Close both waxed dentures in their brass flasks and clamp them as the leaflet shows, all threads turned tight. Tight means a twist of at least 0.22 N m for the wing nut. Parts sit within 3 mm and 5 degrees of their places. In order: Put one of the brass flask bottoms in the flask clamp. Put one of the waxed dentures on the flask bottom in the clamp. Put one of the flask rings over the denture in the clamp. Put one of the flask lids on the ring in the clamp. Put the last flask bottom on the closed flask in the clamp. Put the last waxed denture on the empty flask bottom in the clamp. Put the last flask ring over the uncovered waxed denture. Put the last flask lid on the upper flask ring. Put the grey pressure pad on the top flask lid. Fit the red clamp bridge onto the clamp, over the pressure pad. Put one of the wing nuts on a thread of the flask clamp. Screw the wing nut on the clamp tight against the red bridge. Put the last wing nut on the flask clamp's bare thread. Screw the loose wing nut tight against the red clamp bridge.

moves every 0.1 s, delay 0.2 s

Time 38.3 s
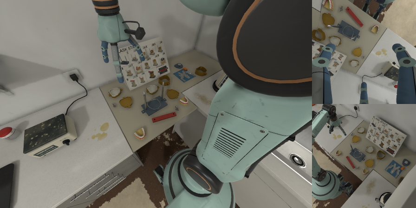C554 R468556337500600500419500442142t500418647i571541647m429541647e531507278 E465553

hold
B500500495
B500499483
B501498467
B501498451
B501497440
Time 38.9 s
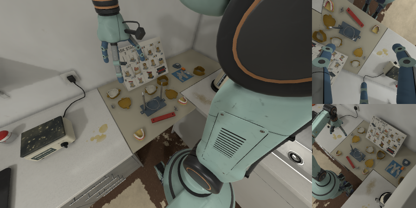C554 R468556337500600500419500442142t500418647i571541647m429541647e531507278 E465553

B501496433
B501496432
B501497433
B501497442
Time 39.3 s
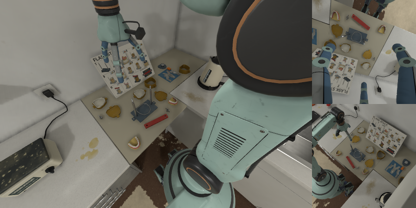C554 R468556337500600500419500442142t500418647i571541647m429541647e531507278 E465553

B500498452
B500499467
B500499484
hold
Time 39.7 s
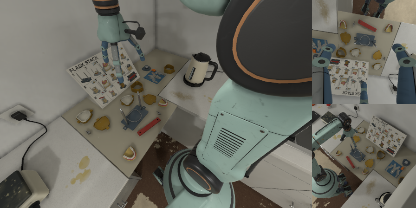C554 R468556337500600500419500442142t500418647i571541647m429541647e531507277 E465553

hold
hold
hold
hold
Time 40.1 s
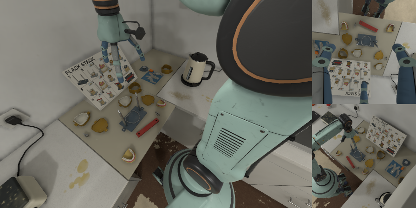C554 R468556337500600500419500442142t500418647i571541647m429541647e531507278 E465553

hold
E504499
E523492
E551482
E576474
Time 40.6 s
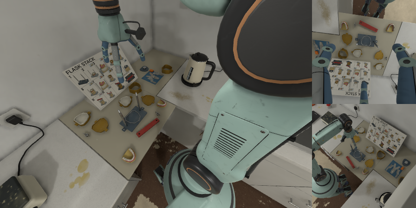C553 R471556337500600500417500444142t500418647i571541647m429541647e532507277 E466553

E581472
E563478
hold
hold
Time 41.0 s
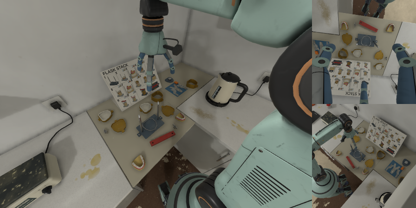C547 R504558340500600500404500472142t500418647i571541647m429541647e544509264 E484547

hold
hold
hold
hold
R500499500t500501500i499500500m501500500
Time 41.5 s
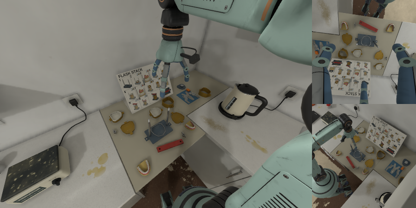C546 R511559339500600500403500477142t500418647i571541647m429541647e546510261 E487546

R500496500t500512500i490494500m510494500
R498494501
R492500503t500510499i491495499m509495499
R484509505500501500500t500507499i491495499m509495499
R473520509500503500500t500506500i496498500m504498500
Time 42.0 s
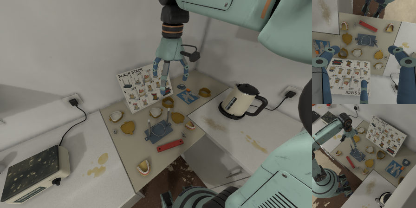C546 R509558340500600500403500477123t500430647i560535647m440535647e545510262 E487546

R464529511500505500500t500505500i496498500m504498500
R458536514500507500500t500502502i488493501m512493501
R455540515500509501500t500499500i498499500m502499500
R455541515500510501500t500501500i498499500m502499500
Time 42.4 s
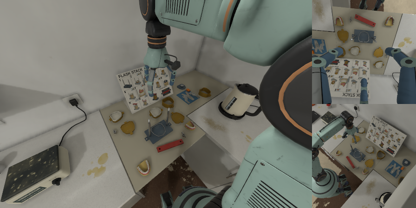C546 R495569344501600500401501484107t500437647i552530647m448530647e539513270 E487546

R455541514500510500500i504502499m496502499
R455542515501510500500
R455542515501510501500
R455542515501510501500
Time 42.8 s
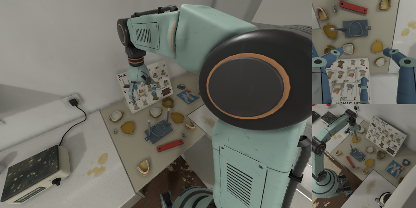C546 R475587350501600499400501499106t500437647i552530646m448530646e528519282 E487546

R454542515500511501500
R454542515500511501500
R455541515501510501500
R455543515501510501500
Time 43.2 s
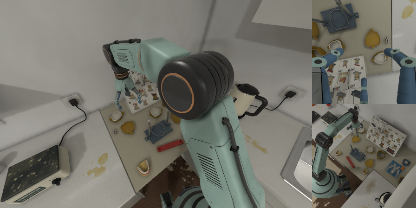C546 R456605356501600499401501514107t500438647i553531646m447531646e514532293 E487546

R456542515501510501500
R458541514501509501500
R462537513500508501500
R467532512500505501500
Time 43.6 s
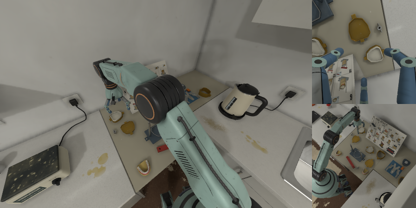C546 R437623362501600500404501528107t500438647i553531646m447531646e498551301 E487546

R473528510501503501500
R482523506
R490519504
R495514502
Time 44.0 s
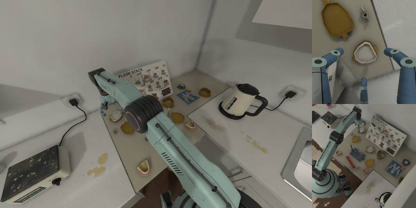C546 R425636365500600500406500534107t500438647i553531646m447531646e489572306 E487546

R498510501500500500500
R500504500
hold
hold
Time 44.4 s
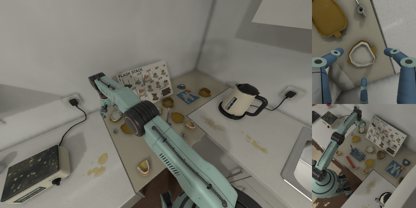C546 R424640366500600500406500534107t500438647i553531646m447531646e487576307 E487546

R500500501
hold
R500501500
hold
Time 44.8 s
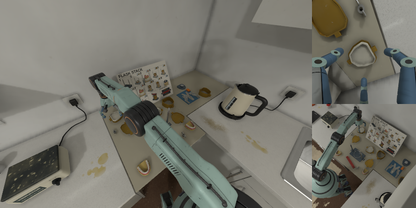C546 R424640366500600500406500534107t500438647i553531646m447531646e487576307 E487546

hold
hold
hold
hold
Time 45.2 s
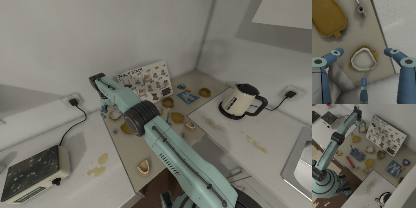C546 R424640366500600500406500534107t500438647i553531646m447531646e487576307 E487546

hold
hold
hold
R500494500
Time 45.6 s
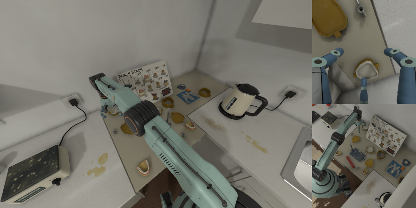C546 R424640366500600500406500534107t500438647i553531646m447531646e487576307 E487546

R501488500
R507486498
R512489496500499500500
R512499496
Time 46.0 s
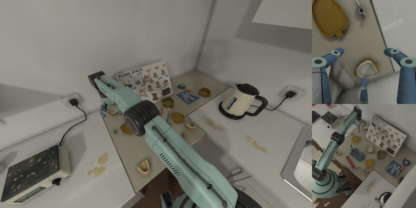C546 R425636365500600500406500534107t500438647i553531646m447531646e489572306 E487546

R507510498
R503512500
R501509500
R500504500
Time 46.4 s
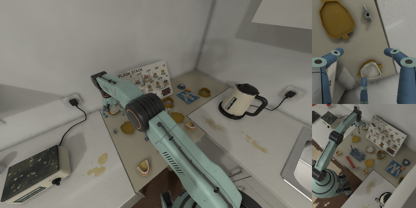C546 R428638364500600500406500533107t500438647i553531646m447531646e491565305 E487546

hold
hold
B501500500
B509504500
R500501500 B522510500
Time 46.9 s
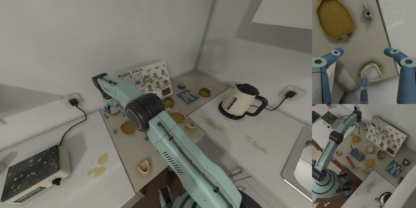C546 R428639365500600500406500533107t500438647i553531646m447531646e491566306 E487546

B534515500
B537516500
B530512501
R502498498 B516506501
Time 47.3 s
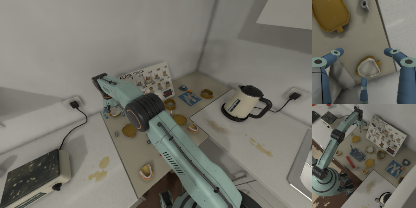C546 R428640364500600500406500533107t500438647i553531646m447531646e490566307 E487546

hold
hold
hold
hold
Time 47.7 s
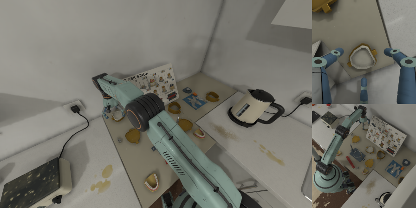C546 R428640364500600500406500533107t500438647i553531646m447531646e491566305 E487546

hold
hold
hold
R499505503
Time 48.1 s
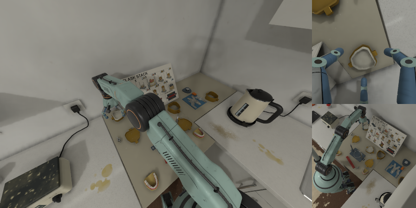C546 R428640364500600500406500533107t500438647i553531646m447531646e491566305 E487546

R498511506
R497516509
R497519510
R498520506
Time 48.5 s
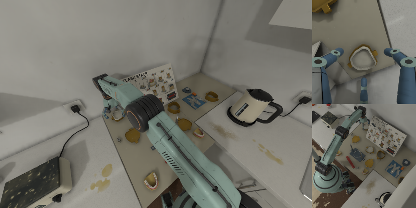C546 R428643366500600500406500533107t500438647i553531646m447531646e490571307 E487546

R499518502
R500513500
R500509500
hold
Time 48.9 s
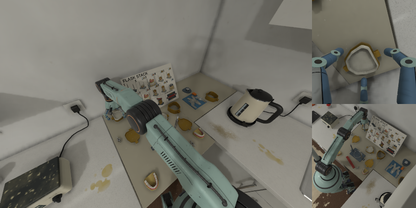C546 R427651368500600500406500533107t500438647i553531646m447531646e489577309 E487546

hold
R500500500t500506499i495497500m505497500
Rt500511500i488493501m512493501
Rt500505500i496498501m504498501
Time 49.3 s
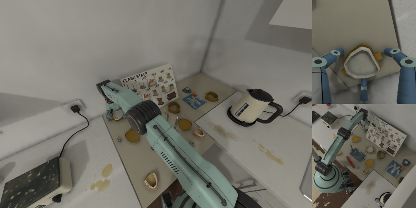C546 R427652368500600500406500533107t500438647i553531646m447531646e489577309 E487546

Rt500510500i486492499m514492499
Rt500498500i502501500m497502500
Ri497499500m503499500
Rt500501500i493496499m507496499
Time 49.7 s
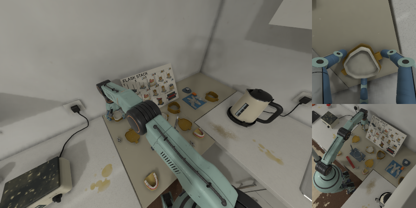C546 R427652368500600500406500533089t500447647i545526647m455526647e489577309 E487546

Rt500501500i493496499m507496499
Rt500499500i504502500m496502500
Ri505504500m495504500
Rt500506500i493497500m507497500
Rt500520498i473485495m527485495
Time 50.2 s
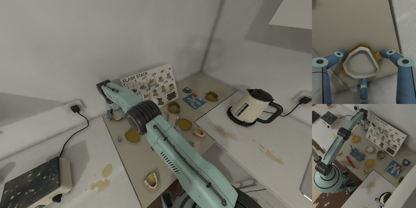C546 R427652368500600500406500533092t500444647i547526647m454526647e489577309 E487546

Rt500533493i459476486m541476486
Rt500536491i457475482m543475482
Ri458476483
R500499500
R500497500
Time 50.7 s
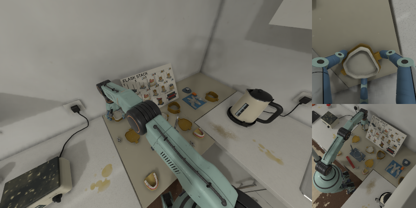C546 R427652368500600500406500533085t500448646i543525646m457526646e489577309 E487546

R500494500
R500490500
R500486500
R500482500
R500482500
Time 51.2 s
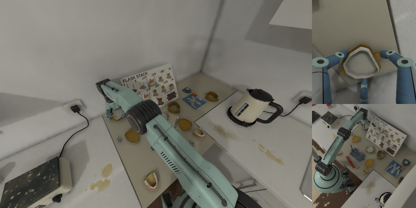C546 R427649368500600500406500533085t500448646i543525646m457526646e489576308 E487546

R500483500
R500486499
R500490499
R500494500
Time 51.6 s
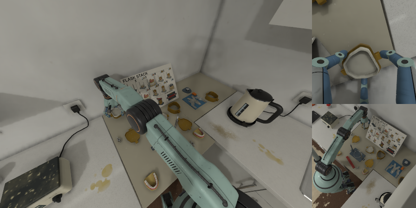C546 R427642368500600500406500533085t500448646i543525646m457526646e489574308 E487546

Rm542474483
hold
hold
R501492499500501500500
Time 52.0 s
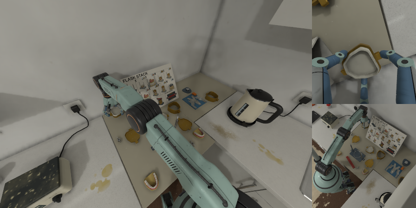C546 R427641368500600500406500533085t500448646i543525646m457525646e489575308 E487546

R502484497500502500500
R509475489500504500500
R517469479500509500500
R528464469500518500500
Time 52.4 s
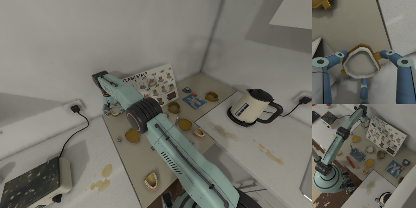C546 R429636366500600500407500536085t500448646i543525646m457525646e491568306 E487546

R535466462500525500500
R541468460500530500500
R544472462500531499500
R547473465499532499500
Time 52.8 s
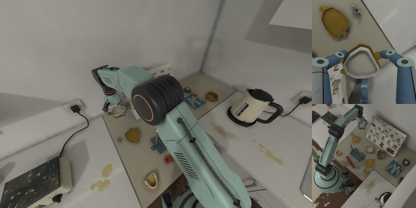C546 R442622352499600501424499565085t500448646i543525646m457525646e505538294 E487546

R549474467499532499500
R551475470499532499500
R552476474499532499500
R553478478499531499500
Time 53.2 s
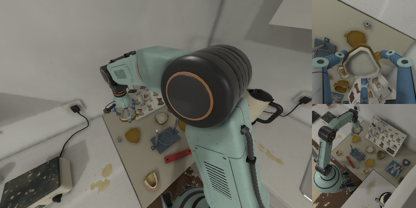C546 R463611338500600501463499593085t500448646i543525646m457525646e523520280 E487546

R553478481499531499500i458475483m541473483
R554478484500531499500
R556479487500530499500
R553482490499526499500
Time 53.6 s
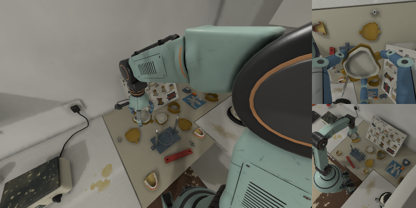C546 R486602330500600501508499600085t500448646i543525646m457525646e539511266 E487546

R548485494499520499500
R538489498500512499500
R532493499500508499500
R521501499
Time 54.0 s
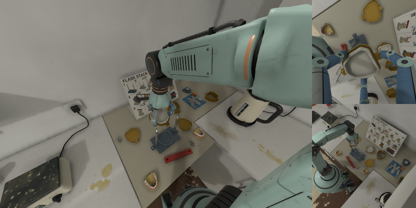C546 R507596327500600501537499593085t500448646i543525646m456525646e549508254 E487546

R511507500
R504509501
R501507501
R500503500
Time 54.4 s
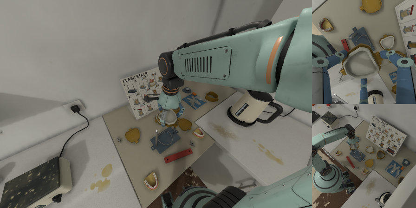C546 R513599326500600501540499592085t500448646i543525646m456525646e550508252 E487546

hold
R500499500
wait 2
R500505500i459474483m542474482
R500513500
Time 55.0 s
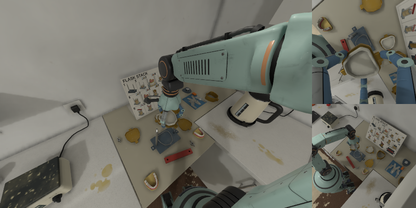C546 R513600327501600501540499592085t500448646i543525646m456525646e550508253 E487546

R500525500499500500500
R500535501
R500545501
R499549501
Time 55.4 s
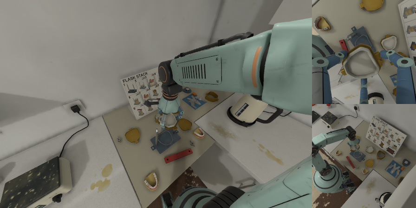C546 R513608327501600500540500592085t500448646i543525646m457525646e547509257 E487546

R499549500
R500546500
R500539500
R500532500
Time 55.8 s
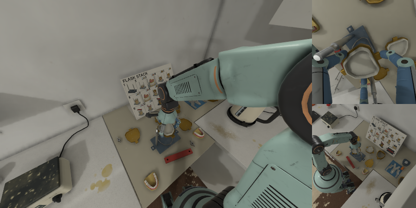C546 R512629327501600499540500592085t500448646i543525646m457525646e542512269 E487546

R500523500
R501517500
R501511500
R500507500
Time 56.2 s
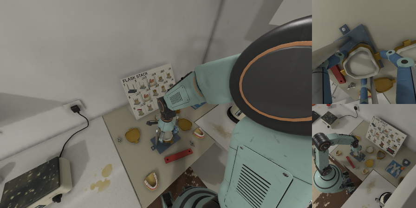C546 R512643327501600500540500592085t500448646i543525646m457525646e538515277 E487546

hold
R500500500
hold
hold
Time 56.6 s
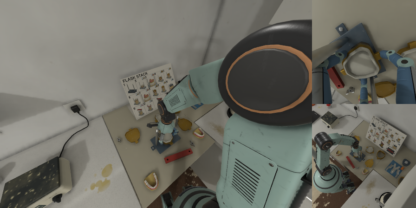C546 R513646327501600500540500592085t500448646i543525646m457525646e538516278 E487546

hold
R500499499
R500500499500499501500
R500501500
R500502500
R500503500
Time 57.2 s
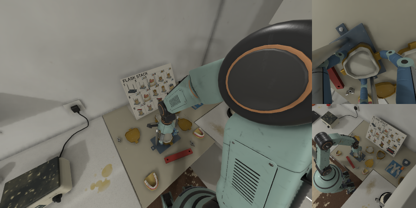C546 R513647327500600500539500592085t500448646i543525646m457525646e538516279 E487546

R500504500
R500504500
R500503500
R500503500
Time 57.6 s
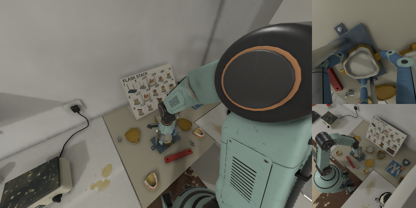C546 R512649327500600500539500592085t500448646i543525646m457525646e537517280 E487546

R500503499
R500503499
R500499500
hold
hold
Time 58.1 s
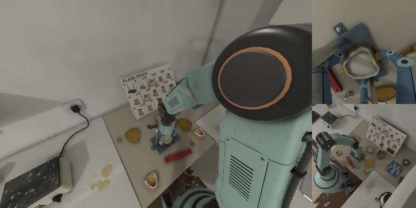C546 R512649327500600500539500592085t500448646i543525646m457525646e536517281 E487546

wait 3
R500500499t500521497i474483493m527483493
Rt500504500i495497500m505497500
Rt500498500i501501500m499501500
Rt500496500i503502500m497502500
Rt500493500i507504500m493503500
Rt500494500i507504500m493503500
Rt500498500i505502500m496502500
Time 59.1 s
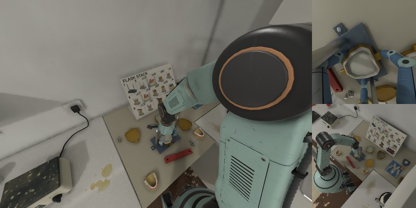C546 R512649327500600500539500592092t500444646i546527646m454527646e537517281 E487546

Ri501500500
R500498500
R500491500
R500479500
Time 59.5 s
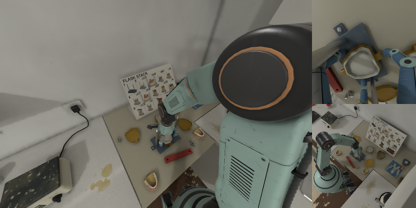C546 R512649327500600500539500592102t500441646i551530647m449529647e537517280 E487546

R500464500
R500452500t500506500i496498500m505498500
R499446498
R496450493i496498500m504497500
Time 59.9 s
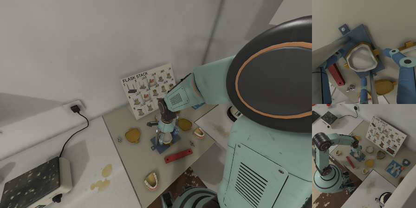C546 R512638327500600500539500592102t500441646i551529647m449529647e541512270 E487546

R491460485i496498500m504497500
R485472475i496497500m504498500
R479487464t500497500
R475501456t500505500i491495499m509495499
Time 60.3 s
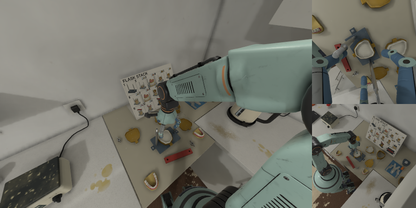C546 R510618322500600500539500592090t500447646i546527647m455526646e547509257 E487546

R471513452t500502500i499500500m501499500
R471520452t500508499i491495499m508495499
R474522456t500501500i503502500m496502500
R478522461499497501500
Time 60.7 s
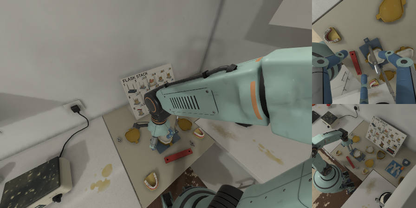C546 R499619303500600501539499592080t500449646i541524646m460523646e551508253 E487546

R482518469499488501500m495503501
R486515476499476501500
R487513479499465501500
R489512480499458500500
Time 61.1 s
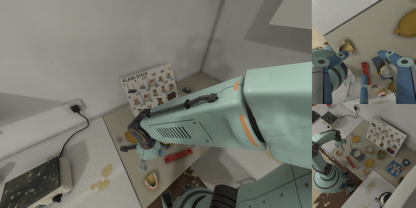C546 R491627288500600500527500596083t500450646i543525646m457525647e548509255 E487546

R489512481499455500500
R490513483500457500500
R492514487500466500500
R495514491499477500500
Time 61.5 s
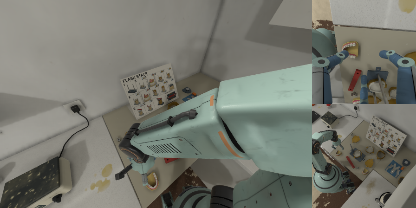C546 R486633279500600500466500594084t500450646i543525646m457525647e543509257 E487546

R498513496499488501500
R500509499
R500504500500500500500
hold
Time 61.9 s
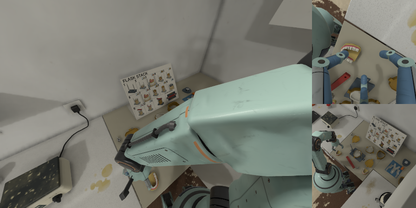C546 R484639276500600500440500580084t500450646i543525646m457525647e538510259 E487546

hold
hold
B496496500
B488488500
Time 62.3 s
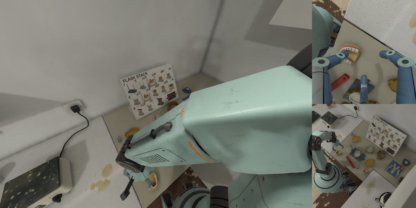C546 R484639276500600500440500580084t500450646i543525646m457525647e538510259 E487546

B481481500
B478478499
B481481499
B489489500
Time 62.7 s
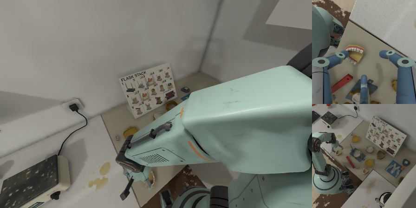C546 R484639276500600500441501580084t500450646i543525646m457525647e539510259 E487546

hold
hold
hold
hold
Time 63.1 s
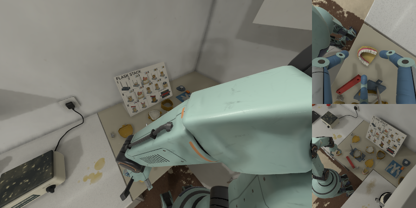C546 R484639276500600500441500580084t500450646i543525646m457525647e538510260 E487546

hold
hold
hold
R501507500
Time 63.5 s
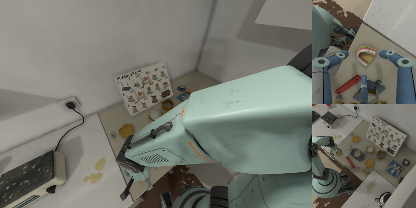C546 R484639276500600500441500580084t500450646i543525646m457525647e538510260 E487546

R503515499
R503521499
R501523500
R500518500
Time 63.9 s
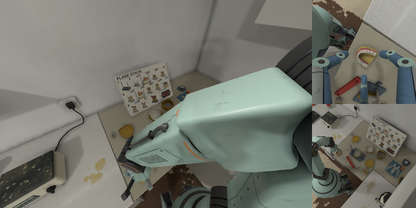C546 R485643276500600500441501580084t500450646i543525646m457525647e533511262 E487546

R500511500
R501505500
R500502500
hold
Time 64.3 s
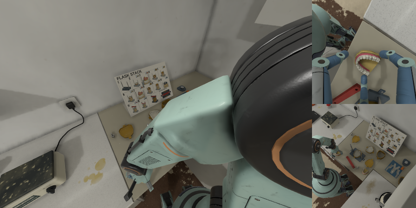C546 R485650276500600500441501580084t500450646i543525646m457525647e528513264 E487546

R500500500
Rt500505500i496497500m504497500
hold
Rt500505500i496497500m504497500
Rt500503500i496498500m504498499
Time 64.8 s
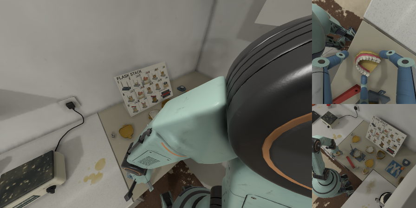C546 R485650276500600500441500580080t500453647i542524646m458524647e528513264 E487546

Rt500507499i490495499m510495498
Rt500501500i499500500m501500500
Rt500498500
Ri502502501m498502501
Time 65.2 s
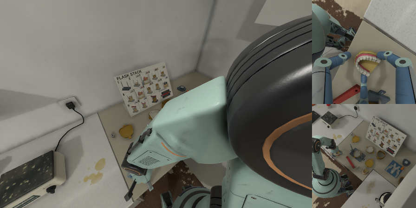C546 R485650276500600500441500580067t500459646i536520646m464520646e528513264 E487546

hold
Rt500506500i495497500m505497500
Rt500512501i489494500m511494500
Rt500512501i489494500m511494500
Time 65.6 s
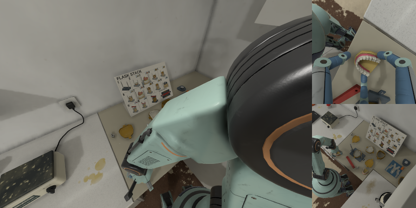C546 R485650276500600500441500580070t500457646i537522647m463522647e528513264 E487546

Rt500505500i498500499m502500499
Rt500499499i493498498m507498498
Rt500503497i487494496m513494496
Rt500509496i481491494m520491494
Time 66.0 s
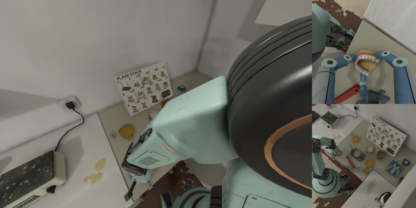C546 R485650276500600500441500580060t500467647i536519647m464519647e528513264 E487546

hold
Ri480492494
R500499500t500507498
R500498500i480493494
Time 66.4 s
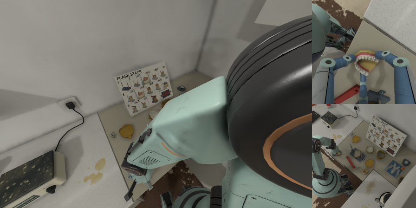C546 R485650276500600500441500580058t500468645i536517647m464517647e528513264 E487546

R500495500i481493494
R500492500i483494495
R500488500m518494495
R500485500
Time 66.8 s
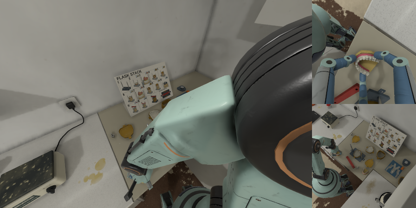C546 R485648276500600500440500580054t500471645i534515646m466516646e530512263 E487546

R500484500m517494495
R500485500
R499488500
R499491500
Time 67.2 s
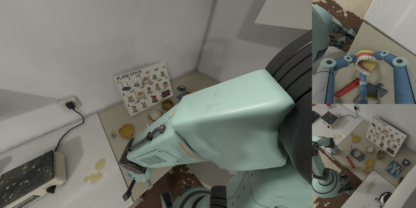C546 R485642276500600500441500580054t500471645i534515646m466516646e536511260 E487546

R500495500
hold
hold
hold
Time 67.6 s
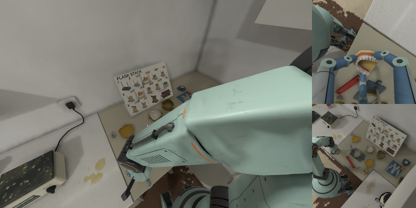C546 R485639276500600500441500580054t500471645i534515646m466516646e538510259 E487546

R500492500
R501483502
R504471511
R507460521
R511455532500501500500
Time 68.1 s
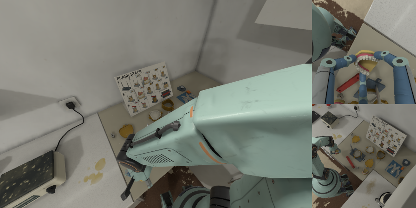C546 R485634277500600500440500580054t500471645i534515646m466516646e545509257 E487546

R514454541
R516456546501501500500
R517457549
R517461550501501499500
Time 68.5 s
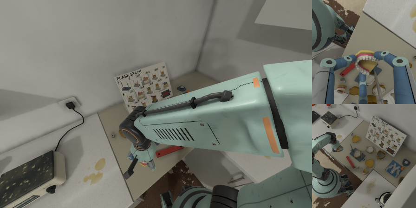C546 R490615292499600499441500581054t500471645i534515646m466515646e554508251 E487546

R517464552
R517472551
R516481548
R513497540501501499500
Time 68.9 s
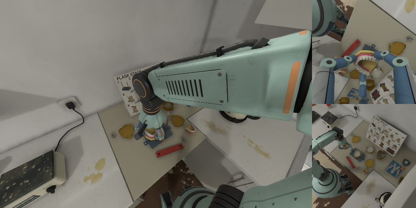C546 R497599313499600500442500581054t500471645i534515646m466515646e551508252 E487546

R511513532
R507534521
R504549511
R501558505
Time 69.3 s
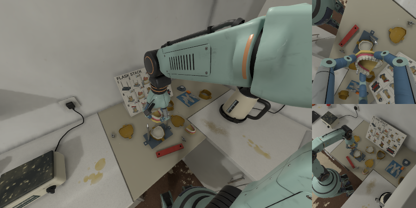C546 R502600329500600500443500582054t500471645i534515646m466515646e545509260 E487546

R500557501
R500550499
R500542499
R500533499
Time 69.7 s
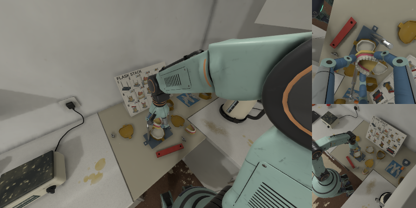C546 R503624331500600500443500582054t500471645i534515646m466515646e540513270 E487546

R500524500
R500515500
R500510500
R500505500
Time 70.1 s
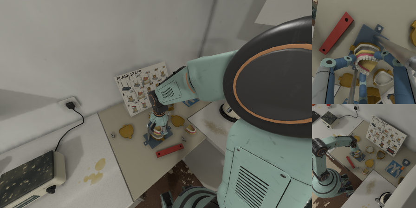C546 R503637331500600500443500582054t500471645i534515646m466515646e536515276 E487546

hold
R500500499
hold
hold
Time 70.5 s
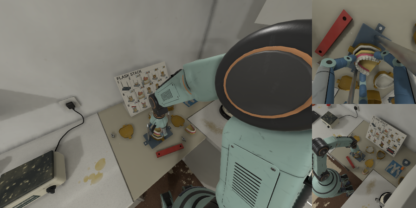C546 R503639331500600501443500582054t500471645i534515646m466515646e536516277 E487546

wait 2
R501501499499501501500
R501503499499502501500
R500504500
R500504500
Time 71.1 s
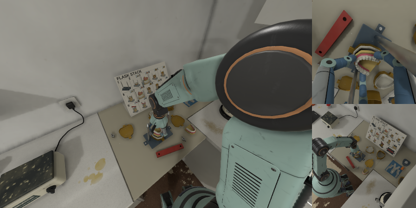C546 R503639330499600500444500583054t500471645i534515646m466515646e536516278 E487546

R500504500
R500505500
R500505500
R500505500
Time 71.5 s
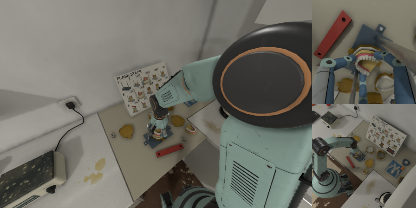C546 R503641330499600500444500583054t500471645i534515646m466515646e535516279 E487546

R500505500t500505498
R500504499
R500499499
hold
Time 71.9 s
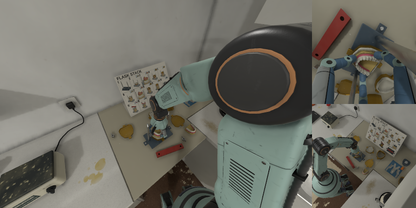C546 R503643331499600500444500583053t500471644i534515646m466515646e535517280 E487546

hold
hold
hold
hold
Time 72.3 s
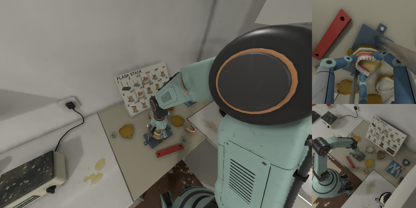C546 R503643330499600500444500583053t500471644i534515646m466515646e535517279 E487546

R500500500t500503499i489496497m511496497
Rt500501500i497499500m503499500
Rt500498500i501501500m499501500
Rt500496500i503502500m497502500
Rt500491501i505504500m495504500
Rt500485502i509509500m491508500
Rt500487501i505507500m495506500
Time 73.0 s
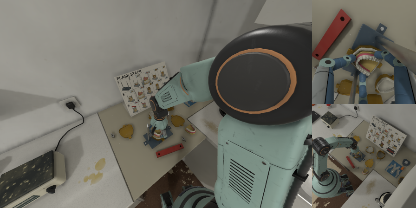C546 R503643330499600500444500583061t500467645i537517646m463517646e535517280 E487546

Rt500491501i502504500m498504500
hold
Ri499501500
R500498500t500491500i506505500m494505500
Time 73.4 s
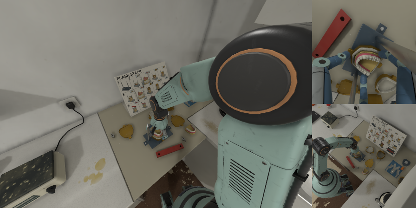C546 R503643330499600500444500583080t500453646i542523646m458523646e535517280 E487546

R500491500t500490500i507505500m493505500
R500481500
R500466499t500497500i503502500
R500452500
R501445503
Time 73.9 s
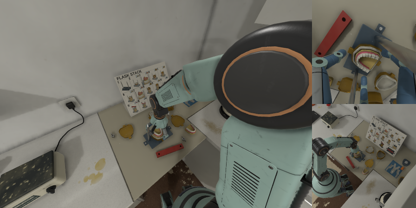C546 R503637330499600500444500583096t500443646i548528646m452528646e538514274 E487546

R502446508
R505452518499500499500
R509462529
R513471541500502499500
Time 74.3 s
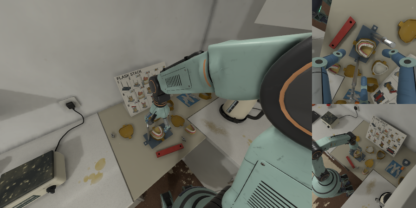C546 R504614333499600500444499583097t500443646i549528646m451528646e543511266 E487546

R515479551500506500500
R518488559500515500500
R519497562500523499500
R520504564500528499500
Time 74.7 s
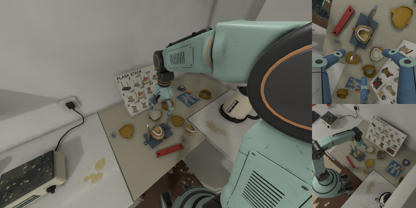C546 R509602352499600499450500586097t500443646i549528646m451528646e540515277 E487546

R519510561501529500500
R517519555501528500500
R515528548501527499500
R512538539501526499500
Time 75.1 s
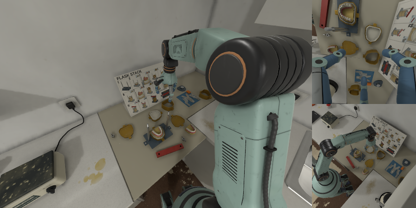C546 R517604378499600499488501599097t500443646i549528646m451528646e538527298 E487546

R508544530501525500500
R505546520502521500500
R503543511502516499500
R501535504501510500500
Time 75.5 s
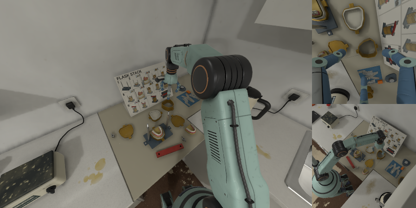C546 R521620393500600499525501597097t500443646i549528646m451528646e538539312 E487546

R500527502
R501518501500501500500
R500510500
hold
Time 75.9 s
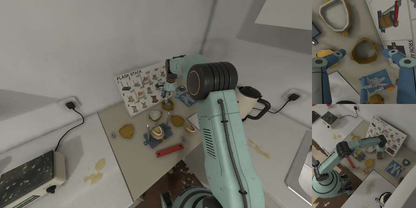C546 R522634395500600499537501593097t500443646i549528646m451528646e538543315 E487546

hold
R500500500
hold
hold
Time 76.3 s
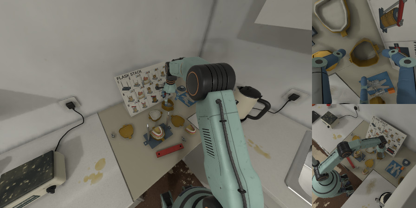C546 R522636395500600499537501593097t500443646i549528646m451528646e538543315 E487546

R501507499500501500500
R501515499501501500500
R501520500
R500521500
R500517500500501500500
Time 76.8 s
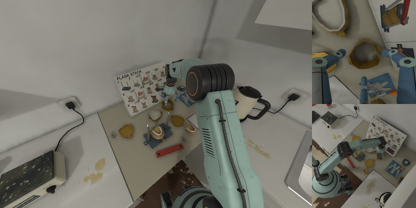C546 R522641395500600500538500593097t500443646i549528646m451528646e537545316 E487546

R500511500
R500505500
hold
hold
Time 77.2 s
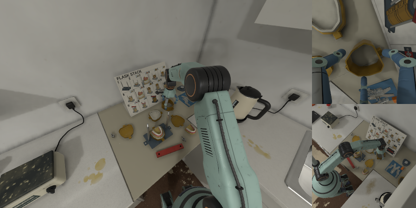C546 R522646395500600500538500592097t500443646i549528646m451528646e537547318 E487546

R500500500t500505500i495497500m505497500
Rt500516499i481489498m519489498
Rt500506500i493496500m507496500
Rt500498500i501501500m498501500
Ri504503501m496502501
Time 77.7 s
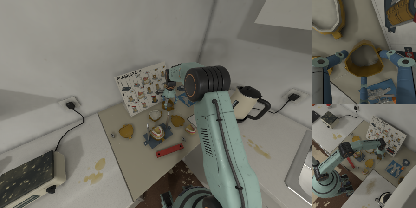C546 R522646395500600500538500592081t500450646i541524646m458524646e537547318 E487546

Ri504502500
hold
Ri502501500m500500499
hold
Ri499500500
hold
Rt500512500i490494500m511494500
Ri489494500
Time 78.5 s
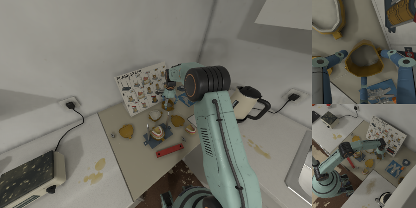C546 R522646395500600500538500592089t500448646i546527646m455526646e537547318 E487546

Rt500503500i500499500m506496500
Rt500511498i487492498m515490497
Rt500525494i471483492m531480490
Rt500535489i459477483m541474482
Ri460478484
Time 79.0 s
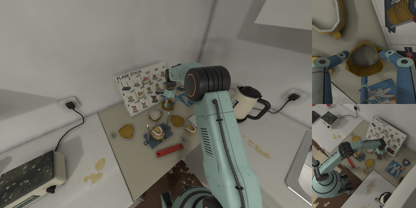C546 R522646395500600500538500592078t500453646i540524646m459524646e537547318 E487546

R500499500
R500496500
R500492500m540474482
R500488500
R500485500
R500482500
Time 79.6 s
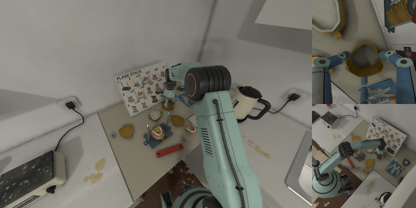C546 R522644395500600500538500592078t500453646i540524646m459525646e537546317 E487546

R500482500
R500485499
R500489500m540473482
R500492500
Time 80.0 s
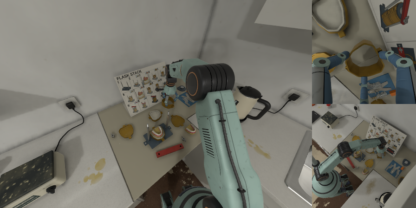C546 R522638395500600500538500592078t500453646i540524646m459525646e538543315 E487546

hold
hold
hold
R500492499
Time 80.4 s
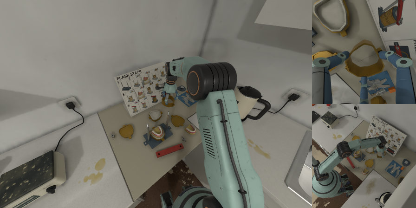C546 R522635395500600500538500592078t500453646i540524646m459524646e538543315 E487546

R499484497
R496472489m540472482
R493464478
R489457466
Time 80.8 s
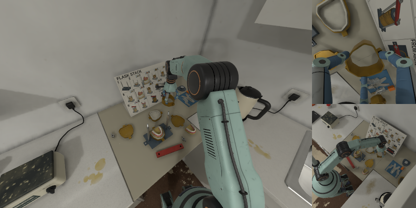C546 R522631394500600500538500592078t500453646i540524646m459524646e538539312 E487546

R486457457
R484458453500501500500
R484462452
R484463450
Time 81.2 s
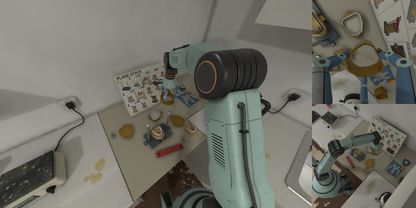C546 R517614379500600501538499592078t500453646i540524646m459524646e538525295 E487546

R483464449499501500500
R483468449
R483472449
R484481451499501500500
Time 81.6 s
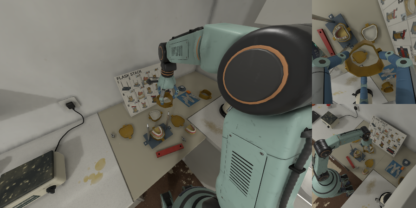C546 R510598357500600501540499592078t500453646i540524646m459524646e541514275 E487546

R485491456
R488507465
R492521474i463477484
R495537485
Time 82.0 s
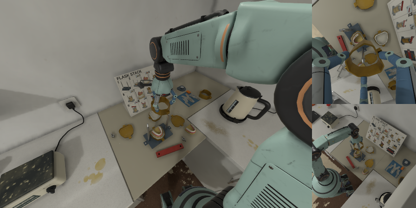C546 R504592338500600501541499591078t500453646i539524646m458524646e545510262 E487546

R497549494
R499554499
R500552500
R501546500
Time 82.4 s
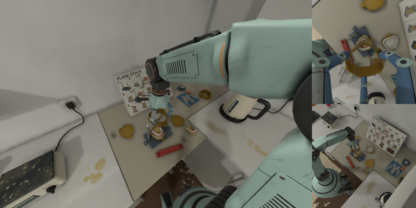C546 R502610332500600500541499591078t500453646i540524646m459524646e542511265 E487546

R501537499
R500529499
R500520500i464477485m540472481
R500513500
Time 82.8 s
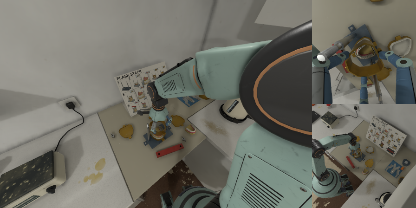C546 R502629332500600500541500591078t500453646i540524646m459524646e538514273 E487546

R500508500
R500503500
hold
hold
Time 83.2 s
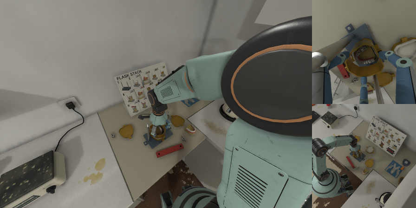C546 R502635332500600500541500591078t500453646i540524646m459524646e537515276 E487546

R500499500
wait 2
R500499500501500500500
R500500500
R500501500
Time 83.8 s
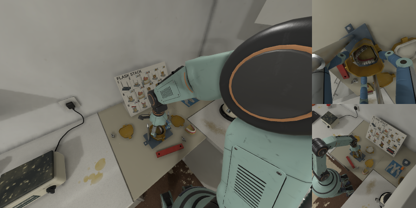C546 R502635332500600501541499591078t500453646i540524646m459524646e537515276 E487546

R500502501i465478486
R500503501
R500504500
R500505499
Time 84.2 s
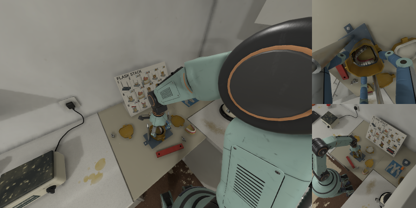C546 R502636332500600501541499591078t500453646i540524646m459524646e536515276 E487546

R500504499
R500504500
R500504500
R500504500
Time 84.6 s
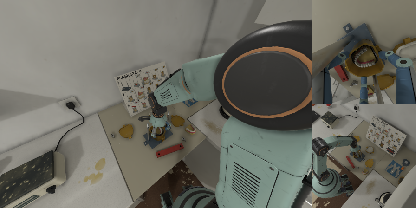C546 R502639332500600501541499591078t500453646i540524646m459524646e535516278 E487546

hold
R500499500
hold
hold
Ri466478487
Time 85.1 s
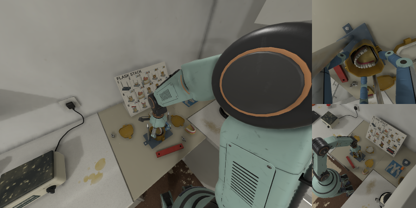C546 R502639332500600501541499591078t500453646i540524646m459524646e535516278 E487546

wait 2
R500500500t499524495i475484493m530479490
Rt500507499i492495499m509493499
Rt500499500i501501500m499501500
Rt500497500i503502500m497502500
Rt500495500i505503500m496502500
Rt500491500i509504500m492504500
Rt500493500i507503500m494503500
Rt500497500m497502500
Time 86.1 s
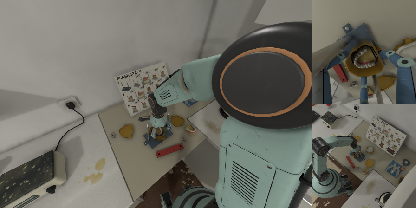C546 R502639332500600501541499591088t500448646i544526646m455526646e535516278 E487546

Ri501500500
hold
R500499500t500495500i504502500m496503500
R500493500
R500484500m497502500
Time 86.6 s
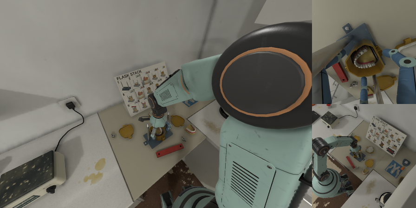C546 R502639332500600501541499591100t500442646i550529647m450529647e535516278 E487546

R500470500
R500458499
R500448500
R500444500
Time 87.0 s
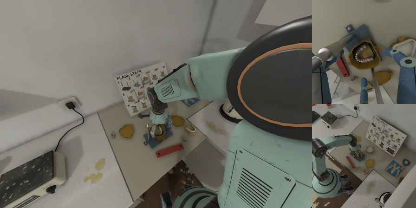C546 R502627332500600502541498591107t500438646i553530647m447531647e539513271 E487546

R498445500
R494452501
R485467502
R476481503
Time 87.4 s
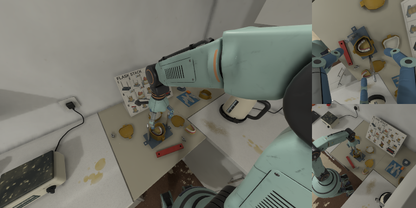C546 R501604332500600502541498591107t500438646i553531646m447531647e544510262 E487546

R465499505
R458516506499500501500
R454529507
R453536507500501501500
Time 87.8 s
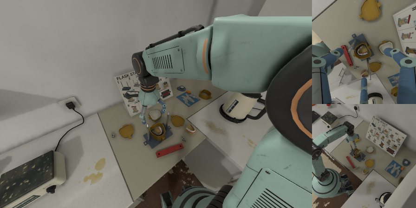C546 R487602334500600501541499591107t500438646i553531646m447531647e538512268 E487546

R453541506
R455541506
R457540506
R460538505
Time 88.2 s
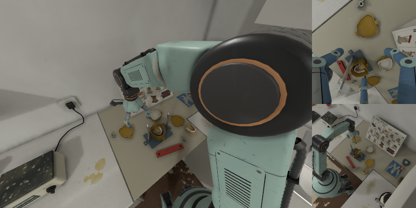C546 R467618336500600500541500591107t500438646i553531646m447531647e524520280 E487546

R468533504
R474529503500501501500
R483523503
R490519502
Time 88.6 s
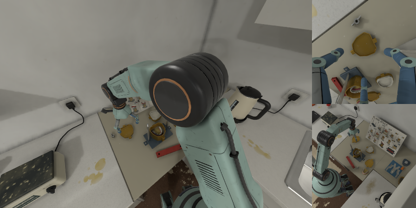C546 R452633338500600500542500591107t500438646i553531646m447531647e511530288 E487546

R496514501
R499509500
R500504500
hold
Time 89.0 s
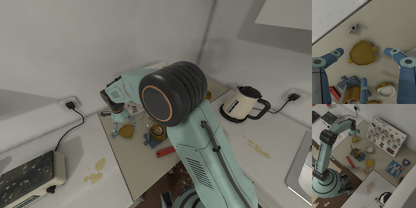C546 R449639338500600500542500591107t500438646i553531646m447531647e508533290 E487546

hold
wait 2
R501505500
R501511500
R500518500500501499500
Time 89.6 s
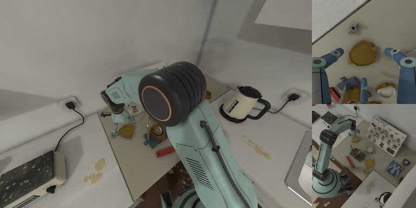C546 R450640338499600500542500591107t500438646i553531646m447531647e508533290 E487546

R500522500
R500520500
R501516500
R500511500
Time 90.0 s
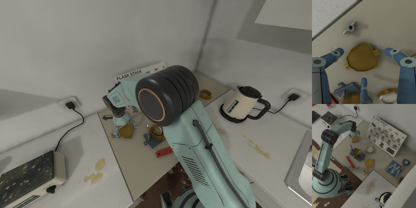C546 R450649338500600500543500590107t500438646i553531646m447531647e505537292 E487546

R500507500
R500503500
R500501500
Rt500506500i495498500m504497500
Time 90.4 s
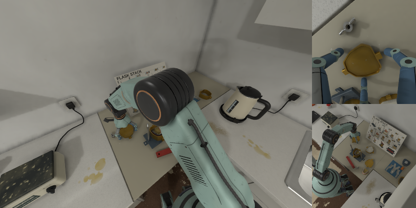C546 R450652338500600500543500590107t500438646i553531646m447531647e504538293 E487546

hold
Rt500503500i499499500m501499500
Rt500509500i490494500m510494500
Rt500501500i499499500m502499500
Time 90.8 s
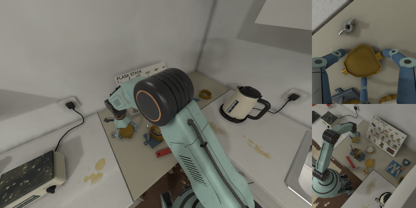C546 R450652338500600500543500590099t500443646i550529646m450529647e504538293 E487546

Rt500506500i488493499m512493499
Rt500497500i502501500m497502500
Ri503502500
R500500500t500497500i504503500m496503500
Rm498501500
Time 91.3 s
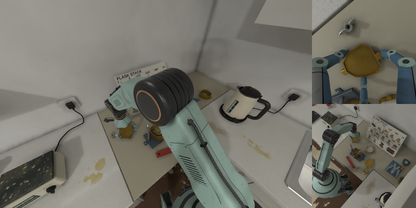C546 R450652338500600500543500590093t500445646i547527647m453527647e504538293 E487546

Ri501500500m500501500
Rt500507500i495497500m505497500
Rt500512500i489494500m510494500
Rt500511500i489494500m510494500
Rt500503500i493496500m507496500
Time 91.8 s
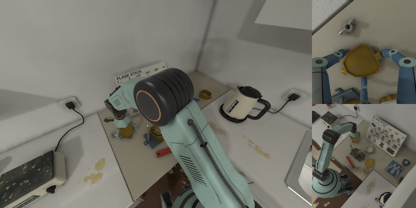C546 R450652338500600500543500590091t500447647i547527647m453527647e504538293 E487546

Rt500516498i477486496m524486496
Rt500530493i462477487m539477487
Rt500535491i457475483m543475483
R500499500
R500498500i458476484
R500494500
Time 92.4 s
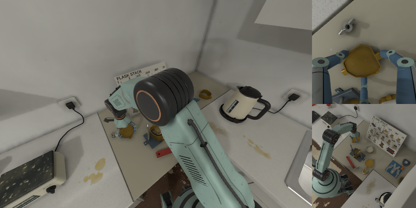C546 R450652338500600500543500590085t500450647i544525646m456526647e504538293 E487546

R500490500
R500487500
R500483500
R500482500
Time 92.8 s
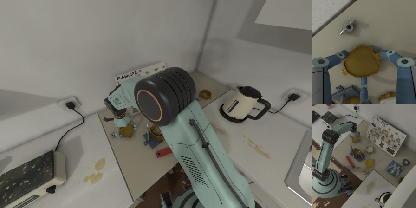C546 R450649338500600500543499590085t500450646i544525647m456526647e505537292 E487546

R500484500
R500488500
R500490500
Rm541474483
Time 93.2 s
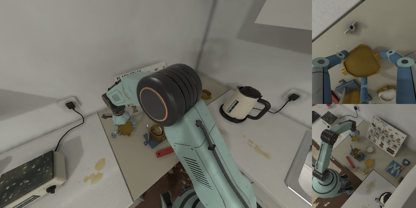C546 R450643338500600501543499590085t500450646i544525647m456526647e507534291 E487546

R500498500
R500499500
hold
R500498500
R500492500
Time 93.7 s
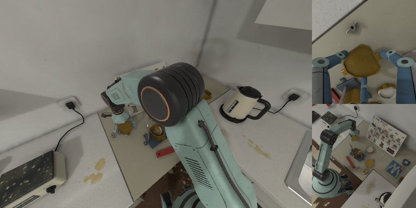C546 R450641338500600500543499590085t500450646i544525647m456526647e507534290 E487546

R501484500
R503469499
R505456499
R511450498
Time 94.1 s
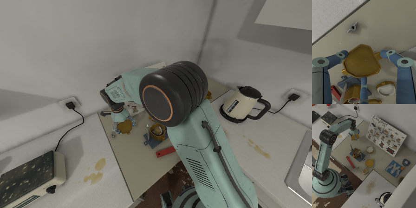C546 R450634338500600501543499590085t500450646i544525647m456526647e510531288 E487546

R517451498499499500500
R525454498
R533458497
R543465495
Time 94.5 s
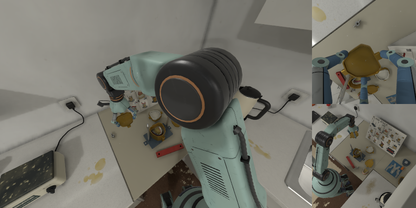C546 R457614337500600500542500591085t500450646i544525647m456526647e519523282 E487546

R551472494500499499500
R558481494
R558489494
R555497495
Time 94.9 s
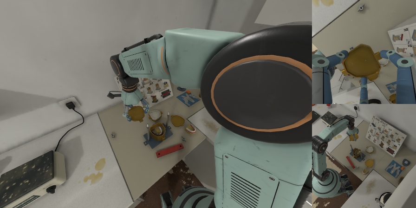C546 R478602336500600500541500591085t500450646i544525647m456526647e533514272 E487546

R549504495499499499500
R535515497
R521526499
R509538500
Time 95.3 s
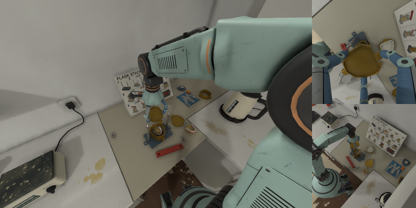C546 R498603334500600500541500591085t500450646i544525647m456526647e542511265 E487546

R502545500
R500544500
R500537500
R500529500
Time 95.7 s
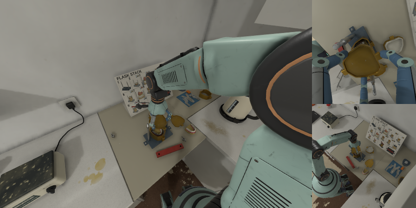C546 R501622334500600499541501591085t500450646i544525647m456526647e539513271 E487546

R500521499
R500514499
R500508500
R500504500
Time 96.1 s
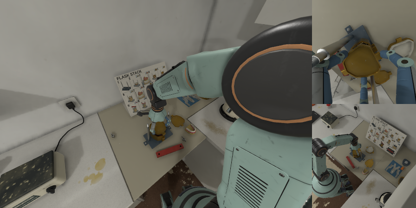C546 R501632334501600499541500591085t500450646i544525647m456526647e537515276 E487546

R500501500
hold
hold
Ri459475484m541473483
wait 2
R500500500
R499501500501499500500
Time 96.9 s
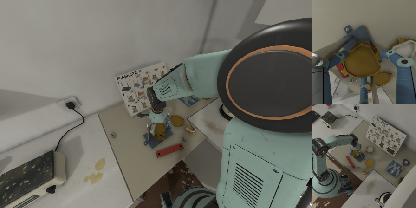C546 R501633334500600500541500591085t500449646i543525647m456525647e536515277 E487546

R499502500
R500502500
R500503500
R500504500
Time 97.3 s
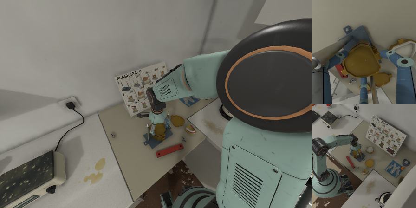C546 R501634334500600500540499592085t500449646i543525647m456525647e536516277 E487546

R500504500
R500504500
R500504499
R500504499
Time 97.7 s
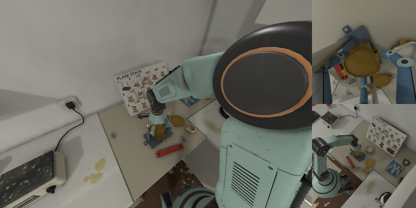C546 R501636334500600500540499592085t500449646i543525647m456525647e535516278 E487546

hold
R501502500
R500499500
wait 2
Ri460474484
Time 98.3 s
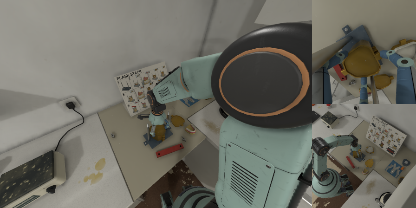C546 R501637334500600500540500592085t500449646i544525647m456525647e535516278 E487546

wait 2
R500501500t500519497i476485495m525485495
Rt500502500i497499500m502498500
R501500500t500498500i501501500m498501500
Rt500497500i503502500m497502500
Rt500493500i506504500m494504500
Rt500493500i507504500m494504500
Rt500496500i504503500m497502500
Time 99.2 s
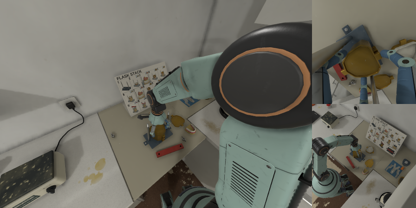C546 R501637334500600500540499592092t500446646i547527647m453527647e535516278 E487546

Ri501501500
R499497500t500498500i502501500m498501500
R500491500
R500479500i502501500
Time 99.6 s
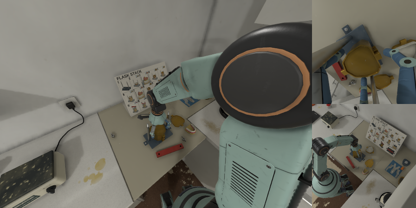C546 R501637334500600500540499592103t500440647i551530647m448530647e535516278 E487546

R500465500m499501500
R500453500
R500448500
R500450501
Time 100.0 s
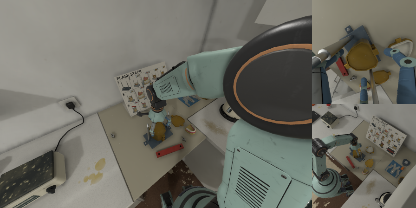C546 R501625334500600501540499592107t500438647i553531647m447531647e539513271 E487546

R500457503
R499467508500493500500
R498480514500479500500
R498490518499466500500
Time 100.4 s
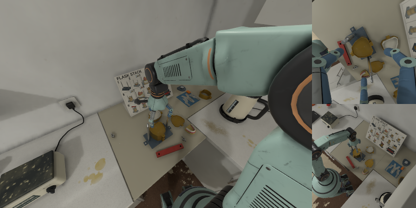C546 R501605335500600501539499592107t500438647i553531647m447531647e543511265 E487546

R497497519499460500500
R497500519500458500500
R498501518500457500500
R498502518500456500500
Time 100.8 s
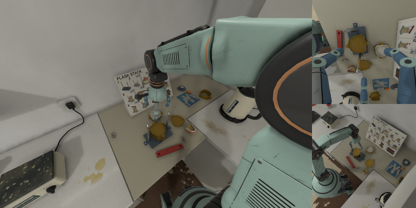C546 R499601342500600500489500599107t500438647i553531647m447531647e540513270 E487546

R497504519500456500500
R497505520501459500500
R497508523501465500500
R497515527500475500500
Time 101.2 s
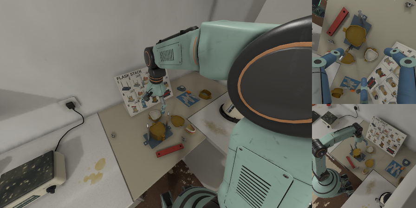C546 R498602350500600499431500572107t500438647i553531647m447531647e537515277 E487546

R496527532500488500500
R496538532
R497546526
R498548517
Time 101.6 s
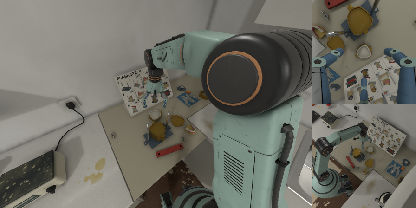C546 R496611362500600499413500549107t500438647i553531647m447531647e532523290 E487546

R499545509
R499539505
R500530502
R500522500
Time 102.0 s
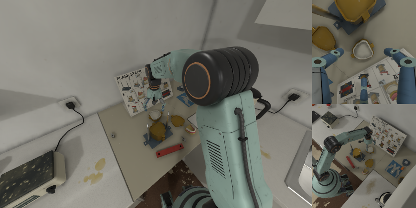C546 R496631369500600499413500549107t500438647i553531647m447531647e529530299 E487546

R500514500
R500508500
hold
hold
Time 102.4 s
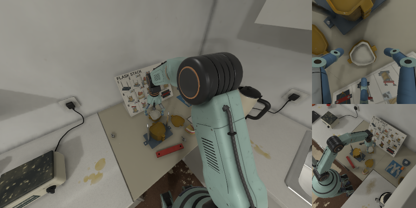C546 R496639370500600500413500549107t500438647i553531647m447531647e528532302 E487546

R500500500
hold
hold
R500505500
R500511500
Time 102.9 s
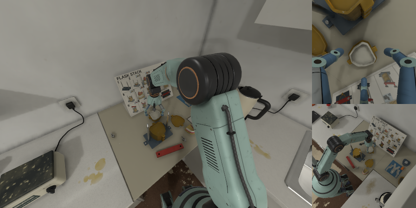C546 R496640369499600500413500549107t500438647i553531647m447531647e528532302 E487546

R500518500
R499521500500500499500
R499520500
R500516499
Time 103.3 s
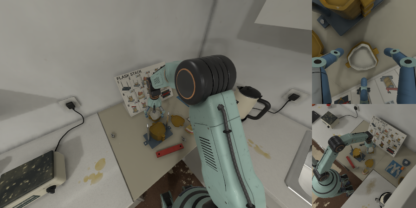C546 R496647369500600500413500549107t500438647i553531647m447531647e526535304 E487546

R500511500
R500507500
hold
R500501500
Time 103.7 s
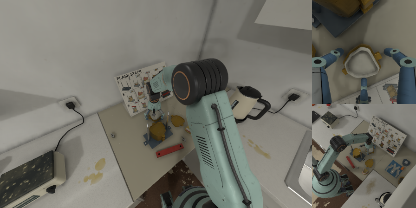C546 R495652369500600500413501549107t500438647i553531647m447531647e525537306 E487546

Rt500506500i496498500m504498500
hold
Ri496498500
Rt500501500i496498500m504498500
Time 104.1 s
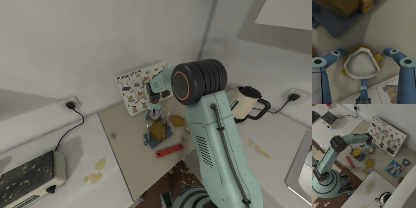C546 R495652369500600500413500549101t500443647i551529647m449530647e525538306 E487546

Rt500512500i482490499m518490499
Rt500502500i494496500m506497500
Rt500497500i504502500m497501500
Rm496502500
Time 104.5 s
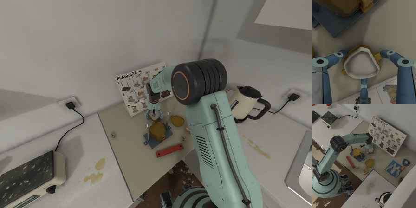C546 R495652369500600500413500549088t500447647i545525647m455526647e525538306 E487546

Ri504503500m496502500
Ri501501500m499501500
hold
Rt500507500i495497500m504497500
Rt500512500i490494500m510494500
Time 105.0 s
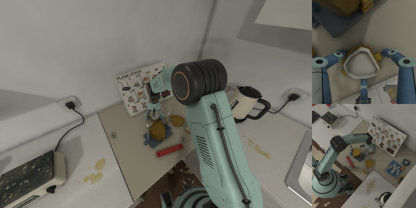C546 R495652369500600500413500549097t500444647i549528647m451528647e525538306 E487546

Rt500511500i490494500
Rt500499500i499500500m501500500
Rt500511498i483490497m517490497
Rt500525495i467481491m533480491
Rt500535491i457475483m543474483
R500499500
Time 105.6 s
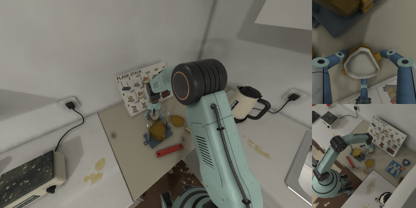C546 R495652369500600500413500549085t500449646i543525647m455526647e525538306 E487546

R500497500m542475484
R500494500i459476484
R500490500
R500487500
R500483500
R500482500
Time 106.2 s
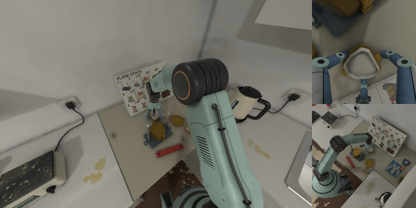C546 R495650369500600500413500549085t500450646i543525647m455526647e526536305 E487546

R500483500
R500487499
R500489500
hold
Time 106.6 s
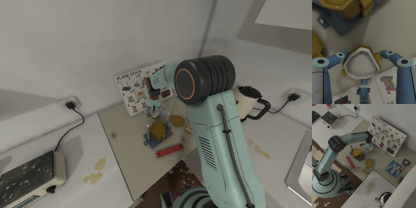C546 R495643369500600500413500549085t500450646i543525647m455526647e527534303 E487546

hold
hold
hold
R500491499
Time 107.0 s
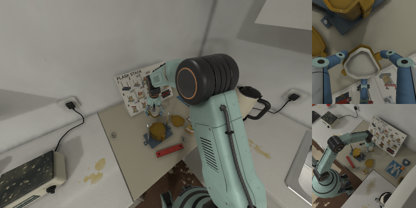C546 R496641369500600500413500549085t500450646i543525647m455526647e527533302 E487546

R500482498
R501469492
R503458483
R504451473
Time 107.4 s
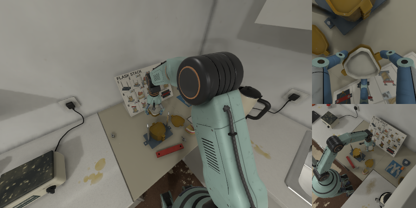C546 R496634368500600500413500549085t500450646i543525647m455526647e529530299 E487546

R504448465
R505454463
R505461464
R504469468
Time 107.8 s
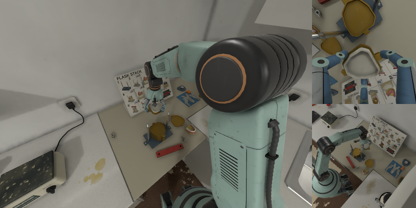C546 R498614355500600500413500549085t500450646i543525647m455526647e535518283 E487546

R503477474499501500500
R503485480499503500500
R502491486499509499500
R501495491500522499500i459475484m541474484
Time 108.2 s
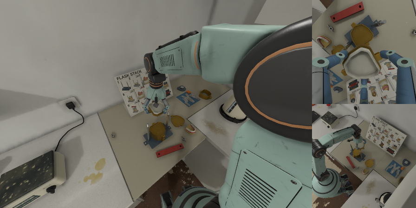C546 R499604343500600500414500551085t500450646i543525647m455526647e540513271 E487546

R501497494500536500500
R501498495500542500500
R501498496500545500500
R500499496500545500500
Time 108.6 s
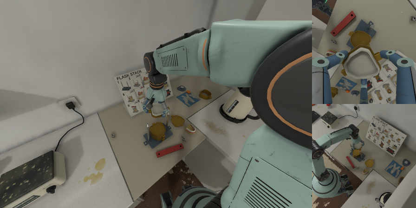C546 R500603340501600500446501584085t500450646i543525647m455526647e541512268 E487546

R500499496500544500500
R501499496500544500500
R501500495500542500500
R501505492500531500500
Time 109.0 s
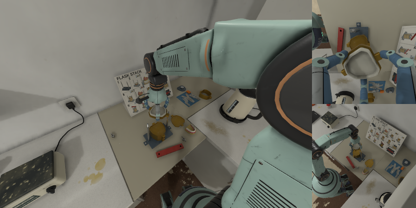C546 R500603338500600499509501600085t500450646i543525647m455526647e542512267 E487546

R501512490500518500500
R501526491500508500500
R501538493
R501541496
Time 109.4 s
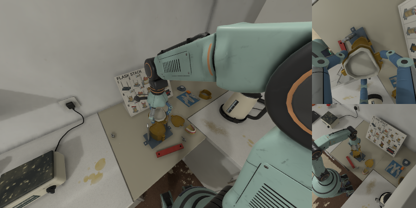C546 R500609335500600500540500592085t500450646i543525647m455526647e542511267 E487546

R501537499
R501530500
R500521500
R500513500
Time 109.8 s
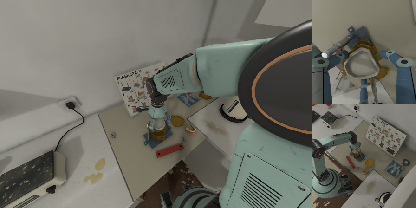C546 R501626333500600499540501592085t500449646i543525647m455526647e538514273 E487546

R500509500
R500504500
hold
hold
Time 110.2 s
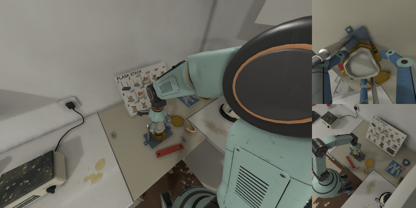C546 R501631334500600499540501592085t500449646i543525647m455526647e537515275 E487546

R500499499
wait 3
R500499501
R500500501
R500501501
R500502500
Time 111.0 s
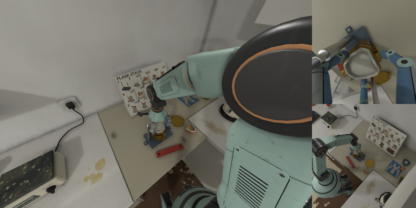C546 R501631334500600499540501592085t500449646i543525647m455526647e537515275 E487546

R500503500
R500504500
R500504500
R501503500i460474484m541474484
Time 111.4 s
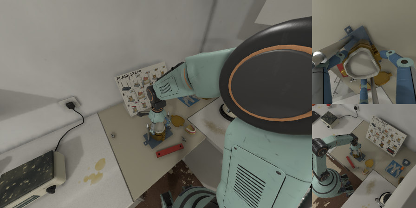C546 R501632334500600499540501592085t500449646i543525647m455526647e536515276 E487546

R501503500
R500503500
R500502500
R500502500
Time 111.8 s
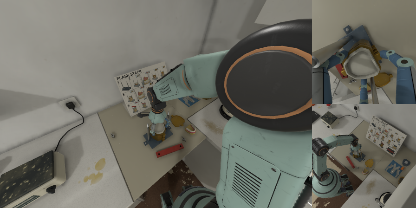C546 R501634334500600499540501592085t500449646i543525647m455525646e536516277 E487546

R500499500
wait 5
R500500500t500524496i470481492m530480492
Rt500507499i491494499m509494499
Rt500499500i501501500m499501500
Rt500497500i503502500m497502500
Rt500495500i505503500m496503500
Rt500493500i507504500m494504500
Rt500495500i505503500m496502500
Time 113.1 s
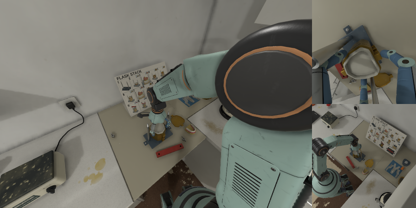C546 R501634334500600499540501592093t500445646i547527647m452527647e536516277 E487546

Rt500498500m498501500
R500499500
R500493500
R500484500
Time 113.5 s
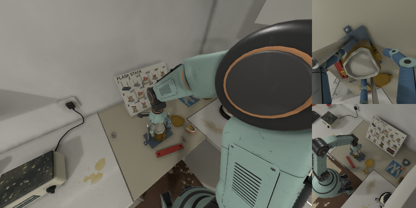C546 R501634334500600499540501592102t500441646i551530647m448530647e536516277 E487546

R503470500
R508462500t500507500i496498500m504498500
R518465501
R528475503t500505500i496498500m504498500
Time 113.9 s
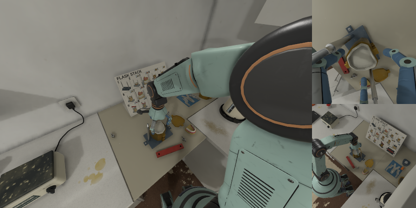C546 R502622334500600500540500592100t500442646i551529647m449529647e540513271 E487546

R540489504i496498500m504498500
R550502505i496498500m504498500
R555513505i496498500m504498500
R556520506t500499500i499499500m501499500
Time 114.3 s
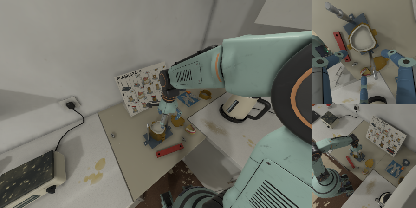C546 R518617336499600499540501592090t500447646i546527647m454527647e545511265 E487546

R550522505t500509500i489493499m512493499
R543521504500502498500t500501500i499499500m501499500
R535518503500512498500t500509500i490494499m510494499
R528515503500524499500t500498500i504503500m495503500
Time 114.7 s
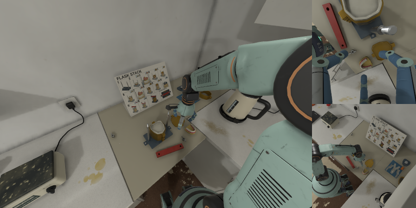C546 R540625338500600499541501591076t500452646i539522646m461522646e547511268 E487546

R524512503501535500500
R522511502501541500500
R521512502500544499500
R519512502500542499500
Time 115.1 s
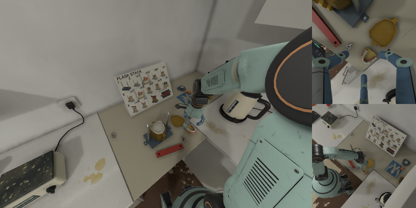C546 R551631340499600500578501562082t500450646i542525646m457525646e549513273 E487546

R515514502500535500500i501500500
R510514501500524500500
R505512500501511499500
R501508500501503499500
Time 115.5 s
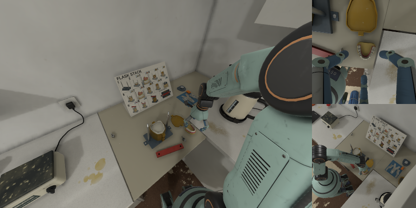C546 R558637340499600499599501515084t500450646i543525646m457525646e551514278 E487546

R500504500
hold
R500501500
hold
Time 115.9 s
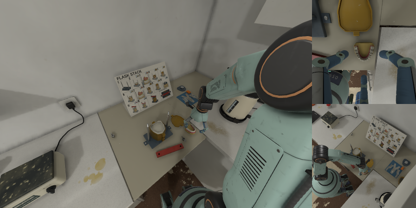C546 R558639340500600500599500512084t500450646i543525646m457525646e551515279 E487546

hold
R500501500
R499507500
R499514501
R499520502499499500500
R500522501
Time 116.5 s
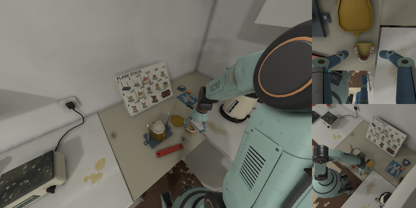C546 R558641341500600500599500513084t500450646i543525646m457525646e551516281 E487546

R500518500
R500511500
R500505500
hold
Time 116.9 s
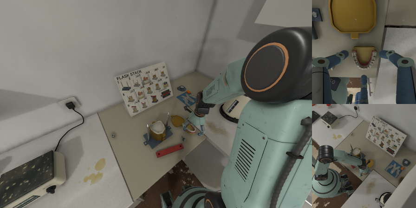C546 R558649341500600499599500513084t500450646i543525646m456525646e552519287 E487546

R500500500
Rt500505500i496497500m505497500
hold
Rt500505500i496498500
Rt500503500i496498500m504498500
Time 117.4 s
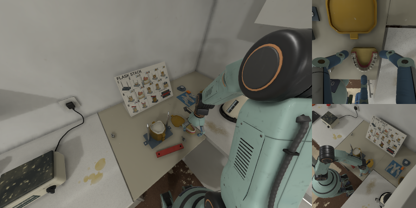C546 R558650341500600499599500513079t500452647i541524646m459524646e552519288 E487546

Rt500507499i490495499m509495499
Rt500503500i496498500m504498500
Rt500499500i502501500m498501500
hold
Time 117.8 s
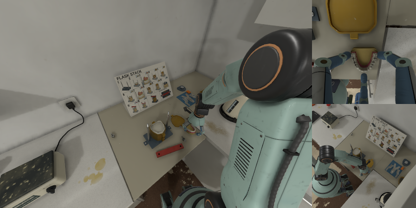C546 R558650341500600499599500513066t500458646i535521646m466520646e552519288 E487546

Rt500498500
Rt500506500i495497500m505497500
Rt500512500i490494500m510494500
Rt500508500i490494500
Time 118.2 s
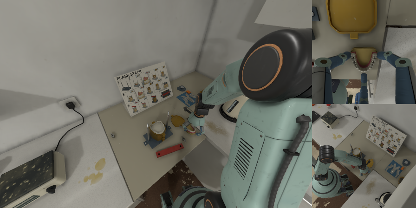C546 R558650341500600499599500513071t500456646i538522646m463522646e552519288 E487546

Rt500501500i499498500m503498501
Rt500505498i493493498m503498499
Rt500511497i487489496m509495497
Rt500515496i483487494m513492494
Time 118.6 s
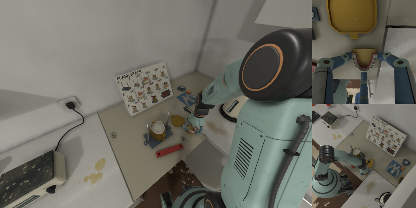C546 R558650341500600499599500513062t500459647i535523647m470517647e552519287 E487546

R500499500m512493495
R500498500m511494496
R500495500m510495497
R500491500i485487495
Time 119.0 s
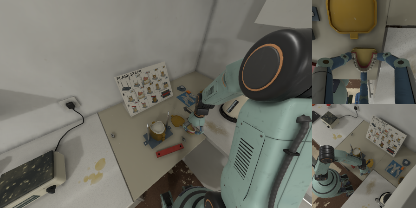C546 R558650341500600499599500513058t500460646i534522646m473515645e552519287 E487546

R500487500
R500485500
R500484500
R500485500i485486495
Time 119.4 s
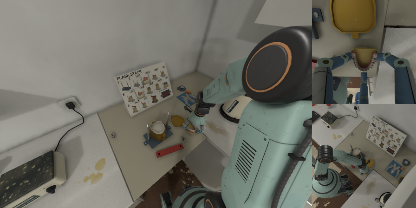C546 R558646341500600499599500513058t500461646i534522646m473516645e551517284 E487546

R500488500
R500491500
hold
hold
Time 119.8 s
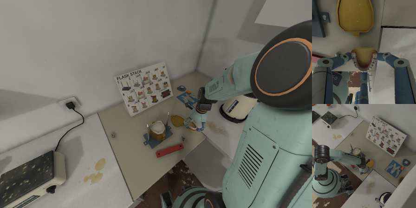C546 R558640341500600499599500513058t500461646i534522646m473516645e551515280 E487546

Ri486485495m509495497
hold
R500498500
R500493500
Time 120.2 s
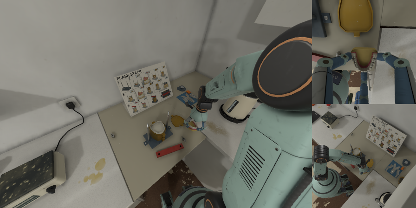C546 R558639341500600499599500513058t500460646i534521646m473516645e551515280 E487546

R499485500
R497471499
R495458499
R489452498500500501500
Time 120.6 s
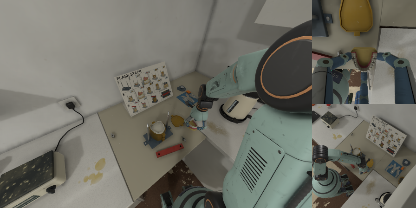C546 R558635341500600499599500513058t500460646i534521646m473516645e550513275 E487546

R483451497
R476455496500500500500t500515496i486484494m508495497
R469462495
R461468494
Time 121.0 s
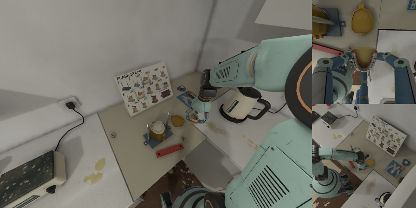C546 R552614340499600500599501513058t500460646i534521646m473516645e549510262 E487546

R455474493
R449481491
R443487491500500501500
R442493491m507495498
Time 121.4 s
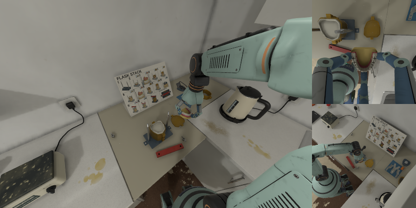C546 R534601337500600500599500513058t500460646i535521646m474516645e548509255 E487546

R445499491
R453507492
R464514495
R479525497
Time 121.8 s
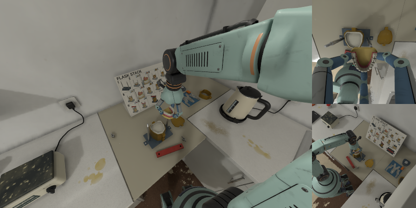C546 R511598332500600500599500514058t500460646i535521646m474515645e547509258 E487546

R492535499
R498537500
R500535500
R501528500
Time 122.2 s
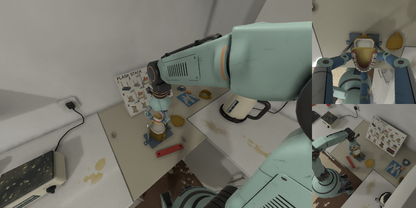C546 R503610331500600500599500513058t500460646i535521646m474515645e543511264 E487546

R501521500m506495498
R500514500
R500509500
R500504500
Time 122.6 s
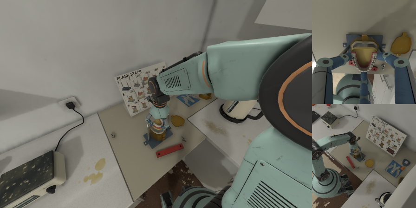C546 R503622331500600500599500513058t500460646i535521646m473515645e541512268 E487546

hold
R500500500
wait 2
Rm505495499
R500501499
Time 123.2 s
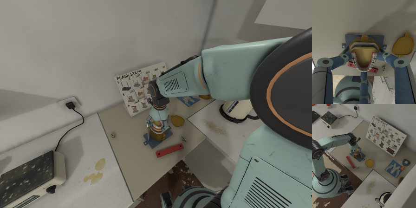C546 R503623331499600500599501514058t500460646i534521646m473515645e541512269 E487546

R500502499500501500500
R500503500
R500505500
R501505500
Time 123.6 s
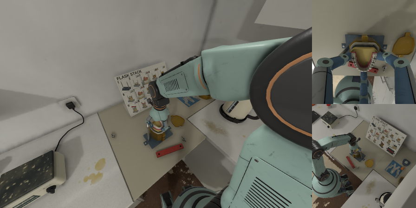C546 R503624331499600500599501513058t500460646i534521646m473515646e540512269 E487546

R501505500
R500505500
R499505500
R500505500
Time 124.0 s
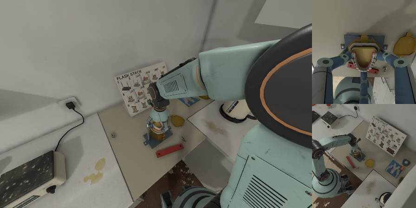C546 R503627331499600500599501513058t500460646i534521646m473515646e540513270 E487546

R500504500
R500503500
R500500500
Ri486483495m505497499
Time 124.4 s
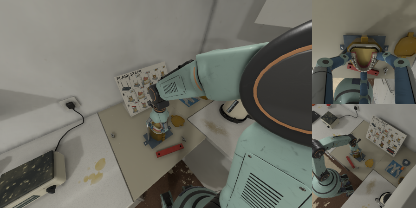C546 R503628331499600500599501513058t500460646i534521646m473515646e539513271 E487546

R500500500
hold
hold
hold
Rt500513497i487486496m504497499
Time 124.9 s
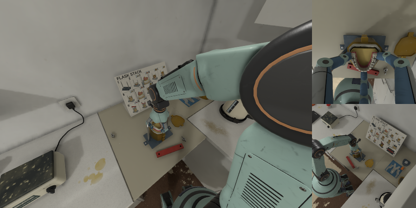C546 R503628331499600500599501513061t500458647i536521647m473516646e539513271 E487546

Rt500505499i495494499m502499500
Rt500499500i501500500m499500500
Rt500497500i502501500m498501500
Rt500496500i504502500m496502500
Rt500491500i508504500m487508500
Rt500493500
Rt500498500i503501500m491506500
Rt500499500i502501500m493504500
R500495500t500489500i509505500m487507500
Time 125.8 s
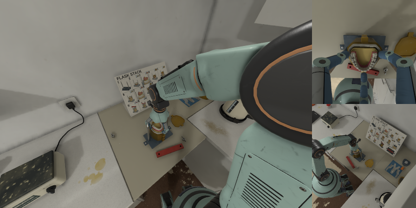C546 R503628331499600500599501513080t500450647i543525647m462522646e539513271 E487546

R500488500t500489500m489506500
R500474500
R500462500
R501456500
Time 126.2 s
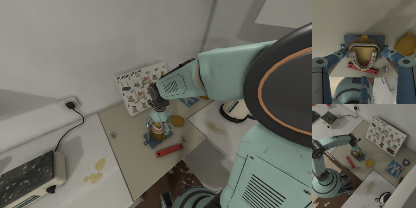C546 R503624331499600500599501513100t500441647i550529647m450529647e541512268 E487546

R502455501
R508459505
R516468511500499499500
R526479518500496499500
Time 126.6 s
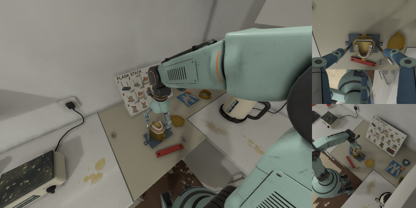C546 R504605331499600500599501513103t500440647i552530647m448530646e545510261 E487546

R534489524500493500500
R541499529500488500500
R547507533500484499500
R548513534500481499500
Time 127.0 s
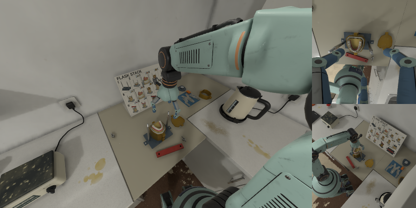C546 R516597340499600500598501521103t500440647i552530647m448530646e546510263 E487546

R548517534500480499500
R549521534501480499500
R549523533501480499500
R548524533501480499500
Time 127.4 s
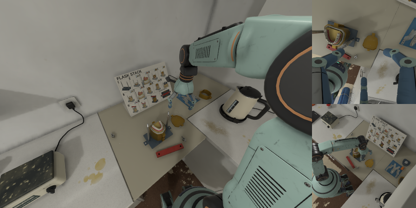C546 R537603355499600499588501547103t500440647i552530647m448530646e547513275 E487546

R547524533501480499500
R548524534501480499500
R548524534501480499500
R547524533501480499500
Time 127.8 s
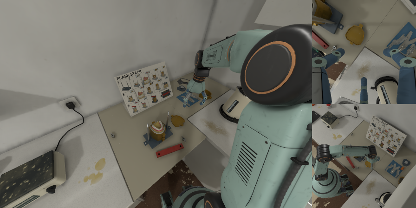C546 R557613369499600500570501571103t500440647i552530647m448530646e552520290 E487546

R546524532500480499500
R544523531500483499500
R539522529501486499500
R533519524501490499500
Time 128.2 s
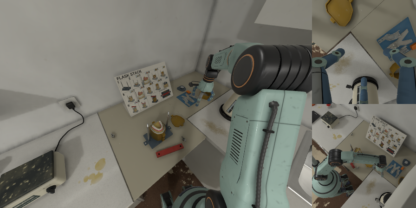C546 R577623384499600499547501588103t500440647i552530647m448530646e562532306 E487546

R527517520501494500500
R519515514501497500500
R511515508
R505512503
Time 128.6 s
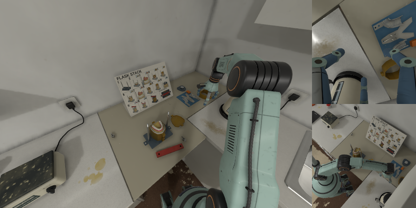C546 R591631393499600500535500594103t500440647i552530647m448530646e568543314 E487546

R501509501
R500506500
hold
hold
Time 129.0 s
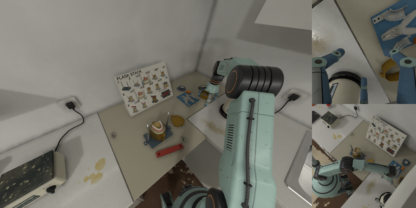C546 R593636395500600500535500594103t500440647i552530647m448530646e569545316 E487546

hold
B502499500
B509494500
B520485500
B530477500
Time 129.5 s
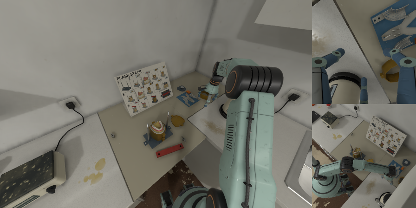C546 R593635395500600501535499594103t500440647i552530647m448530646e570545317 E487546

B538472500
B542470500
R499500500 B541471500
B536475501
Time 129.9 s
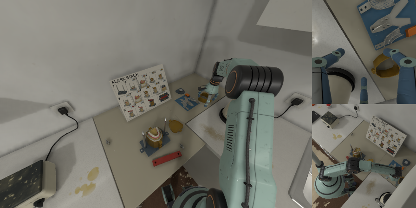C546 R593636395500600501535500594103t500440647i552530647m448530646e570545318 E487546

B527481501
B515488500
hold
hold
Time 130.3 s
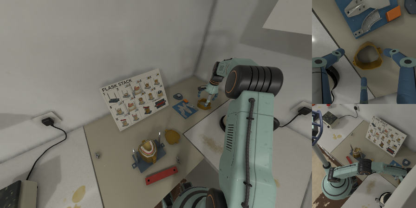C546 R593636394500600500535500594103t500440647i552530647m448530646e569545315 E487546

hold
hold
hold
hold
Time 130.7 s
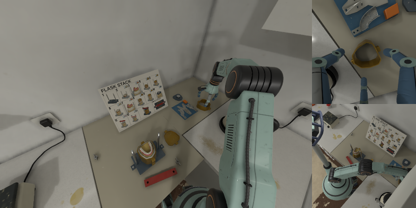C546 R593635395500600501535499594103t500440647i552530647m448530646e569545316 E487546

hold
R501504502
R503508504
R504513505
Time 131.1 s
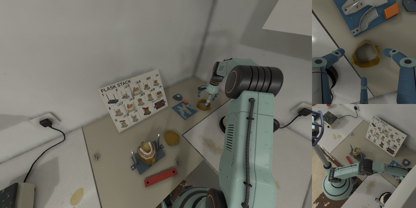C546 R593636395500600501535500594103t500440647i552530647m448530646e569545316 E487546

R503516504
R502517502
R501514501
R500511500
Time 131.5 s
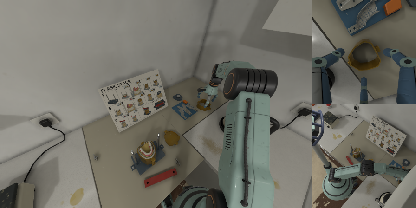C546 R594642397500600500535500594103t500440647i552530647m448530646e570549319 E487546

R500507500
R500504500
hold
hold
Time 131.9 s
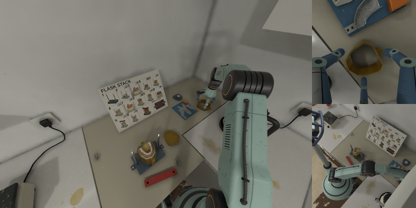C546 R594646397500600500535500594103t500440647i552530647m448530646e571551319 E487546

Rt500506500i496497500m505497500
hold
Rt500501500i499500500m501500500
Rt500508500i490494500m510494500
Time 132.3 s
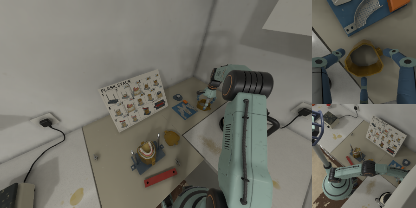C546 R594646397500600501535500594096t500445647i549528647m452528646e571551319 E487546

Rt500501500i498499500m501499500
Rt500507500i487493499m513492499
Rt500498500i503502500m497502500
hold
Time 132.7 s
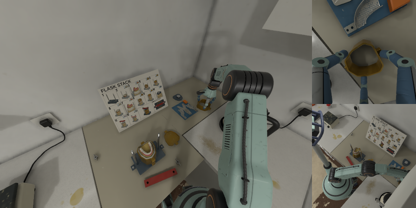C546 R594646397500600501535500594084t500448647i543525647m457525646e571551319 E487546

Rt500497500i506504500m494504500
Ri503502500m497502500
Ri501500500
Rt500506500i495497500m505497500
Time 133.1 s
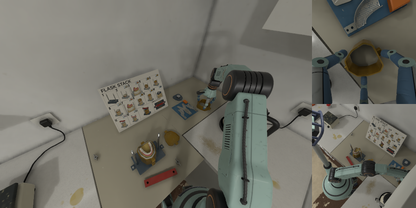C546 R594646397500600501535500594093t500446647i547527647m453527647e571551319 E487546

Rt500512500i490494500m510494500
Rt500512500i490494500m510494500
Rt500498500i490494500m502499500
Rt500511498i485491497m515490497
Rt500525493i470483490m531481490
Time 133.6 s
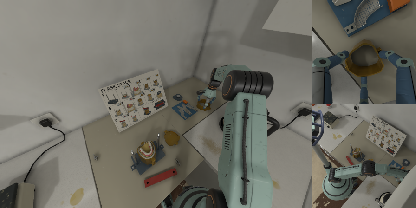C546 R594646397500600501535500594081t500450647i541523647m457525647e571551319 E487546

Rt500537488i460477481m543476481
R500499500t500536489i460477482
R500497500
R500493500t500534490m542475482
R500490500
R500487500
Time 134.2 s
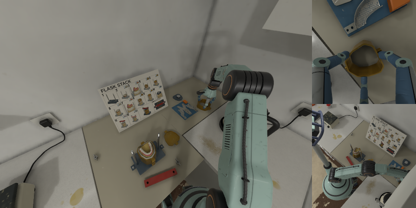C546 R594645397500600500535500594078t500453646i539523646m458524646e571550319 E487546

R500483500499500500500
R500481500
R500484500
R500487499
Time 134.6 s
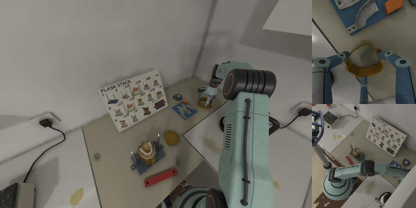C546 R594639397500600500535500594078t500453646i539523646m458524646e570549318 E487546

R500490499
R500494500
hold
hold
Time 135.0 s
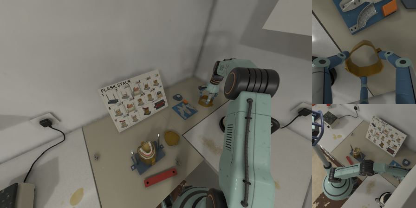C546 R594635397500600500535500594078t500453646i539523646m458524646e570547317 E487546

hold
R499493499
R497487497
R488483490
R478481481
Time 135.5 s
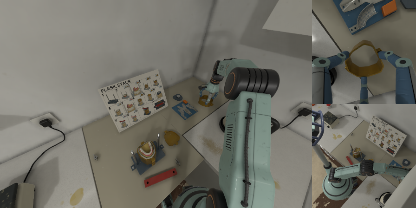C546 R594634397500600500535500594078t500453646i539523646m458524646e570546316 E487546

R467478471
R459475464
R456475460500501500500i461476482m542474482
R456477460
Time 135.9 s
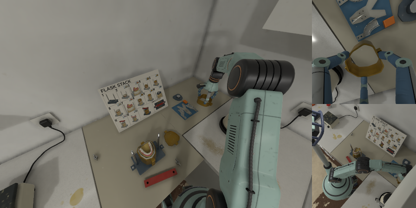C546 R583626387500600500535500594078t500453646i539523646m458524646e562532305 E487546

R454477460500501500500
R454477460
R455477459499501500500
R455478459
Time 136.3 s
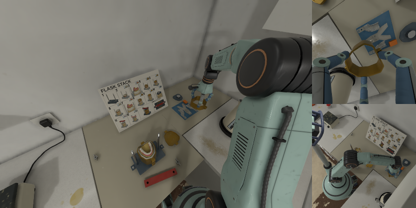C546 R564616370501600501536499593078t500453646i539523646m458524646e552519287 E487546

R454478460499501501500
R454478460
R454478459499501501500
R455478460
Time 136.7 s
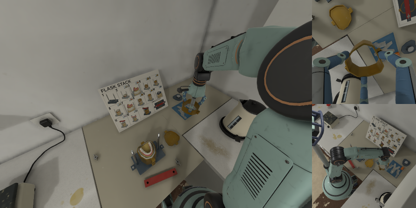C546 R545607352501600501537499593078t500453646i539523646m458524646e548511268 E487546

R455478461500501500500
R454478461
R455479460499501501500
R453480459
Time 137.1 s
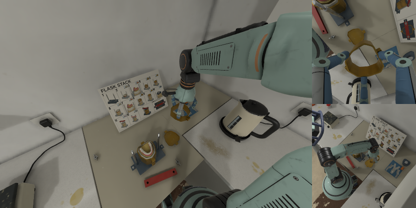C546 R526598334501600502538498592078t500453646i539523646m458524646e549508252 E487546

R453484459499501501500
R453488460
R456495463
R461502466499501501500i461476482m541473482
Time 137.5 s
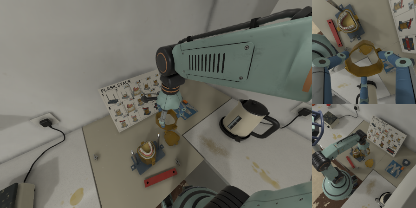C546 R506591316501600502540498592078t500453646i539523646m458524646e555508246 E487546

R467511471
R475521478
R483532487
R491539494
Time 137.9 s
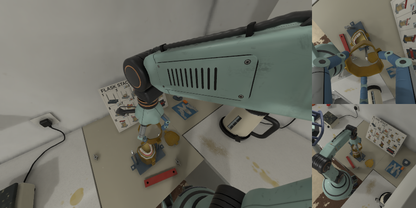C546 R491594302501600502540498591078t500453646i539523646m458524646e556508249 E487546

R496539498
R499536499
R500528500
R500520500
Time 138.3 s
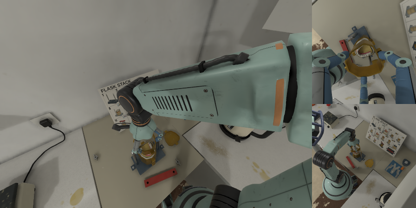C546 R488610299501600501540499591078t500453646i539523646m458524646e550508254 E487546

R501513500
R500508500
R500504500
hold
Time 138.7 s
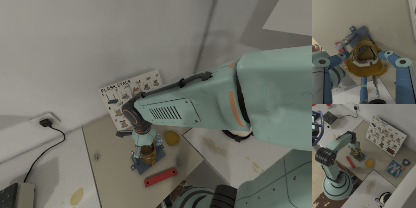C546 R488619300500600501541499591078t500453646i539523646m458524646e547509256 E487546

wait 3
R500499500
R501500500
R501502500500499500500
R501503500
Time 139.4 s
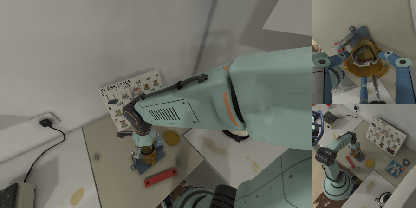C546 R488620300500600501540499591078t500453646i539523646m458524646e546509256 E487546

R500504500
R500504500
R500504500
R500504500i462475482m542474481
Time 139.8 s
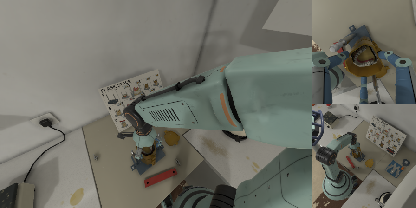C546 R488622300500600501540499592078t500453646i539523646m458524646e546509257 E487546

R500504500
R500504500
R500503500
hold
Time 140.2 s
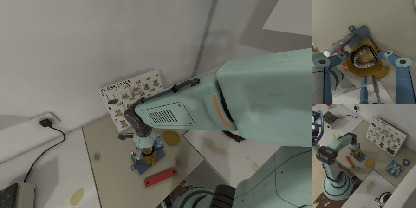C546 R488624300500600501540499592078t500453646i539523646m458524646e545509258 E487546

R500499500
hold
hold
hold
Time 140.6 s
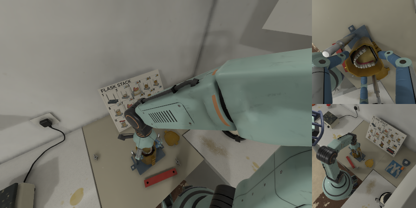C546 R488624300500600501540499592078t500453646i539523646m459524646e545509258 E487546

Ri462476483m541473481
hold
R500500500t500520496i478486493m525484493
Rt500502500i498498500m503498500
Rt500498500i502501500m499501500
Rt500496500i503502500m497502500
Rt500492500i508505500m493504500
Rt500491500i509505500m492504500
Rt500495500i506503500m495502500
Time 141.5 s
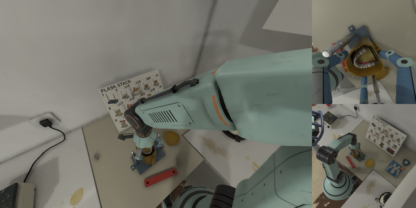C546 R488624300500600501540499592088t500447646i544525647m455526646e545509258 E487546

Rt500499500m499501500
R500497499t500496500i504503500m496502500
R500490499
R501481501m497502500
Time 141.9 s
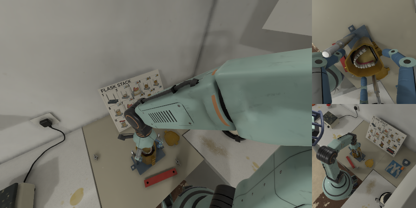C546 R488623300500600501540499592101t500441646i550529647m449529647e545509258 E487546

R503474502
R511475507i501500500
R524486517
R537499526
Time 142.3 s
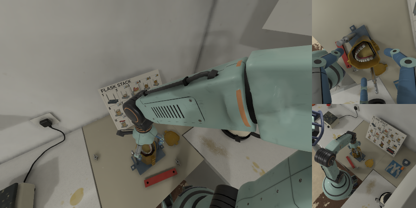C546 R490614301500600501540499592107t500438646i553531647m447531647e550508254 E487546

R545510531
R548516533501500499500
R545518531
R537517526
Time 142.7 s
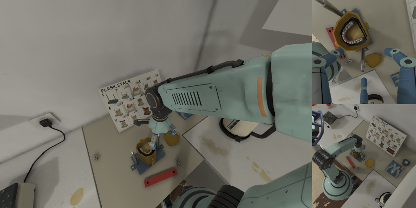C546 R508617314500600501540500592107t500438646i553531647m447531647e550508252 E487546

R530517521
R521516514501495499500
R513513509501485499500
R507510505501474499500
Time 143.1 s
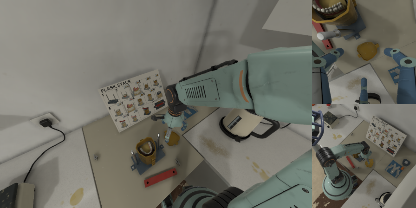C546 R521624323500600501537499593107t500438646i553531647m447531647e547509258 E487546

R504508503501463500500
R503506501500457500500
R502505501500456499500
R502505501500455499500
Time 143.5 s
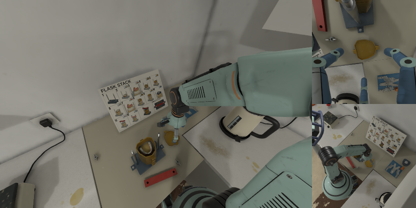C546 R523627325499600502487498599107t500438646i553531647m447531647e547509260 E487546

R501505501500454499500
R501505501500455500500
R501506501500455500500
R501506501500455499500
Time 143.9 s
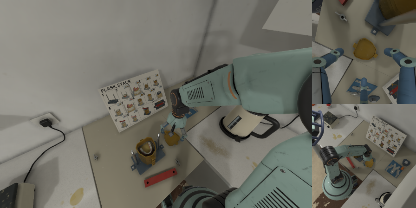C546 R524630325499600501427499569107t500438646i553531647m447531647e546510262 E487546

R501505501500454499500
R501505501500454500500
R501505500500454500500
R500506500500455500500
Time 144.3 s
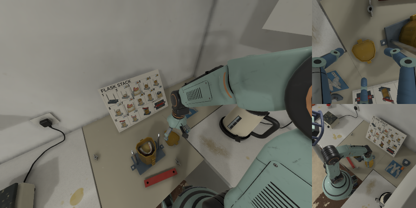C546 R524632325499600500400499508107t500438646i553531647m447531647e546510264 E487546

R500506500500455499500
R500506500500454499500
R500505500500454500500
R500506500500457500500
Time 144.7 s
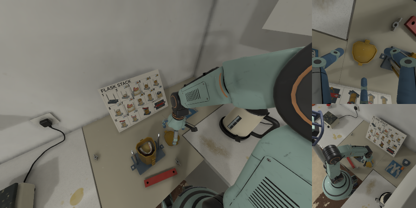C546 R524635325500600500418500443107t500438646i553531647m447531647e545511266 E487546

R500508500500461500500
R500510500500471500500
R500509500500485500500
R500507500
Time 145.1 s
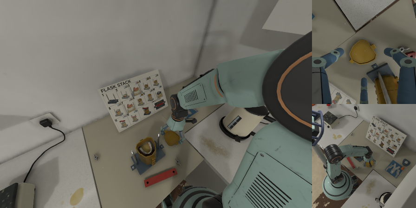C546 R524638326500600499461499408107t500438646i553531647m447531647e544512269 E487546

R500504500
hold
hold
hold
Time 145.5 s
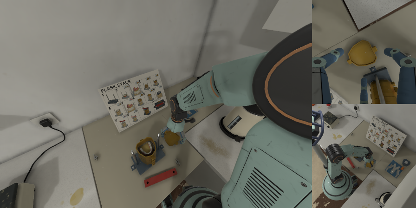C546 R524640325500600499465499406107t500438646i553531647m447531647e543512271 E487546

hold
R500505500
R500510500501501500500
R500517500501502499500
R500522499
R499521499500501500500
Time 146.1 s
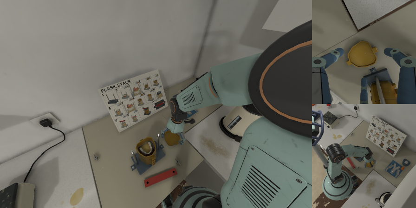C546 R524643326500600500464500407107t500438646i553531647m447531647e542513274 E487546

R500516500
R500510500
R500507500
hold
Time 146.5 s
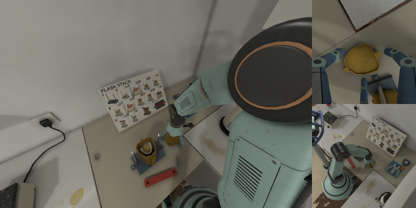C546 R525651325500600500463500407107t500438646i553531647m447531647e540516280 E487546

R500501500
Rt500506500i496498500m504497500
hold
Ri496498500m504498500
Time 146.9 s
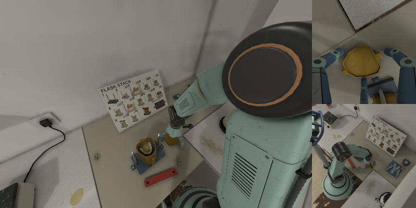C546 R524652325500600500463500407107t500438646i553531647m447531647e540516281 E487546

Rt500502500i495497500m505497500
Rt500513500i482489499m519490499
Rt500501500i495497500m506497500
Rt500497500i504502500m497502500
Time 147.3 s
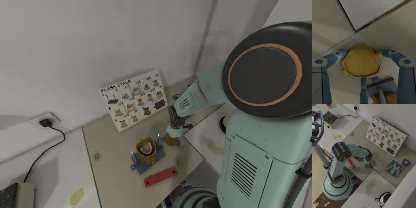C546 R524652325500600500463500407094t500445646i547527647m453527647e540516281 E487546

Rt500496500i504504500m495503500
Rt500498500i504503500
Ri501501500m498501500
Rm501500500
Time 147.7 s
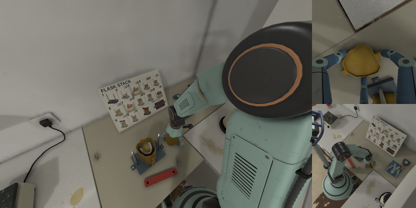C546 R524652325500600500463500407096t500444647i548528647m452528647e540516281 E487546

Rt500507500i495497500m505497500
Rt500512500i490494500m510494500
Ri490494500m510494500
Rt500503500i494496500m507496500
Rt500516497i477486495m523486495
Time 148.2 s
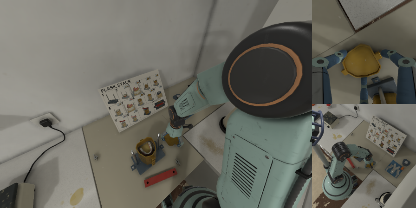C546 R524652325500600500463500407088t500448647i545526647m455526647e540516281 E487546

Rt500530493i462478487m538478487
Rt500534491i457476483m543475483
R500499500i458476484m542475484
R500497500
R500494500
R500491500
R500487500
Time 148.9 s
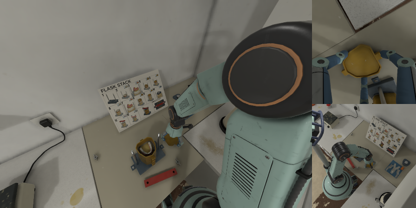C546 R524652325500600500463500407085t500450646i544525646m456526646e540516280 E487546

R500483500
R500483500
R500484500
R500487500
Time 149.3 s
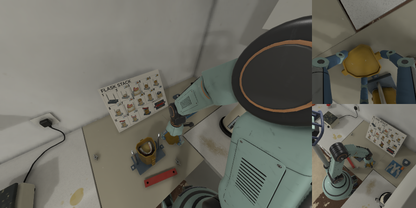C546 R524646325500600500463500407085t500450646i544525646m456526646e542514275 E487546

R500491500
R500495500
hold
hold
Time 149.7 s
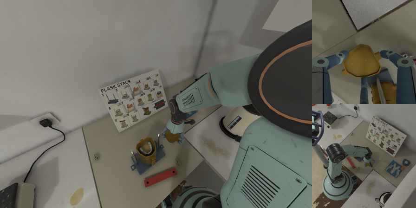C546 R524641325500600500463500407085t500450646i544525646m456526646e543513272 E487546

Rm541474484
R500498500
R500492500500501500500
R500484500500505500500
R499473499500516500500
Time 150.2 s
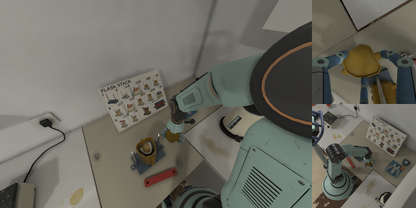C546 R524640325500600500462500408085t500449646i543526646m456526646e543512270 E487546

R498464499500528500500
R497463498500538500500
R497467497500542500500
R495469497500545500500
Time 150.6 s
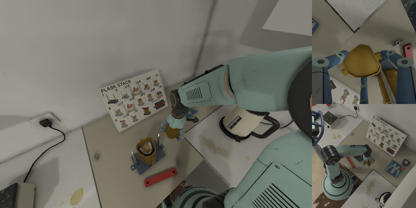C546 R524627325500600500431500428085t500449646i543526646m456526646e547510261 E487546

R494470497500545500500
R492470495499546500500
R490471494499546500500
R488472493500546500500
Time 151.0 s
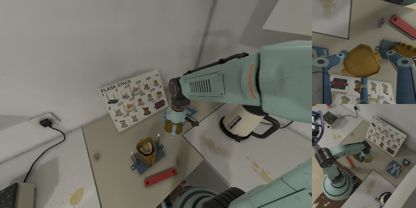C546 R521614323501600500401501487085t500449646i543526646m456526646e549508253 E487546

R486474491500545500500
R483477489500545501500
R481480488500545501500
R479483487500546500500
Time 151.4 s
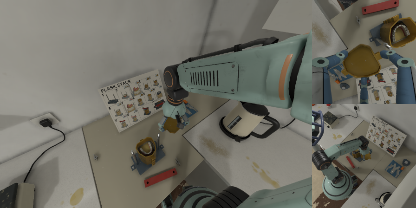C546 R515603319500600499414501552085t500449646i543526646m456526646e552508248 E487546

R477486486499546500500
R475490485499546500500
R474494484500545500500
R474498483500544500500
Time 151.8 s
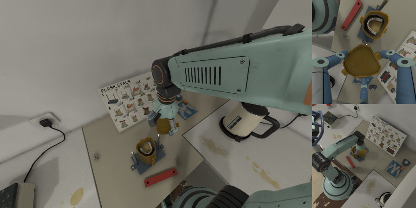C546 R505597313500600499466501594085t500449646i543526646m456526646e554508246 E487546

R473503483500544501500
R471514482500538501500
R472525482499529501500
R479532487499516500500
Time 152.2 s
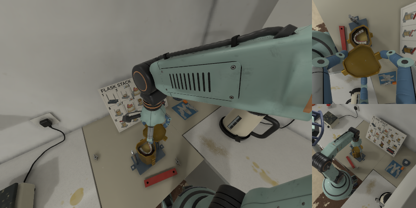C546 R493599305500600500528500596085t500449646i543526646m456526646e554508249 E487546

R488534493500506500500
R495530497
R499523498
R500515499i459475484m541473484
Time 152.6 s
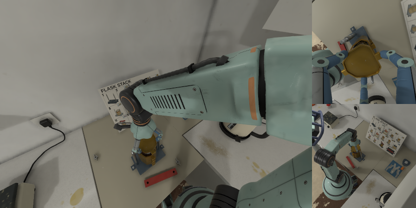C546 R487613301500600499542501591085t500449646i543526646m456526646e548509255 E487546

R501509500
R500504500
R500501500
hold
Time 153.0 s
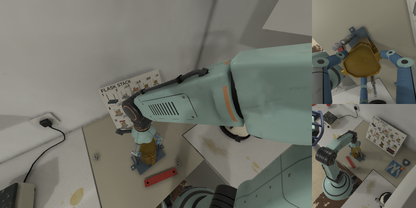C546 R487618301500600499541501591085t500449646i543525646m456525646e546509257 E487546

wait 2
R500500500
R500501501
R500502501500499500500
R500502500
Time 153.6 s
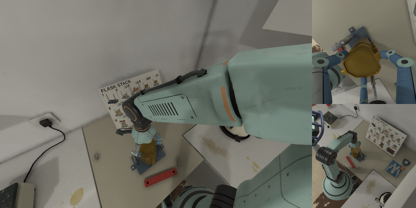C546 R487618301500600499541501591085t500449646i543525646m456525646e546509257 E487546

R501503500
R500504500
R500504500
R500504500
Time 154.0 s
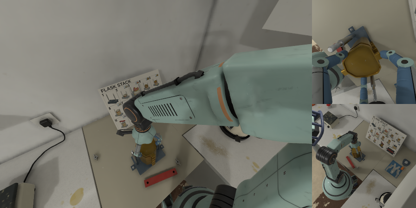C546 R487620301500600499541501591085t500449646i543525646m456525646e545509258 E487546

R500504500
R500504500
hold
R500502500
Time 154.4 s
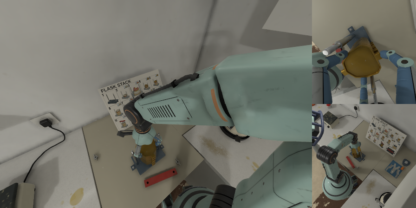C546 R487622301500600499541501591085t500449646i543525646m456525646e544509258 E487546

R500499500i460475485m542474484
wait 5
R500501500t500519498i477485495m525485495
Rt500502500i498498500m503498500
Rt500498500i501501500m498501500
Rt500497500i503502500m497502500
Rt500493500i506504500m494504500
Rt500493500i507504500m494504500
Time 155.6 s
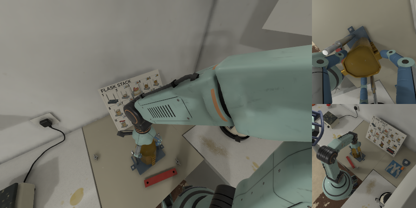C546 R487622301500600499541501591090t500446646i545526646m454526646e544509258 E487546

Rt500496500i504502500m497502500
hold
R500496500t500501500
R500489500
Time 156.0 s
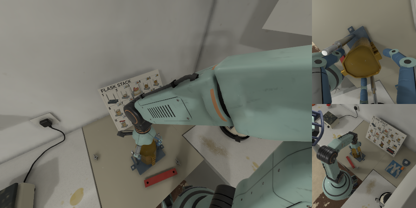C546 R487622301500600499541501591103t500440646i551530647m449530647e544509258 E487546

R500480499
R500468499
R502463502t500511500i491495500m509495500
R504466508t500512500i490494500m510494500
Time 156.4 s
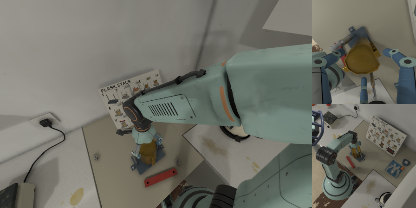C546 R487615301500600499540501591102t500441646i551529647m449530647e548509255 E487546

R510478520i490494500m510494500
R517490536t500505500i490494500m510494500
R524500548t500506500i490494500m510494500
R528508554t500511500i495497500m505497500
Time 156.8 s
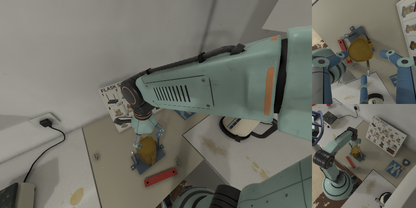C546 R490603307499600499540501591079t500452646i541524647m459524647e550508254 E487546

R529513556t500506500i495498500m505498500
R529516557t500505500i497498500m504498500
R529517557t500503499i495497499m505497499
R529518556502499500500t500512497i485491495m515491495
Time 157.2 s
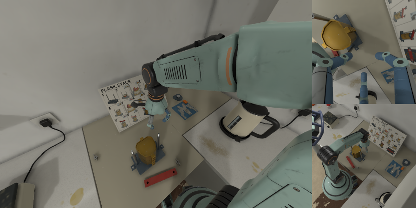C546 R502607331499600498541502591061t500461647i533519647m467519647e543511265 E487546

R529518557t500504500i495497499m505497499
R529518556501499499500t500498501i504502501m496502501
R529519558
R529519558
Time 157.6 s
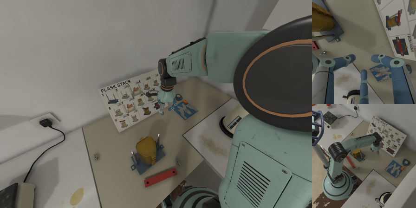C546 R514614355499600499540501592042t500468645i524514645m476514645e540517283 E487546

R529518557
R529519557
R529519557
R529520558
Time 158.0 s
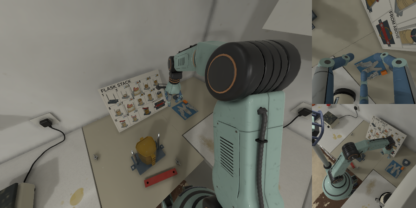C546 R526621380499600499539502592055t500464646i531518646m469518646e541530303 E487546

R527519555501499500500
R525519552
R522517545
R518515537
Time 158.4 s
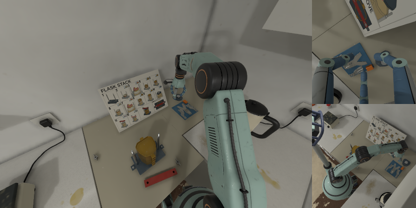C546 R538629404499600498539502592056t500464646i531518646m469518646e546551322 E487546

R514514528
R508514517
R504513509
R501510504
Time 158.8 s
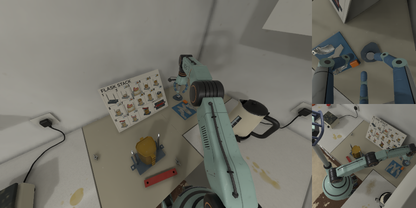C546 R545635418499600499538501592056t500464646i531518646m469518646e549573332 E487546

R500507502
R500503501
R500501500
hold
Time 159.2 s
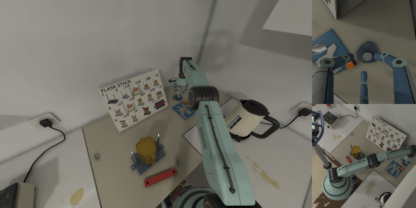C546 R546639420499600499538501592056t500464646i531518646m469518646e549576333 E487546

hold
hold
R501505502t500504500i496498500m504498500
R501510504501500499500
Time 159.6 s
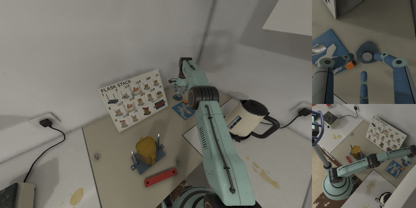C546 R546639420499600499538501592056t500464646i531518646m469518646e549576333 E487546

R502515506t500504500
R502517506t500503499i496498499m504498499
R502518504t500511497i486492495m514492495
R500516502t500504499i495497499m505497499
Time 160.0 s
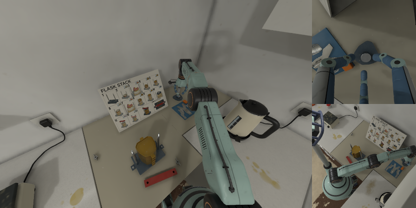C546 R547644422500600500538500592047t500468646i528516646m472516646e549582335 E487546

R500511500t500510497i488493496m512493496
R500508499t500494502i507504503m493504503
Ri508505503m492505503
R500503500i509506503m490506503
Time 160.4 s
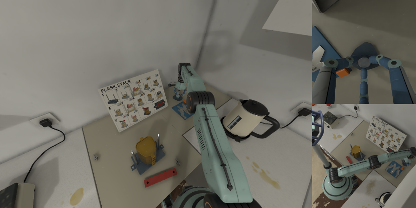C546 R547650422500600500538500592027t500478644i519510644m482510644e549583335 E487546

Ri504503501m496503501
Ri501500500m499500500
hold
Rt500502500i496498499m504498499
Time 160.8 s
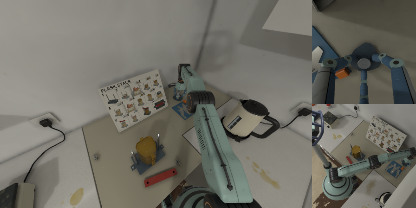C546 R547651422500600500538500592046t500469646i527516647m473516647e549584335 E487546

Rt500511497i486492495m514492495
Rt500504499i495497499m505497499
Rt500512496i485491494m515492494
Rt500497502i504503503m496503503
Rt500496502i506504503m494504503
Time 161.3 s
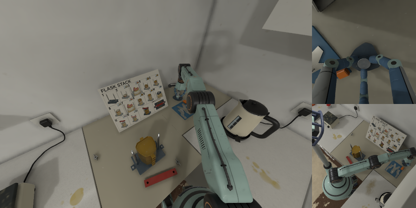C546 R547651422500600500538500592028t500477645i519511644m481510644e549584335 E487546

Rt500495502i507504503m493504503
Ri503502501m497502501
Ri500500499
Rt500512500i488493499m512493499
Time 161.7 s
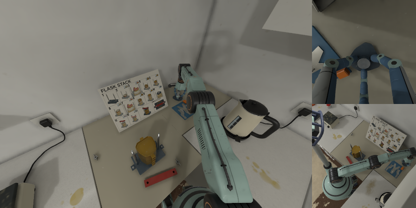C546 R547651422500600500538500592040t500473647i525514647m476514647e549584335 E487546

hold
Rt500512500i489494500m511494500
Rt500506496i492495495m508495495
Rt500516490i480488486m521487486
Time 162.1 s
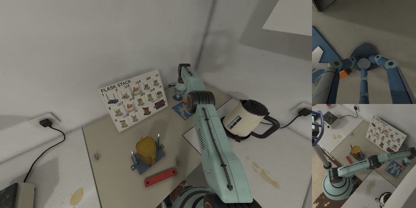C546 R547650422500600500538500592027t500479649i519511649m481511649e549584335 E487546

Rt500525484i470482476m530481476
Rt500525485i470482477m530482477
R500498500
R500495500
R500491500
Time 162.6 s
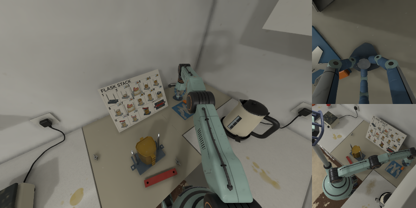C546 R547651422500600500538500592024t500480646i518510646m483510646e549584335 E487546

R500488500
R500485500
R497483498
R493482495
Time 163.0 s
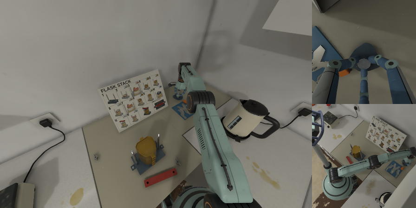C546 R547647422500600500538500592024t500480646i518510646m483510646e549584335 E487546

R491484493
R492488493
R495493496
R498496499
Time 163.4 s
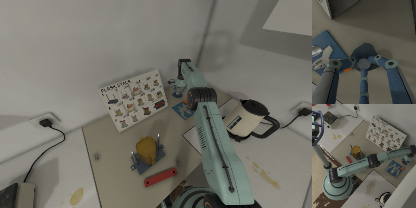C546 R544641420500600500538500592024t500480646i518510646m483510646e548575333 E487546

hold
hold
R499493498
R498487496
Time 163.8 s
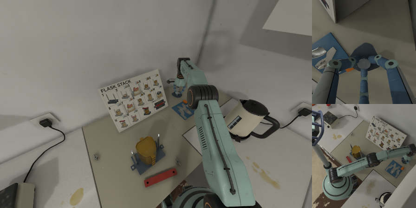C546 R543640420500600500538500592024t500480646i518510646m483510646e547574332 E487546

R493482486
R487480473
R481475459
R478473450
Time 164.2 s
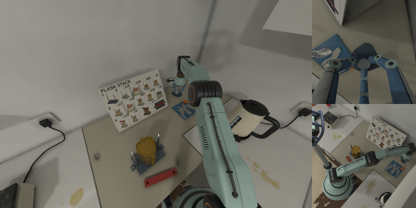C546 R540633414500600500538499592024t500480646i518510646m483510646e546560327 E487546

R476474447
R475476446
R474476445
R474476444
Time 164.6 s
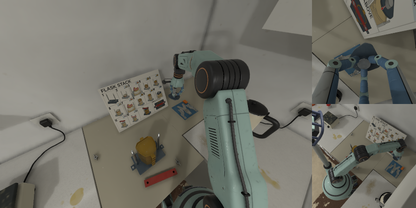C546 R530623392500600501538499592024t500480646i518510646m483510646e542535308 E487546

R475477446
R474476445499501500500
R474476445
R475477445
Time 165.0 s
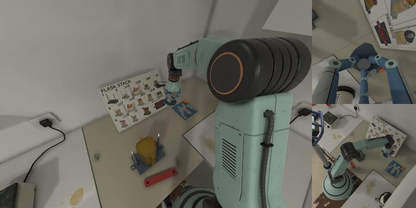C546 R520613368500600502539498592024t500480646i518510646m483510646e540520287 E487546

R475477446
R474476445
R474477446
R473479446
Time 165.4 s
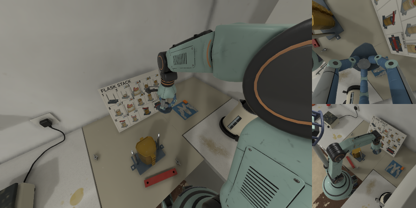C546 R509603344501600502539498592024t500480646i518510646m483510646e543512268 E487546

R473482445
R473485443
R474491446499500501500
R476499451
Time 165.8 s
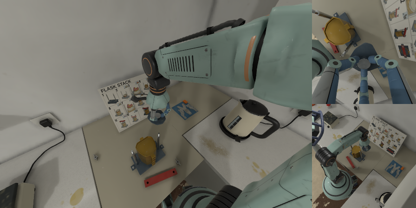C546 R498595320501600502539498592024t500480646i518510646m483510646e550508253 E487546

R480509461t500524487m529481478
R485518470
R490526481
R494530489
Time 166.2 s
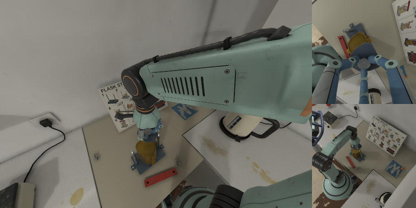C546 R490599302500600502539498592024t500480646i518510646m483510646e555508250 E487546

R497527496
R499521499
R500514500
R500508501
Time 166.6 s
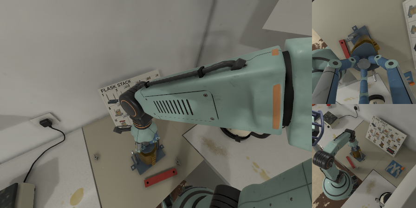C546 R489611299500600501539499592024t500480646i518510646m483510646e551508253 E487546

R500504500
R500501500
hold
hold
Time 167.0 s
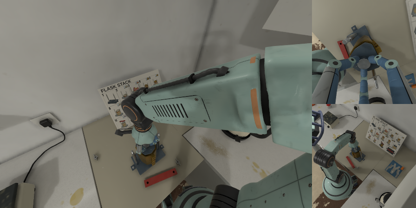C546 R489614299500600501539499592024t500480646i518510646m483510646e550508254 E487546

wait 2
R501500500500499499500
R501502500
R500503500
R500504500
R500504500
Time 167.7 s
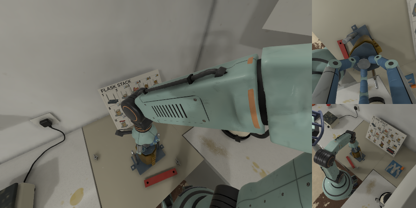C546 R489614299501600501538499592024t500480646i518510646m483510646e549508254 E487546

R500503500
R500503500
R500503500
R500503500
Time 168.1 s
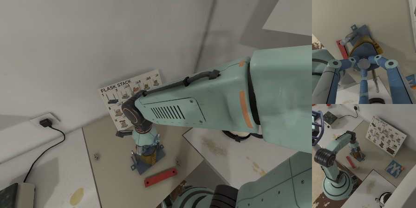C546 R489616299501600501538499592024t500480646i518510646m483510646e548509255 E487546

R500503500
hold
R500499500
hold
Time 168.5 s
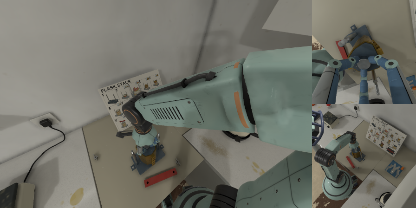C546 R489617299501600501538499592024t500480646i517510646m483510646e548509255 E487546

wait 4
R500500500t500520490i476485484m525484483
Rt500508497i490494495m510493495
Rt500499500i501500500m499500500
Rt500497500i502501500m498501500
Rt500496500i504502500m496502500
Rt500491500i508505500m491505500
hold
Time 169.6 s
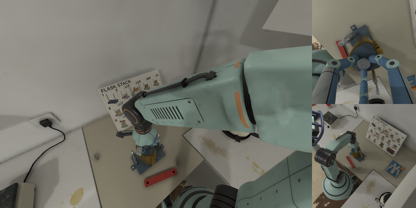C546 R489617299501600501538499592031t500476646i520511646m480511647e548509255 E487546

Rt500496500m495503500
Ri501501500m499501500
hold
hold
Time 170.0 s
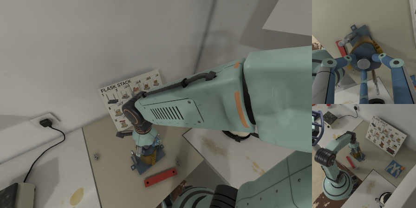C546 R489617299501600501538499592046t500469647i527516646m473516647e548509255 E487546

R501496500
R501491500
R500489500
R500491500
R500495500
hold
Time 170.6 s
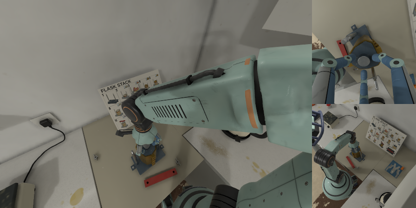C546 R489614299501600501538499592046t500469647i527516646m473516647e550508254 E487546

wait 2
Rt500494502i506503502m495503502
Rt500478505i519511505m481511504
Rt500462503i534519503m467519502
Rt500459498i536521498m464521498
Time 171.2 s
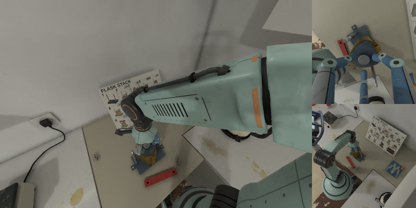C546 R489613299501600501538499592053t500465648i530517648m470517648e550508253 E487546

Rt500472495i526515495m474515495
Rt500485496m486508496
hold
hold
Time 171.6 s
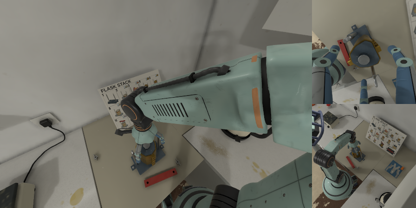C546 R489613299501600501538499592141t500421648i568539648m432539648e550508253 E487546

hold
R500492500t500505500i496498500m504498500
R503484502t500513500i490494500m510494500
R513478509500499500500t500512500i490494500m510494500
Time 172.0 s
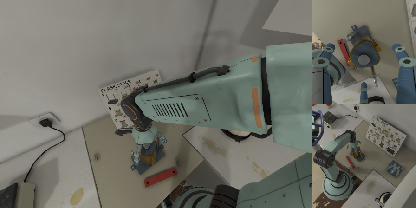C546 R489613299501600501538499592142t500417647i570541647m429541647e551508253 E487546

R523476516499496500500t500510500i491495500m509495500
R527478519499482500500t500506500i491495500m509495500
R527482519500466500500t500505500i491495500m510495500
R526485518500459500500t500505500i491495500m509495500
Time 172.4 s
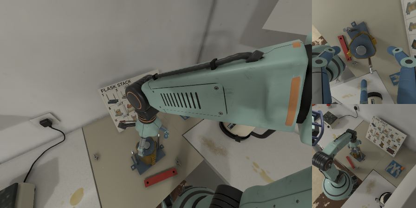C546 R495603304500600500533500594119t500432647i558534647m441534647e555508248 E487546

R523489516500460500500t500507500i491495500m509494500
R517497512500471500500t500508500i490494500m510494500
R511504508500482499500t500508500i490494500m510494500
R505508504500491499500t500508499i490494496m510494496
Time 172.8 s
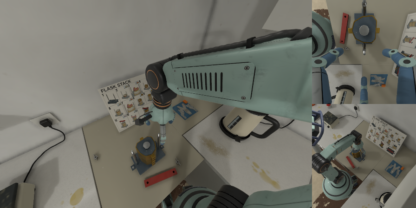C546 R506597311499600500477500597097t500440647i547527647m453527647e555508245 E487546

R501509501t500508500i490494492m510494492
R500506500t500508500i489494487m511494487
Rt500511495i496498494m504498494
R500500500t500512491i497498494m504498494
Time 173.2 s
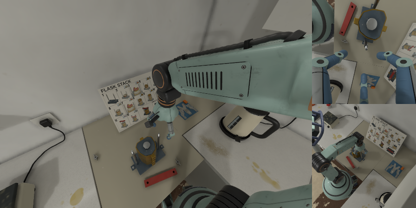C546 R508601313500600499466500594069t500450647i533519641m466519641e554508246 E487546

Rt500512489i498499497
Rt500509494i497498498m503498498
Rt500499501i499500499m500500499
Rt500500499i500500499m500500499 B495502500
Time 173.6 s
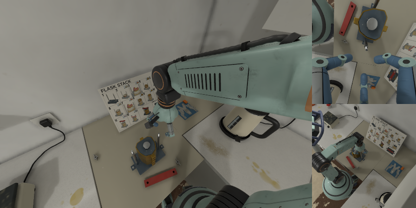C546 R508601313500600500466500594050t500465637i528516633m472516633e554508246 E487546

Rt500503497i498499499m502499499 B483505500
Rt500509496i490494495m511494495 B467510501
R500499494501500500500t500500498i501500500m499500500 B455513501
Rt500498498m497502501 B448516501
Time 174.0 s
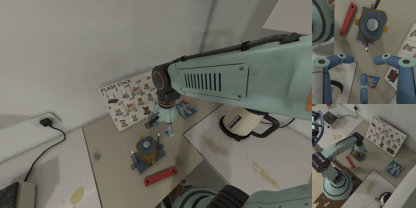C546 R508601312500600499466501594046t500468635i526515632m474515632e554508242 E487546

Rt500497499 B447516501
B453514501
B463511500
B475508500
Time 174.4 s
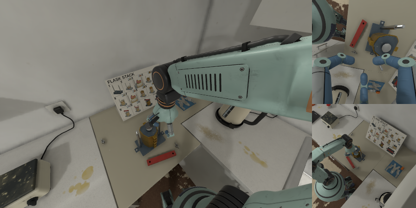C546 R508601313500600500466500594047t500468633i527515632m473516632e555508244 E487546

hold
hold
hold
hold
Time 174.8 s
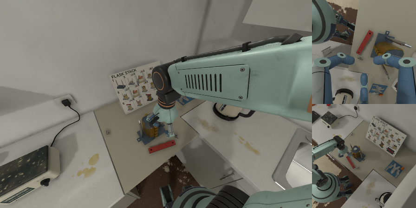C546 R508600313500600500466500594048t500468633i528516632m473516632e555508247 E487545

hold
hold
hold
hold
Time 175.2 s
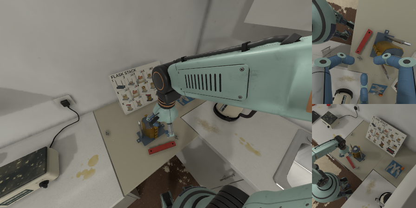C546 R508601313500600500466500594048t500468633i528516633m473516632e555508246 E487546

R500495500
R500493499
R500501500
R500514501
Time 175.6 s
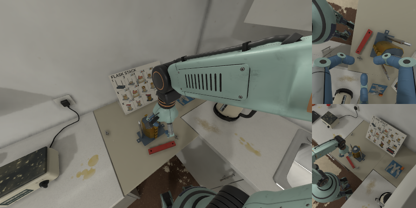C546 R508599313500600500466500594048t500468633i528516633m473516632e555508245 E487546

R500530501
R500544501
R500554501
R500558501
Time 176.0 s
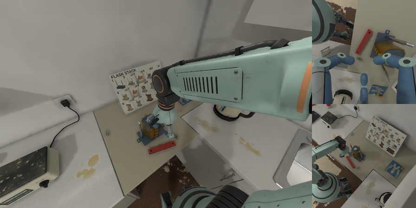C546 R508608313500600500466500594048t500468633i528516633m473516632e552508250 E487546

R500554501
R500547500
R500536500
R501526500
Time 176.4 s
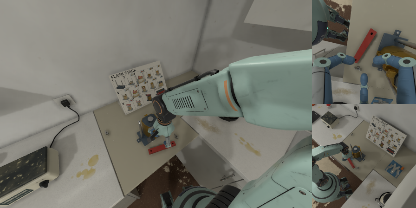C546 R508632313500600499466501594048t500468633i528516633m473516632e543510263 E487546

R501517500
R500511500
R500505500
R500502500
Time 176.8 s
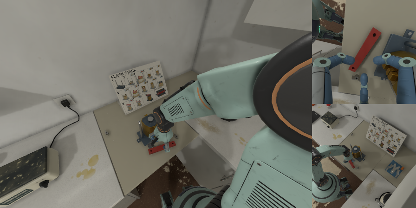C546 R508642313500600500466500594048t500468633i528516633m473516632e540512269 E487546

hold
hold
hold
R500505500
R499511500
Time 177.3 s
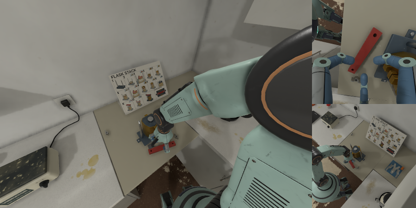C546 R508643314500600500466500594048t500468633i528516633m473516632e539512269 E487546

R499518500500501500500
R499524500
R499523500
R500518500
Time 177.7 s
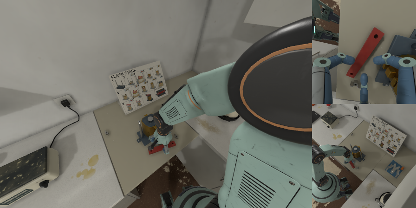C546 R508651314500600500467500594048t500468633i528516633m473516632e536515275 E487546

R500512499
R500507499
R500503500
hold
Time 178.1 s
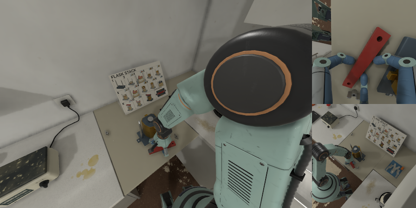C546 R508656313500600500467500594048t500468633i528516633m473516632e533517280 E487546

hold
hold
R500501500
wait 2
R500500500500500499500t500506500i495497500m505497500
Rt500512500i489494500m510494500
Rt500510500m510494500
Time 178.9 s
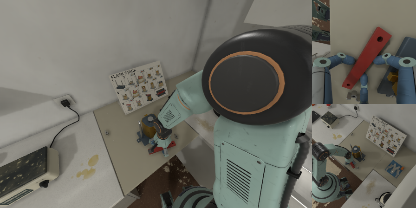C546 R508657313500600500467500594047t500468633i528516632m473516632e532518280 E487546

Rt500499500i490494500m502499500
Rt500501499i497497499m501498499
Rt500505497i498496497m504496497
Rt500509496i496495495m508494495
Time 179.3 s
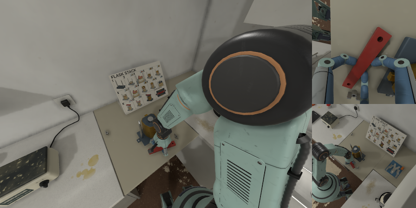C546 R508657314500600500467500594034t500472634i518513634m480513633e532518280 E487546

Rt500510495i493493494m509493494
hold
R500499500i495493496m504492496
R500498500
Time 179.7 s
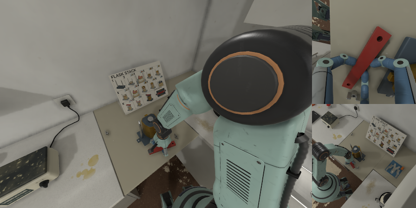C546 R508657313501600500467500594030t500473633i517513631m484513631e532518280 E487546

R500495500
R500491500i498492497m502492497
R500486500
R500482500
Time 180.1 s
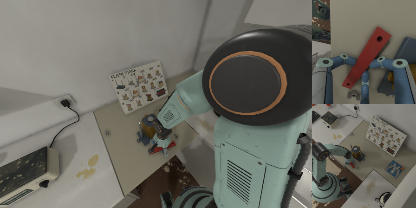C546 R508656313501600500467500594029t500473633i516513631m485513631e533517279 E487546

R500482500
R500484500i498491497m501491497
R500487500
R500490500
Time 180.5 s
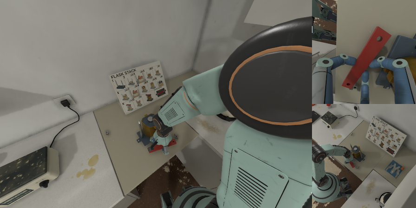C546 R508649313501600500467500594029t500473633i516512631m485512631e537514273 E487546

hold
Ri500491497m500491498
hold
hold
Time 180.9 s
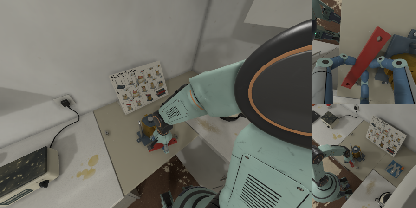C546 R508646313500600500467500594029t500472633i516512632m484512631e538513271 E487546

R500492500
R500482500
R499467501
R498454503499500500500
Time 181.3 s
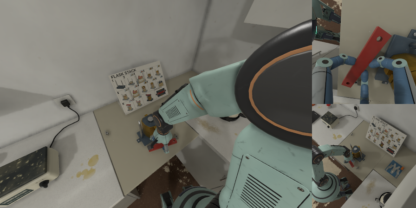C546 R508644313501600500467500594029t500472633i516511632m484511632e540512269 E487546

R494445507
R490442513499500499500
R485447521
R481456528498499499500
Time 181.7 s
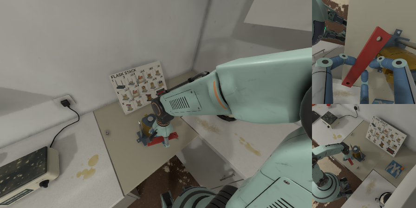C546 R506624316500600499467501594029t500472633i516511632m484511632e546509258 E487546

R477468533498495499500
R476479534499489500500
R478486530500484500500
R483490524500482500500t500511494i501492498
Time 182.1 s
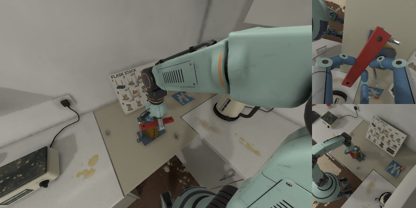C546 R497606328502600497462503592029t500472633i516511632m484511632e541511265 E487546

R489496516500486501500
R494503509500492501500
R498507503500496500500
R499507501
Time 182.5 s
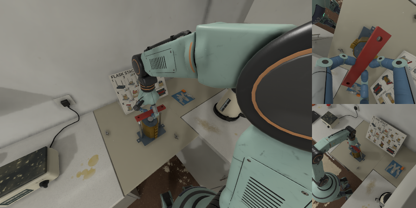C546 R490604337502600497443503582029t500472633i516511632m484511632e537513272 E487546

hold
R500501499
hold
hold
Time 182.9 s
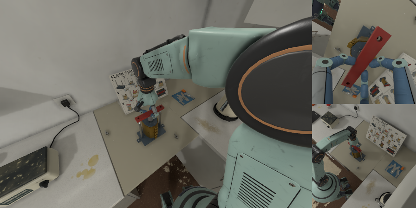C546 R490606337502600497441504580029t500472633i516511632m484511632e536514273 E487546

hold
R500499500502500500500
R499500500504500500500
R499501499504499500500
R500503499
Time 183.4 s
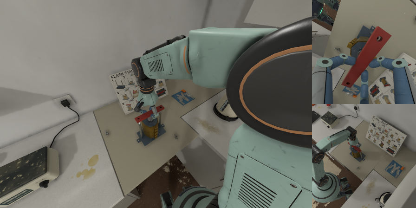C546 R490607337502600499441502581029t500472633i516511632m484511632e537513271 E487546

R500504500
R500504500
R500503500
R501503500
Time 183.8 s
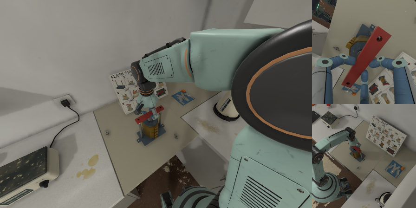C546 R490609337502600502440500580029t500472633i516511632m484511632e537513271 E487546

R501505500
R500498500
hold
R500496499
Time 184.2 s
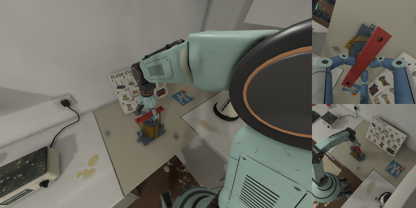C546 R490610337502600502440500580029t500472633i516511632m484511632e536514272 E487546

hold
hold
hold
R500496499
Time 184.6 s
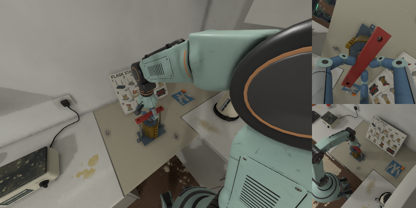C546 R490609337502600502440500580029t500472633i516511632m484511632e537513271 E487546

R500494500
R500493500
R500494500
hold
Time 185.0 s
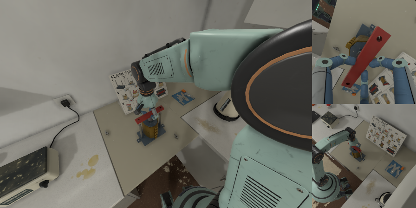C546 R490608337502600502440500580029t500472633i516511632m484511632e537513271 E487546

hold
hold
R501499500500501501500
R502500500501501503500
R502501500
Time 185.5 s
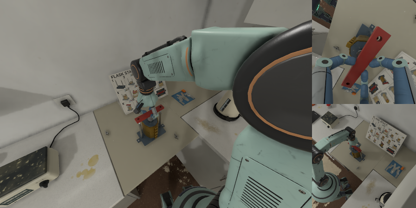C546 R490607337502600502440500580029t500472633i516511632m484511632e537513271 E487546

R501503500501500501500
R500504500
R499504500
R500503500
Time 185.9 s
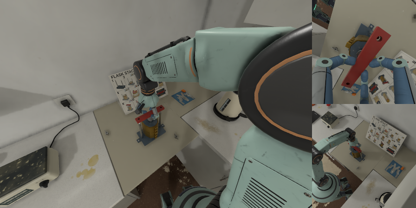C546 R490608338499600503441497581029t500472633i516511632m484511632e538513270 E487546

R500503500t500512493
R500504500
R500504499
R500504499
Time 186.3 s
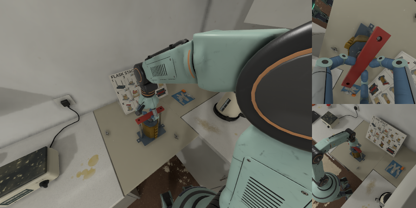C546 R490610338499600503441497581029t500472633i517511632m484511632e537513271 E487546

R500503500
R501504500
R501504500
R500503500
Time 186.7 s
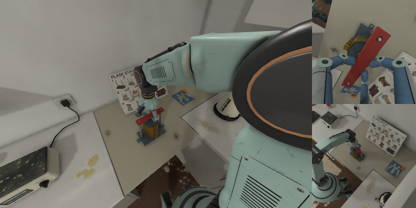C546 R490612338499600503441497581029t500472633i517511632m484511632e537513271 E487546

R500503500
R500503500
R500504500
R500505500
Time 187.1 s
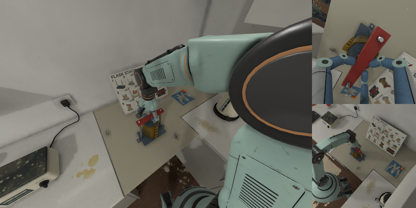C546 R490614338499600503441497581029t500472633i517511632m484511632e537514272 E487546

R500498500
R500498500
hold
hold
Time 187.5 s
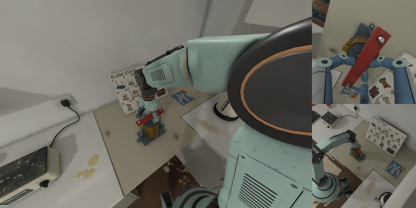C546 R490614338499600503441497581029t500472632i517511632m484511632e537514272 E487546

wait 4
R499499500
R499501500
R499503500
R500504500
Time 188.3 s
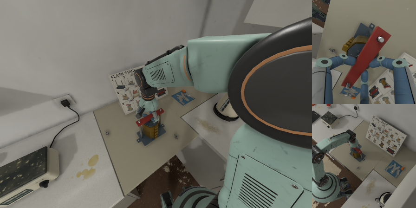C546 R490615338499600503441497581029t500472632i517511632m484511632e536514272 E487546

R500504500
R500504499
R500503499
R500501500
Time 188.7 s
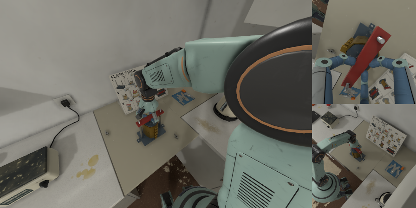C546 R490617338499600503441497581029t500472632i517511632m484511632e536514273 E487546

hold
hold
R500499500
hold
hold
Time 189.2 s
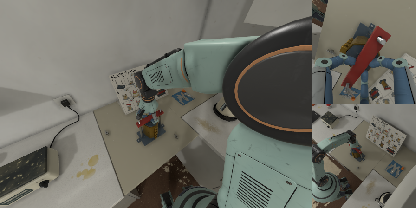C546 R490617338499600503441497581029t500472632i517511632m484511632e536514273 E487546

hold
R500500500t500509495i499496498m502496498
Rt500504498i500498499m500498499
Rt500499501i501500500m499500500
Rt500497504i503501500m497501500
Rt500497505i504502500m496502500
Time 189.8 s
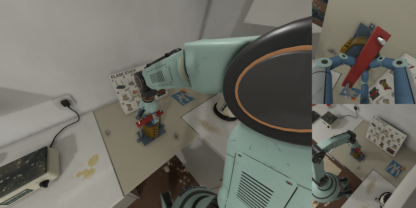C546 R490617338499600503441497581030t500471633i517512632m484512632e536514273 E487546

hold
R500501500t500498502
Rt500500499i502501500m498501500
Rt500500499
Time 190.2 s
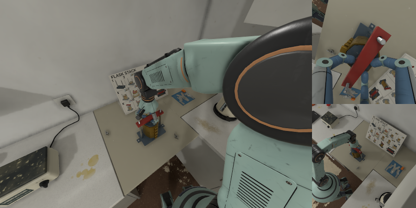C546 R490617338499600503441497581039t500468637i521514632m480514632e536514273 E487546

hold
Rt500500499i505502500m495502500
Rt500501496i506502501m494502501
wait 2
Rt500499499m498500500
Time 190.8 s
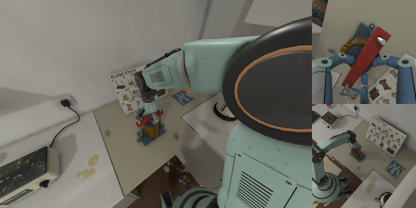C546 R490617338499600503441497581045t500469633i526516632m474516632e536514273 E487546

R500496500
R500491500
R500485500
R500481500
R500483500
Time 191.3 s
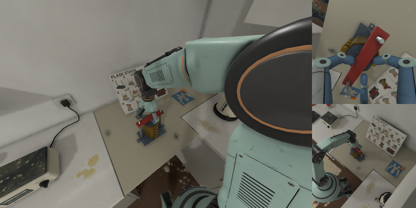C546 R490615338499600503441497581048t500468632i527516633m472516633e537514272 E487546

R500487500
R500493500
hold
R500500500
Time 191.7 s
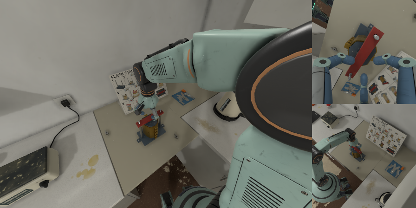C546 R490608338499600503441497581048t500468632i527516633m472516633e538513270 E487546

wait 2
Rt500495505i505502505m496503505
Rt500484512i517509513m483510513
Rt500465515i532518515m468518515
Rt500458508i536521508m464521508
Rt500469501m475514501
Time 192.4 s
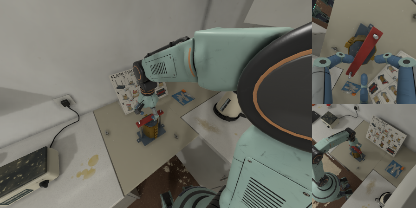C546 R490608338499600503441497581072t500457642i539522643m461523642e538513270 E487546

Rt500484498i513507498m487507498
Ri505503499
hold
R500499500t500504501i496498500m504498500
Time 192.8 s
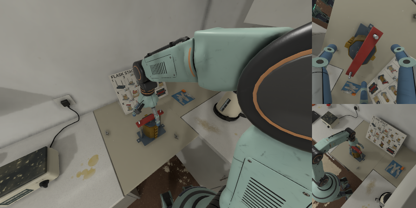C546 R490608338499600503441497581142t500419647i570540647m430540647e538513270 E487546

R500495500t500515500i489494500m511494500
R497489500t500512500
R486487499500499500500t500509499i491495499m509495499
R472487498501497500500t500505500i491495500m509495500
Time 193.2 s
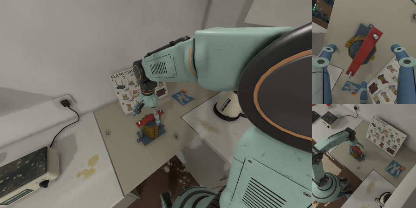C546 R490606338499600503441497581129t500428647i563537647m437536647e538513270 E487546

R456491498500487499500t500505500i490494500m510494500
R445495498500476499500t500505500i490494500m511494500
R440498497500467500500t500506500i490494500m510494500
R438500496500462500500t500507500i490494500m510494500
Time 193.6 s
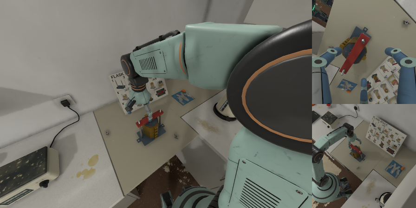C546 R475601337500600504430497572107t500436647i552530647m448530647e530516274 E487546

R439504497500460500500t500508500i490494500m510494500
R440508497499460500500t500509500i490494500m510494500
R444514497499462500500t500509500i490494500m511494500
R450520498500465500500t500509500i489494500m511494500
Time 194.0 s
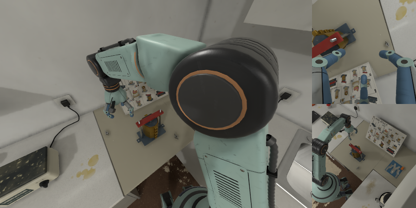C546 R449602335499600503403498523082t500445647i540523647m460523647e514524281 E487546

R456527498500466500500t500511500i489494500m511494500
R463532498500467500500t500512500i490494500m509495500
R470539499499467500500t500512500i495497500m505497500
R477544500499468500500t500513500i496498500m503498500
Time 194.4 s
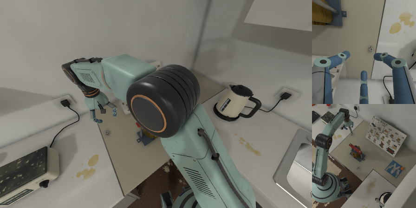C546 R428612333499600501405500470054t500458647i527516647m473516647e499537286 E487546

R485544500500475500500t500502499i496498499m503498499
R492539500500483500500t500504498i492495497m508495497
R497532499500490501500t500502499i498499499m502499499
R499526500500495501500t500508499i495497498m505497498
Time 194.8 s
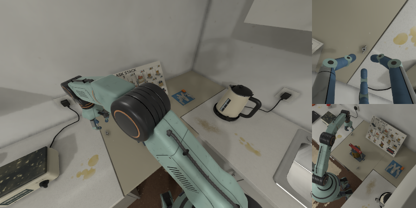C546 R419630333500600500425500434039t500468646i522513647m478513646e491547289 E487546

R500517500t500511497i491495496m509495496
R500511500t500511496i488493494m512493494
R500505500t500498502i507504503m493504503
hold
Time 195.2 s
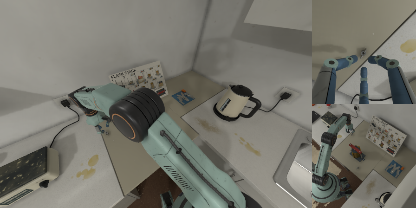C546 R418640333500600500430499429019t500478644i513508643m486508643e489550290 E487546

hold
hold
hold
R501504500
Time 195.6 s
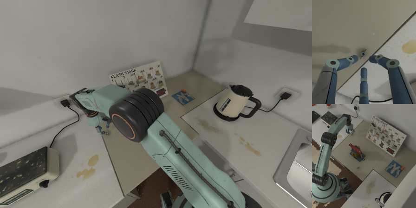C546 R418641333499600500430499429034t500475647i521512647m478512646e489550290 E487546

R501510501
R501517501500499499500
R501521501500498499500
R501521500
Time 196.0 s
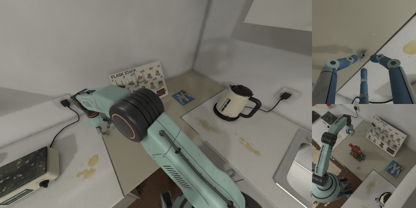C546 R419643333500600500430499429036t500474647i522513647m478513647e488551291 E487546

R501516500
R500511500
R500507500
hold
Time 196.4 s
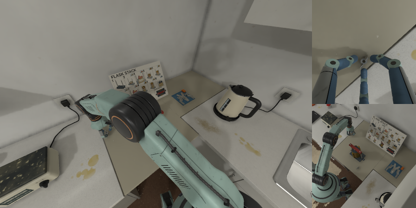C546 R419651333500600500431500428036t500474647i522513647m478513647e487554292 E487546

R500501500
Rt500505500i495497500m505497500
hold
Rt500503500i498499500m502499500
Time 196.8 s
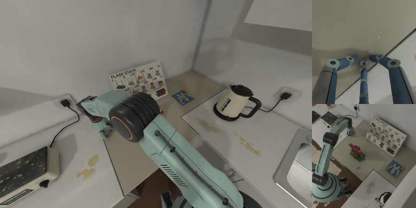C546 R419653333500600500431500428035t500474647i522513647m478513647e487554292 E487546

Rt500504499i495497498m505497498
Rt500501500i499499500m501499500
Rt500501500
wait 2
Rt500505500i495497500m505498500
hold
Rt500505500i495497500m505497500
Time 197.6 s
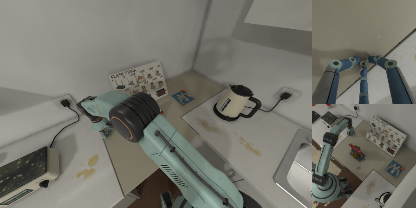C546 R419653333500600500431500428024t500480647i517510647m482510647e487554292 E487546

Rt500500499i499499500m505497500
Rt500499499m505496499
Rt500501500i498499499m502498499
Rt500507498i493496497m505497497
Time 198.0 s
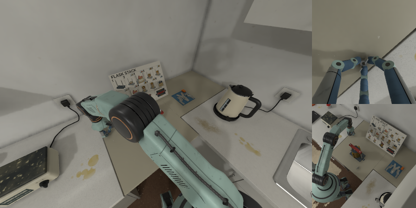C546 R419653333500600500431500428016t500483647i514508648m487508648e487554292 E487546

Rt500511496i488493494m509495495
Rt500512495i486491492m512493493
R500499500
R500498500
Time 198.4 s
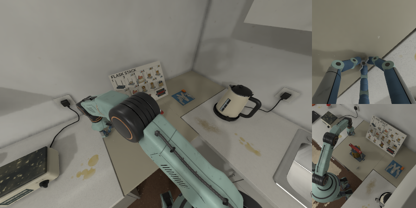C546 R419653333500600500431500428013t500484647i512508647m489507647e487554292 E487546

R500495500
R500491500
R500487500
R500485500
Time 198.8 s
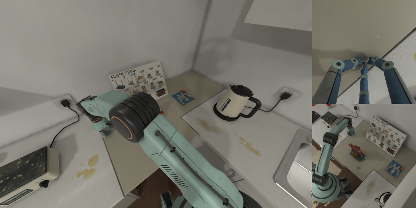C546 R419651333500600500431500428012t500485647i512508647m489507647e487553292 E487546

R500485500
R500485500
R500488500
R500491500i487490492
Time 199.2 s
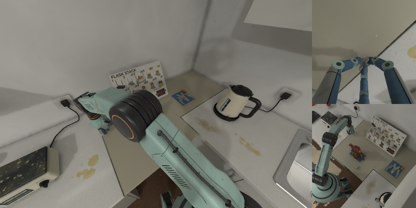C546 R419645333500600500431500428012t500485647i512508647m489507647e489551291 E487546

hold
R500498500
hold
R500500500
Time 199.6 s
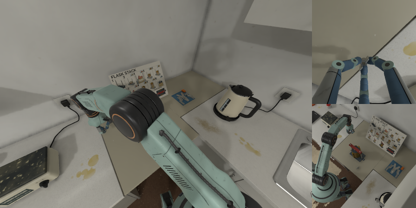C546 R419642333500600500431500428012t500485647i512507647m489507647e489550291 E487546

R500499500
R501494500
R504486499i488489492
R516478497
R530471496
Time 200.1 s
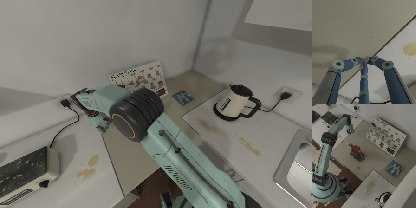C546 R419640333500600500431500428012t500485647i512507647m489507647e490548290 E487546

R542465494
R550462493
R553462493
R554463492
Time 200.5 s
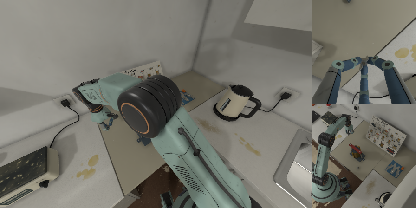C546 R433627331500600500431500428012t500484647i513507647m489507646e504532285 E487546

R554463492500500499500
R553464493
R547469494
R540473494m510494495
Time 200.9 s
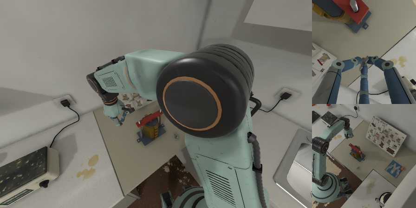C546 R456611328499600501431500428012t500484647i513507647m489507646e523518276 E487546

R533478495
R525483497
R516491499
R509499499
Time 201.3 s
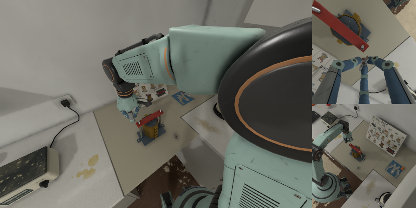C546 R473600326500600500431500428012t500484647i513507647m489507647e535513268 E487546

R504504500
R501506500
R500505500
R500503500
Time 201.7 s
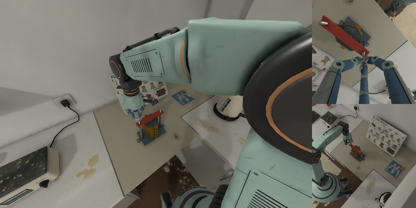C546 R476600326500600500431500428012t500484647i513507647m489507647e536512268 E487546

hold
hold
Rt501511495m509493495
hold
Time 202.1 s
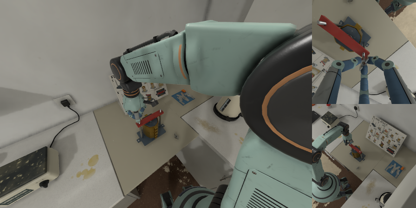C546 R476601326500600500431500428012t500484647i513507647m489507647e536512268 E487546

hold
R500501500
R501502500
R502503500
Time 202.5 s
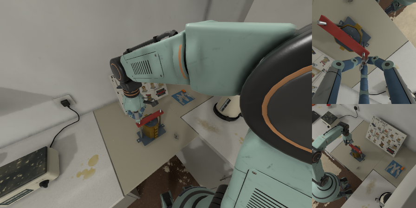C546 R476601326500600500431500428012t500484647i513507647m489507647e536512268 E487546

R502504500
R502504500
R501504500
R501504500
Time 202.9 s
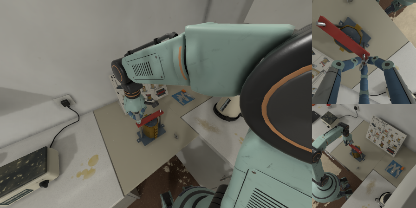C546 R477603326500600500431500428012t500484647i513507647m489507647e536512268 E487546

R500504500t501511494m508494495
R499503500
R499503500
R499504500
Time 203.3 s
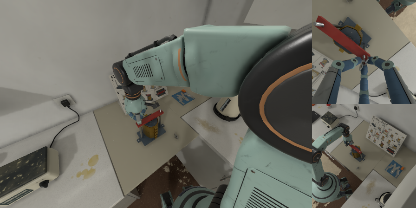C546 R477604326500600500431500428012t500484646i513507647m489507647e535513268 E487546

R499503500
R499503501
R500503500
R501503500
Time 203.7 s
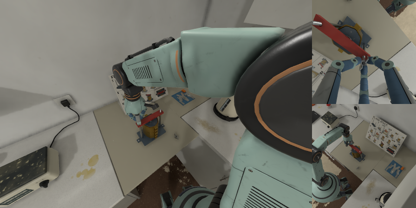C546 R477606326500600500431500428012t500484646i513507647m489507647e535513269 E487546

R500503500
R500503500
R500503500
R500504500
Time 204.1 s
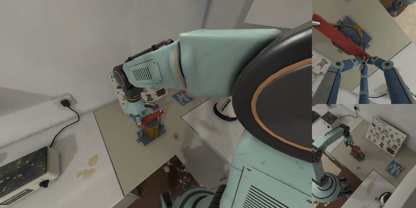C546 R477607326500600500431500428012t500484646i513507647m489507647e535513269 E487546

R500504500
R500504500
R500504500
R500503500500511500500t501511495m507495496
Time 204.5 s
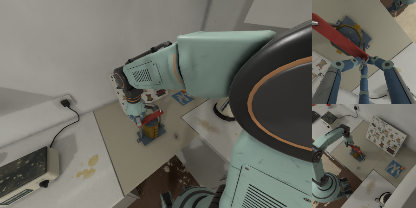C546 R477609326500600500431500428013t500484646i513507647m489507647e534513269 E487546

R500502501500529500500
R500502501500542500500
R500502501500547500500
R500502501500547500500t501511495m506492496
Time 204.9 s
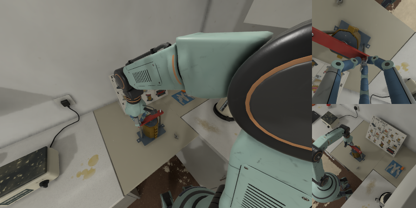C546 R477609326500600500410500457013t500484646i513505647m490508647e534513270 E487546

R500502501500547500500
R501502501500548500500
R501502501500548500500
R501502500500537500500
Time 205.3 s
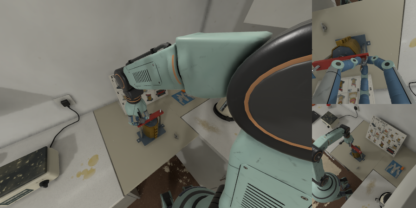C546 R477609326500600500403500525013t500484646i513505647m489508647e534513270 E487546

R500502500500518500500
Rt501511495i487492492m506491495
R500500500500500500500
hold
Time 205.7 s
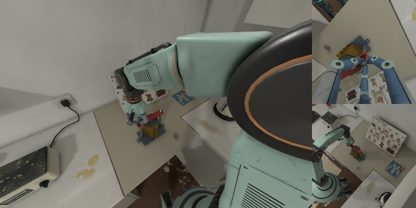C546 R477609326500600500417500555012t500484646i513505646m489507647e534513270 E487546

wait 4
Rt501511495i488492493m507492496
Rt501505498i494496497m503496498
Rt500499500i501500500m499500500
Rt500498500i502501500m498501500
Rt500496500i503502500m496502500
Rt500489500i511506500m488506500
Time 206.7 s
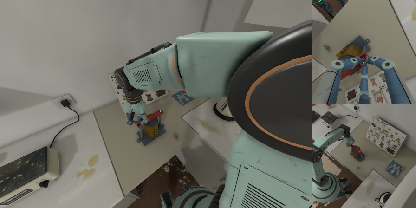C546 R477609326500600500416500555016t500482647i514507647m488508647e534513270 E487546

Rt500485499i515510499m482509499
Rt500490500i511507500m487507500
Rm494503500
hold
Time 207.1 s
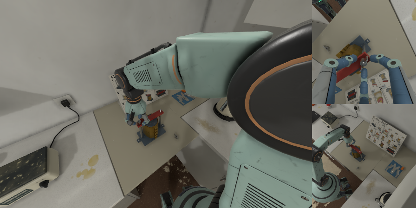C546 R477609326500600500416500555046t500469646i526515646m473516646e534513270 E487546

hold
R500498496
R500494490
R506494487500497500500
R516497488500492500500
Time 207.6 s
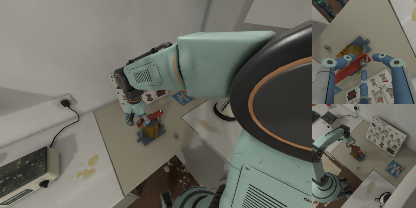C546 R477608324500600500416500555048t500468647i528516647m472516646e535513268 E487546

R519500487500490500500
R515500482500489500500
R505500479500489500500m502496500
R496500480500488500500m503495499
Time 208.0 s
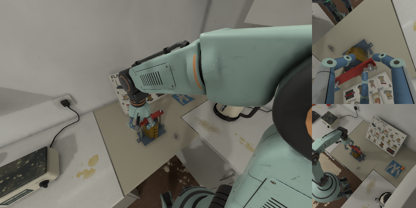C546 R484607318500600500410500543050t500468647i528516647m470519647e541510262 E487546

R488500486499488500500
R483501494499489500500m505497499
R482501503500489500500m506500499
R484501511500489500500m505501500
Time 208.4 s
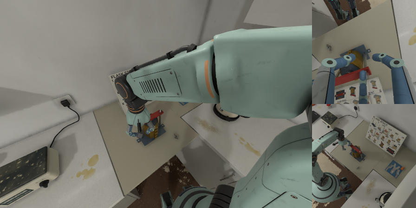C546 R480607313500600500404500527048t500468647i528516647m470512646e541510261 E487546

R490501518500489500500
R497501523500488500500m499506501
R507501523499488500500m496508502
R516501519499489500500m494508502
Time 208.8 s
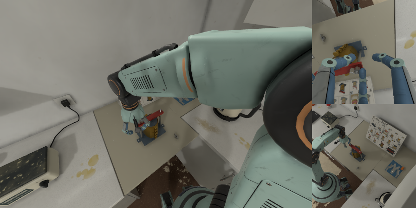C546 R476607319500600501401500510042t500468647i528516647m479511645e537512266 E487546

R522501512500489500500m493506502
R525500504501489500500m493503501
R523500495501489500500m495501501
R518500487500489499500m498498500
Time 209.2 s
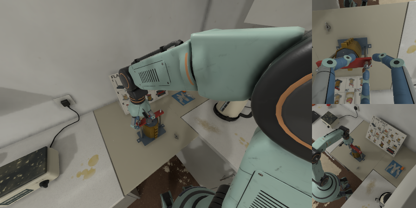C546 R484608324500600500400500493050t500468647i528516647m473523647e539511265 E487546

R510501482500489499500m501495499
R501501480500489500500m504493499
R492500484500489500500m506492498
R485500489500488499500m508494498
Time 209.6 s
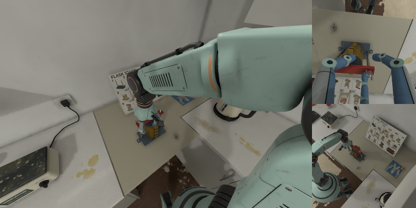C546 R488608318500600501403500477053t500468647i528516647m466519648e544510260 E487546

R481500498499488499500
R479501507499488500500m504501500
R484502516500489500500m501504501
R491502522500489500500m498506502
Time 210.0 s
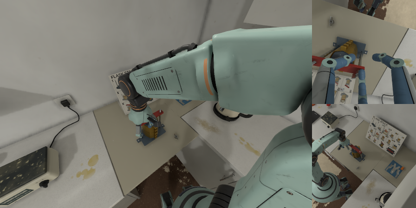C546 R482608317500600500408500460044t500468647i528516647m476508644e540510263 E487546

R499501524500489500500m496508503
R508501524500489500500m493507503
R516501518500489500500m493504502
R522500511500489500500m494501501
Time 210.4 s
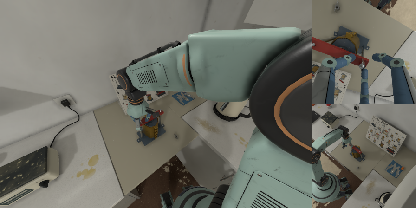C546 R481608326500600500416500445046t500468647i528516647m477519646e537512268 E487546

R523500501500489500500m497499500
R520500492500489500500m500496500
R513500486500489500500m502494499
R505500482500489500500m505493499
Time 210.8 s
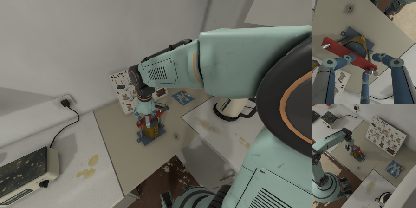C546 R490608327500600500427500432053t500468647i528516647m467522648e541511265 E487546

R496500483500489499500m507495499
R487500486500488499500m508498499
R481501493500488500500m506500499
R478502501500488500500m502503500
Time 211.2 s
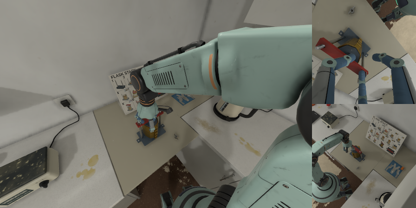C546 R489608321500600500439500421046t500468647i528516647m472509646e542510261 E487546

R479502511500488500500m499506501
R483502519500488500500m496508502
R492501524500489500500m494508502
R501500526500489500500m493506502
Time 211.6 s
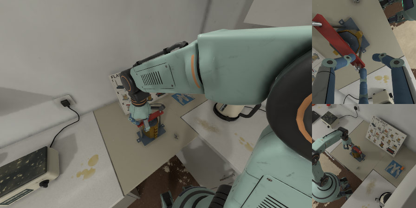C546 R481608324500600500454500411044t500468647i528516647m478514645e538512267 E487546

R510500522500489500500
R517500516500489500500m496500501
R520500507500489500500m500497500
R520500498501489500500m503495499
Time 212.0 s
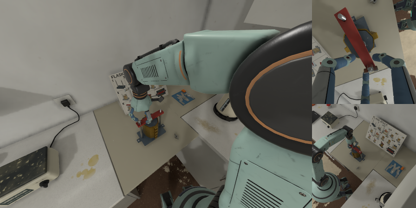C546 R485608333500600500470500405053t500468647i528516647m469524648e536513271 E487546

R516501490501489500500m505493498
R509500484500489499500m507493498
R500500482500489499500m507496498
R491501482500488500500m506500499
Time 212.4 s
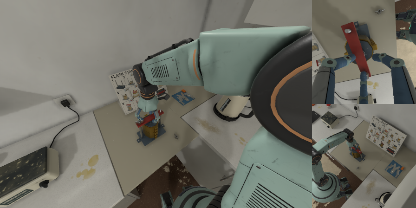C546 R491608330500600500485500401050t500468647i528516647m468514646e540512266 E487546

R483502486499488500500m503502500
R477501494499488499500m500505501
R476501504500488499500m498507502
R479502513500489500500m495507503
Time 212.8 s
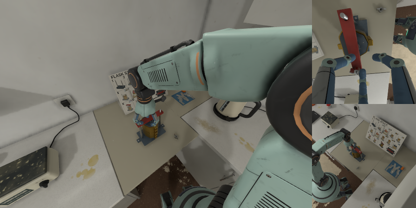C546 R485608326500600500503500400043t500468647i528516647m478511644e538512266 E487546

R484502509500492500500m493505503
R489502497m493502502
R493501491m495500501
R498501494m497498500
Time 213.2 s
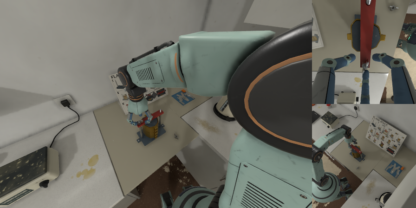C546 R478609327500600500515500401048t500468647i528516647m473519647e534513270 E487546

Rm500497499
hold
hold
hold
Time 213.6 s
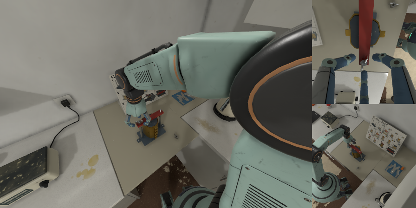C546 R478609326500600500514500401048t500468647i528516647m472516647e535513269 E487546

R499502500500501500500t500502500i499500500
R499503500500502500500t500505500i496498500m504498500
Rt500505500
Rt500505500i496498500m504498500
Rt500505500i496498500m504498500
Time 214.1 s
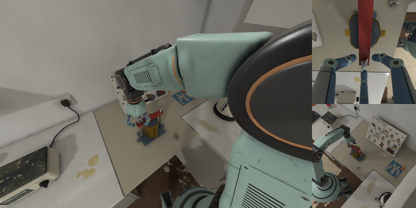C546 R477610326500600500512500401041t500472647i525514647m474515646e534513270 E487546

Rt500505500i496498500m504498500
Rt500505500i496498500m504497500
Rt500505500i496497500m504497500
Rt500505500i496497500m504497500
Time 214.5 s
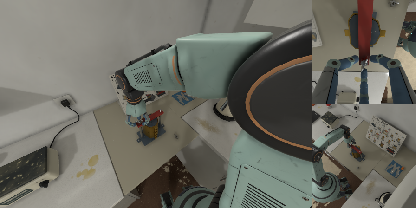C546 R477610326500600500513500401031t500478647i521512647m479513647e534513270 E487546

Rt500505500i496497500m499500500
Rt500505500i495498500m499500500
Rt500505500i495498500
Rt500500499i495498500
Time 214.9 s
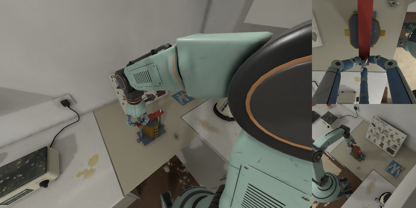C546 R477610326500600500513500401023t500484647i516509647m479512647e534513270 E487546

Ri498498500
Rt500508496i492495495m509494496
R500500500t500513495i487492492m515491493
Rm513492494
R499500500500509500500t500512495i486492492m508493496
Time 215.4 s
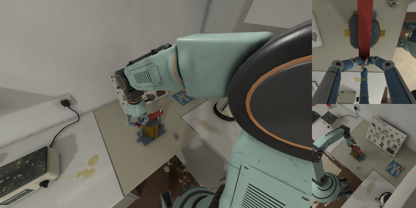C546 R478610326500600500513500401017t500486646i513507646m482511646e534513270 E487546

R499499499500522500500t500514493i485490490m505492496
R499499499500531501500t500515492i483489489m507490495
R499500500500534501500t500517491i482488487m509489494
R499499500500534500500
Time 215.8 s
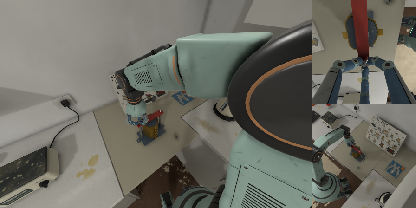C546 R478610326500600500492500400012t500487646i511507646m487510644e534513269 E487546

R498499500500534500500i483487488
R498499500500534500500m508489494
R498499500500534500500
R498499501500534500500
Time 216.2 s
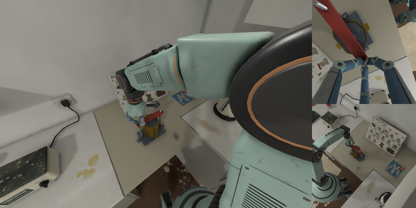C546 R478610326500600500445500416012t500487646i511507646m488510644e534513269 E487546

R499499501500534500500
R499499501500534501500t501517491m507488495
R499499501500534501500
R499499501500534500500
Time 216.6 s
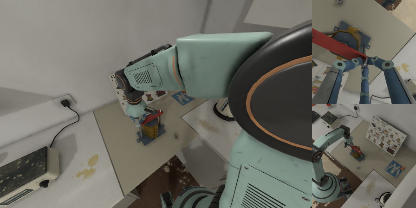C546 R478610326501600500412500453012t500487646i511506646m488510644e534513270 E487546

R499499501500534500500t501517491i483487488m506487495
R499499502500535500500t501517490
R499499502500535500500t501518490m505487495
R500499502500534500500t501518490
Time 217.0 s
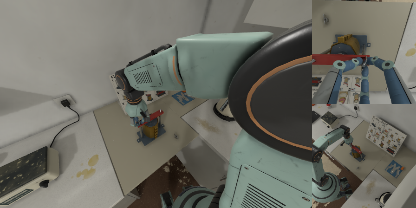C546 R478610326500600500400500501012t500487646i511506646m488510644e534513270 E487546

R500499502501535501500t502518490m504487495
R500499501501534501500t502518490
R500499501500534500500t502518489i483490488m502485495
R501499502500535500500t502518490i483491489
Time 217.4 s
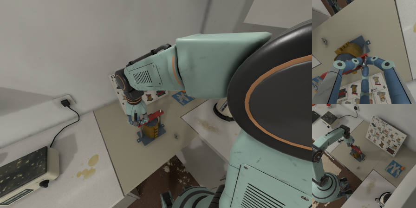C546 R477610326500600500413500549012t500487646i512504645m489511644e535513270 E487546

R501499502500534500500t502518489i483492489m501483495
R501499501500528500500t502519489i482494489m500482496
R501499501500520501500t502519489
R501499501500515501500t502519490i482495490m499480496
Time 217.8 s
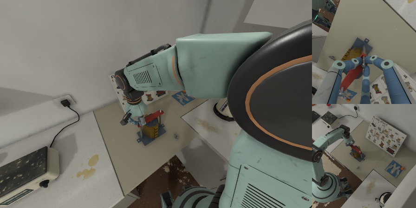C546 R477610326501600500445501583012t500486646i512502645m490513644e534513270 E487546

R502499501501513500500t502519489i483496490m499479495
R503499501501513500500t502519489i484497491
R504499501500513500500t502519489m501478494
R504499501500513500500t502519489i486498493
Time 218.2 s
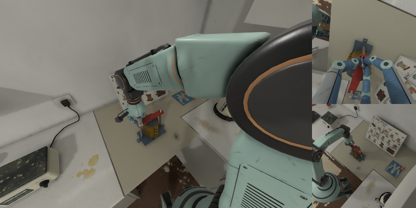C546 R477610326500600500463500593012t500486646i510501644m490515644e535513270 E487546

R501500500500496500500t502519489
Rt502519489i485499492
Rt502519489m500477494
Rt502519489
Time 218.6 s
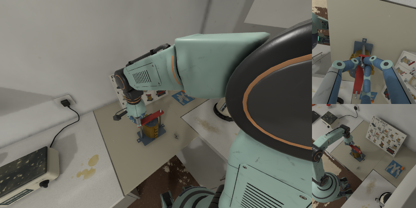C546 R477610326500600499465501594011t500486646i510502644m490514644e534514270 E487546

Rt502519489i486498493
R501500500500500500500t502519489
Rt502519489
Rt502519489m502478493
Rt502519489
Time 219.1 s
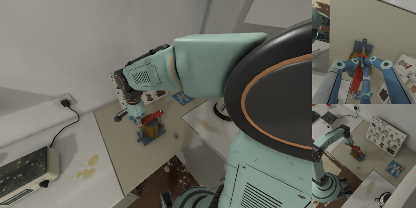C546 R476610326500600499463501593011t500486646i509502644m490514644e534514270 E487546

R500500500500500500500t502519489i487499493
Rt502519489
Rt502519489
Rt502519489
Rt501514493i491499496m504488496
Rt500504498i497500499m501496499
Rt500499500i501500500m499500500
Rt500497500i503501500m496501500
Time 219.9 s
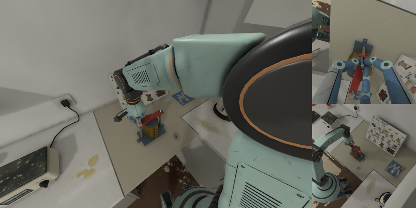C546 R476610326501600499462501593011t500486646i509503644m490514644e533514270 E487546

Rt500494500i505504500m494501501
Rt500482499i517512501m481507502
Rt500483500i515511502m478508502
Rt500490500m478506501
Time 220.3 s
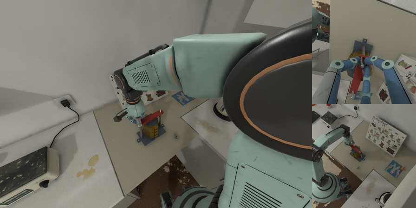C546 R476610326500600499463501593020t500481647i513505644m487517644e534514270 E487546

Rt500498500m489498501
Rt500501500m502494500
Ri501501500m507494500
Rm507496500
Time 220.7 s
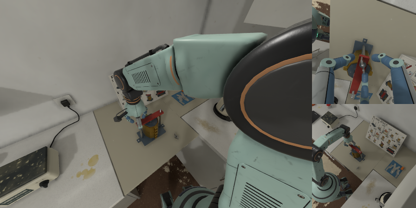C546 R476610326500600499463501593053t500467646i526515646m465521646e533514270 E487546

R501498500
R501492500501502500500
R502486500
R505483500500498500500
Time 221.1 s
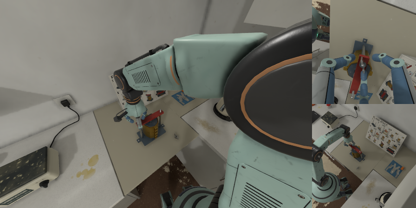C546 R477610326500600499464501593048t500468646i527515646m472516646e534513269 E487546

R508484501500491500500t500505500i496498500m504498500
R508490501500477500500
R508496500500464500500t500505500
R507499500500457500500t500502499i498499499m502499499
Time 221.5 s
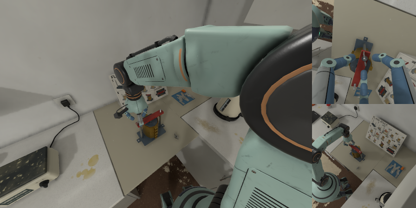C546 R479603326500600500455500589043t500470646i526515646m474515646e537512267 E487546

R507500501500455500500t500507498i491495497m509495497
R507500501500455500500t500503499i496498499m504498499
R507500500500455500500t500508498i491495497m509495497
R507501500500455499500t500497501i504502502m496502502
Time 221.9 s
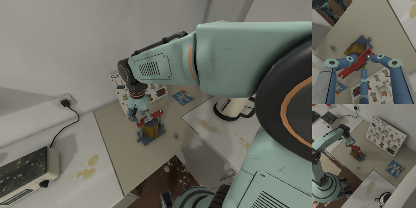C546 R482602326500600500411500546030t500477645i520511645m480511645e539511266 E487546

R507501500500456499500t500496502
R508502500500457500500
R510503500500460500500
R516505500500474500500
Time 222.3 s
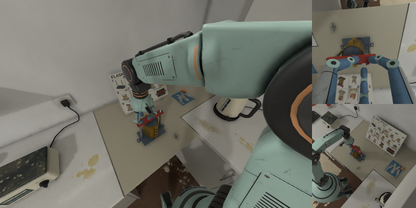C546 R485603326500600500402500481033t500475646i521512646m479512646e540511265 E487546

R525508501500487500500
R538515502
R550522502
R555527502
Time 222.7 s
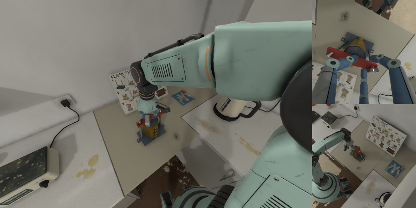C546 R494606327499600500414499449035t500474647i522513646m477513646e544510262 E487546

R555531502
R551534502
R546537502
R537537502
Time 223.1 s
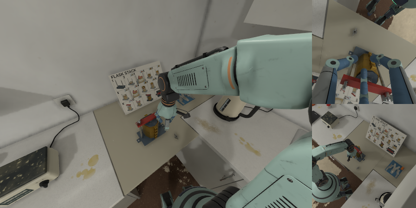C546 R517618328499600500414499449036t500474647i522513646m477513646e546510261 E487546

R525535501
R514531501
R506526500
R502517500
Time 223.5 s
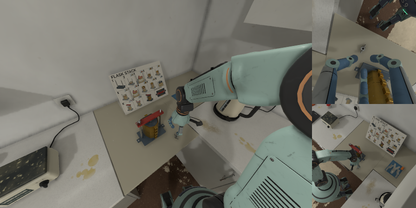C546 R531634329499600499414499449036t500474647i522513646m477513646e546512269 E487546

R500509500
R500504500
R500502500
hold
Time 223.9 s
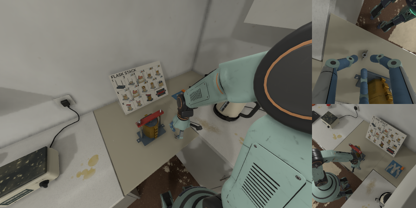C546 R532640329500600500414500449036t500474647i522513646m477513646e545513272 E487546

hold
hold
R499504500
R498510500
R498517499
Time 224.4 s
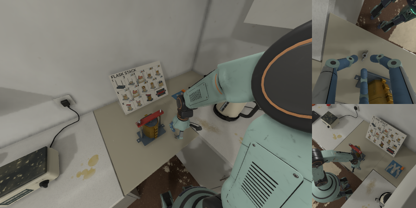C546 R532641329500600500414500449036t500474647i522513646m477513646e545513273 E487546

R498521499
R498520500
R499516500
R500511500
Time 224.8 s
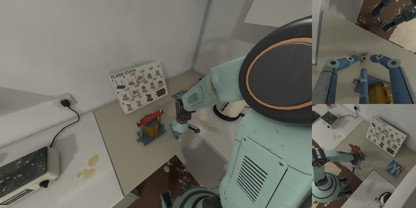C546 R531648329500600500414500449036t500474647i522513646m477513646e543516280 E487546

R500506500
R500503500
hold
hold
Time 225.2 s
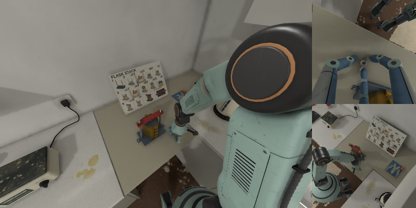C546 R531652329500600500414500449036t500474647i522513646m477513646e542517282 E487546

Rt500505500i496498500m504498500
hold
Ri496498500m504498500
Rt500502499i497499499m502499499
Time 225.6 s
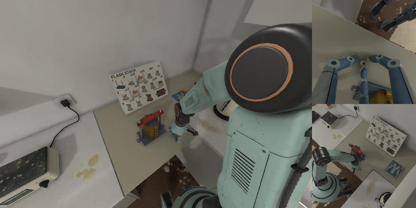C546 R531653329500600500414500449030t500478647i520511647m480512646e542517282 E487546

Rt500506498i493496497m506496497
Rt500502499i498499499m502499499
Rt500504498i495497498m505497498
Rt500506497i492495496m508495496
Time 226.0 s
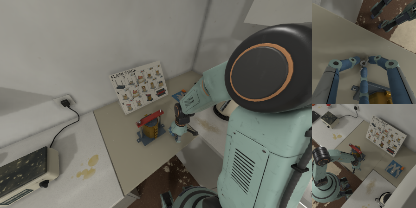C546 R531653329500600500414500449019t500483645i515509645m484509645e542517282 E487546

Rt500507497m509495496
hold
Rt500507498
Rm505496498
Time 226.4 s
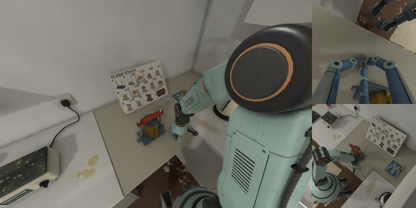C546 R531653329500600500414500449014t500484644i512507644m488508643e542517282 E487546

hold
R500498500t500506497m505495497
R500495500i495496498m506495497
R500491500
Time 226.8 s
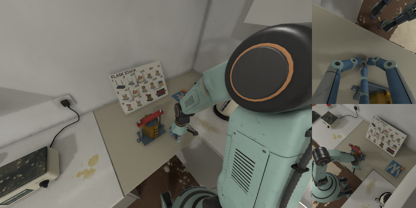C546 R531652329500600500414500449013t500485645i512507644m488508644e542517282 E487546

R500488500
R500485500
R500484500
R500486500
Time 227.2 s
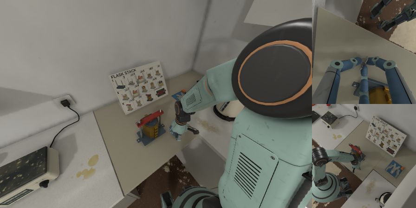C546 R531647329500600500414500449013t500485645i512507644m488508644e543515278 E487546

R500488500
R500491500
R500495500i495495497m505494497
hold
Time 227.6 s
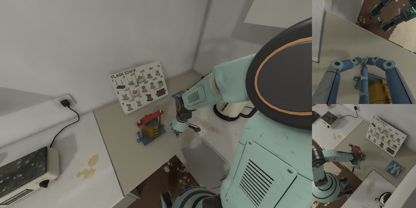C546 R531642329500600500414500449013t500485645i512507644m488508644e544513273 E487546

hold
R500494500
R499484501
R496470502
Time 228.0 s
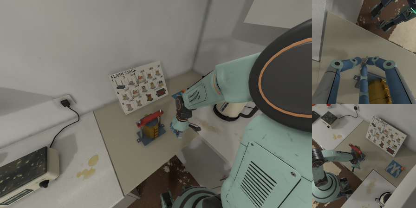C546 R531641329500600500414500449013t500484645i512507644m487507644e545513272 E487546

R492459505
R484450511
R476447517500501500500
R469449521
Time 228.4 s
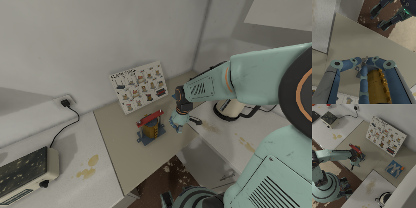C546 R527624331500600500414500449013t500484645i512507644m487507644e546510263 E487546

R467456522
R468462522
R471469520
R475477517500500500500
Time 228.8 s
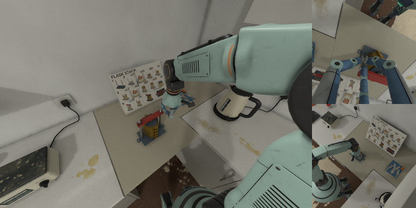C546 R514604340500600500413500450013t500484645i512507644m487507644e545510264 E487546

R480485513
R487496509
R493506505
R497510502
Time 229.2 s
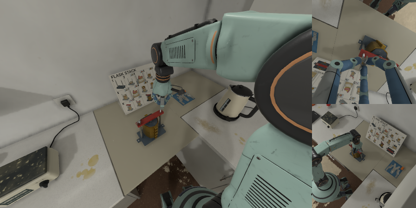C546 R505597346501600500413501450013t500484645i512507644m487507644e542512270 E487546

R499508501
R500505500t500508496i496496497m504494497
hold
hold
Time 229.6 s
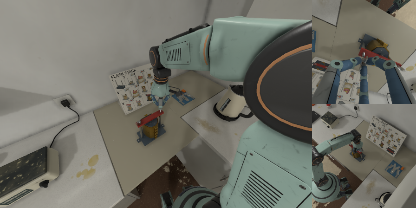C546 R504601346500600500413500450013t500484645i512507644m487507644e541513271 E487546

Rt500509496i496495498m506494497
hold
hold
R501501500t500505499i493497497m507498497
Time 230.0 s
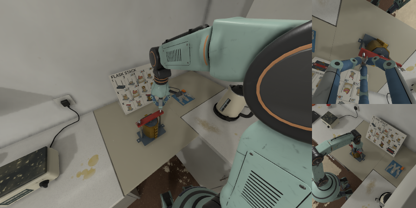C546 R504601346500600500413500450009t500488644i511505644m489505644e541513271 E487546

R502503500i494499498m505500498
R502504499t500496504i502503504m497503504
R501503499t500497504m497502504
Rt500499503i501501503m498502504
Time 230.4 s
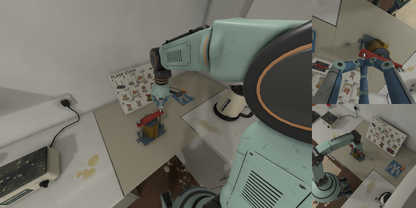C546 R505602346500600500413500450002t500491644i508504643m492504643e541513271 E487546

R500500500t500503501i498499501m502500501
Rt500505500i496498500m504498500
R500498500t500505500i496498500m504497500
R500495500t500505500i496498500m504498500
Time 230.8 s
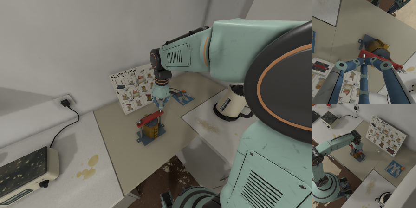C546 R505602346500600500413500450002t500491647i508505646m491505646e541513271 E487546

R500495500t500502499i499499499m501499499
R499498500t500505497i494496497m506497497
R498500501t500506497m506496497
hold
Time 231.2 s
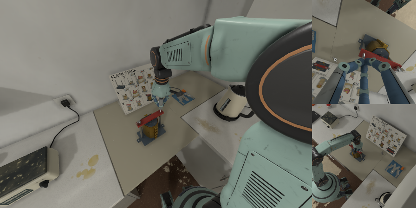C546 R505600346500600500413500450000t500493647i507504647m493505647e541513271 E487546

hold
hold
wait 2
R500495500t500502499i497498498m503498498
R500490502500499500500t500487501i510505500m490505500
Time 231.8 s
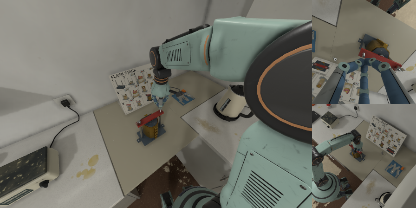C546 R504600346500600500413500450000t500494647i507504647m493504647e541513271 E487546

R500493511500498500500t500469500i526514500m474514500
R499501521500496500500t500468500i531518500m469518500
R499512535500490500500t500475498
R499521544500484500500
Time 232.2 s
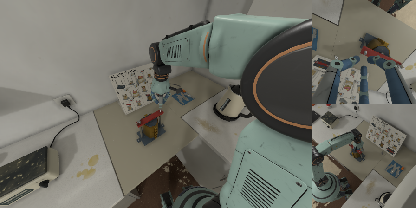C546 R504598351500600500415500447047t500467648i527515648m473515648e540514274 E487546

R499528550500480500500
R499531551500479500500
R499534552501478500500
R499535550501478500500
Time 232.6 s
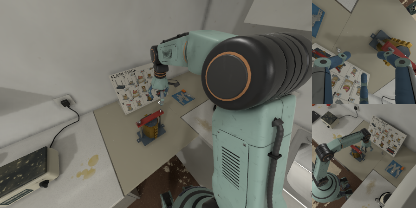C546 R503609371500600499433499426074t500455646i539523647m461523647e534524293 E487546

R499536546501479500500
R500536541501481500500
R500535533501484500500
R499532524501489500500
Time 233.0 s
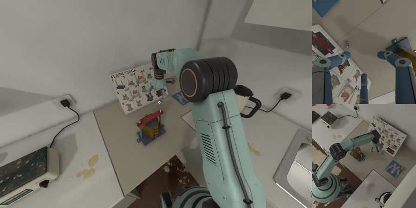C546 R503624391500600499458499409074t500455646i539523647m461523647e530541311 E487546

R499528514501494500500
R500523506501497500500
R500515502
R500509500
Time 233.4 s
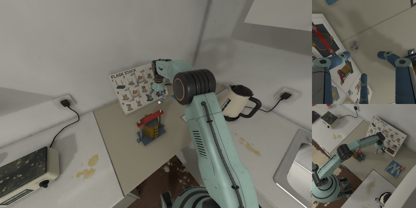C546 R502636398500600499469499405074t500455646i539523647m461523647e528551318 E487546

R500505500
hold
hold
hold
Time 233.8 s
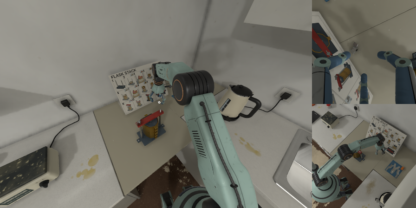C546 R502639398500600500469500405074t500455646i539523647m461523647e528551319 E487546

hold
R500507500
R500513499
R499517499
R499516500
R500515500
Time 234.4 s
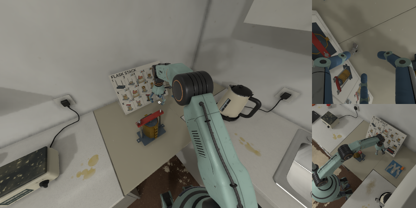C546 R502643398500600500469500405074t500455646i539523647m461523647e528553319 E487546

R500512500
R500506498
R499502496
R499500495
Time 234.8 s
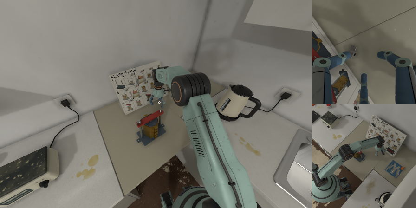C546 R502649398500600500469500405074t500455646i539523647m461523647e528554320 E487546

R498500495
R498500495
R498500494
R499499495
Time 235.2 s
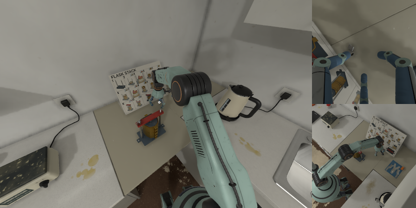C546 R501649395500600500469500405074t500455646i539523647m461523647e527552319 E487546

R499499495
R499499496
R499498497
R499496498
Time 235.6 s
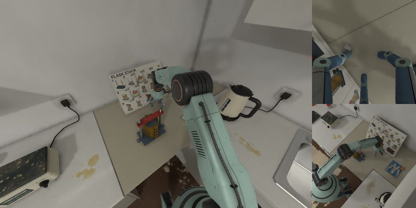C546 R501648393500600500469500405074t500455646i539523647m461523647e527550318 E487546

R499496498
R500498499
R500499500
hold
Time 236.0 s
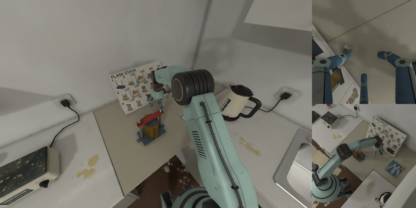C546 R501647392500600500469500405074t500455646i539523647m461523647e527549317 E487546

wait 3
R498501499
R497502499
R498502499
R499502499
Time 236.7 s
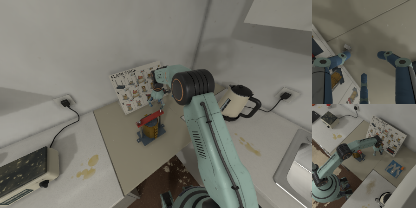C546 R500647392500600500469500405074t500455646i539523647m461523647e527550317 E487546

R500503500
R500503500
R500503500
R500503500
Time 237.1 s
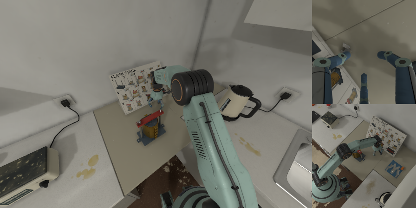C546 R500648392500600500469500405074t500455646i539523647m461523647e527550317 E487546

R500504500
R500503499
R500500500
R500501500t500500501
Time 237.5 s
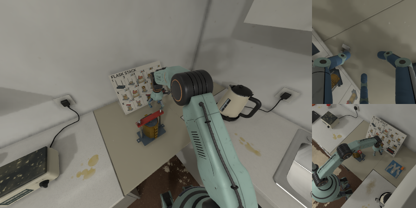C546 R500649392500600500469500405074t500455646i539523647m461523647e527550318 E487546

hold
hold
hold
hold
R500503498
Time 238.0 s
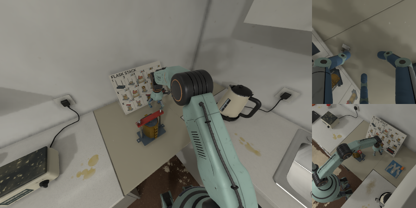C546 R500649392500600500469501405074t500455647i539523647m461523647e527550318 E487546

R499503497
R498504495
R498504495t500501500
R498505495
R499506495
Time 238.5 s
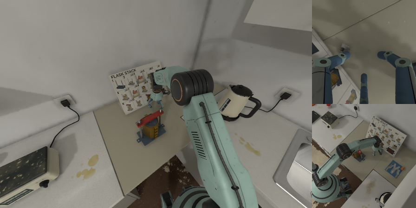C546 R499649391500600501469501405075t500454647i539523647m461523647e526549317 E487546

R499505495
R498502495t500499500
R498500495
R498500495
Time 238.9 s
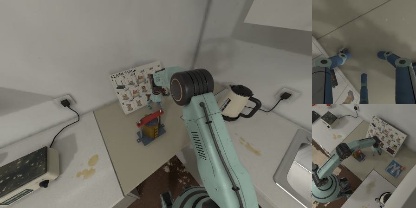C546 R499651389500600500469500405074t500455647i539523647m461523647e526548316 E487546

R498499496
R498497497
hold
R500499499
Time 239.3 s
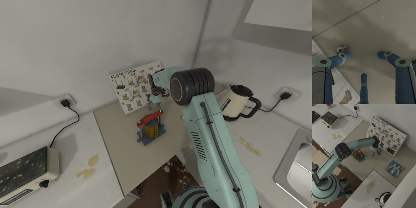C546 R498651387500600500469500405074t500455647i539523647m461523647e526547315 E487546

hold
hold
R500493501
R501484504
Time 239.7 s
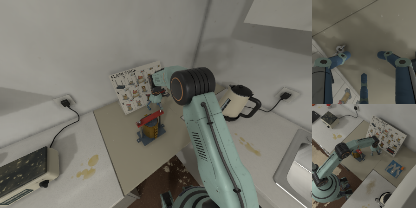C546 R498650386500600500469500405074t500455647i539523647m461523647e526547315 E487546

R506476516500504501500
R510474527500509501500t500506500i495497500m505497500
R511478531500518500500t500512500i489494500m511494500
R509485527500525500500t500512500i489494500m511494500
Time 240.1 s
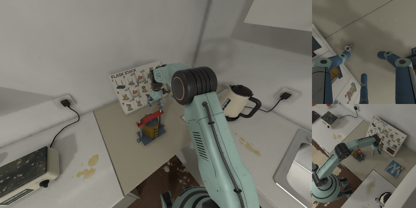C546 R500641393499600500463500407072t500456647i538522647m462522647e528548316 E487546

R506496519500521500500t500513500i489493500m511494500
R504504512500514500500t500503499i497498499m503498499
R502508506t500506498i492495497m508495497
R501508502501502500500t500502499i497498499m502498499
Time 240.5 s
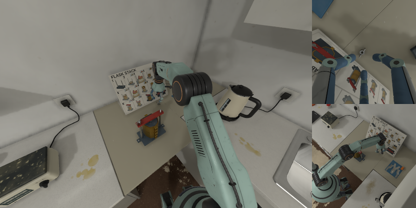C546 R503638402500600500437499422044t500471647i526515647m474515647e528555321 E487546

R500506500t500506499i494496498m506496498
R500502499500500500500t500508498i491495497m508495497
R500501500t500500501i500500501m500500501
Rt500499501i499500501m500500501
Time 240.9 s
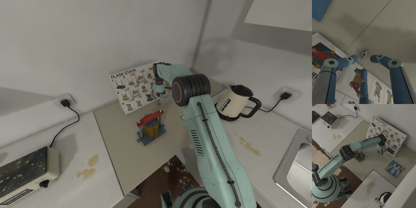C546 R503641402500600500436500423030t500477645i519511644m480511644e529556322 E487546

Rt500496502i505503503m496503503
hold
hold
R500504500m499500500
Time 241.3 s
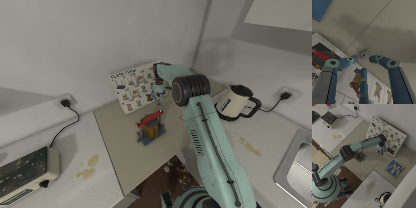C546 R503641402500600500436500423034t500475646i521512646m478513646e528556322 E487546

R500510500500499500500
R500517499500498500500
R500521499500497499500
R500520500
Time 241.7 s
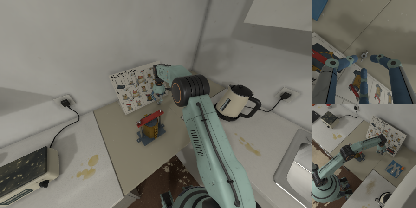C546 R503645402500600500437500422036t500474647i522513647m477513646e528557322 E487546

R500516500
R500510500
R500506500
R500503500
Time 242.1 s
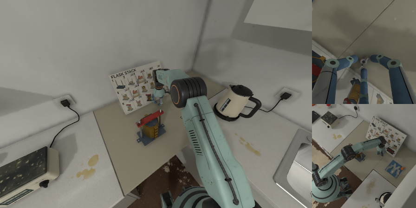C546 R503652402500600500438500421036t500474647i522513647m477513646e528560324 E487546

hold
Rt500505500i495497500m504498500
hold
Rt500505500m504498500
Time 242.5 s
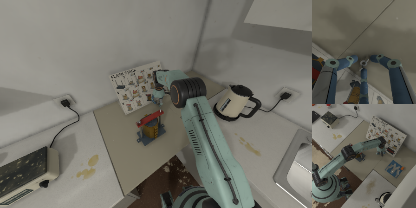C546 R503653402500600500438500421034t500475647i522513647m478512646e528560324 E487546

Rt500502499i497498498m503499499
Rt500505498i493496497m507496497
Rt500501500i500499500m501499500
Rt500499501i502501501
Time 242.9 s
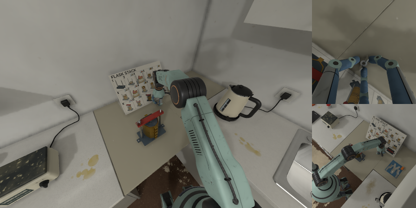C546 R503653402500600500438500421022t500481646i516509645m483510645e528560324 E487546

hold
hold
Rt500505500i496498500m503498500
Rt500505500i496498500
Rt500505500i496498500m504498500
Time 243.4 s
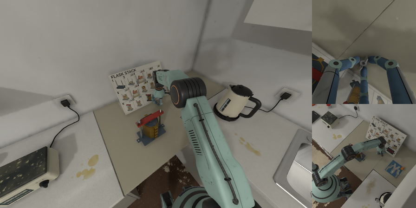C546 R503653402500600500438500421023t500480647i517510646m483510646e528560324 E487546

Rt500499500m504498500
Rt500502499i498498499m502499499
Rt500506497i494496497m505496497
Rt500511495i490494494m509494494
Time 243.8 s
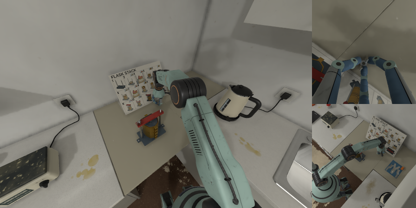C546 R503653402500600500438500421017t500483647i514508647m486508647e528560324 E487546

Rt500511495i489493494m510493494
hold
R500499500i491493495
R500496500
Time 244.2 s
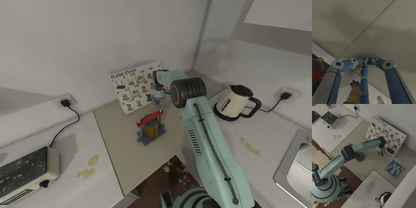C546 R503653402500600500438500421013t500485646i511507645m488508645e528560324 E487546

R500493500m509493495
R500490500
R500486500
R500484500
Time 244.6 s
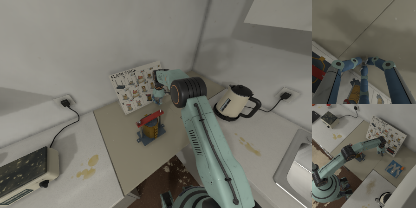C546 R503651402500600500438500421013t500485646i511507645m488508645e528559323 E487546

R500484500
R500487500
R500489500
R500493500i492493495m508492494
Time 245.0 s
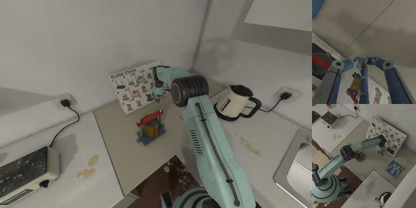C546 R503644402500600500438500421013t500485646i511507645m488508645e528557322 E487546

hold
hold
hold
hold
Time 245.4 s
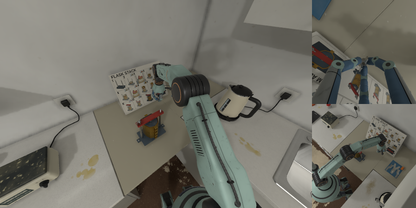C546 R503642402500600500438500421013t500485646i511507645m487507645e528556322 E487546

R500494499
R500486496
R500477484500501500500
R500471471500502500500m508492495
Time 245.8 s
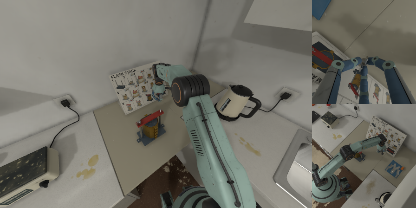C546 R503640402500600500438500421013t500485646i511507645m487507645e528555321 E487546

R500465459500503500500
R501462451499503500500
R501462447499503500500
R500462446499504500500
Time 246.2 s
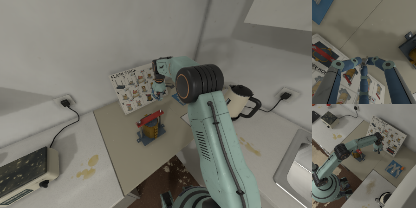C546 R503627388500600501436501423013t500485646i511507645m487507645e531536307 E487546

R500463447499504500500
R500464448499504500500
R500468453499504500500i493493496m507491496
R500473460499503500500
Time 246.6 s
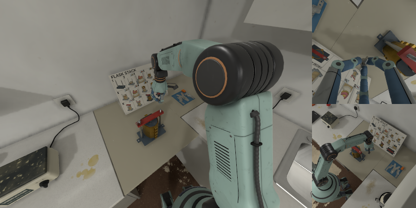C546 R504611365500600501432501427013t500485646i511507645m487507645e536519286 E487546

R500478469
R500483476499501500500
R500491484
R500499491
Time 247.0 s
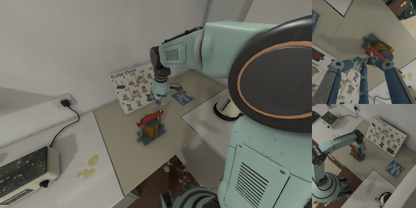C546 R504600350500600501429501430013t500485646i511507645m487507646e540513272 E487546

R500504497
R499506500
R500505500
R500502500
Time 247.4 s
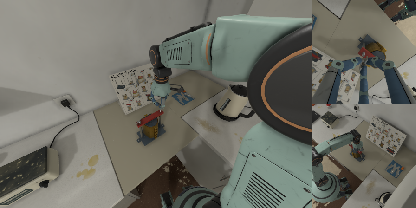C546 R504600346500600500429500430013t500485646i511507645m487507646e541513271 E487546

Rt500511495i494492496
hold
hold
R500501500
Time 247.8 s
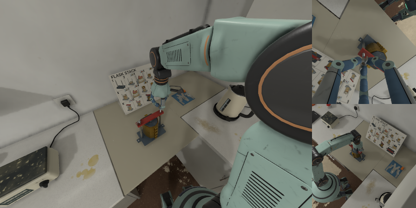C546 R504601346500600500429500430013t500484646i511507646m487507646e541513271 E487546

R501503500
R502504500
R502504499
R502504499
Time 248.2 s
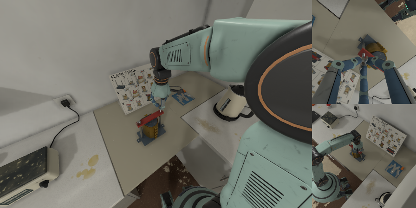C546 R504602346500600500429500430013t500484647i511507646m487507646e541513271 E487546

R502504500
R502504500
R501504500
R499503500i495493496
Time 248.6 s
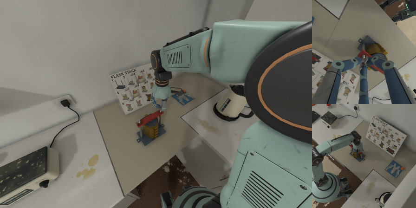C546 R505603346500600500429500430013t500484647i511507646m487507646e541513271 E487546

R499503500
R499504501
R499504501
R500503500
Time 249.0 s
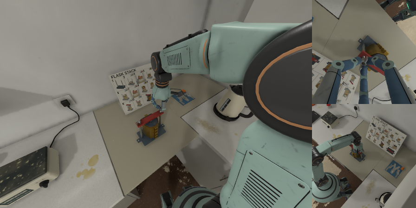C546 R505605346500600500429500430013t500484647i512507646m487507646e541513272 E487546

R500502500
R500503500
R500503500
R501503500
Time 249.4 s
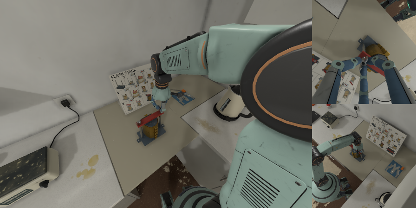C546 R505606346500600500429500430013t500484647i512507646m487507646e540513272 E487546

R501504500
R500504500
R500504500
R500504500t500512494i496493497m506491495
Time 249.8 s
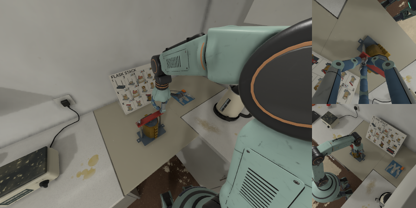C546 R505608346500600500429500430013t500484647i512507645m487507646e540513273 E487546

R500504500
R501503500500510500500
R500503500500529500500
R500500500500494500500
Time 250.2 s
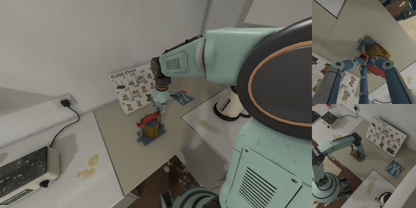C546 R505609346500600500427500431013t500485646i512507645m487507645e540513273 E487546

hold
hold
hold
hold
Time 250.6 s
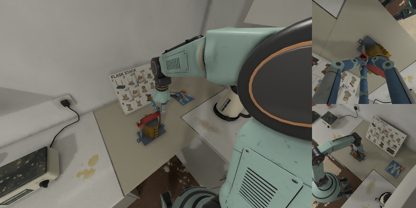C546 R505609346500600500428500430013t500485646i511507646m487507645e540513273 E487546

hold
R500500501500519500500
R500500501500539500500
R500500501500546500500
R500500501500544500500
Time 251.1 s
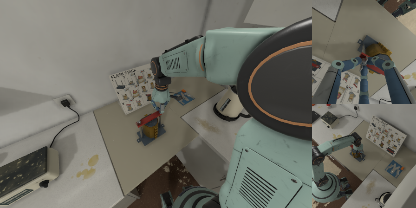C546 R505609346500600500412500452013t500485646i512506646m487508645e540513273 E487546

R500500501500527500500
hold
R500500500500502500500
hold
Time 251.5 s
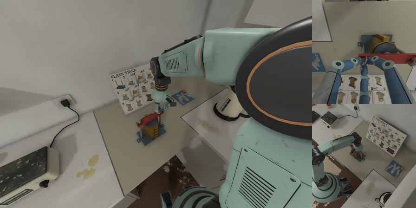C546 R505609346501600500400501492013t500485646i512506646m488508645e540514273 E487546

Rt500510495i497496498m504491496
Rt500506497i498498499m502495498
Rt500502499i499499499m501498499
Rt500499500i501500500m499500500
Rt500497500i503501500m497501500
Rt500495500i504502500m495502500
Rt500484500i515509500m485508500
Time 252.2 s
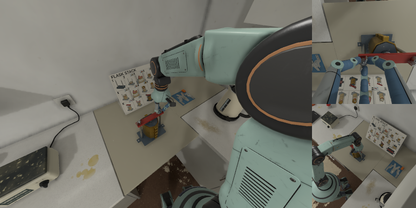C546 R505609346501600500400501493016t500483646i513507646m487509646e540514273 E487546

Rt500487500m483509500
Ri510506501m490505501
Ri504503501m497501501
hold
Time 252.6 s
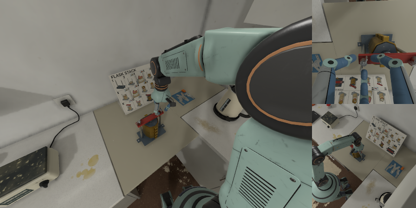C546 R505609346501600500400501493047t500469646i527515646m472517646e540514273 E487546

R501500500
R504497496
R508495493500499501500
R515496496500496501500
R521499500500494500500
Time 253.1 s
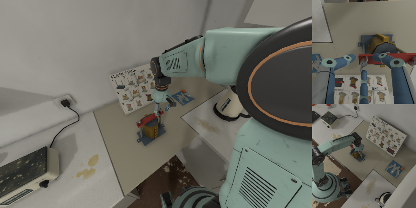C546 R506608345500600500400500493048t500468646i528516647m472516647e541513271 E487546

R522500497500493500500
R520500489500492500500m502496499
R513500482500492499500m503495499
R504500479500492499500m504495499
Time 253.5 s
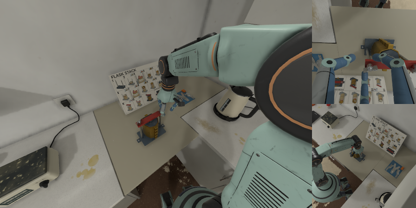C546 R514608343499600500401499483050t500468646i528516647m470519647e544511267 E487546

R493500482500492500500m505496499
R485500487500492500500m505499499
R481500496499492500500
R480501504499492500500m503502500
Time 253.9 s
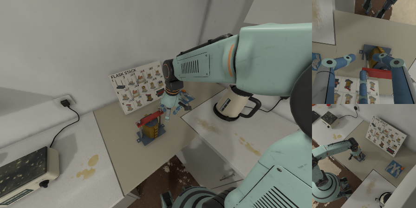C546 R514607336499600501404500472048t500468646i528516647m470512646e546510262 E487546

R483502514500492500500m501504500
R489502521500492500500m498507501
R498501524500492500500m496509502
R508501523500492500500m494507503
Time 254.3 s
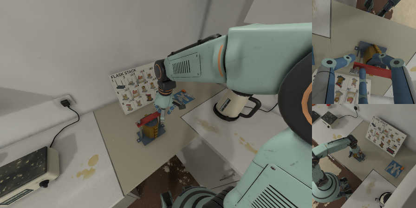C546 R507607339500600501408500460042t500468646i528516647m478510644e542511268 E487546

R517500518500492500500m493504502
R522500511500492500500m494502502
R523500501500492500500
R520501492500492500500m499497500
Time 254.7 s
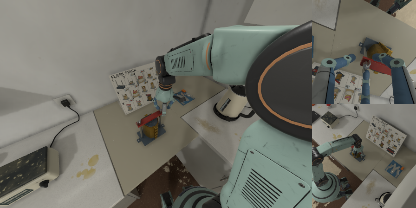C546 R511608347499600500414499449050t500468646i528516647m473523647e542513272 E487546

R513500484500493500500m502494499
R505500480500492499500m505492498
R495500480500492499500m507492498
R487501484500492500500m508495498
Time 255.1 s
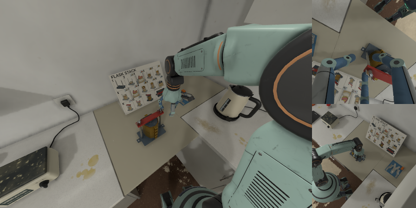C546 R518608343499600500420499440053t500468646i528516647m465519648e545511266 E487546

R481501493500492500500m506499499
R478501502500491500500m503502500
R480501512499491500500m499504501
R485502519499492500500m496507502
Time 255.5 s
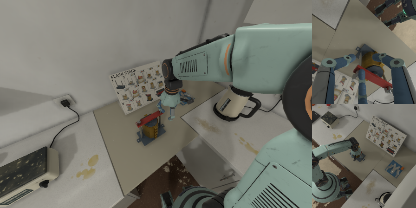C546 R513608339499600501428500431044t500468646i528516647m475508644e544511265 E487546

R494502524500492500500m494509503
R504501525500492500500m492506503
R513500520500492500500m492503502
R519500513501492500500m495500501
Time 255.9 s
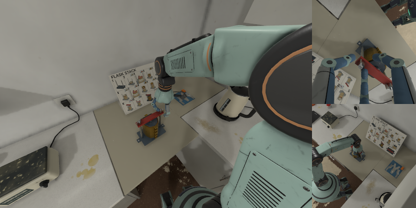C546 R509608346499600500437499422046t500468646i528516647m477519646e541513273 E487546

R522500503501493500500m498497500
R521500494500493499500m501495499
R514501486500492499500m504493499
R506501481500492500500m506494498
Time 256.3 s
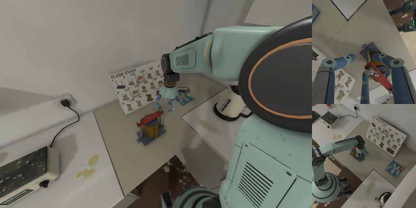C546 R517608350499600500446499416053t500468646i528516647m466522648e543513273 E487546

R496500480500492500500m508496498
R487500483500492500500m507499499
R480501491500492500500m504501500
R477501500499492499500m501504501
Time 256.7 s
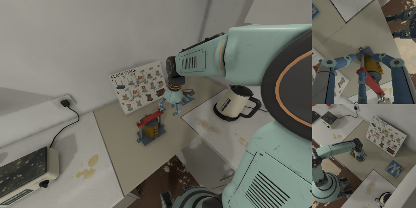C546 R518608343499600500457500410047t500468646i528516647m471510645e544511267 E487546

R478502510499491499500m498506502
R483502518500491500500m496508502
R492501523500492500500m494507502
R501500525500492500500m493504502
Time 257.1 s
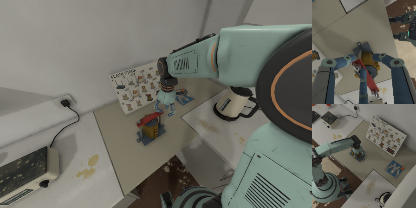C546 R509608345500600500468500405044t500468646i528516647m478513645e541513272 E487546

R510500521500493500500m494501501
R517501515501493500500
R520500505501492500500m501496500
R520500496500492500500m504493499
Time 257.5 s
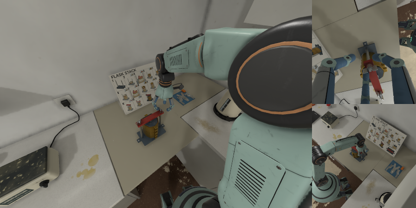C546 R511608353500600499480499402052t500468646i528516647m469524648e541515278 E487546

R515500487500493500500m506492499
R508500481500492500500m508494498
R497500480500492500500m507498499
R488501482500492500500m505500499
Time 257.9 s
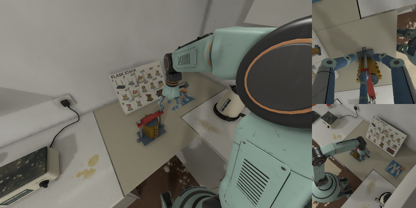C546 R518609351499600500491500400050t500468646i528516647m468513647e543513273 E487546

R480501489500491499500m502503500
R476502497499491499500m499506501
R478502507499492500500m496508502
R481501513500493500500m493507503
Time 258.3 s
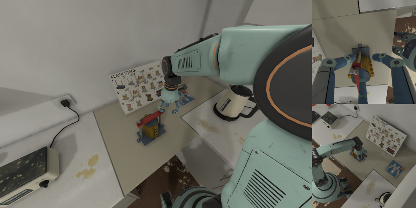C546 R513608346500600500504500400042t500468646i528516647m478510644e542513271 E487546

R486502505500495500500m492504503
R490502493m493502502
R495501491m495500501
Rm499498499
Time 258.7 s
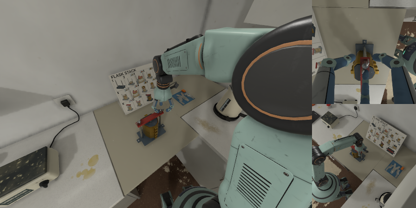C546 R506609348500600499513499401048t500468646i528516647m473519647e540514274 E487546

Rm501497499
hold
hold
R499502500500501500500
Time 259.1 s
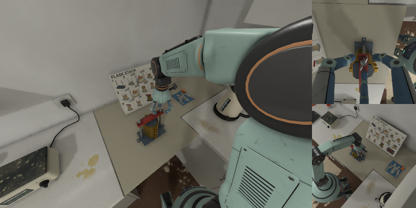C546 R505609346500600499512499401049t500468646i528516647m471517647e540514273 E487546

R499503501500502500500t500504500i495497500m504497500
R500503501500502500500
R500501500t500504500i495497500m504497500
Rt500504500i495497500m505497500
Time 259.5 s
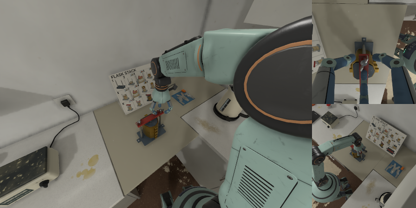C546 R505610346500600499511499401044t500470646i526515647m474515647e540514274 E487546

Rt500504500i495497500m505498500
Rt500504500i495497500m505498500
Rt500504501i495497500m505497500
Rt500504501i495497500m505497500
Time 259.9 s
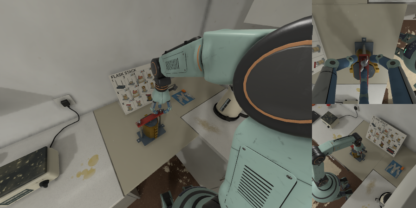C546 R505610346500600500510500401032t500475646i520511647m479512647e540514274 E487546

Rt500505500i495497500m500499500
Rt500506500i495497500
Rt500506499i495497499
Rt500506499i499500499
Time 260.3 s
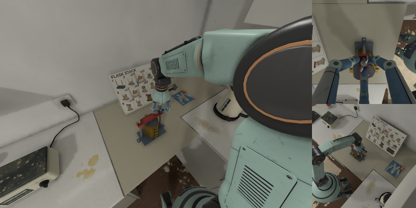C546 R505610346500600499510499401022t500481647i514508647m482511647e540514274 E487546

Rt500501500i498499499m502499499
Rt500506497i490494495m510494496
Rt500511494i483489490m516490491
Rt500512494i482489489
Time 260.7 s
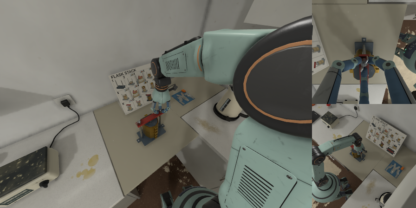C546 R505610346500600499510499401017t500485647i513508647m483511646e540514274 E487546

R499500500500502500500t500513493i482489488m510491494
R499499500500514500500t500514492i480488487m511490493
R499499500500526500500t500515492i480487486
R499499501500533500500m511489493
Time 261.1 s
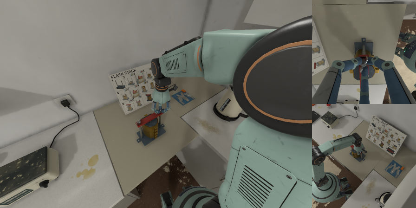C546 R505610346500600499502499400012t500486646i511506646m488509644e540514274 E487546

R498499501501534500500
R498499501501534500500
R499499501500534501500
R499499501500535501500
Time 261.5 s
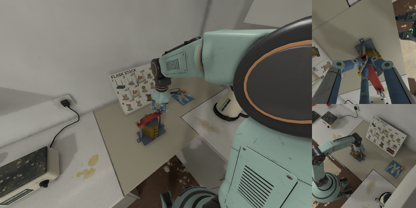C546 R505610346500600500455500411012t500486646i511506646m488509644e540514274 E487546

R499499501500534500500
R499499501500534500500
R499499501500534500500t501515492m510488493
R499499502500534500500
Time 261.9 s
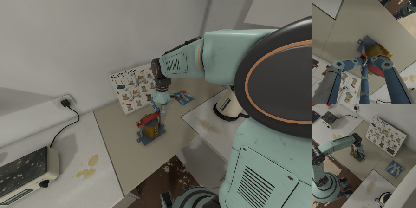C546 R505610346500600500417500444012t500486646i511506646m488509644e540514274 E487546

R499499502500534500500
R499499502501534500500
R500499502501534500500t501516491i480487486m509488493
R500499501500534500500
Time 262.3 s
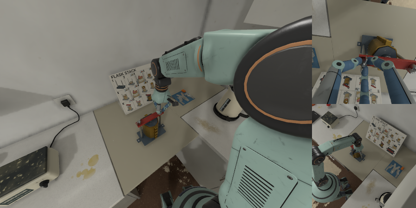C546 R505610346500600500401500490012t500486646i512505646m488509644e540514274 E487546

R500499502500534500500t501516491m508487494
R500499502500534500500t501515492
R501499501500534500500t501516492i479489487m507486494
R501499501500535500500t501516492i479491487m506485494
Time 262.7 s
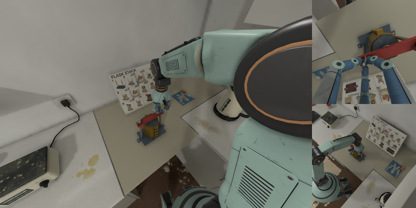C546 R505610346500600500408500538012t500486646i512503646m489510644e540514274 E487546

R501499501501534500500t501516491m505484494
R501499501501534500500t501516491m505483494
R502499501500533501500t502516491i479493487m503482494
R502499501500526501500t502517491m502480494
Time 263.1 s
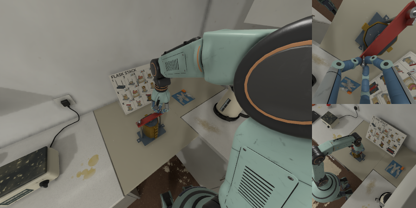C546 R505610346500600501437500577012t500485646i512502646m490512644e540514274 E487546

R502499501500518500500t502517490i479494487
R502499500500513500500t502517491i479495488
R504499500500512500500t502517490i481496489m501479494
R504499500500513500500t502518491
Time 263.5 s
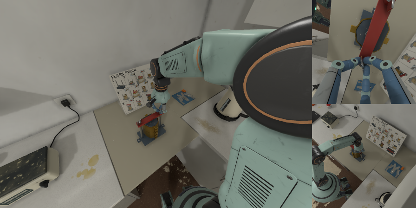C546 R504610346500600500461500592010t500485646i509501645m492512644e540514274 E487546

R504499500500513500500t502518491i482496490
R501500499500496500500t502518490i482497490
R501500499t502518490
Rt502518490m501478493
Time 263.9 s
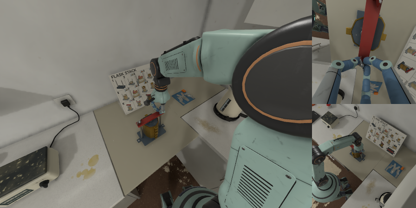C546 R504610346500600500468500595010t500485646i509502645m492512644e540514274 E487546

Rt502518490i483496490
Rt502518490
R501500500500500500500t502518490m502479493
Rt502518490
Rt502518490
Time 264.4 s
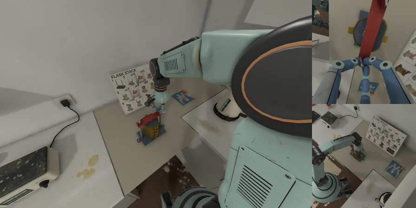C546 R504610346500600500465501593010t500485646i508502645m491512644e539514274 E487546

Rt502518490
R500500500500500500500t502518490
Rt502518490
Rt502518490i484496491m503479493
Rt502518490
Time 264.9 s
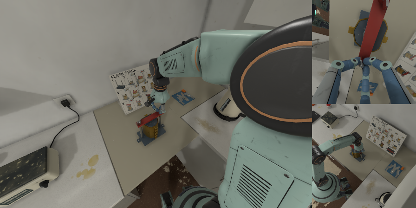C546 R504610346501600499463501593010t500485646i508502645m491511644e539514275 E487546

Rt502515492i488497493m504484495
Rt501506498i495499498m502495499
Rt500499500i501500500m499500500
Rt500497500i502502500m497501500
Rt500495500i503503500m495501500
Rt500485499i518512500m482506501
Rt500485499i517512501m478508502
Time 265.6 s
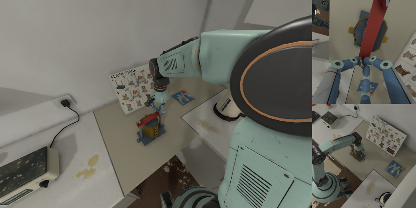C546 R504610346500600499464501593014t500482647i510503645m490513644e539514275 E487546

Rt500491500i513509501m477507502
Rm485502501
Rm500497501
Rm506495500
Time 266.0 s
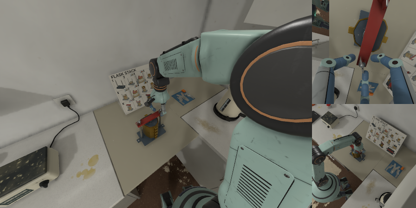C546 R504610346500600499464501593051t500467646i526515646m468521646e539514274 E487546

Ri501501500m507496500
R500499500m504498500
R501495500500501500500
R502489500500502500500
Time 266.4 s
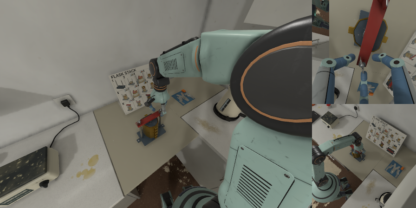C546 R504610346500600500464501593049t500468647i527515646m471517646e539514274 E487546

R502478499
R502468497t500495500i505503500m495502500
R506463487t500484500i514508500m486508500
R511464475500500500500
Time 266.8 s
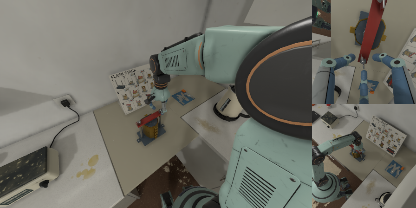C546 R504603346500600500466500594049t500467647i528516646m472516646e541513271 E487546

R513470469
R513480470t500497500
R510488477
R506493486
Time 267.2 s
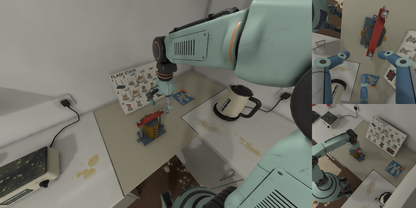C546 R509589336500600500466500594079t500452647i541523646m459524646e547509258 E487546

R503497494
R501499498
hold
hold
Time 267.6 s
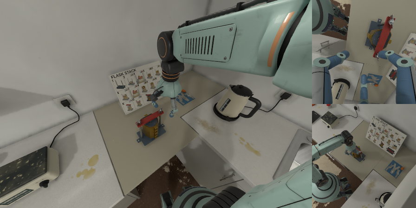C546 R512587330500600500466500594080t500452647i541524646m458524646e549508253 E487546

hold
hold
hold
hold
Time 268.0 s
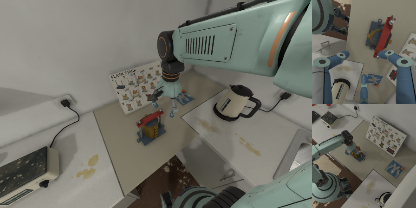C546 R512587330500600500466500594080t500452647i541524646m458524646e549508253 E487546

hold
hold
hold
hold
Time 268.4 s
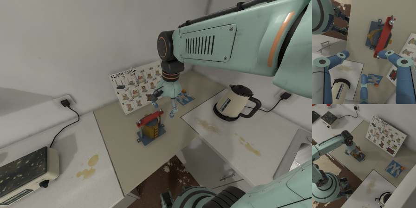C546 R512587330500600500466500594080t500452647i541524646m458524646e549508254 E487546

done
